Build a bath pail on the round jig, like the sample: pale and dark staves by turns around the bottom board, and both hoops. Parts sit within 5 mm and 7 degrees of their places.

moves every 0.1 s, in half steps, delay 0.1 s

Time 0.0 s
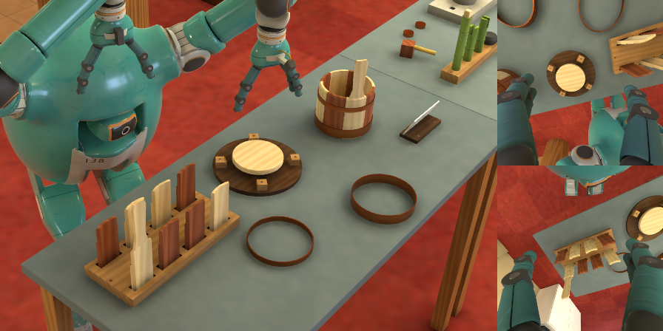C538 R439734617501600500586500551126t500425646i512574647m488574647e390712574 L519755636500600499414499449126t500575645i512426647m488426647e535717706

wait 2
L502500501
L506498502500502500500
L512498504497506500500
L515496507497506500500e502502514
L519496508497508500500e499500517
L521494509496510499500e501502518
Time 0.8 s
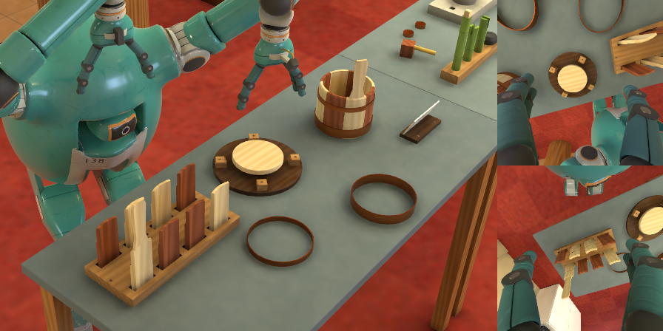C538 R439734617501600500586500551126t500425646i512574647m488574647e390712574 L522754637500600498412499452126t500575645i512426647m488426647e535717708

L525496510496512499500e502506520
L529496512494514501500e503508522
L532496515494516501500e506512525
L533496516494518501500e506512525
L536500516494518501500e506516525
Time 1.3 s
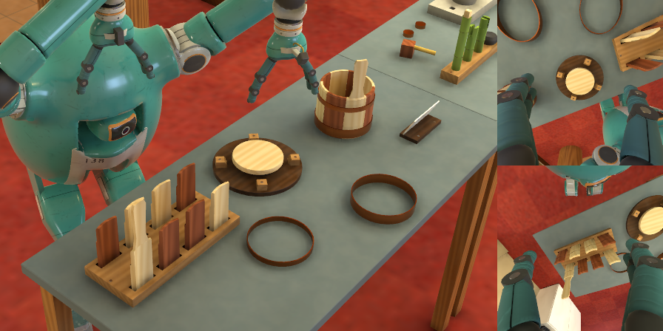C538 R439734617501600500586500551126t500425646i512574647m488574647e390712574 L529753640499600493407497463126t500575645i512426647m488426647e536719714

L536502516492522501500e507520526
L536504516492524501500e510524526
L536506516492526501500e510524523
L536512513490530503500e510524520
L535514510490534503500e512530517
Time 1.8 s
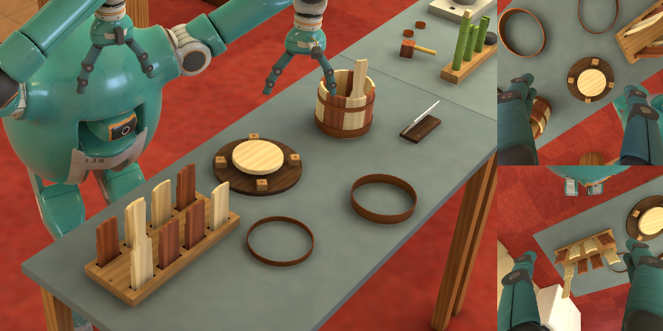C538 R439734617501600500586499551126t500425646i512574647m488574647e390712574 L539754644496599486401493484126t500575645i512426647m488426647e538725721

L532518508490536503500e514532511
L529522505490538503500e517534508
L526524500489540501500e518534504
L522526492489542501500e516534500
L516528487490546500500e516534490
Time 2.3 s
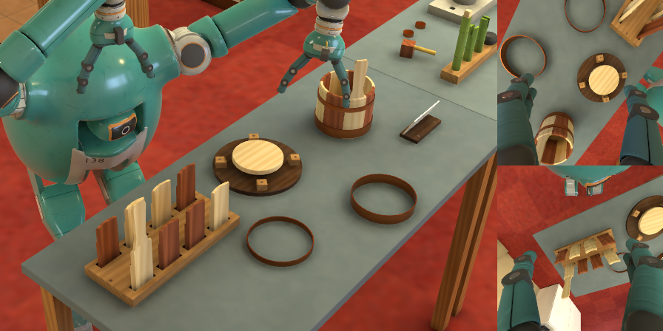C538 R439734617501600500586499551126t500425646i512574647m488574647e390712574 L547759646487597479402491520126t500575645i512426647m488426647e542734724

L514530483490548500500
L509530476488552499500e518534481
L502532471488552499500e513524480
L496526466487554497500e515520468
L491526463488556496500e514518463
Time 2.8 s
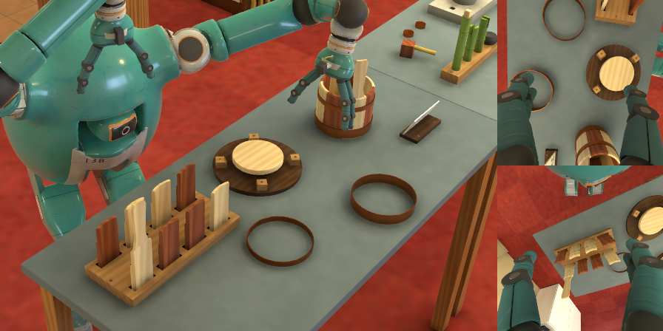C538 R439734617501600500586500551126t500425646i512574647m488574647e390712574 L550768639476594477426497567126t500575645i512426647m488426647e548745717

L488524460488558493500e512512459
L485520458488558493500e511512457
L481516457489558491500e509506453
L479514455490558490500e506498451
L476510456490558490500e503492451
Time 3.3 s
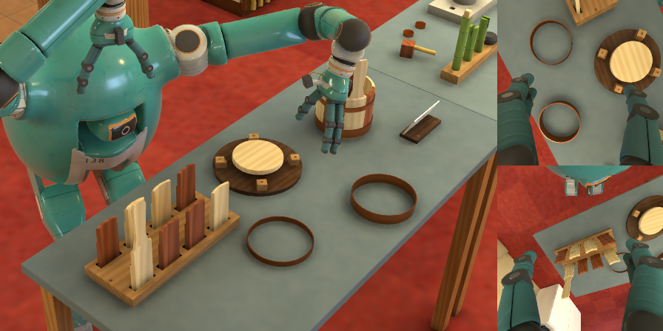C538 R439734617500600500586500551126t500425646i512574647m488574647e390712574 L546773629471594481467509594126t500575645i512426647m488426647e551747708

L477506459491556488500e500486452
L477502461493554487500e497482455
L477498464493552487500e495478458
L479496468494550485500e494480459
L479494471496548486500e491476463
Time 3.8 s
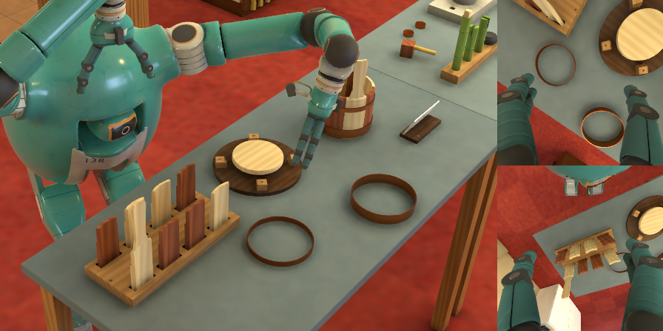C538 R439734617500600500586500551126t500425646i512574647m488574647e390712574 L540774618475596489521516596126t500575645i512426647m488426647e551743694

L483492474497546488500e489470466
L486490476498542486500e488470470
L488490480498538486500e488474473
L488488483498536486500e487472477
L491488485500532487500e486470479
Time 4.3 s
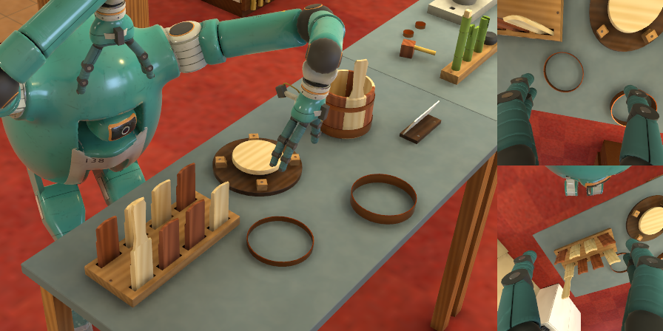C538 R439734617500600500586500551126t500425646i512574647m488574647e390712574 L536772611485599496561513578126t500575645i512426647m488426647e548736685

L494488488501528488500e486474482
L496488489501524488500e488478486
L496488492500522490500e489478489
L498490493501518493500e491482493
L498492496501514493500e492486494
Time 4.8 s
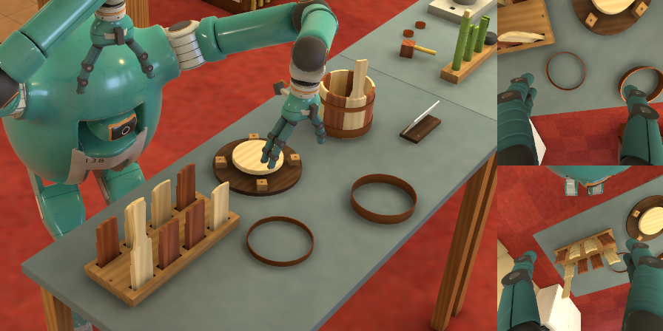C538 R439734617500600500586500551126t500425646i512574647m488574647e390712574 L534769608496600499581504559126t500575645i512426647m488426647e545729680

L500494497499510494500e494488495
L500494497500508497500
L498496499501504498500
hold
L500500500
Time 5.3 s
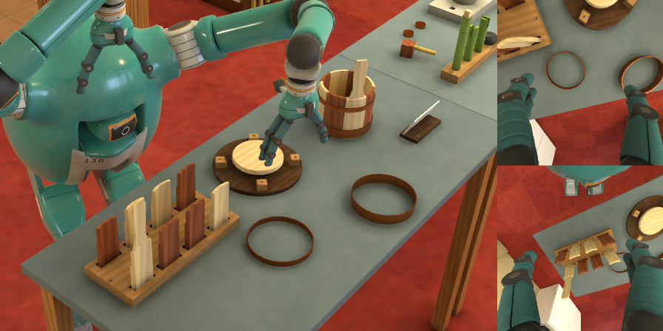C538 R439734617500600500586500551126t500425646i512574647m488574647e390712574 L534767607500600500586500551126t500575645i512426647m488426647e543726679

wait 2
B500500502
B501501511
B503502526
B506503542
B507504555
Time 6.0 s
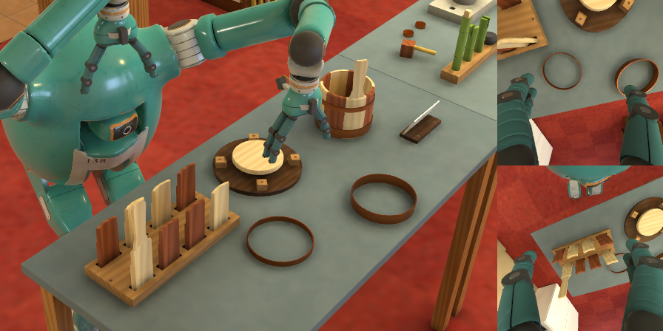C538 R442734618501600500584499554126t500425646i512574647m488574647e395712573 L537767611500600500584500555126t500575645i512426647m488426647e544726684

B508505563
L500500500 B508506566
B508505562
B507504554
B505503543
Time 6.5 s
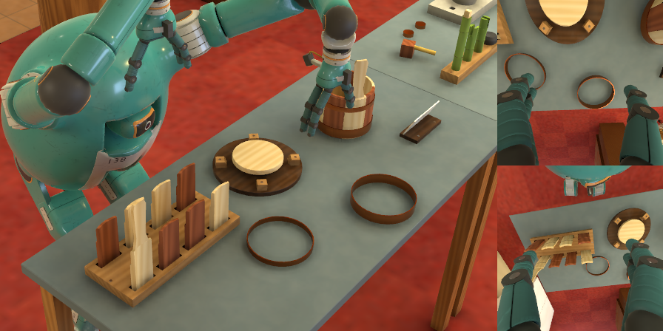C538 R462734625500600500569500572126t500425646i512574647m488574647e427712571 L556767641500600500569500572126t500575645i512426647m488426647e546726713

B503502527
hold
hold
hold
hold
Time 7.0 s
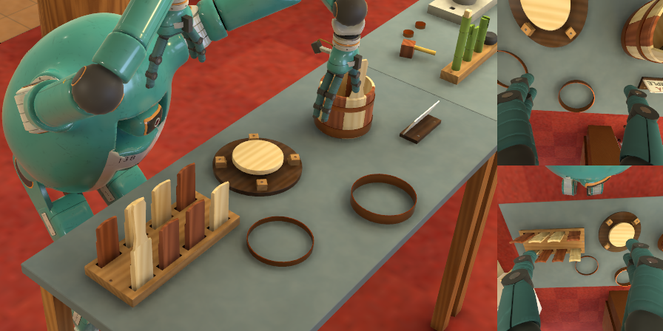C538 R469734629500600500563500578126t500425646i512574647m488574647e438712572 L561767653500600500562500578126t500575645i512426647m488426647e544726724

hold
hold
Lt500505497i500495497m500495497
Lt500515491i500485492m500485492
Lt500523484i500476486m500476486
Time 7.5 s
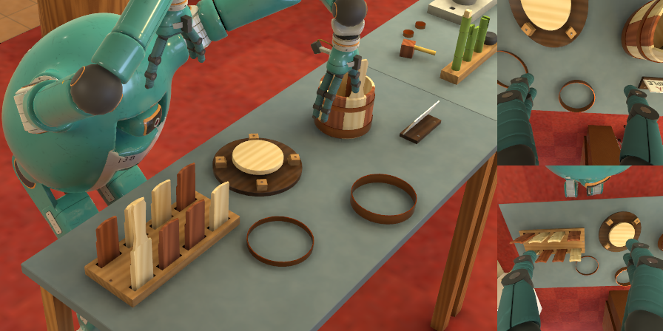C538 R469734629500600500563500578126t500425646i512574647m488574647e438712572 L561767653500600500562500578126t500577644i512424645m488424645e544726724

Lt500522483i500476485m500476485
Li500484488m500484488
Lt500507493
hold
hold
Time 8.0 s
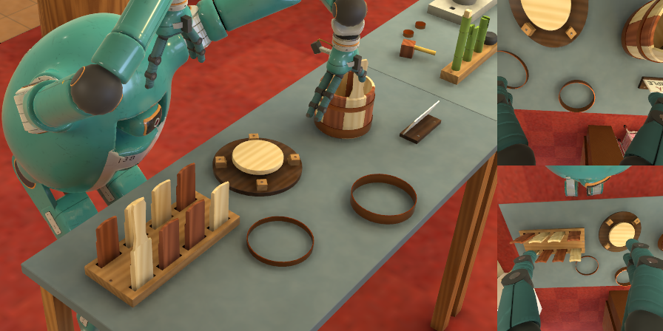C538 R469734629500600500563500578126t500425646i512574647m488574647e438712572 L561767653500600500562500578126t500601627i512399630m488399630e544726724

R502522494500514500500t500505500i500495500m500495500 L509516492
R506548487500534500500t500512500i500488500m500488500 L522534482
R507572478500556500500 L539558467
R508584473500576500500t500510499i500489499m500489499e470520466 L551576458
R510586475500584500500t500507500i500489500m500489500e467514471 L556584455
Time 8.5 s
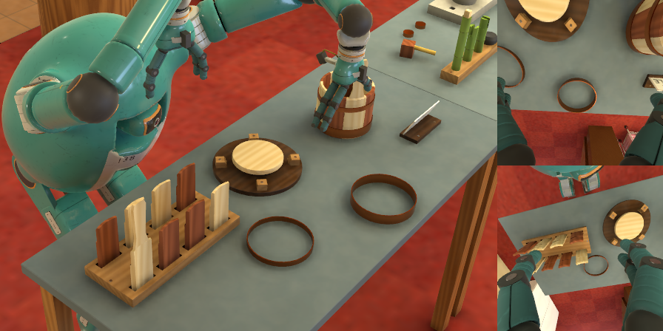C538 R470743627500600500580500560111t500435646i512563647m488563647e436716567 L566774649500600500562500578126t500602626i512398629m488398629e546729720

R509582476500584500500t500506500i500489500m500489500e471514475 L557584453498502499500
R509578476500584500500t500505500i500488500m500488500e477516477 L556584452
R509578476500586500500t500506500i500489500m500489500e480516480 L556584452
R510584475500586500500t500507500i500489500m500489500e484518482 L554584454
R510586475500582497500t500508500i500488500m500488500 L553582455
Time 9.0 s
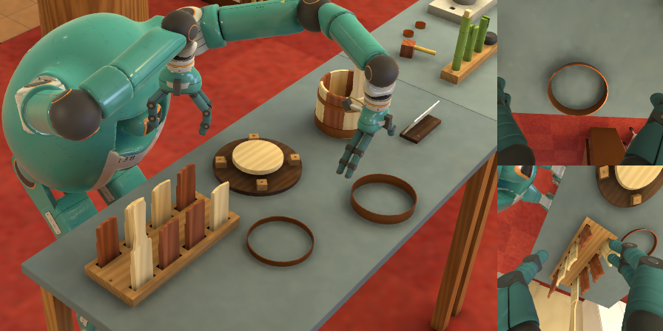C538 R473769619500600500597500476084t500445646i512546647m488546647e428721560 L583800635499600500563501578126t500602626i512398629m488398629e549743699

R509574479500564497500t500509500i500488500m500488500 L543564465
R505554484500542500500t500509500i500488500m500488500 L527540475
R502530491500522500500t500509500i500488500m500488500 L514518488
Rt500509500i500488500m500488500
Rt500511500i500495500m500495500
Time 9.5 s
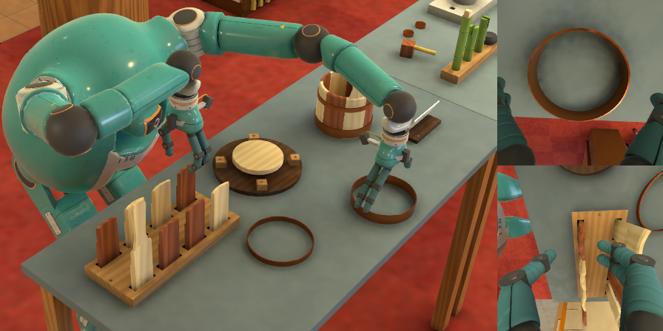C538 R475784615500600500577500437057t500457646i512531647m488531647e428725557 L591813628499600500563501578126t500602626i512398629m488398629e547751688

Rt500512500i500494500m500494500
Rt500512500i500496500m500496500 L500500500
Rt500509500i500499500m500499500
Rt500508498i500492498m500492498
Rt500503500i500499500m500499500
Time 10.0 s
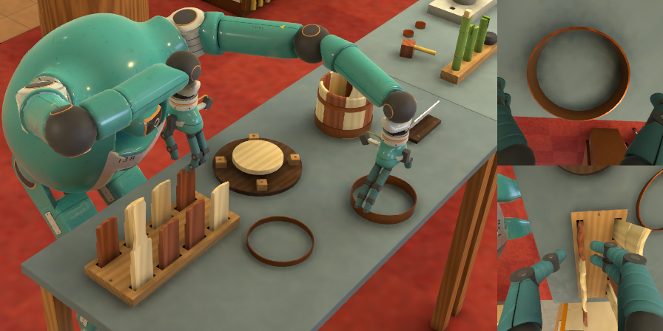C538 R475784615500600500577499437033t500472646i512522647m488522647e428725557 L591813628500600499563501578126t500602626i512398629m488398629e548751688

Rt500507498i500494499m500494499 L500504500t500494505i500507504m500507504
Rt500500501i500502501m500502501 L498514499t500488510i500513508m500513508
Rt500501500 L498524496498500499500t500488510i500513508m500513508
L498526496t500489509i500512508m500512508
L500522500t500490508i500512508m500512508
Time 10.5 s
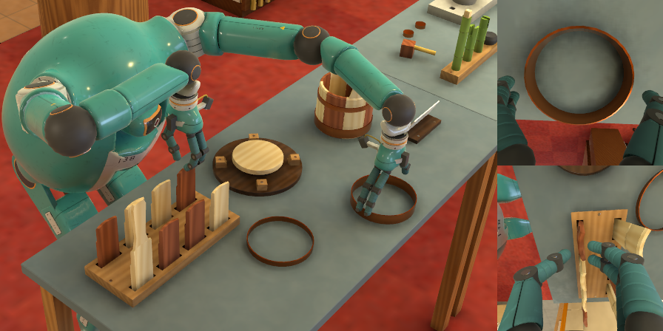C538 R475784615500600500577499437025t500477645i512520647m488520647e428725557 L591816627500600499563501578126t500591635i512410636m488410636e548753689

L500514500t500490508i500512508m500512508
Lt500495504i500502502m500505504
Lt500494502i500504501m500504501
Lt500488505i500509503m500508503
Lt500484507i500513505m500513505
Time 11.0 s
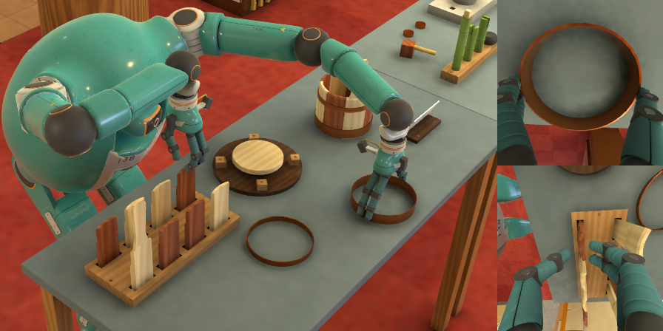C538 R475784615501600500577499437026t500478645i512521647m488521647e428725557 L591818627500600499563501578126t500587639i512415640m488415640e548754689

hold
Lt500484507i500513506m500513506
L499498502e500492500
L495484503e501482506
L484468508
R499500502 L455460518
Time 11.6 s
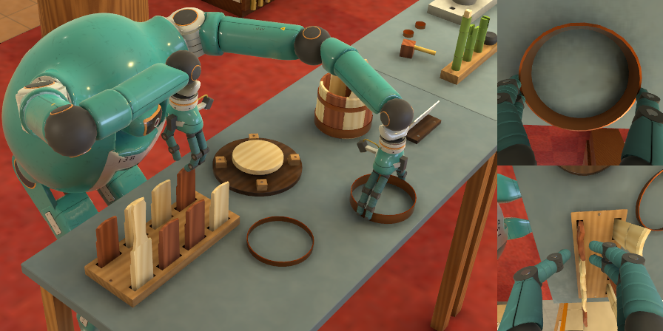C538 R475784614500600500577499437026t500478645i512521647m488521647e428725557 L591817628500600499563501578126t500585639i512416640m488416640e548752690

L428460533
L409462541e508456583
L398466545500500503500e502458578
L393470548e499468573
L393472548e495472565
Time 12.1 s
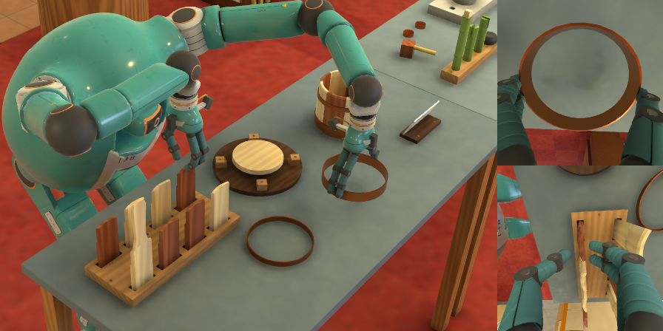C538 R475784615500600500577499437026t500478645i512521647m488521647e428725557 L568806637501600499563501578126t500585639i512416640m488416640e550740713

L392474547e492474555
L390474546500502503500e491476547
L389480547e491480541
L390486546e491484531
L390500546e492490519
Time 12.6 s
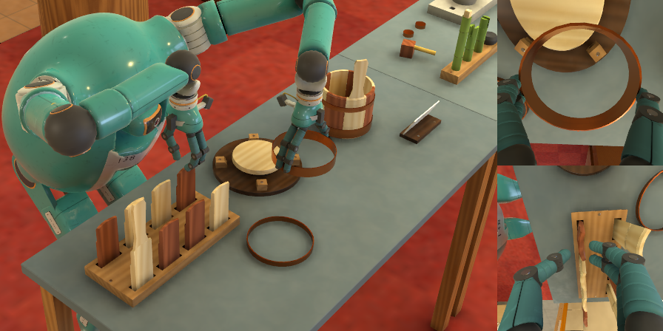C538 R475783615501600500577499437026t500478645i512521647m488521647e428725557 L541800649501600498564501577126t500585639i512416640m488416640e548735724

L395514542e495494509
L421528529e500500497
L452532516
L478522508
L493508502
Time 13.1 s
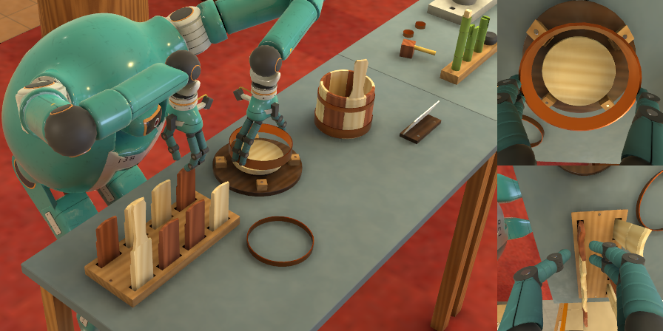C538 R475784615500600500577499437026t500478645i512521647m488521647e428725557 L518805658500600499564501577126t500585639i512416640m488416640e547734726

L500502500502500501500
L500500500
hold
L501504498
L502512497498500499500
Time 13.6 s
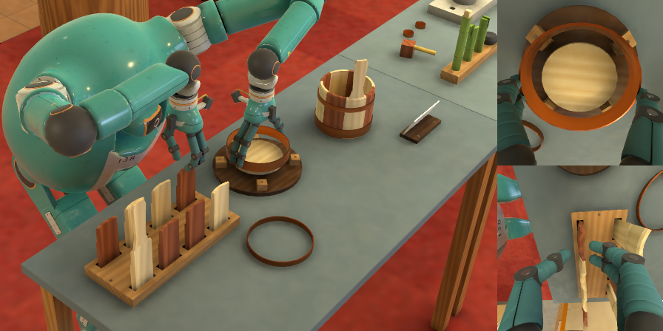C538 R475784615500600500577499437026t500478645i512521647m488521647e428725557 L517806658500600499564501577126t500585639i512416640m488416640e547734726

L502520497
L500526500
L499524502
L500520500
L500514500
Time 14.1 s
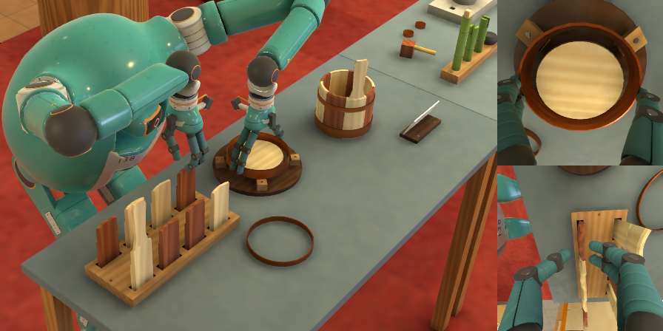C538 R475784615500600500577499437026t500478645i512521647m488521647e428725557 L517812658500600499564501577126t500585639i512416640m488416640e548737724

L500508500
hold
hold
R502512501t500503501i500496500m500496500 Lt500488506i500511505m500510505
R502524501t500504501i500494500m500494500 Lt500496502i500504502m500504502
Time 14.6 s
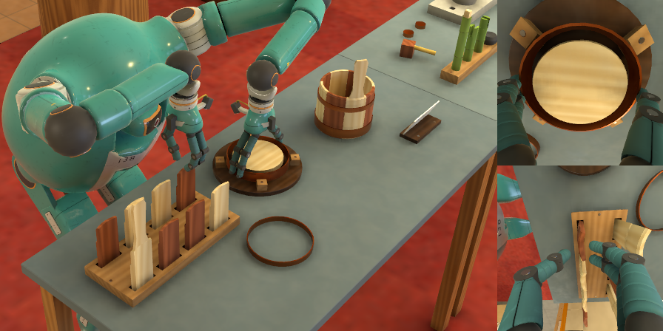C538 R475784615501600500577499437026t500478645i512521647m488521647e428726557 L517814658500600499564501577126t500586639i512416640m488416641e549737724

R500532500502498501500t500505500 L500498500t500501500i500499500m500499500
R501536498t500506500i500494500m500494500e504512495 L500492500t500502498i500498498m500498498
R500532500t500506500i500494500m500494500 L502476501t500503497i500497497m500497497
R500526500t500506500i500494500m500494500 L504456508t500504497i500496497m500496497
R500514500t500506500i500494500m500494500 L514440534t500511491i500487492m500487492
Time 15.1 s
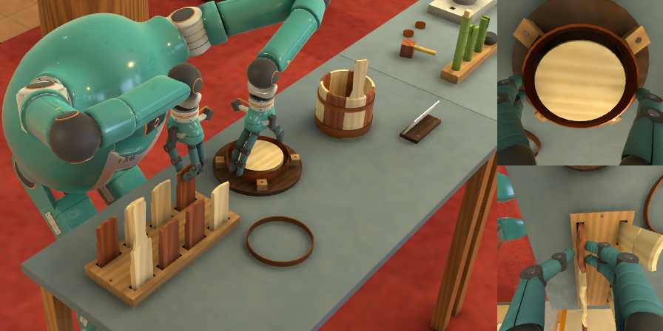C538 R475792615500600500578500437012t500484646i512513647m488513647e429729556 L517811658500600499564501577126t500588637i512415639m488414639e548736725

Rt500506500i500494500m500494500 L527428559t500512490i500485491m500485490
Rt500507497i500494498m500494498 L538430581t500510491
R499498502t500520489i500484492m500485492 L545440592
R500478500500502500500t500531480i500476486m500476486 L550450595
R505454504500508500500t500533477i500474484m500474484 L551458596i500499499
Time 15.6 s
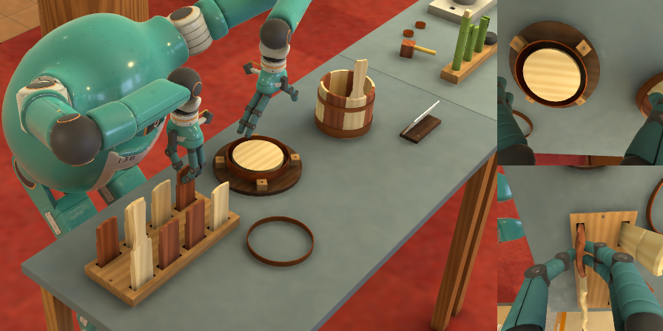C538 R475793615500600500578500437004t500489646i512509647m488509647e429729556 L526792678500600498564501577126t500601626i512399629m488401631e537735756

R522434517498532499500t500533478i500473485m500473485 L557462596i500499499m500497498
R541426535498558499500e531446545 L563470595
R560438550497574500500t500532479i500472484e551444561 L571480594
R571460559497582500500e564452571 L577492589e457526548
R575478559498584499500e566462578 L584510581
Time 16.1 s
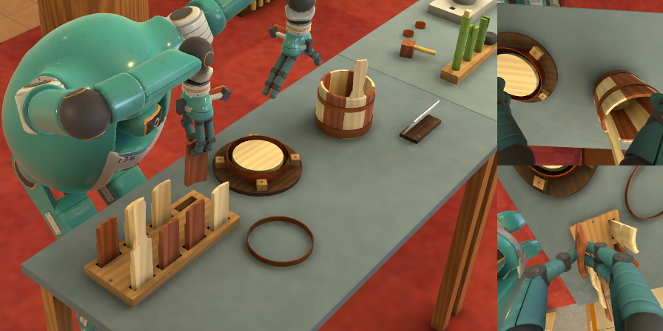C538 R483777622500600499548499412002t500490645i512509647m488509647e435719565 L541784702500600498564501577126t500601626i512398629m488398629e523741774

R575488557498586499500e560472575 L585524570
R572496554497586500500e556480577 L567528550
R573500553497586500500e555488576 L545524530
R573504553498586499500e560510570 L523516513
R573508553498584499500 L509506502501500498500
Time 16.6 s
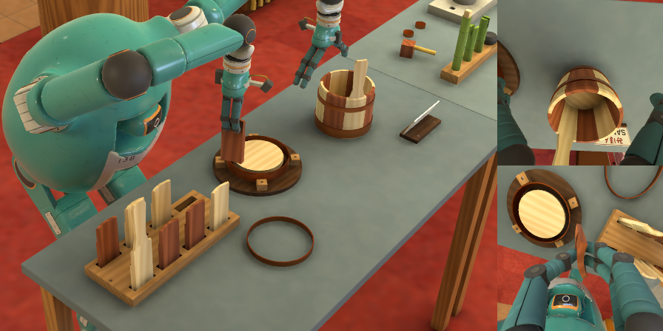C538 R504774638498600498469497405002t500490645i512509647m488509647e452712587 L560789719500600499564501577126t500601626i512398629m488398629e518745779

R574514551497586500500
R578514553497586500500
R582520557498582499500
R585522557498576499500
R572522547500560500500
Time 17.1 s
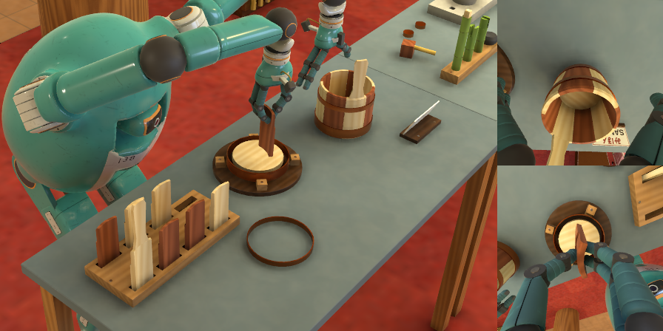C538 R527778655495600499407495463002t500490645i512509647m488509647e469721617 L561790719500600499564500577126t500601626i512398629m488398629e518745779

R552518534501540498500
R528508517500520497500
R509502505
hold
R500500500501500498500
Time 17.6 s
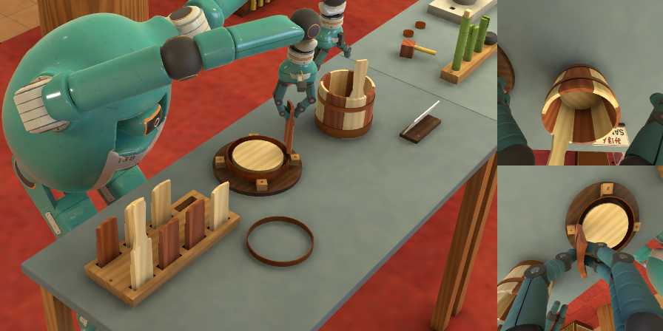C538 R536781661495600500401495488002t500490645i512509647m488509647e473728628 L561790719500600499564500577126t500601626i512398629m488398629e518745779

hold
hold
R494502495500498500500
R487504490498496499500
R488504493
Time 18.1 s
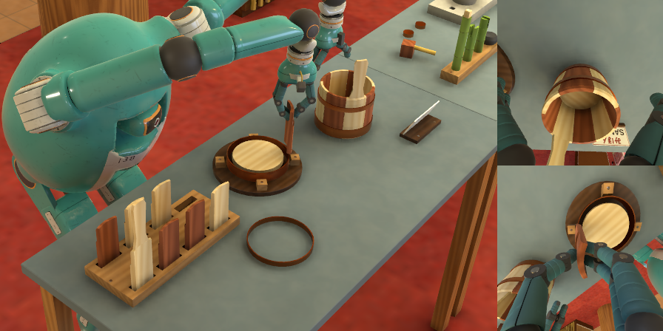C538 R536782661495600500401495488002t500490645i512509647m488509647e473727626 L561790719500600499564500577126t500601626i512398629m488398629e518745779

R492506497
R496508499
R498510499
R500518500
R500524500
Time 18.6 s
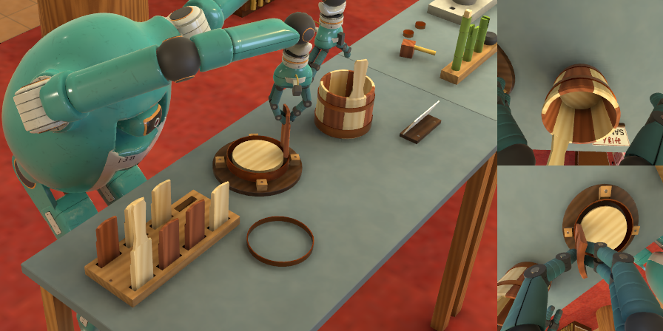C538 R534784660496600499401496487002t500490645i512509647m488509647e472725622 L561790719500600499564500577126t500601626i512398629m488398629e518745779

R500528500
R501530498
R501526498t500531480
R500518500
R500510500
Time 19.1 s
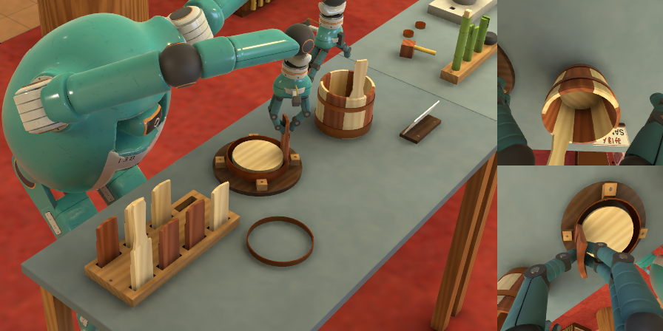C538 R534791660496600499401496487002t500490645i512509647m488509647e473728621 L561790719500600499564500577126t500601626i512398629m488398629e518745779

hold
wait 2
R500498500t500517491i500485493m500485493
Rt500499500i500499500m500499500
R499496502t500499500i500501500m500501500
R500490500t500498500i500503500m500503500
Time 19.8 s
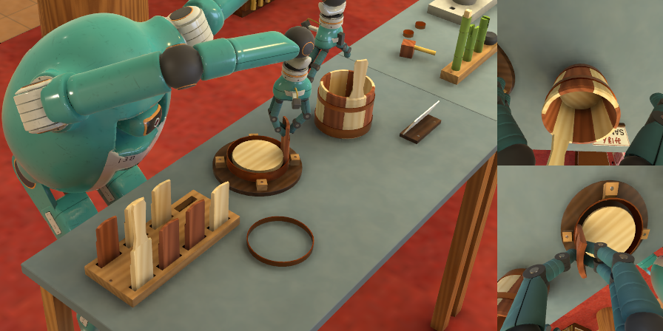C538 R534792660496600499401496487005t500488645i512510647m488510647e473729621 L561790719500600499564500577126t500601626i512398629m488398629e518745779

R500472500t500498500i500504500m500504500
R500450497500496500500t500493499i500509499m500509499
R496428482500474500500t500490500i500510500m500510500
R488418463500446500500t500493500i500507500m500508500
R474436439500428500500m500504500e472458445
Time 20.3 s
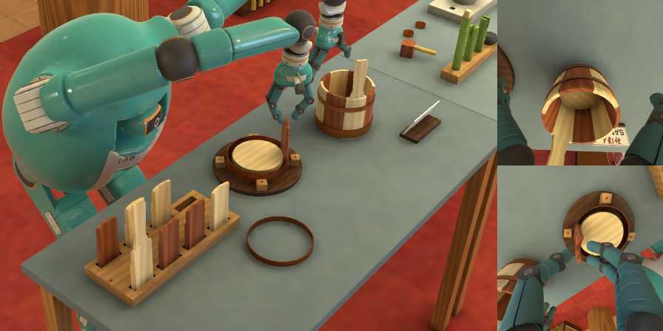C538 R533777656496600499406496467025t500478645i512520647m488520647e471723619 L561790719500600499564500577126t500601626i512398629m488398629e518745779

R461462421500420500500e463460415
R454486416501416498500
R452502422503414500500
R450510428502414501500
R449516432502414501500
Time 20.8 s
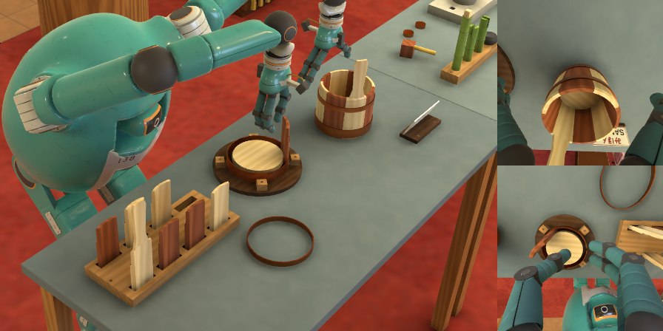C538 R522772636499600498451498413026t500478645i512521647m488521646e462717598 L561790719500600499564500577126t500601626i512398629m488398629e518744779

R449520432502414501500e456514417
R448522431502414501500
R446522432502416501500
R443524430502414501500
R440526425502416501500
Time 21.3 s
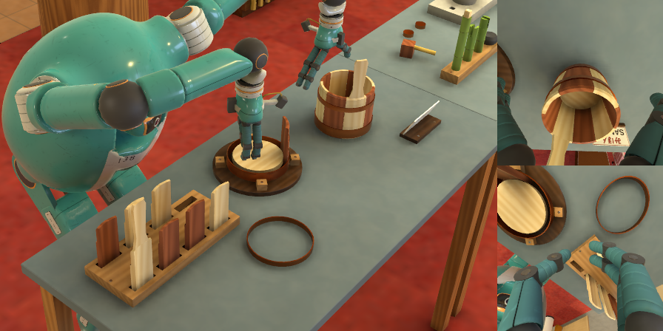C538 R506779615501600499538498408026t500478645i512521647m488521646e447724570 L561790719500600499564500577126t500601626i512398629m488398629e518744779

R438526420502420501500e431532433
R449520432502438501500e437520450
R463512450500460503500
R481506475500480503500
hold
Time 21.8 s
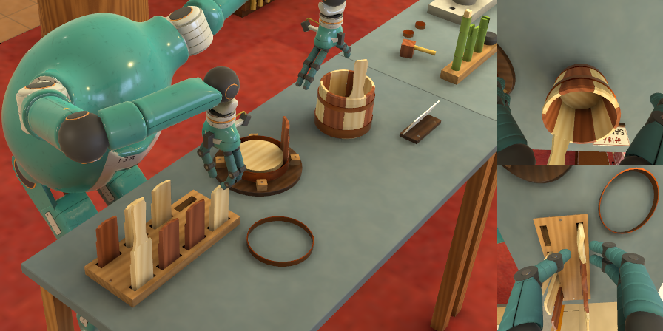C538 R494784599501600500577500437026t500478645i512521647m488521646e432730557 L561790719500600499564500577126t500601626i512398629m488398629e518745779

hold
hold
R500510500t500504500i500495500m500496500
R500522500i500494500m500495500
R500532500498502499500t500505500
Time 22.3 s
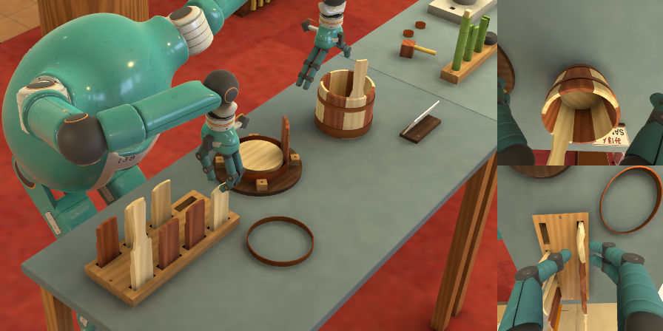C538 R494785599500600500577500437023t500479645i512519647m488520647e433730557 L561790719500600499564500577126t500601626i512398629m488398629e518745779

R499536502t500505500i500494500m500495500
R500532500t500504500i500494500m500495500
R500524500t500504500i500494500m500495500
R500514500t500504500i500494499m500495500
Rt500504500i500494499m500495500
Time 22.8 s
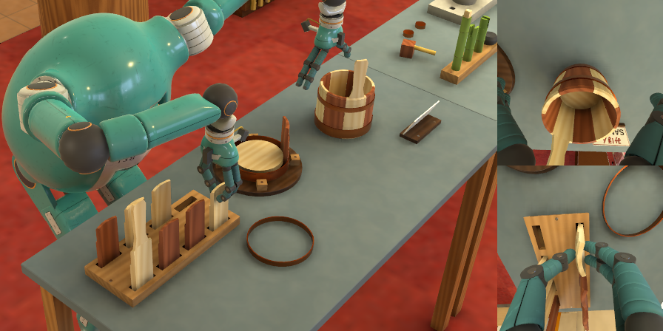C538 R494793599501600499577499436009t500486645i512511647m488513647e433734556 L561790719500600499564500577126t500601626i512398629m488398629e518745779

Rt500499500i500499500m500495500
R500496500t500507497i500495498m500495498
R500478500t500520490i500485493m500486493
R502454504500504500500t500531481i500476487m500478488
R506434525500518500500t500532479i500474485m500476486e510458523
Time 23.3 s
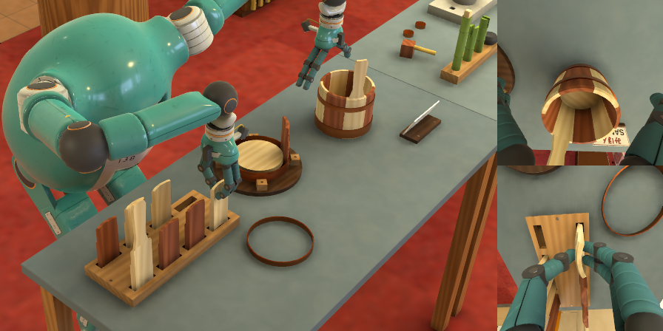C538 R495788599501600500576499435003t500488645i512509647m488509646e433732556 L561790719500600499564500577126t500601626i512398629m488398629e518745779

R509426553500532500500i500473485
R514440582497546500500i500473484m500475486
R520460607497554500500t500530481
R524476615498558499500e560456575
R527486618498564499500e558458584
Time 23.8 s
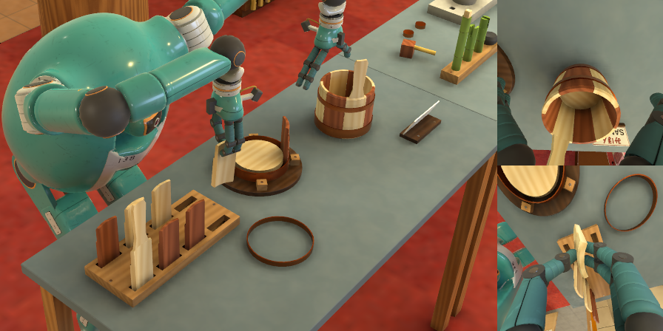C538 R498775620501600498547498412002t500489644i512509646m488509646e442722567 L561790719500600499564500577126t500601626i512398629m488398629e518744779

R528494619498568499500e558464591
R531498619498568499500e554470599
R535502614498568499500e556488600
R539506615498568499500e558508601
R547512611498564499500
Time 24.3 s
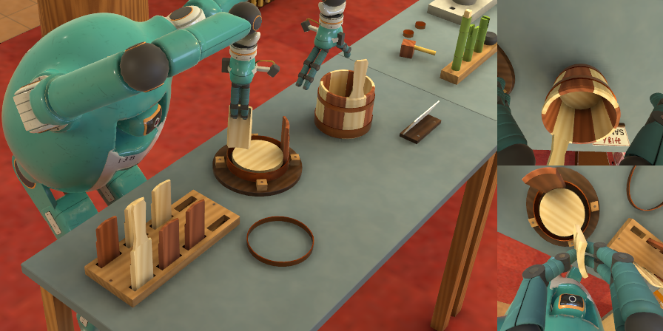C538 R506774652499600496485496401002t500489644i512509646m488509646e458713594 L561790719500600499564500577126t500601626i512398629m488398629e518744779

R556516603498558499500e549526610
R570522586500552500500e548548604
R578526559501542498500
R570526525501528498500
R552518495500514497500
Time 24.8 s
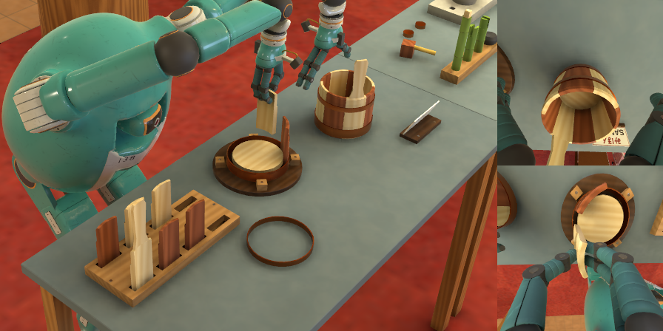C538 R525780675496600496440495420002t500489644i512509646m488509646e472725627 L561790719500600499564500577126t500601626i512398629m488398629e518744779

R528510487500506497500
R509502495
hold
hold
R496504492496500502500
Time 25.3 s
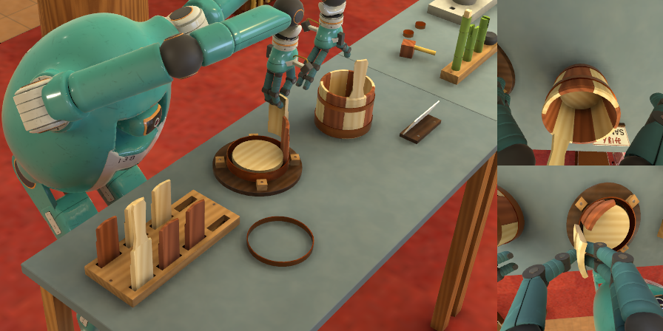C538 R529781674497600496437495422002t500489644i512509646m488509646e473727629 L561790719500600499564500577126t500601626i512398629m488398629e518744779

R493506487492502504500
R493508489
R495508493
R498508496499500502500
R500510497
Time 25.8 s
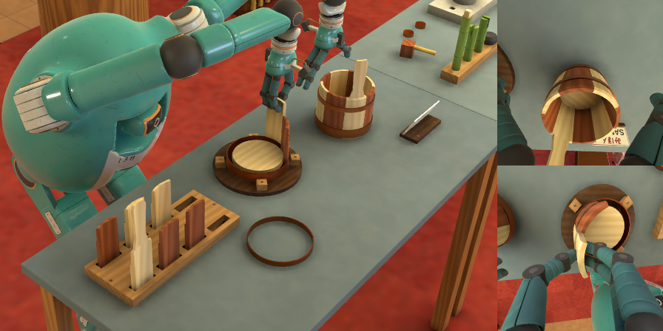C538 R528783671495600492437491423002t500489644i512509646m488509646e473727628 L561790719500600499564500577126t500601626i512398629m488398629e518744779

R500516500
R500524500t500529482i500472483
R500528500
R502528501
R500524500
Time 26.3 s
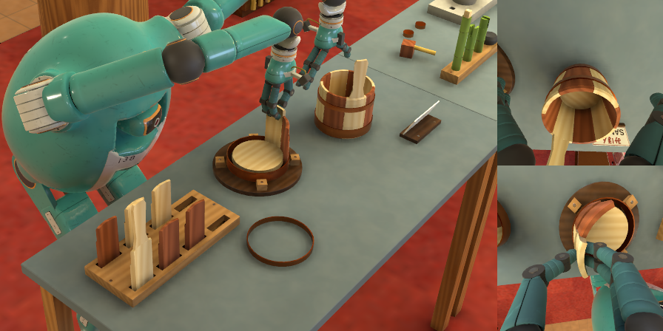C538 R528790671495600492437491423002t500489644i512508646m488509646e474730627 L561790719500600499564500577126t500601626i512398629m488398629e518744779

R500520500
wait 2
R500502500
hold
Rt500523488i500478489m500481490
R500500500t500508497i500492497m500493497
Rt500499500i500501500m500501500
R500498500t500498500i500502500m500502500
R500492500t500497500i500503500m500503500
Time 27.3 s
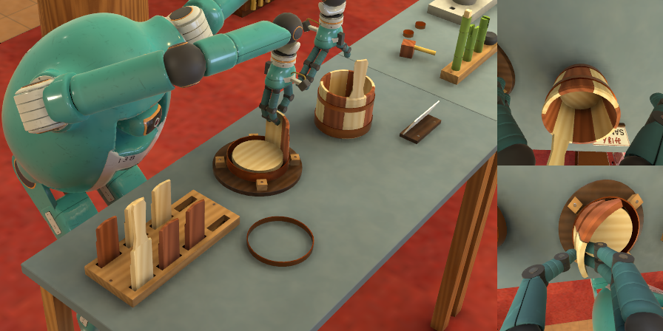C538 R528792671495600492437491423006t500488645i512510647m488511646e474731627 L561790719500600499564500577126t500601626i512398629m488398629e518744779

R500472500t500496500i500504500m500504500
R501450498500498500500t500490500i500511499m500509500
R497424490501486498500t500492501i500509500
R490412474503474500500t500495501i500507500
R478430444503466500500
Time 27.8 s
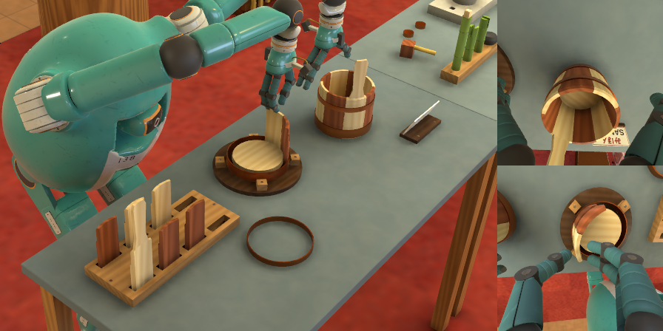C538 R527776669496600493445492417025t500478645i512520647m488520646e471724626 L561790719500600499564500577126t500601626i512398629m488398629e518744779

R465460419503460500500
R456488401503454500500e464474380
R450506392502448501500
R447514389502444501500
R446516394504442501500
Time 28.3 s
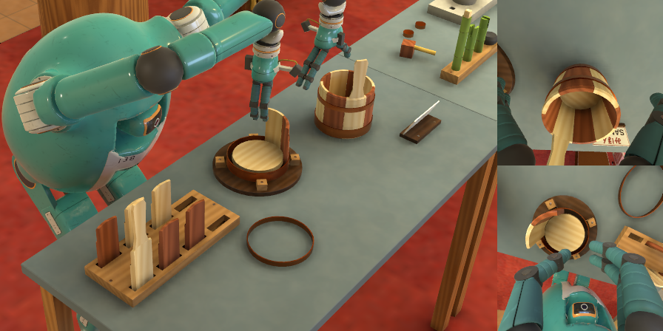C538 R517772645500600494482494402026t500478646i512521647m488521646e464719600 L561790719500600499564500577126t500601626i512398629m488398629e518745779

R445518395503440502500
R445518393503440502500e432522398
R443516394503442502500
R441516395503442502500
R439518396503444502500
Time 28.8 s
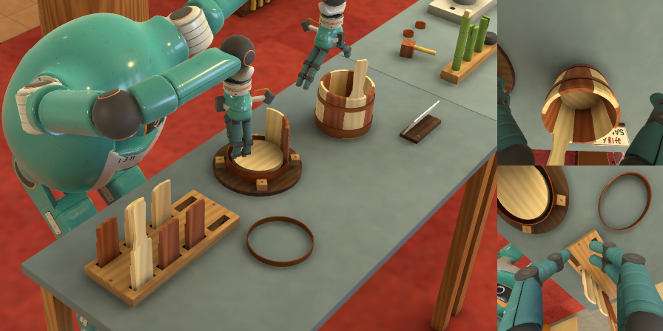C538 R502777615502600498538497407026t500478646i512521647m488521646e447725570 L561790719500600499564500577126t500601626i512398629m488398629e518745779

R440518399500448503500
R438520400500452503500e409526444
R438520408500460503500e411524455
R449516426500470503500e428520469
R466514450500482503500e452512483
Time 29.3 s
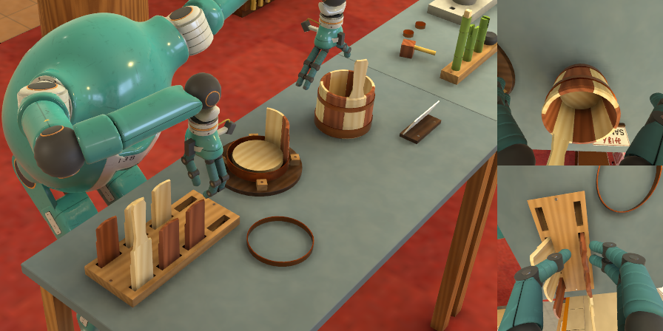C538 R485782588501600500573499432026t500478646i512521647m488521646e423733552 L561790719500600499564500577126t500601626i512398629m488398629e518744779

R486506476
R495504493500498500500
R500500500
hold
R500500500t500504500i500496500m500496500
R500510500t500505500i500495500m500495500
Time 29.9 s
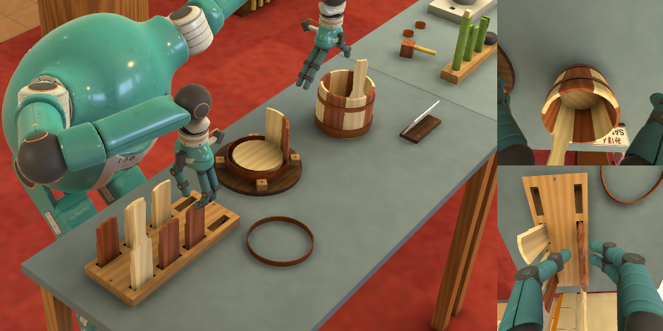C538 R482784583501600500577499436026t500478646i512521647m488521646e416735549 L561790719500600499564500577126t500601626i512398629m488398629e518745779

R500524500499498502500t500505500i500495500
R501532498t500505500i500495500m500495500
R500534500t500505500i500495500m500495500
R500532500t500505500i500495500m500495500
R500526500t500505500i500495500m500495500
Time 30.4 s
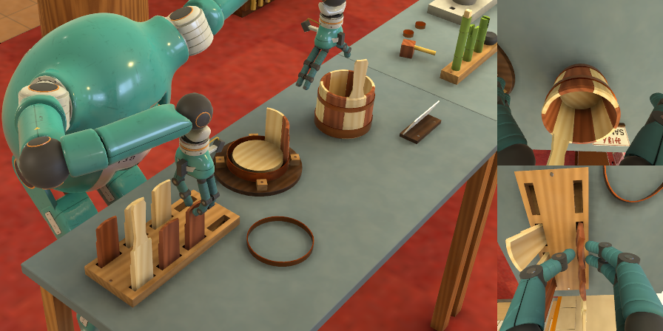C538 R482790583500600499578500437012t500485646i512515647m488515647e417738548 L561790719500600499564500577126t500601626i512398629m488398629e518744779

R500516500t500505500i500495500m500495500
Rt500501500i500499500m500499500
Rt500513494i500490496m500491496
R500496500502500501500t500525485i500480490m500481490
R500476500t500533478i500473485m500474486
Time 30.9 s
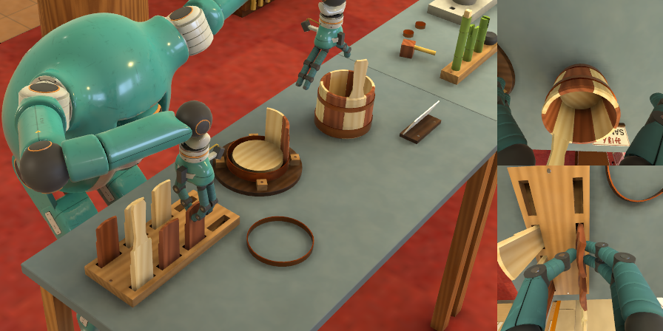C538 R482793583500600499578500437005t500489646i512511647m488511647e417740548 L561790719500600499564500577126t500601626i512398629m488398629e518745779

R502452507500502500500m500475486
R511438534498510499500m500474486
R521438567498516499500e546460526
R530450595498522499500i500473485e564454538
R533466613497526498500e578460546
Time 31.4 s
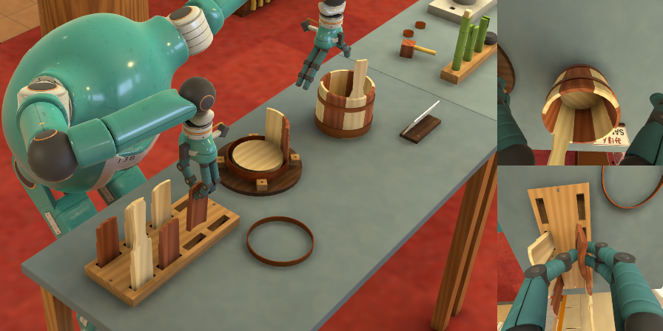C538 R484781591500600499573499432002t500491644i512510646m488510646e422733551 L561790719500600499564500577126t500601626i512398629m488398629e518745779

R534478621497528498500e585462557
R533486623497532498500e586464568
R533492626497534498500e583464578
R535496627497534498500e579466588
R536498625497534498500e574470597
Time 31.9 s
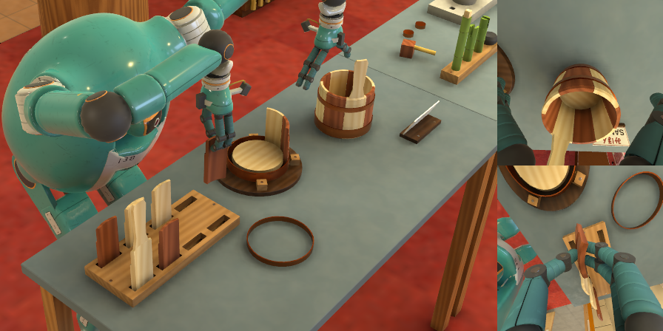C538 R493775624502600496552495415002t500491644i512510646m488510646e445722569 L561790719500600499564500577126t500601626i512398629m488398629e518745779

R536502623498532496500e566476603
R537508621497532498500e561484610
R543512620498530499500e558494617
R551518619498526499500e551506622
R554522609498522499500e543516620
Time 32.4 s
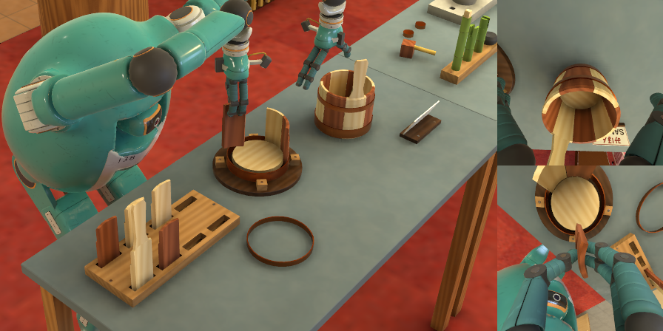C538 R503776658501600492523492403002t500491644i512510646m488510646e463717600 L561790719501600499564500577126t500601626i512398629m488398629e518744779

R551522581500516497500
R542518551500508497500
R524512521 L498500499
hold
R501500498
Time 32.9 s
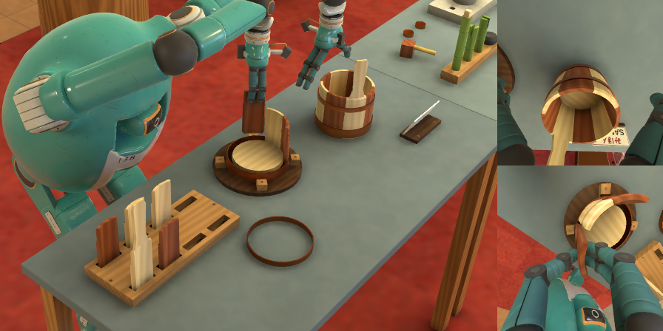C538 R514781678501600491511490401002t500491644i512510646m488510646e470722623 L561790719500600499564500577126t500601626i512398629m488398629e518744779

hold
hold
R501502493503500500500
R502506484507498501500
R504506485
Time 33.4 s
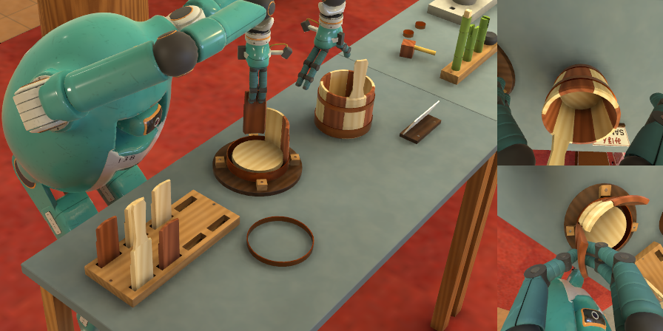C538 R515782676501600492511492401002t500491644i512510646m488510646e470722619 L561790719500600499564500577126t500601626i512398629m488398629e518744779

R503506492
R501508498t500530481
R500510500
R498518499
R500524500
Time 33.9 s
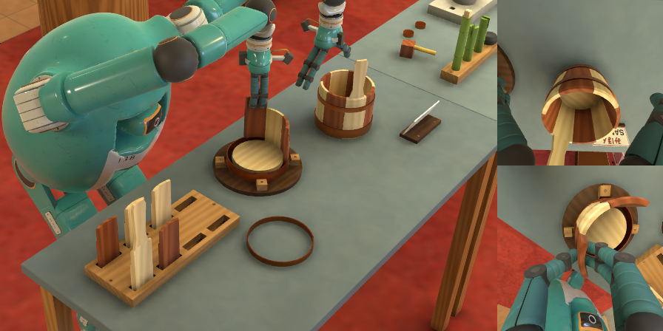C538 R515784675501600494512494401002t500491644i512510646m488510646e471724618 L561790719500600499564500577126t500601626i512398629m488398629e518744779

R502528501
R500530503
R500524500
R500518500
R500510500
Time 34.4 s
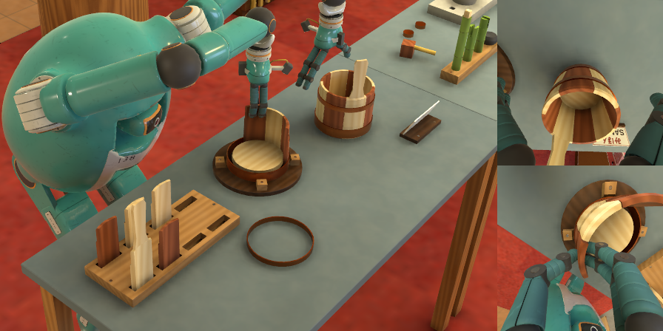C538 R515791675501600494512494401002t500491644i512510646m488510646e472727618 L561790719500600499564500577126t500601626i512398629m488398629e518744779

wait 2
Rt500516492i500485493m500486494
R500498500t500499500i500499500m500499500
R500496500t500499500i500501500m500501500
R500490500t500498500i500503500m500503500
R500472500t500498500i500504500m500504500
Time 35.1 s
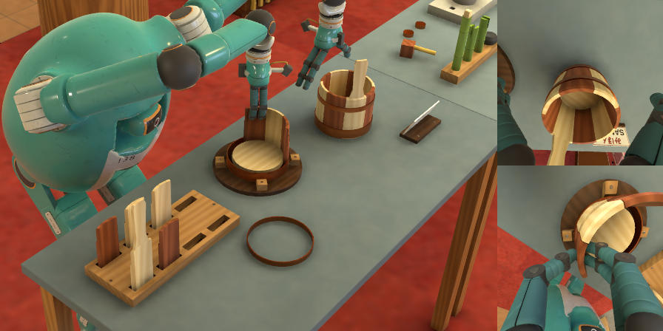C538 R515792675501600494512494401006t500488645i512511647m488511647e472727618 L561790719500600499564500577126t500601626i512398629m488398629e518744779

R498452499t500492500i500508500m500508500
R482440491500494500500t500491500i500508500m500508500
R462440480503488500500
R441456449503482500500e466464427
R428476420502476501500e457474400
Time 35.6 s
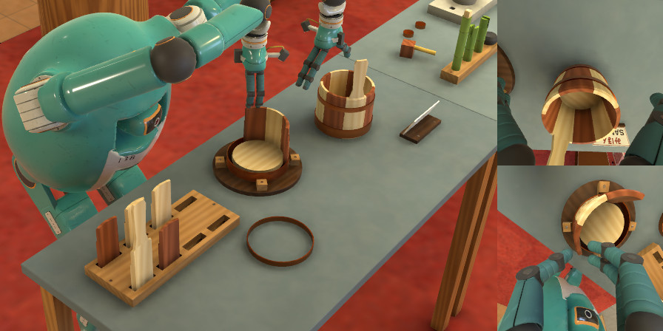C538 R511779673501600495516495401023t500479645i512520647m488520646e469721614 L561790719500600499564500577126t500601626i512398629m488398629e518744779

R424492402502472501500e452492386
R431502397503470502500e448506382
R435508392502468504500e441514387
R439510390500466503500
R440512389500466503500
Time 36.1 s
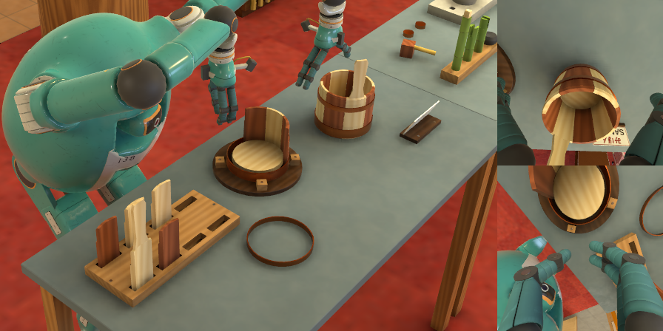C538 R491777644502600497545497411026t500478645i512521647m488521646e451720577 L561790719500600499564500577126t500601626i512398629m488398629e518744779

R440512392502468504500
R438512395502470504500e406530416
R435514395500470503500e396528425
R431516400500472503500e390530436
R432516406500476503500
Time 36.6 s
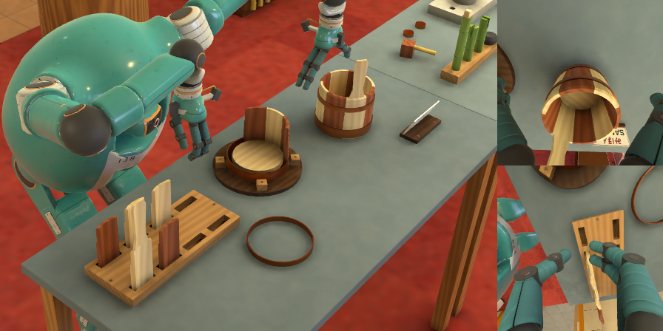C538 R474781614501600499569499428026t500478645i512521647m488521646e424729554 L561790719500600499564500577126t500601626i512398629m488398629e518745779

R444514425500482503500
R460510451500488500500
R479506475
hold
hold
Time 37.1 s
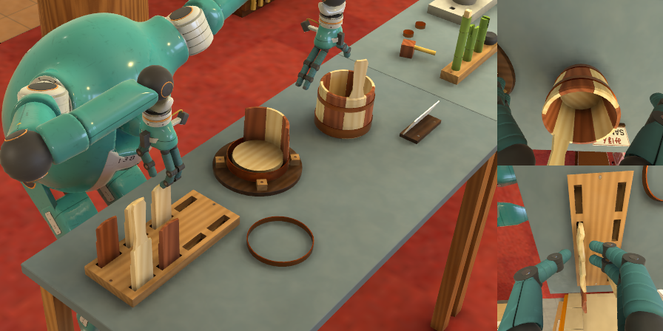C538 R462784599501600500578499437026t500478645i512521647m488521646e408734548 L561790719500600499564500577126t500601626i512398629m488398629e518744779

hold
hold
R500510500t500502500i500497500m500498500
R498524499500500503500t500504500i500495500m500495500
R498532499i500495500
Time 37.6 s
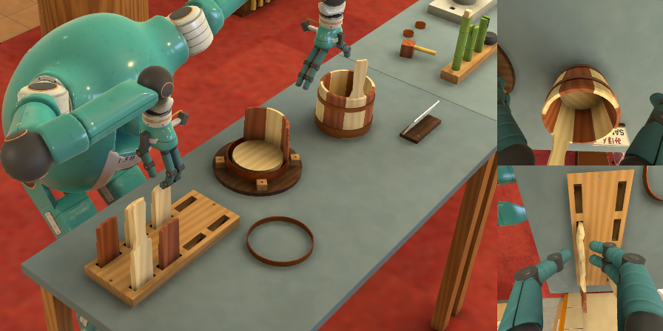C538 R463784599501600500577499437025t500478645i512521647m488521646e409734548 L561790719500600499564500577126t500601626i512398629m488398629e518744779

R500534500t500504500i500495500m500495500
R500532500t500504500i500494500m500495500e500508497
R500526500t500504501i500494500m500495500
R500514500t500504501i500494500m500495500
Rt500504500i500494500m500495500
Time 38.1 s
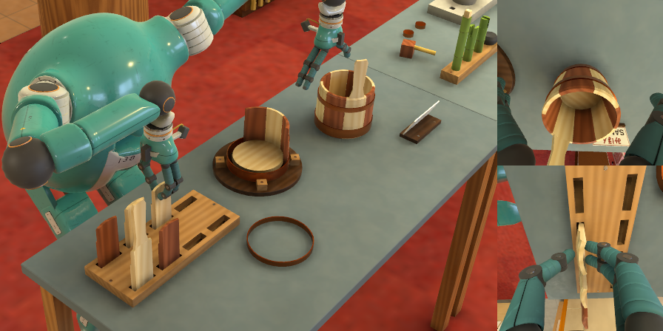C538 R462793599500600500577500437010t500485645i512512647m488513647e409737547 L561790719500600499564500577126t500601626i512398629m488398629e518744779

Rt500506500i500494500m500495500
R499496502t500501500i500499500m500498500
R500476500t500514494i500490495m500491496
R502454504t500526485i500480489m500481490
R514436524t500534477i500473484m500474485
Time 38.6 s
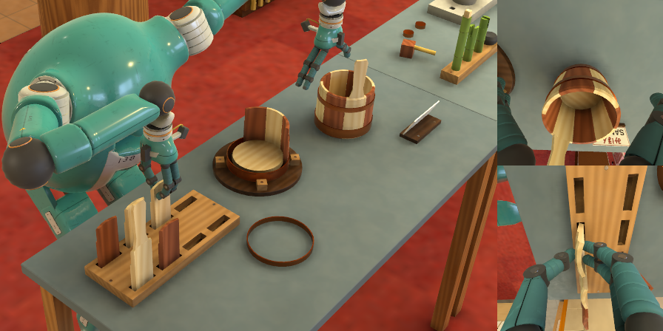C538 R462790599500600500577500437004t500488646i512509647m488510647e409735548 L561790719500600499564500577126t500601626i512398629m488398629e518744779

R527432549498500499500
R542446576t500532479i500473485m500474486e584454538
R553466598498500499500e604456552
R559482605498500496500e611466562
R561494607e608472573
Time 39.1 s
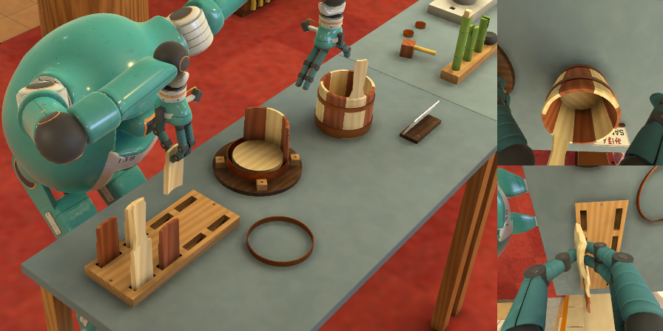C538 R472776618501600499577498437002t500490645i512509647m488509646e433725560 L561790719500600499564500577126t500601626i512398629m488398629e518745779

R559500605500500497500e601480579
R562504605498500496500e594486587
R562508605e583488591
R562510605500500497500e574492597
R562516605500498497500e568500602
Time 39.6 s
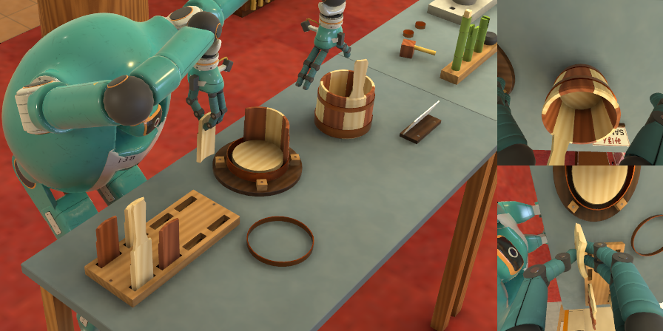C538 R487777645503600497577496437002t500490645i512509647m488509646e454721579 L561790719500600499564500577126t500601626i512398629m488398629e518744779

R560520601498498496500e557506599
R548518578e539506579
R530514552
R516508525
hold
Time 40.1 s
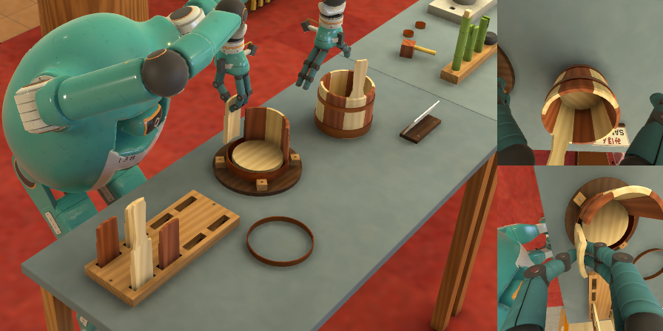C538 R501781669504600495578494437002t500490645i512509647m488509646e467722604 L561790719500600499564500577126t500601626i512398629m488398629e518745779

R500500500501500498500
hold
R501500498t500531480i500472484m500474485
R507502495
R513504490501502498500
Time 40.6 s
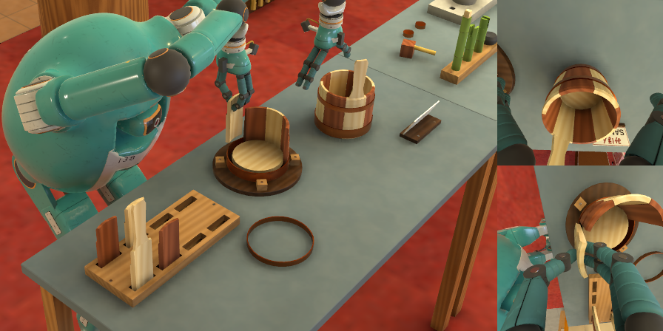C538 R502781670505600496578494437002t500490645i512509647m488509646e468722604 L561790719500600499564500577126t500601626i512398629m488398629e518745779

R512506491
R507508495
R503508500
R502510501
R500518500
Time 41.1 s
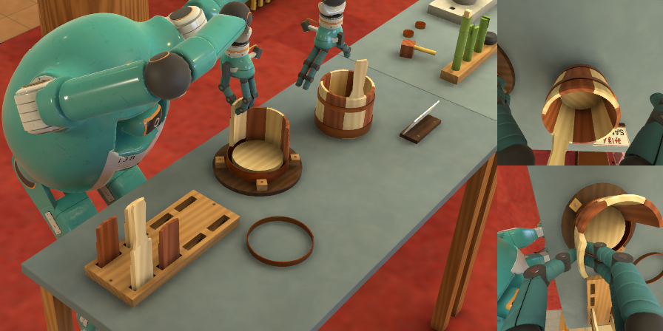C538 R504783668506600496577493437002t500489645i512509647m488509646e468724603 L561790719500600499564500577126t500601626i512398629m488398629e518745779

R498524499
R499528502
R499528502
R500524500
R500518500
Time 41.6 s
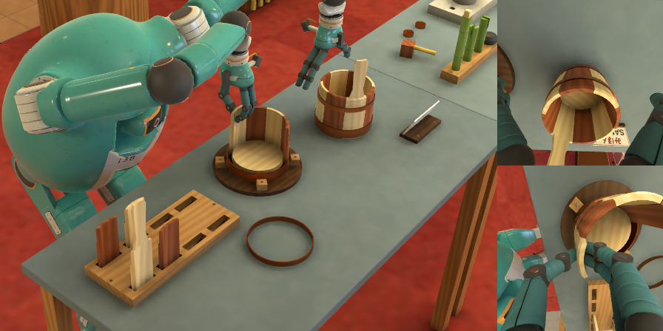C538 R504790668506600496577493437002t500489645i512509647m488509646e469727603 L561790719500600499564500577126t500601626i512398629m488398629e518745779

R500510500
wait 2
Rt500524487i500478489m500479490
R500498500t500509496i500492497m500493497
R500496500t500499500i500501500m500501500
R502490501t500498500i500502500m500502500
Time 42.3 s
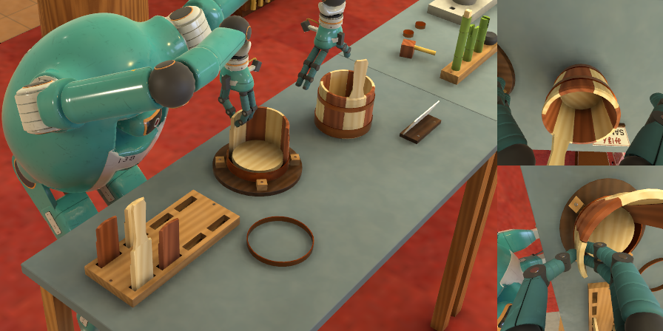C538 R504792668506600496577493437003t500489645i512509647m488509646e470728603 L561790719500600499564500577126t500601626i512398629m488398629e518745779

R500472500t500497500i500503500m500503500
R497452498t500497500i500504500m500504500
R485442483t500490500i500511500m500509500
R473442461499500502500t500492500i500509499
R459456429500500503500e456474433
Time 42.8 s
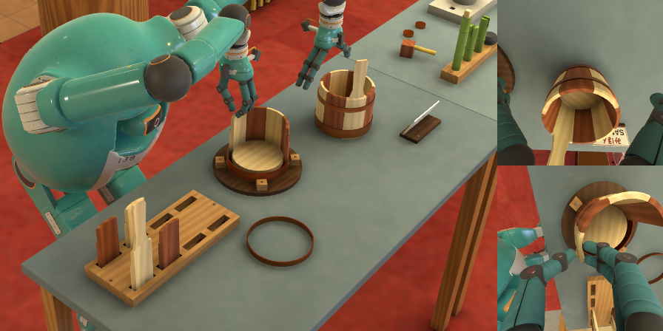C538 R503783667506600496577493437014t500483645i512514647m488515647e467724601 L561790719500600499564500577126t500601626i512398629m488398629e518745779

R452474403
R452486386i500501500
R458492383502500504500
R465496383e427516409
R469498381500500503500e419516416
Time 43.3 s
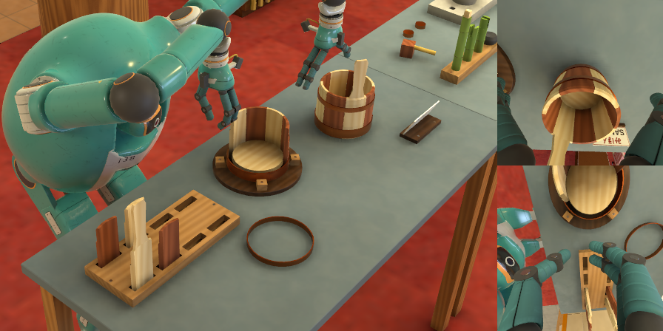C538 R491775640504600498577495437026t500478645i512521646m488521647e452722577 L561790719500600499564500577126t500601626i512398629m488398629e518745779

R469500381500500503500e417522424
R470502380500500503500e414526432
R471506378500500503500e413528442
R472508381500500503500e415524453
R469512381500500503500
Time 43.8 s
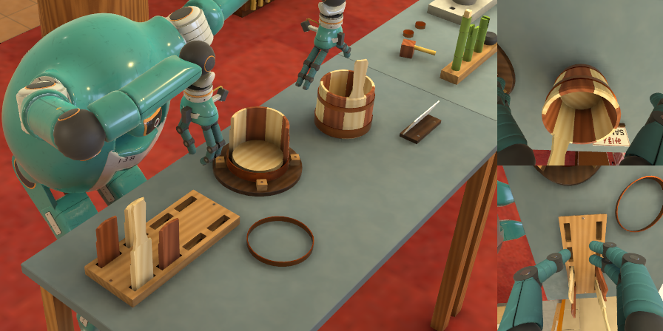C538 R482776604502600499577498437026t500478645i512521646m488521647e424730553 L561790719500600499564500577126t500601626i512398629m488398629e518745779

R465516383500500503500
R460522387
R457526393
R463524417
R472520448502500501500e454506497
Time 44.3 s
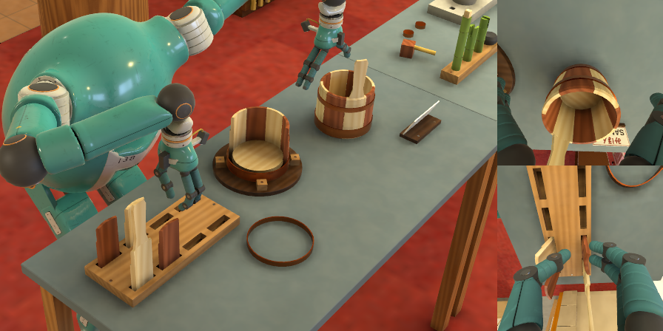C538 R473781575501600500577499437026t500478645i512521646m488521647e405737547 L561790719500600499564500577126t500601626i512398629m488398629e518745779

R484510475
R495502493
R500500500497500500500
hold
hold
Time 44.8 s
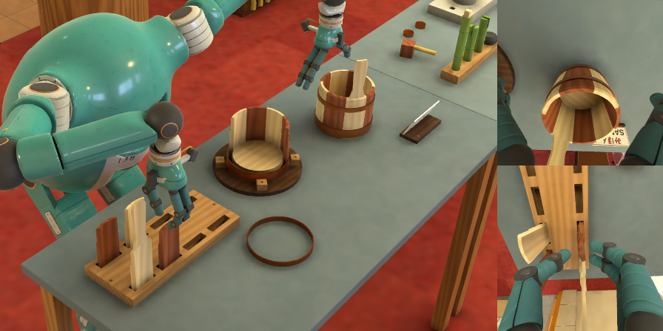C538 R469784568500600500577500437026t500478645i512521646m488521647e398737546 L561790719500600499564500577126t500601626i512398629m488398629e518744779

R500512500t500504500i500496500m500496500
R500524500500498500500m500495500
R500534500t500504500i500496500m500495500
R499536502t500504500i500495500m500495500
R499532502t500504500m500495500
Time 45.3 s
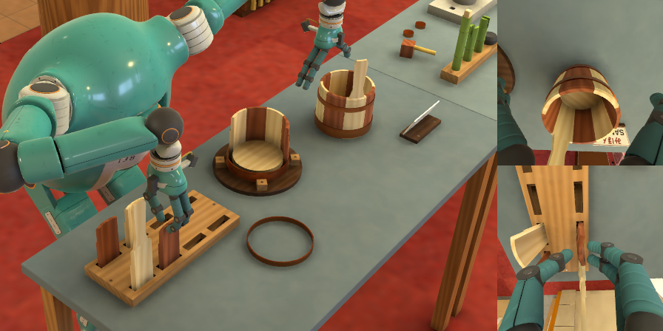C538 R469789568500600500578500437018t500481645i512517646m488516647e398740546 L561790719500600499564500577126t500601626i512398629m488398629e518744779

R500526500t500504500i500495500m500495500
R500514500t500504500i500495500m500495500
Rt500504500i500495500m500495500
Rt500504500i500495500m500495500
R500496500t500500501i500499500m500499500
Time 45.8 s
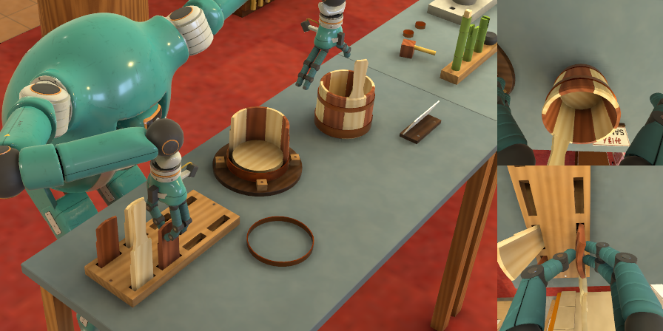C538 R469794568500600500578499437007t500486645i512511647m488510647e398741545 L561790719500600499564500577126t500601626i512398629m488398629e518744779

R500478500500498500500t500512494i500491496m500490495
R502454504t500525486i500481491m500481490
R509432525500492500500t500533478i500474486m500474485
R518422552500484500500t500531480i500475486e538468510
R525436581498478499500t500531480i500474485m500474485e557464515
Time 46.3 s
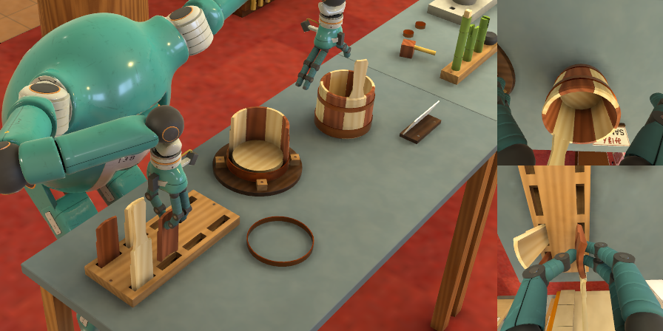C538 R470782572501600500581499441003t500489644i512509646m488508646e402736547 L561790719500600499564500577126t500601626i512398629m488398629e518744779

R529458602498474499500t500530481e569470516
R532478614498472499500i500474486e584478520
R534492616500470497500e587482525
R535502617501468498500e591482533
R534508616501468498500e593486540
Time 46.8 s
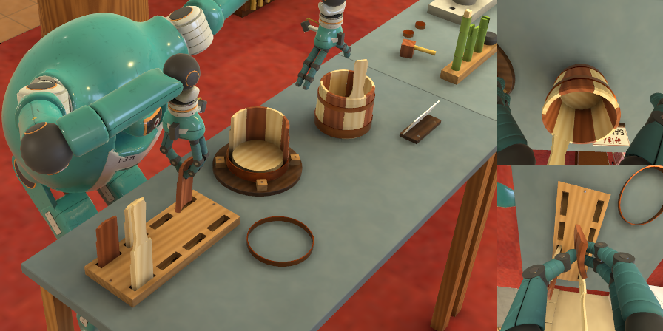C538 R477774598502600498592497461002t500489644i512509646m488508646e420731552 L561790719500600499564500577126t500601626i512398629m488398629e518745779

R536514615500470497500e596488550
R538516614501470496500
R539516612501470496500
R540518611501470498500
R546518610501474498500e582498580
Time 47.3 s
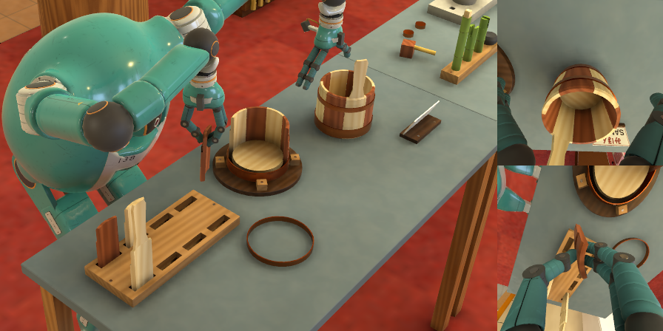C538 R487777629505600499599495490002t500489644i512509646m488508646e446728567 L561790719500600499564500577126t500601626i512398629m488398629e518745779

R545516604501478496500e570496583
R537512583501484496500e550502565
R527508557501488498500e534504547
R515502527
hold
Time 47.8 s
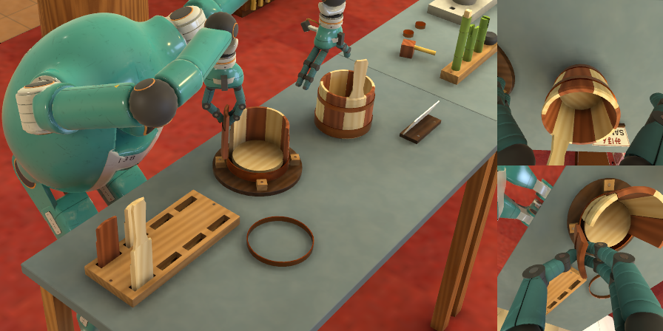C538 R497781654506600500599494509002t500489644i512509646m488508646e463728587 L561790719500600499564500577126t500601626i512398629m488398629e518744779

hold
hold
R507504501501496498500
R516508502502490497500
R514508501
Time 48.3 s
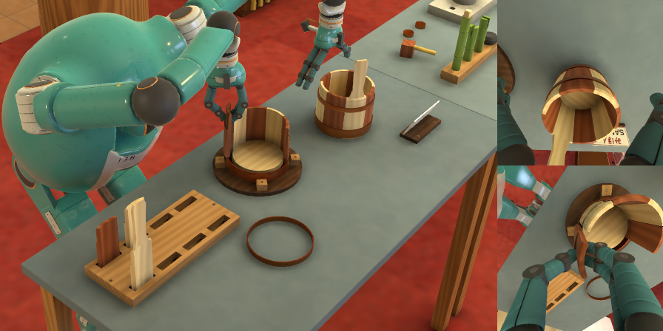C538 R499782656507600501599493512002t500489644i512509646m488508646e464729587 L561790719500600499564500577126t500601626i512398629m488398629e518744779

R509506502
R503508502
R502510501
R500516500
R498524499
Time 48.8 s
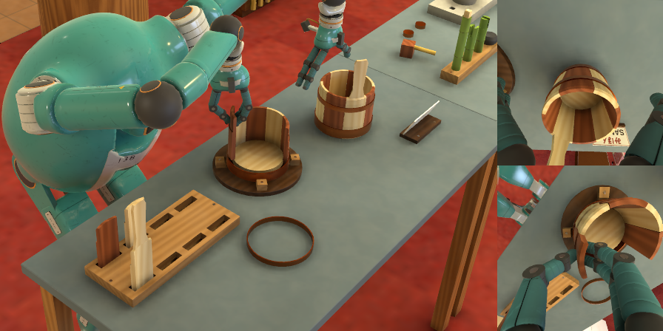C538 R501784656508600502599492514002t500489644i512509646m488508646e465731588 L561790719500600499564500577126t500601626i512398629m488398629e518744779

R498528499
R499530502
R499524502
R500518500
R500510500
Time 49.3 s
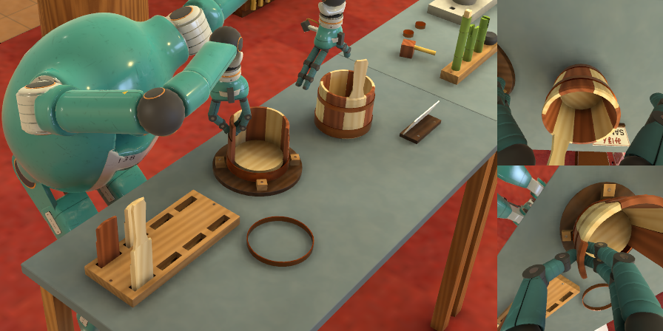C538 R501791656508600502599492514002t500489644i512509646m488508646e466734587 L561790719500600499564500577126t500601626i512398629m488398629e518744779

hold
Rt500529482i500474485
hold
Rt500523488i500479490m500480490
R500498500t500508496i500493497m500493497
Rt500499500i500501500m500501500
R500496500t500498500i500502500m500502500
R500490500t500497500i500503500m500503500
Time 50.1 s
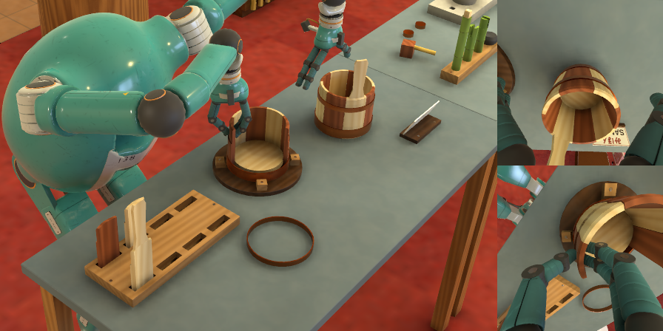C538 R500792656508600502599492514007t500487645i512511647m488510647e466735587 L561790719500600499564500577126t500601626i512398629m488398629e518744779

R500468500t500497500i500504500m500504500
R498448496500506500500t500490500i500510500m500511500
R489434481500536500500t500492501i500508500m500509500e475452496
R476432466499568502500t500495501i500506500m500507500e463442486
R466448450499584502500e454448474
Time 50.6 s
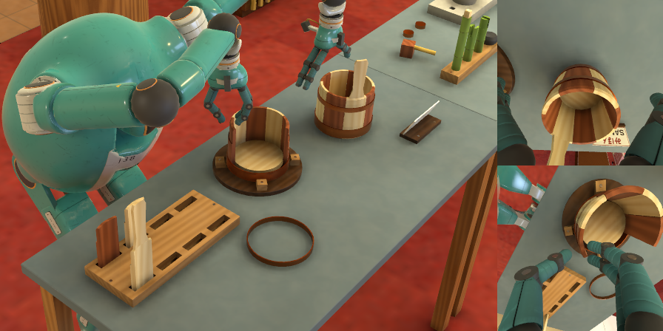C538 R499780653508600500600492495024t500478645i512520647m488519647e463729586 L561790719500600499564500577126t500601626i512398629m488398629e518745779

R460472441500590503500e449462462
R460490438500592503500e448472459
R460496441500592503500e449476462
R461500443500590503500e447478464
R462504445500590503500e448482466
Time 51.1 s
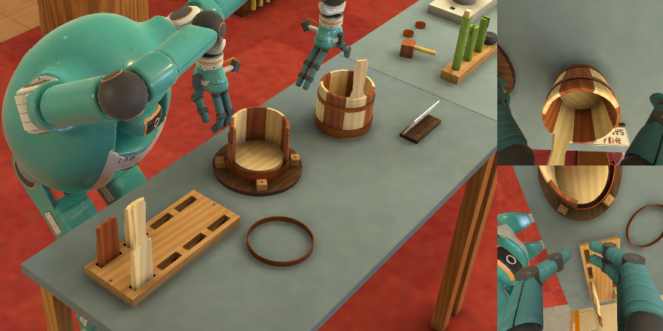C538 R488774637504600496561494421026t500478646i512521647m488521647e449718577 L561790719500600499564500577126t500601626i512398629m488398629e518745779

R465506447502590501500t500499500e446486468
R465508447502592501500e444488468
R465506447502592501500e445490472
R464508449500592500500e443490473
R464510449500592500500e439492475
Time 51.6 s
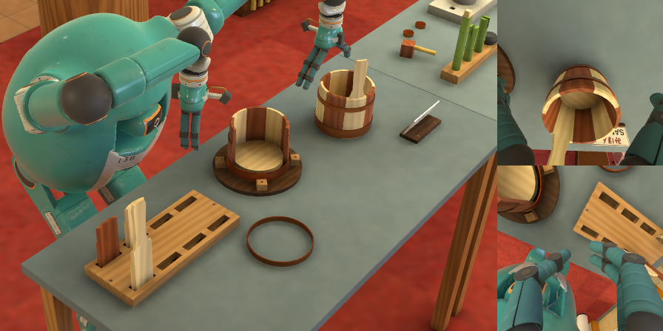C538 R478776622499600497480496402026t500477646i512521647m488521647e434714567 L561790719500600499564500577126t500601626i512398629m488398629e518745779

R466510450500590500500e440500473
R464510449501590498500e443520465
R464510449501590498500e439518467
R461512446500592500500e430510475
R460510448500590500500e429512480
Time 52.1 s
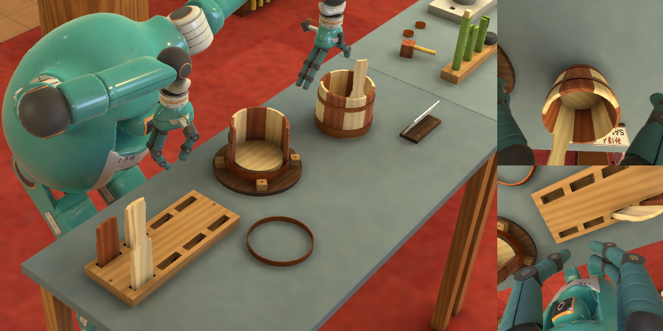C538 R468779608498600499412498452026t500477646i512521647m488521647e417716558 L561790719500600499564500577126t500601626i512398629m488398629e518744779

R459510445500592500500e429528474
R457512441498592499500
R451514436498590499500
R448512436498586499500
R454510446498570499500
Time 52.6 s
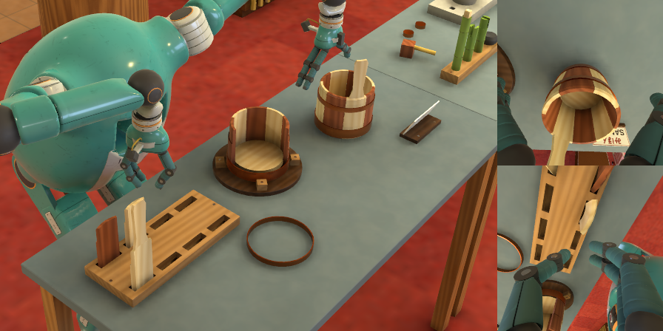C538 R456782591500600501407499536026t500477646i512521647m488521647e395723552 L561790719500600499564500577126t500601626i512398629m488398629e518745779

R464508459498550499500
R481504475497526500500
R495502491499508502500
R500500500
hold
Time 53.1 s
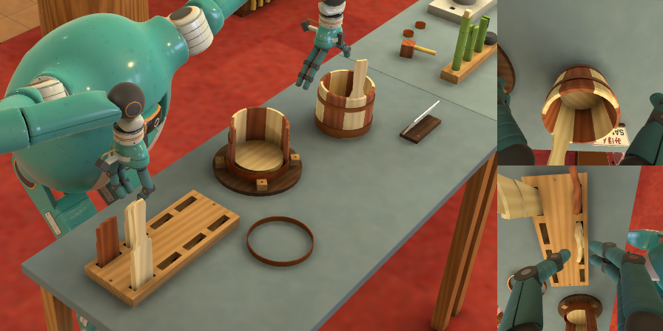C538 R450784583500600500423500564026t500477646i512521647m488521647e382728552 L561790719500600499564500577126t500601626i512398629m488398629e518745779

R502502501t500504500i500496500m500496500
R502512501t500505500i500495500m500495500
R500522503t500505500i500495500m500495500
R500530503t500505500i500495500m500495500
R499536502t500505500i500495500m500495500
R500534500t500505500i500495500m500495500
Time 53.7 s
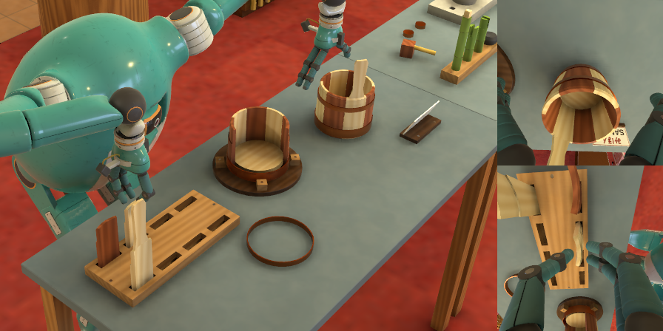C538 R450788584500600500423500563016t500483646i512516647m488516647e383729551 L561790719500600499564500577126t500601626i512398629m488398629e518745779

R500526500t500505500i500495500m500495500
R500514500t500505500i500495500m500495500e500498500
Rt500505500i500495500m500495500e499494502
Rt500501500i500499500m500499500
R500496500t500513493i500490495m500490495
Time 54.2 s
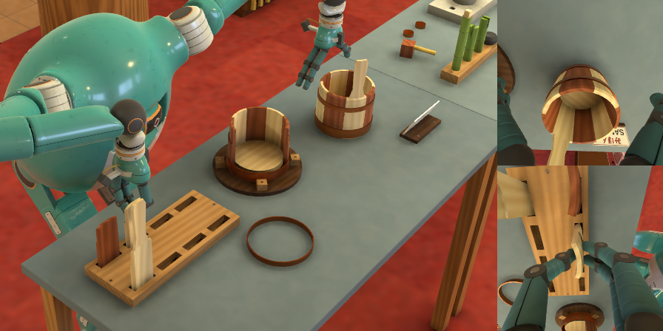C538 R450794584500600500423500563005t500488646i512510647m488510647e383730551 L561790719500600499564500577126t500601626i512398629m488398629e518744779

R500476500498498499500t500525485i500480490m500481490
R505454504498494499500t500533477i500473484m500474484
R522436520502480501500i500474485m500475485
R542428541502462501500t500531479m500474486
R563442562500448503500
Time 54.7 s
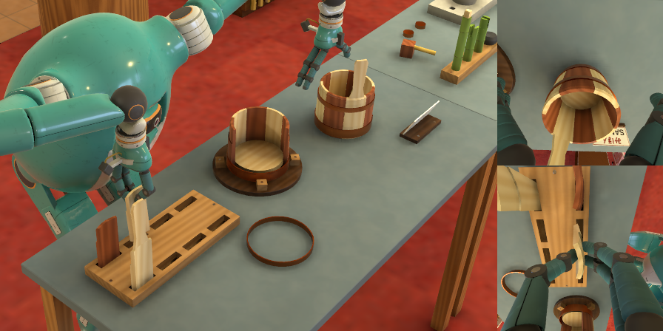C538 R452785586501600500418500557001t500491644i512509646m488509646e386727551 L561790719500600499564500577126t500601626i512398629m488398629e518744779

R576466578500438503500t500530480
R586486585500432503500
R586500588500428503500
R585510590502424504500
R586514588502424501500
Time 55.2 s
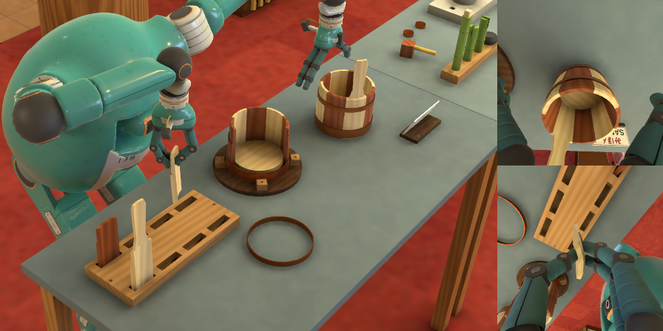C538 R472776607497600499400498502000t500491644i512509646m488509646e418718558 L561790719500600499564500577126t500601626i512398629m488398629e518744779

R584516587500428500500e618510560
R583518588499430502500e609512568
R584516587499436502500e602516578
R582514583500444500500e589518581
R565508566500460500500
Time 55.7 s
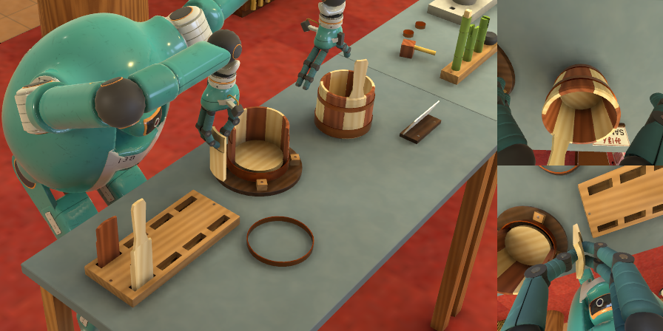C538 R497781634496600496425494434000t500491644i512509646m488509646e456722581 L561790719500600499564500577126t500601626i512398629m488398629e518745779

R544502545500476500500
R524500521500488497500
hold
hold
hold
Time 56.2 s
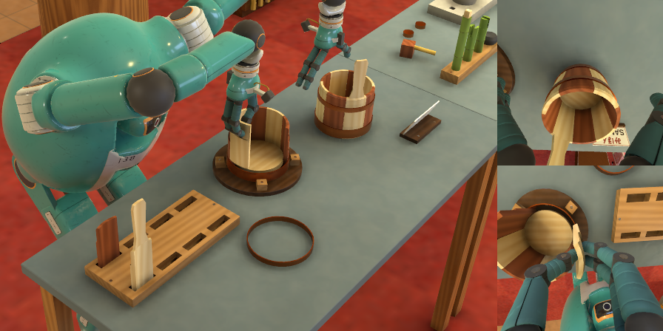C538 R506781643497600495437494423000t500491644i512509646m488509646e461723587 L561790719500600499564500577126t500601626i512398629m488398629e518745779

R502504507500502500500
R506508512499502502500
R506508512
R504506508
R503508502
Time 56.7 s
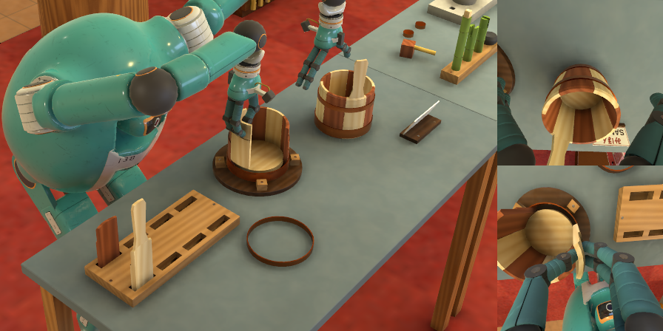C538 R506783645496600494436493423000t500491644i512509646m488509646e462724589 L561790719500600499564500577126t500601626i512398629m488398629e518745779

R500512500
R500518500
R500522500
R498528499
R498530499t500530481i500473485
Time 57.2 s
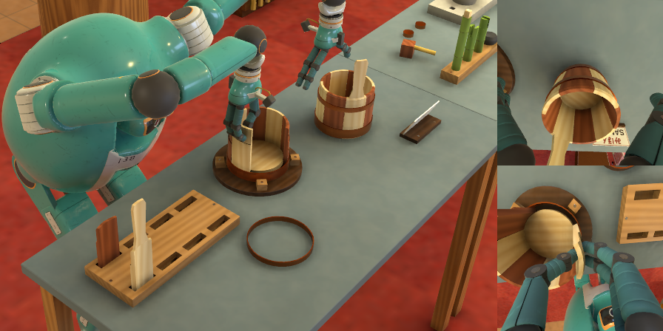C538 R507787645496600494436493423000t500491644i512509646m488509646e463726589 L561790719500600499564500577126t500601626i512398629m488398629e518745779

R499526502
R499518502
hold
R500502500
hold
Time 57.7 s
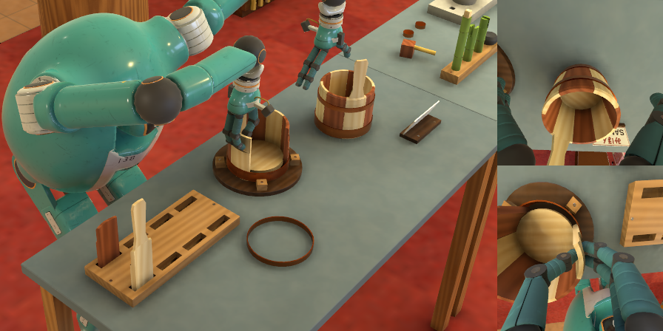C538 R506792645496600494436493423001t500491644i512509646m488509646e464729589 L561790719500600499564500577126t500601626i512398629m488398629e518745779

hold
Rt500516492i500486494m500486494
R500498500t500499500i500499500m500499500
R500496500t500499500i500501500m500501500
R500490500t500498500i500503500m500503500
R501470498t500498499i500504499m500504499
R500448497500502500500t500492500i500509500m500508500
R492428494500512500500t500490500i500510500m500510500
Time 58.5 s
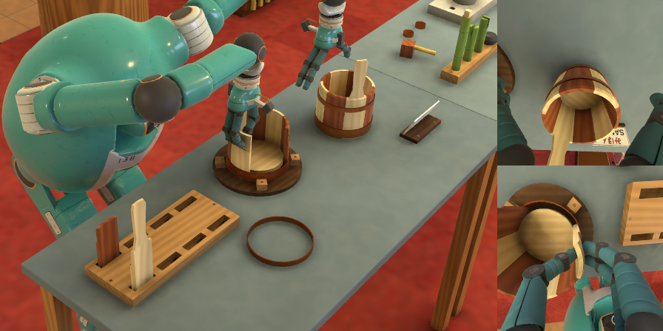C538 R507789645496600494436493423007t500488645i512512647m488512646e464727589 L561790719500600499564500577126t500601626i512398629m488398629e518745779

R478418485500522500500i500508500m500508500e469452494
R455438460500532500500i500504500e449458462
R432472434501540498500m500502500e431472433
R419496416501548498500e414486415
R417504409501552498500e404494414
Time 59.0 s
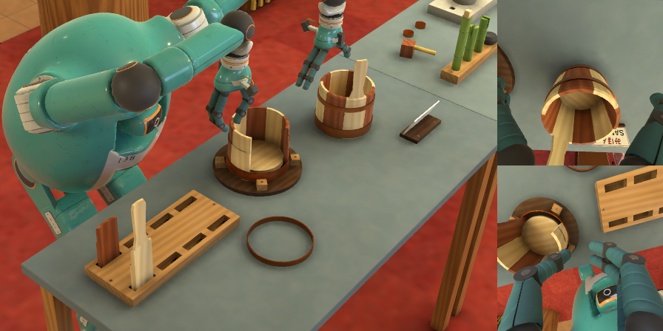C538 R497773636496600496420494441026t500478645i512521646m488521646e452717581 L561790719500600499564500577126t500601626i512398629m488398629e518745779

R417510409503556500500e395500420
R417514409501558498500e388504429
R418514407500560500500e383512438
R418514407500560500500e376516448
R416514406498560499500
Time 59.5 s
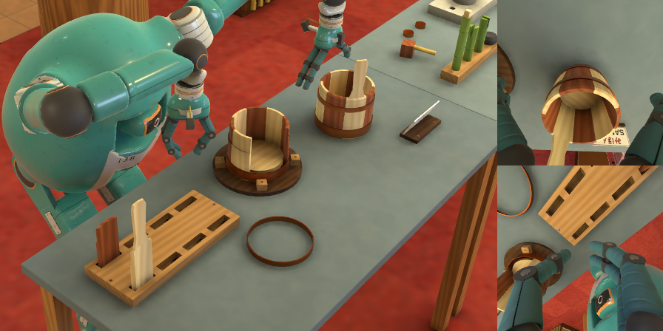C538 R474776611497600500400497490026t500478645i512521646m488521646e422718559 L561790719500600499564500577126t500601626i512398629m488398629e518745779

R418514407498558499500
R418516407498554499500
R418516407498552499500
R418516410498548499500
R422518415498542499500
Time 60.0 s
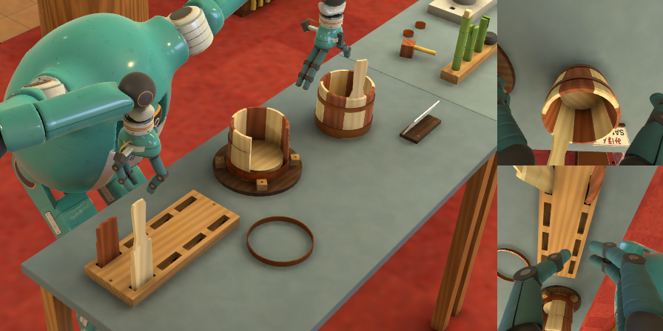C538 R452780585500600501410500543026t500478645i512521646m488521646e386728551 L561790719500600499564500577126t500601626i512398629m488398629e518745779

R436514432498528499500
R456510453499516502500
R479504475
hold
hold
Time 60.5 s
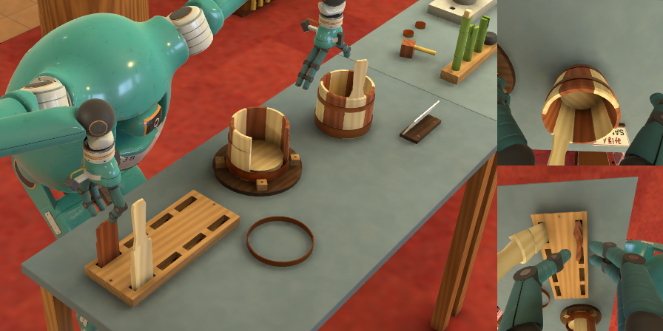C538 R437784568500600500423500564026t500478645i512521646m488521646e364737555 L561790719500600499564500577126t500601626i512398629m488398629e518745779

hold
R502512501498500499500t500503500i500496500m500497500
R502524501i500495500m500496500
R500532500t500504500m500496500
R500536500t500504500i500495500m500496500
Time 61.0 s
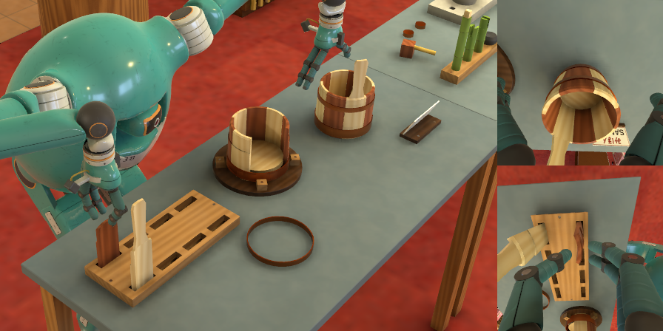C538 R437787568501600500423501563021t500480645i512518647m488519646e364737554 L561790719500600499564500577126t500601626i512398629m488398629e518745779

R500532500i500495500m500496500
R500526500t500504500i500495500m500496500
R500514500t500503501i500495500m500496500
R500504500t500504501i500495500m500496500
Rt500504500i500495500m500496500
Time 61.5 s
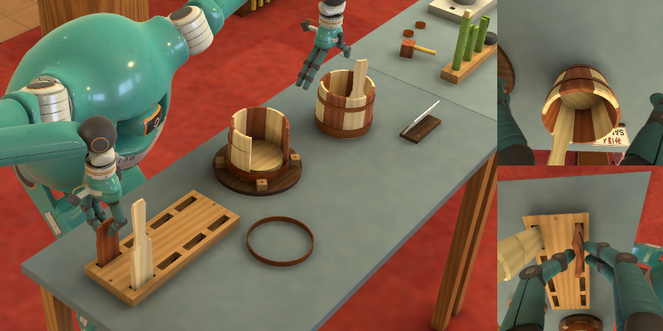C538 R437794568501600500423501563010t500485645i512511647m488513646e364738554 L561790719500600499564500577126t500601626i512398629m488398629e518745779

R500496500t500505500i500495500m500496500
R500476500500498500500t500501500i500499500m500495500
R503454502500494500500m500498500
R524436519500478500500t500513494i500489495m500491496
R546432536502460501500t500526485i500479489m500483491e562462486
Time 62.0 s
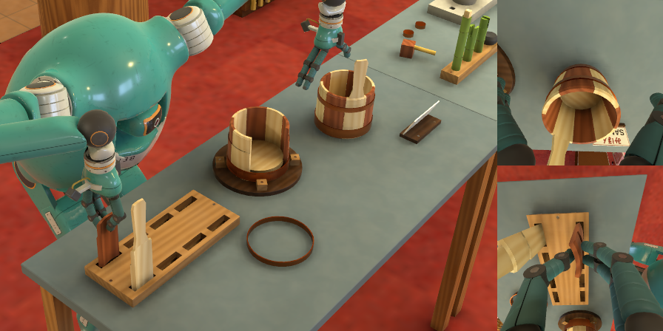C538 R437789569501600500421501562005t500487646i512509647m488510647e364737554 L561790719500600499564500577126t500601626i512398629m488398629e518745779

R573448553500446503500t500534477i500472484m500476486
R592468565500436503500t500532478
R600488571502426504500t500531480m500476487
R600498571502422501500e630466503
R598504572502420501500m500476486e631474514
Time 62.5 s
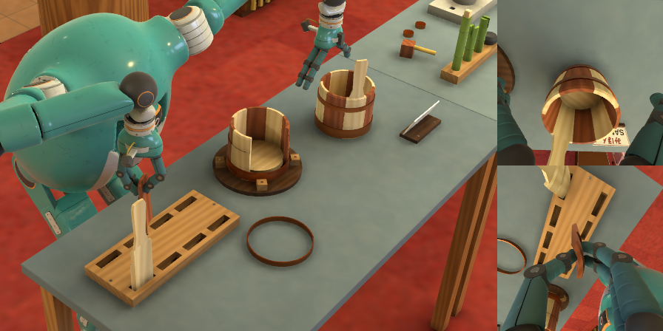C538 R460777586498600500400498505001t500490644i512508646m488508646e399724552 L561790719500600499564500577126t500601626i512398629m488398629e518744779

R600506574500416503500e635486522
R601510572499414502500e633498531
R600512574499412502500e626504541
R597512574499414502500e618508550
R597512577500416500500e612514558
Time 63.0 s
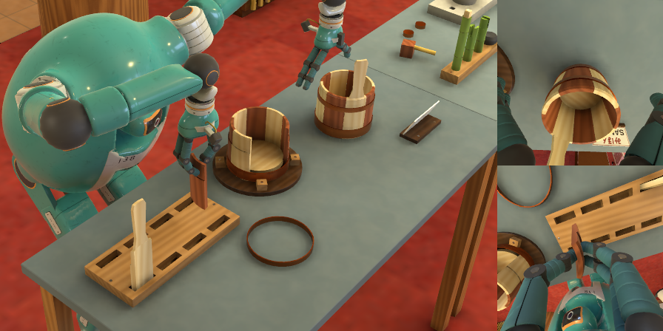C538 R488779606496600496428495431001t500490644i512508646m488508646e436723563 L561790719500600499564500577126t500601626i512398629m488398629e518744779

R595512577498420499500e602516565
R592512580498424499500e596516576
R588506585498430499500
R580504586497440498500
R560500570497458498500
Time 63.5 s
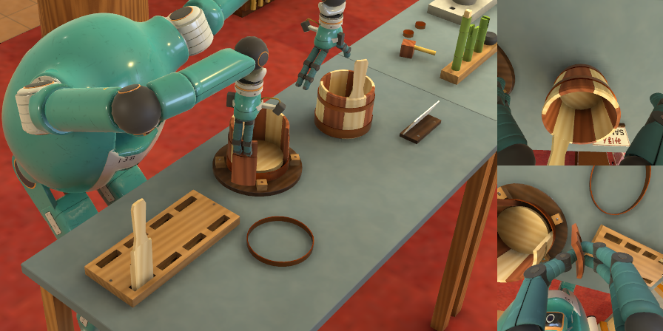C538 R513782629499600493491493401001t500490644i512508646m488508646e461728584 L561790719500600499564500577126t500601626i512398629m488398629e518745779

R539496551500474497500
R519496525501488498500
hold
hold
hold
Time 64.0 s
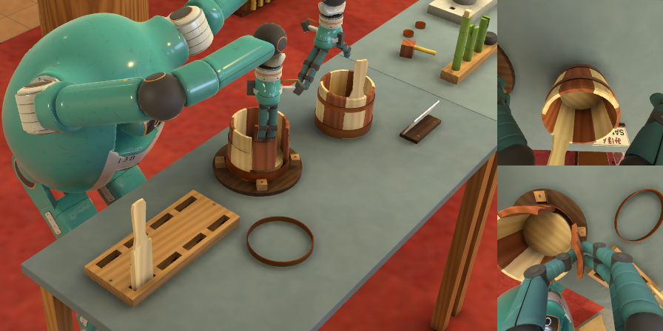C538 R520781639501600492509492401001t500490644i512508646m488508646e466728592 L561790719500600499564500577126t500601626i512398629m488398629e518745779

R500500500
R498502503498502499500
R494506511498508499500
R492508514498510499500
R495506509
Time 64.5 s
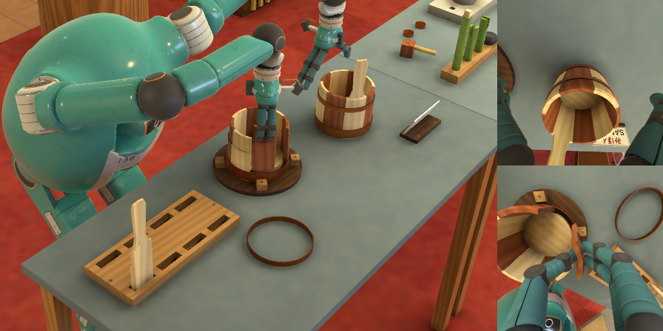C538 R519782640501600492505492400001t500490644i512508646m488508646e466728592 L561790719500600499564500577126t500601626i512398629m488398629e518745779

R498506506
R500510503
R500516500
R500520500
R500526500
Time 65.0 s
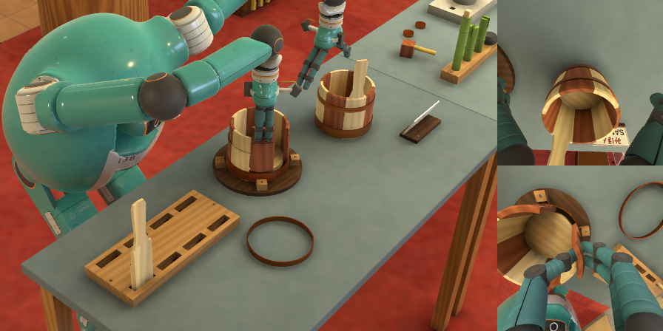C538 R519785641501600491503491400001t500490644i512508646m488508646e466729592 L561790719500600499564500577126t500601626i512398629m488398629e518745779

R500530500
R498526499
R498522499
R500514500
R500506500
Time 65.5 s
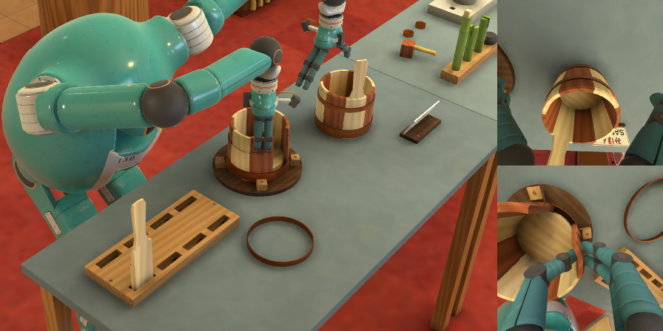C538 R518792641501600491503491400001t500490644i512508646m488508646e467733591 L561790719500600499564500577126t500601626i512398629m488398629e518745779

hold
hold
R500500500t500516492i500485493m500487494 L490482490
R500498500t500499500i500499500m500499500 L479462475
R500496500t500499500i500501500m500501500 L468452444
R500490500t500498500i500503500m500503500 L461452413
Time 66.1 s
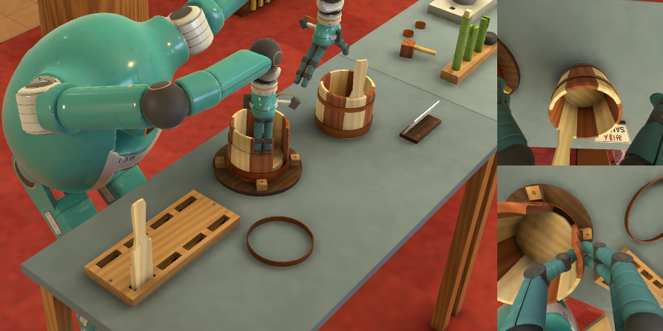C538 R518792641501600491503491400003t500488645i512508647m488509646e467733591 L558784715501600499563500577126t500601626i512398629m488398629e521743777

R500470500t500498500i500504500m500504500 L463462395
R498448496t500492500i500510500m500508500 L468478388
R483422486500492500500t500490500i500511500m500510500 L472490384
R464406472502484501500t500493500m500508500e463454473 L474500381
R447418445503480500500e444458445 L474508381e545470401
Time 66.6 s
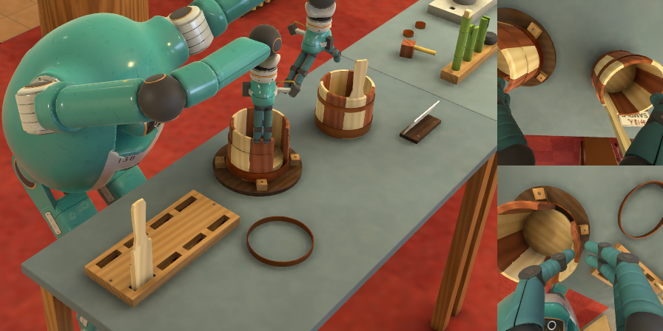C538 R516778639502600492508491401021t500480645i512518647m488518646e462725589 L549777685500600500564500577126t500601626i512398629m488398629e537734754

R434440420503478500500 L476514382e536472399
R427456405503474502500 L478518383
R430466401503472502500t500499501 L479524384
R434474397503470502500 L479528384
R435478392502468504500e408508430 L478532386e509498385
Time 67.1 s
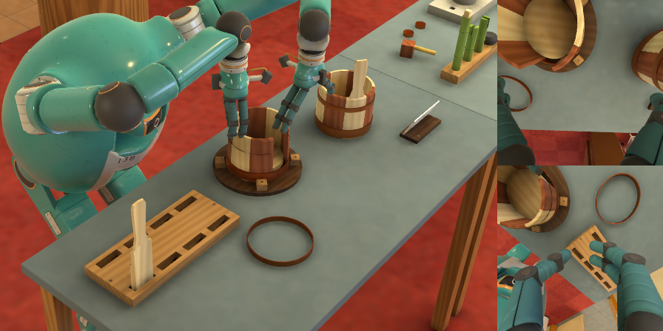C538 R498764615503600495531494405026t500478645i512522647m488521646e441723566 L543782652500600500564500577126t500601626i512398629m488398629e546730724

R433482391502468504500e397496444 L477538387e502502387
R435484395502470501500e399502454 L477542390e497510391
R435484395503470502500e405516458 L477548393e490520393
R435486392502470504500e410522465 L477550393e483524395
R432488393500472503500e406512477 L476556395e478530396
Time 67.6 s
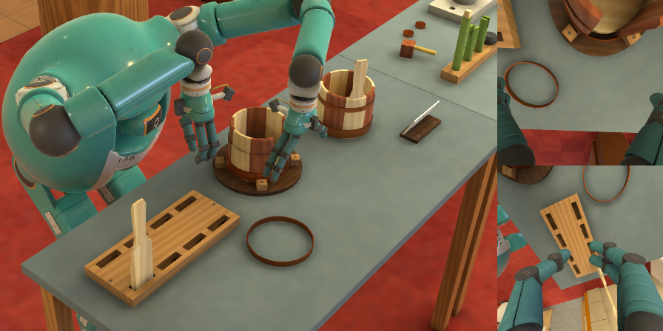C538 R480759585502600499558497418027t500477646i512522647m488521646e414726552 L537794621499600500564501577126t500601626i512398629m488398629e545733693

R431490397500472503500e407508485 L475558399e470536400
R427490399500474503500e413514490 L473564405e464544403
R429492403500478503500e424518493 L474564411e460544412
R439496422500484503500 L479556430
R458498447500488500500 L484540452
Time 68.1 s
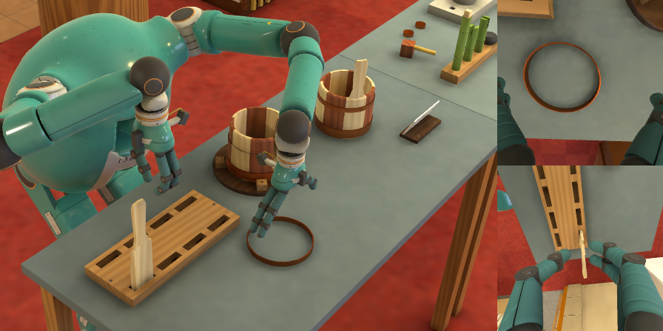C538 R460756557501600500575499434027t500477646i512522647m488521646e392730549 L530811594499600500564501577126t500601626i512398629m488398629e535744667

R479498475 L493520477
R495498493499498502500
hold
R502500501
R500504500t500505500i500495500m500497501 L500502500t500496504i500505503m500505503
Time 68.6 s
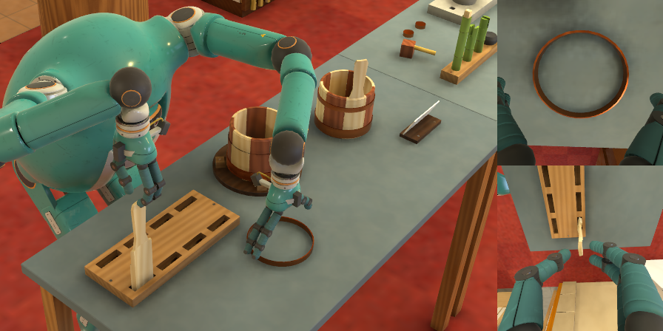C538 R457756552501600500578500437027t500477646i512522647m488521646e389731549 L529814590499600499564501577126t500601626i512398629m488398629e534747665

R499518502t500506500i500494500m500496501 L502508501t500488511i500513509m500513509
R497534500t500506499m500495500 L502516501i500513508m500513508
R500546500t500506500i500494500m500494500 L502518501t500488510i500512508m500512508
R500548500t500506500i500494500m500494500 L500518500t500486510i500509506m500509506
R500544500t500505500i500494500m500494500 Lt500486509i500513508m500513508
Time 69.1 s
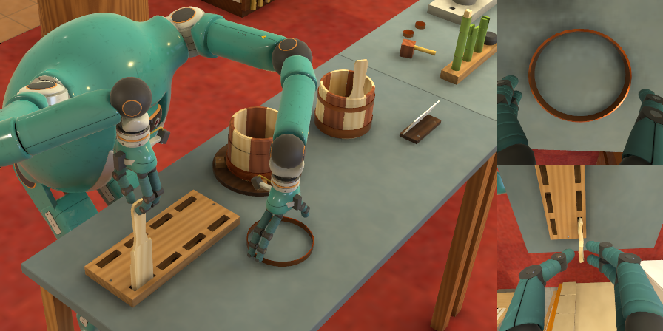C538 R456763552500600500577500437015t500484645i512516647m488516647e387733549 L529817590499600499563501577126t500590636i512411637m488411637e534748665

R500536500t500506500i500494500m500494500 Lt500487507i500513508m500513508
R500520500t500506500i500494500m500494500 L501500498t500498500i500504502m500504502
Rt500501499i500498499m500499499 Lt500493502i500504501m500503501
R500502500t500513493i500489495m500489495 Lt500486505i500508502m500507502
R500498500t500525484i500480489m500480489 Lt500481507i500512504m500511504
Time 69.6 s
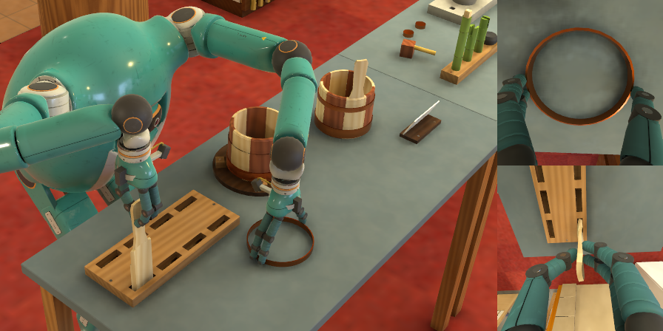C538 R456770552500600500577499437004t500489647i512510648m488511648e385735548 L529818590499600499564501577126t500582642i512418642m488418642e534749665

R500476500500502500500t500533477i500474485m500473485 Li500513505m500512505
R503452502500508500500t500532479 L499496502
R514436514500522500500m500474486e529474505 L502476507
R532434530500538500500t500530480e546468506 L509450515
R558452553500556500500e571466507 L523424539
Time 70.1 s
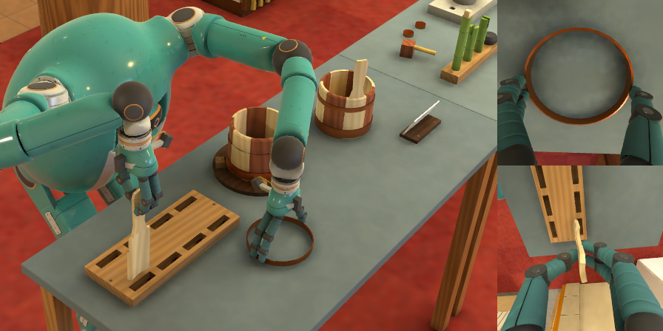C538 R458760554501600500569499428001t500491644i512509646m488510646e392730549 L529815591499600499563501577126t500579643i512418642m488418642e535746666

R582478570497570500500e585466511 L534412563
R594494574497580500500 L544410580
R596498576498584499500 L546416587e530450588
R591500572498586499500 L544424593e525454591
R588502569498588499500 L542428599
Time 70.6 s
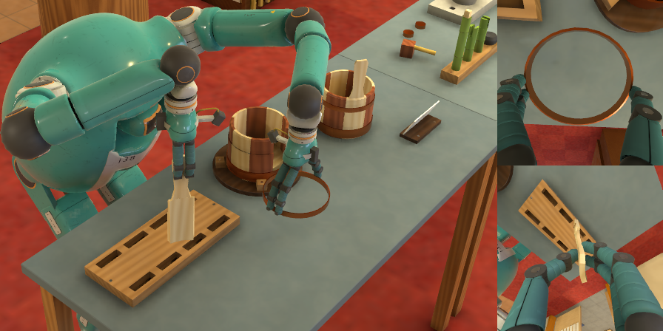C538 R479755572500600499514499401001t500491644i512509646m488510646e412723553 L538794608500600499564501577126t500579643i512418642m488418642e542735684

R585502567498588499500 L536436603
R584500568498588499500 L531444609
R581498569497588500500e580472560 L522456617e504484608
R578498569499588502500e576474568 L513468622e499490614
R575498572500588500500e573482573 L505478626e494498620
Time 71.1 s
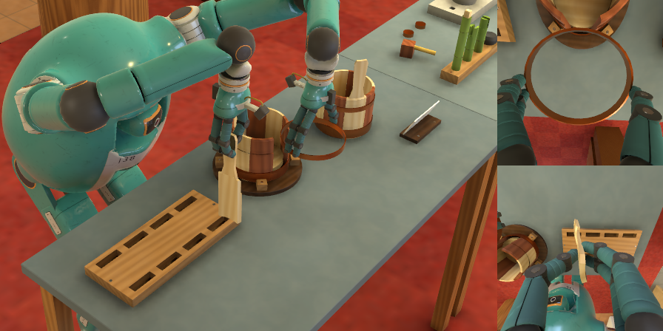C538 R504755593497600498430497428001t500491644i512509646m488510646e440715571 L548777641500600499564501577126t500579643i512418642m488418642e545728720

R575500577498586499500 L499490627
R574500581497586500500 L498496626
R570500586500586500500 L498498626
R564502596500586500500 L498500628
R558506604500584500500 L498500628
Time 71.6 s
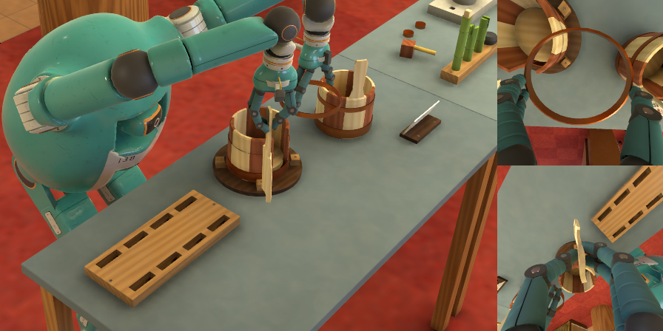C538 R522755613496600501400496494001t500491644i512509646m488510646e456714590 L547775673501600498564501577126t500579643i512418642m488418642e540731747

R543508610498576499500 L501500625
R529512609500568500500 L503500619
R513512590500550500500 L503498596
R503510561500532500500 L502498568
R498506529501516498500 L501498534
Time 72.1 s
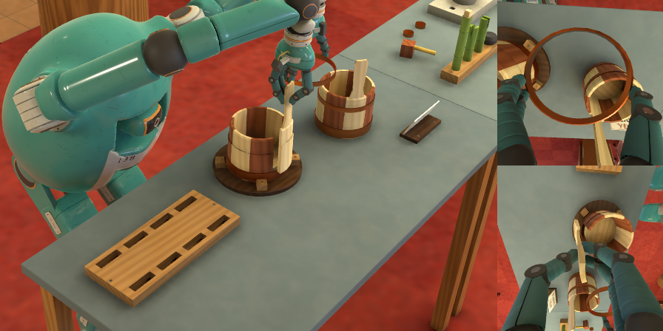C538 R532758644496600503420495559001t500491644i512509646m488510646e467717616 L547775707501600499564501577126t500579643i512418642m488418642e522741775

hold
hold
hold
R495504506502506501500
R490506510503510502500 L500500500
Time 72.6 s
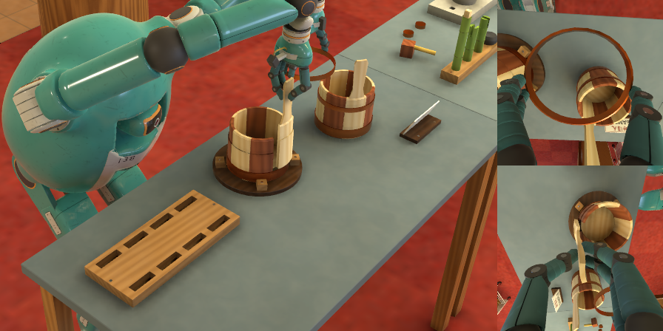C538 R532758646497600504423495563001t500491644i512509646m488510646e466716615 L547774710500600499564500577126t500579643i512418642m488418642e521742776

R489508507503508502500 Lt500484506i500514506
R492508504
R496508502
R499510502
R500516500
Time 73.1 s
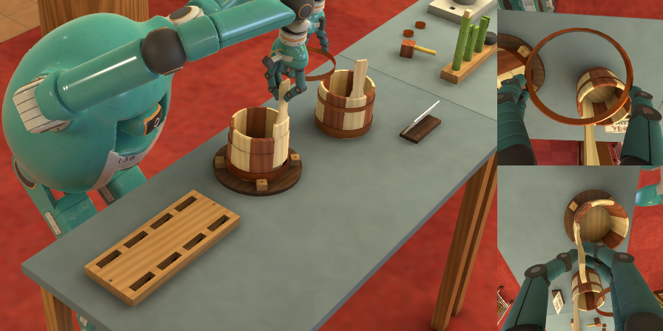C538 R530760647496600506426493567001t500491644i512509646m488510646e466715613 L547775710500600499564500577126t500579643i512418642m488418642e521742776

R501522498e498500496
R501528498
R500530500
R500526500
R500518500
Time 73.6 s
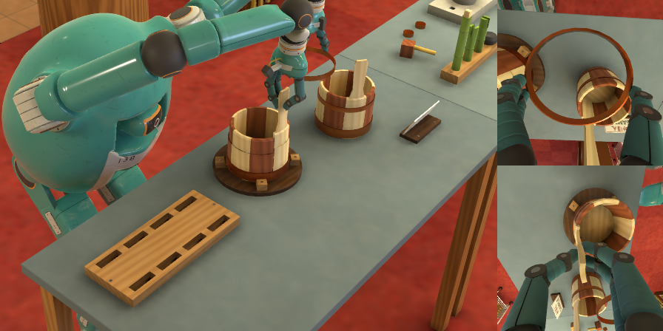C538 R530767647496600506426493567001t500491644i512509646m488510646e466716612 L547775710500600499564500577126t500579643i512418642m488418642e521742776

R500510500
hold
Rt500529481i500474485m500473485
hold
Rt500523487i500480490m500479490
R500500500t500508496i500493497m500493497
R500498500t500499500i500501500m500501500 L500498497
Rt500498500i500502500m500502500 L489490481
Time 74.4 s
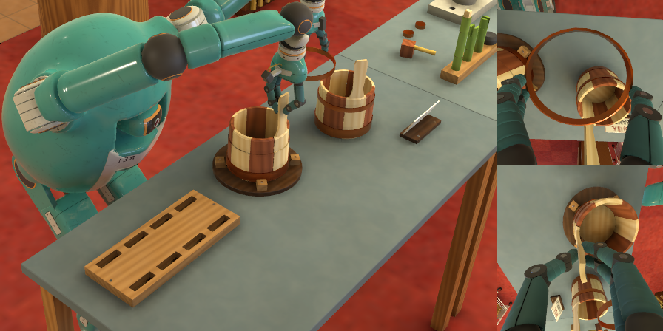C538 R530769647496600506426493567001t500491644i512509646m488510646e466717611 L547774710500600499564500577126t500579643i512418642m488418642e521742776

R498498499t500497500i500503500m500503500 L475480460
R488500486t500497500i500504500m500504500 L461464433
R475500470t500487500i500513500m500512500 L450452412
R462496452t500479501i500520500m500519500 L446446404e552452411
R446492439498500499500t500477501i500523500m500522500 L447444402e543446407
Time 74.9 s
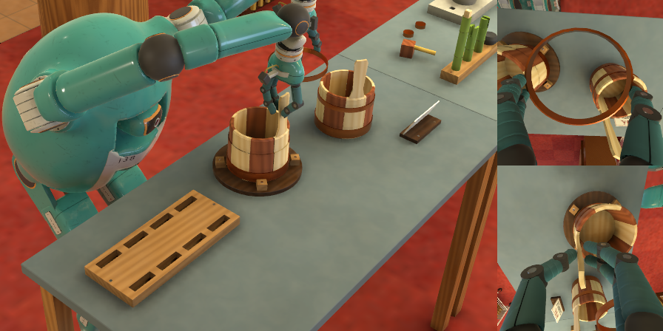C538 R527769644496600505426493567013t500485645i512515647m488516647e464715606 L539767696501600499564500577126t500579643i512418642m488418642e530736765

R427490427e439480406 L447442402e532444401
R415490418497500498500t500491500e427488396 L447444402e525444395
R410490411497500498500e421500394 L450448402e513446396
R408490413497500498500e415506405 L455456406498500499500
R409490415496500499500 L465484424
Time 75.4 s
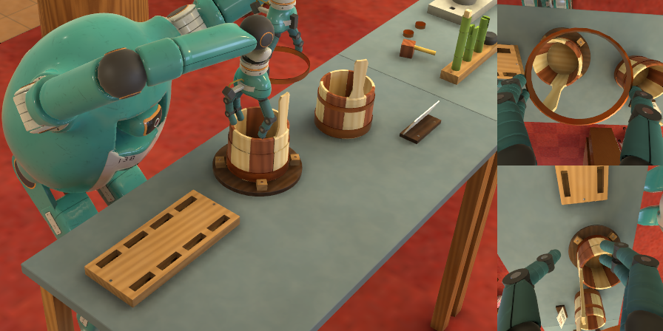C538 R505766621499600503426497567058t500462646i512537647m488537647e442711575 L524751666500600499564500577126t500579643i512418642m488418642e539718732

R414490422496500499500 L477518449
R438492443497500498500 L490562477
R463496466 L498596496
R484498485 L500596503e513528516
L496582505e510522513
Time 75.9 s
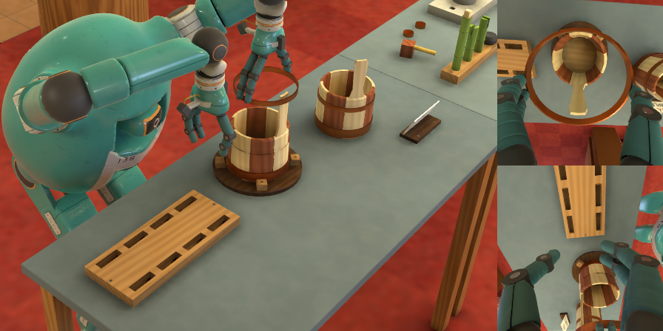C538 R488764605501600501426500567059t500461646i512537647m488537647e425712564 L519764657501600499564500577126t500579643i512418642m488418642e542722727

R500498500499500502500 L492572507e510520510
L490566510499502502500
L492542507
hold
L500500500
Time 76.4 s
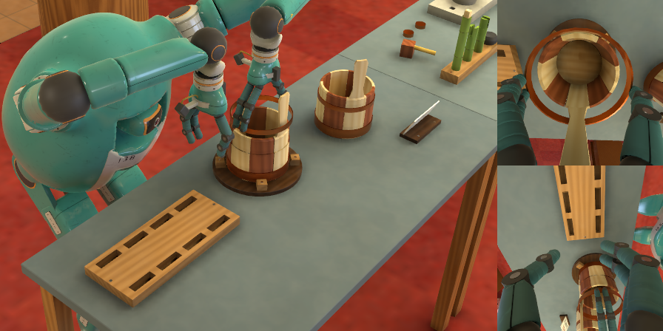C538 R488764604500600500426500567059t500461646i512537647m488537647e425712564 L518780658500600499564501577126t500579643i512418642m488418642e544726729

hold
hold
L499506502
L496514502502500501500
L497518500
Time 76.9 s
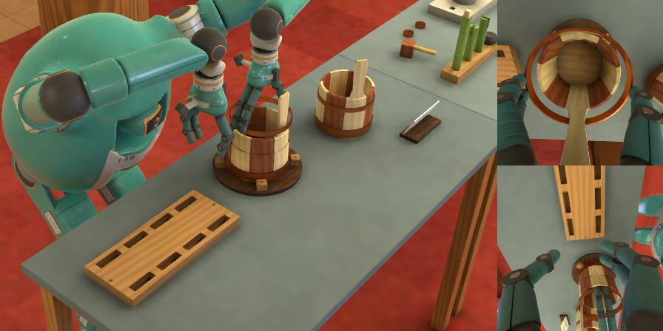C538 R488764604500600500426500567059t500461646i512537647m488537647e425712564 L517782658500600499564501577126t500579643i512418642m488418642e544727729

L500520500
L500522500
L499524502
L499526502
L500528500t500483506m500510504
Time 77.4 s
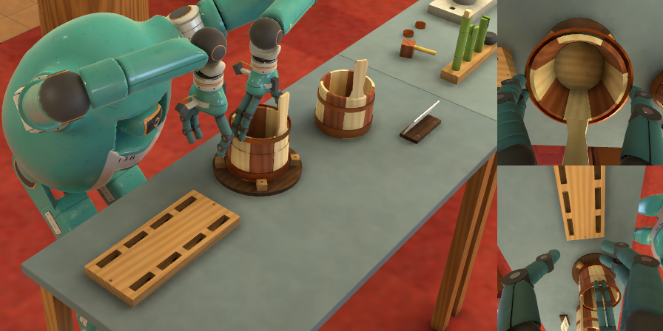C538 R488764604500600500426500567059t500461646i512537647m488537647e425712564 L517787658500600499564501577126t500579643i512418642m488418642e545728728

L498524499
L500520500
hold
L500502500
hold
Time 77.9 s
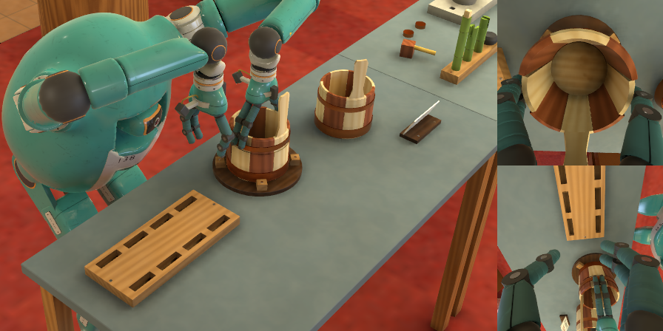C538 R488764604500600500426500567059t500461646i512537647m488537647e425712564 L517792658500600499564501577126t500579643i512418642m488418642e546731728

hold
Lt500492503i500507503m500505502
L500498500t500499500i500500501m500500501
Lt500502499i500498499m500498499
L500494500t500503498i500498498m500497498
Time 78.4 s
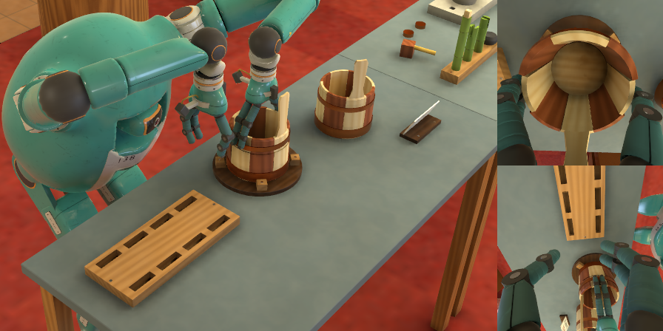C538 R488764604500600500426500567059t500461646i512537647m488537647e425712564 L517792658500600499564501577126t500580642i512417642m488416641e546730728

L500472500t500504498i500497497m500497497
L500446503t500509494i500492494m500492494e488476509
L501426524t500515489i500487492m500487492
L505420552m500490493
L512434586m500494496
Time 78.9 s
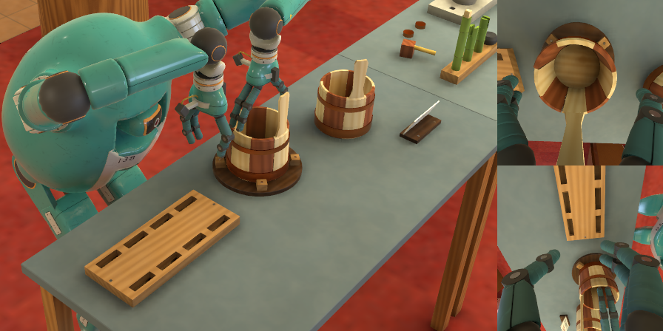C538 R488764604500600500426500567059t500461646i512537647m488537647e425712564 L517779662500600499564501577126t500592635i512407635m488407635e543727731

L516456612
L519470624
L517476623
L513482600503500500500
L510486569
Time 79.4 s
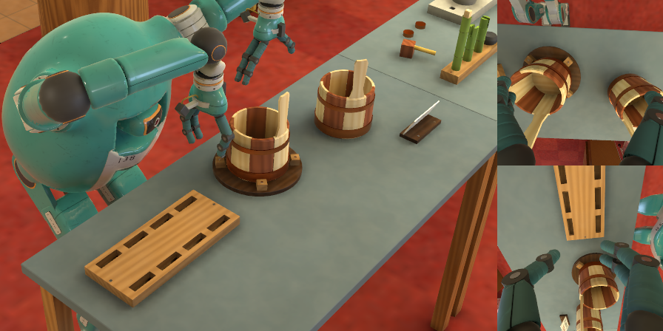C538 R488764605500600500426500567059t500461646i512537647m488537647e425712564 L521768693500600498564501577126t500597630i512403633m488403632e532733761

L506492535
hold
hold
hold
hold
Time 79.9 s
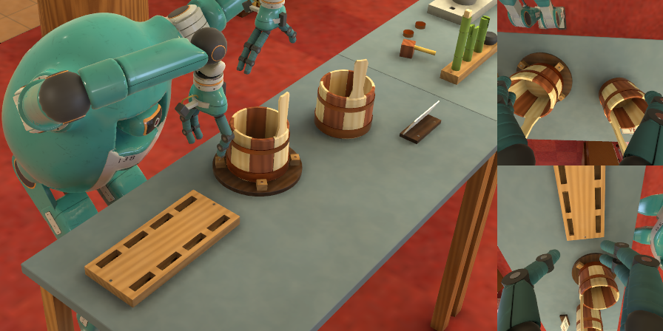C538 R488764604500600500426500567059t500461646i512537647m488537647e425712564 L522767699500600500564500577126t500597630i512403633m488403632e527737769

hold
hold
hold
hold
hold
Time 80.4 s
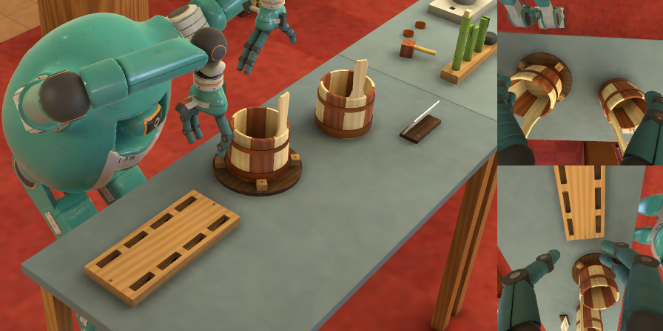C538 R488764604500600500426500567059t500461646i512537647m488537647e425712564 L522767699500600500564500577126t500597630i512403633m488403632e527737769

hold
hold
hold
hold
hold
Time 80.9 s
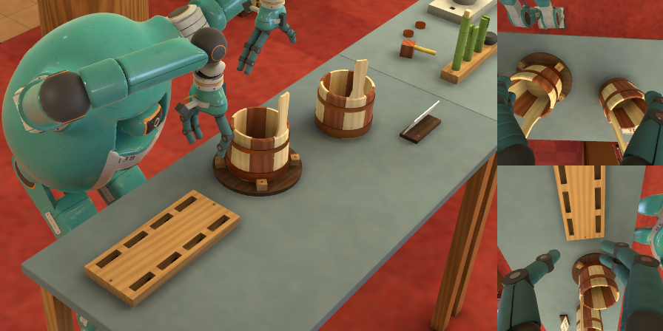C538 R488764604500600500426500567059t500461646i512537647m488537647e425712564 L522767699500600500564500577126t500597630i512403633m488403632e527737769

done
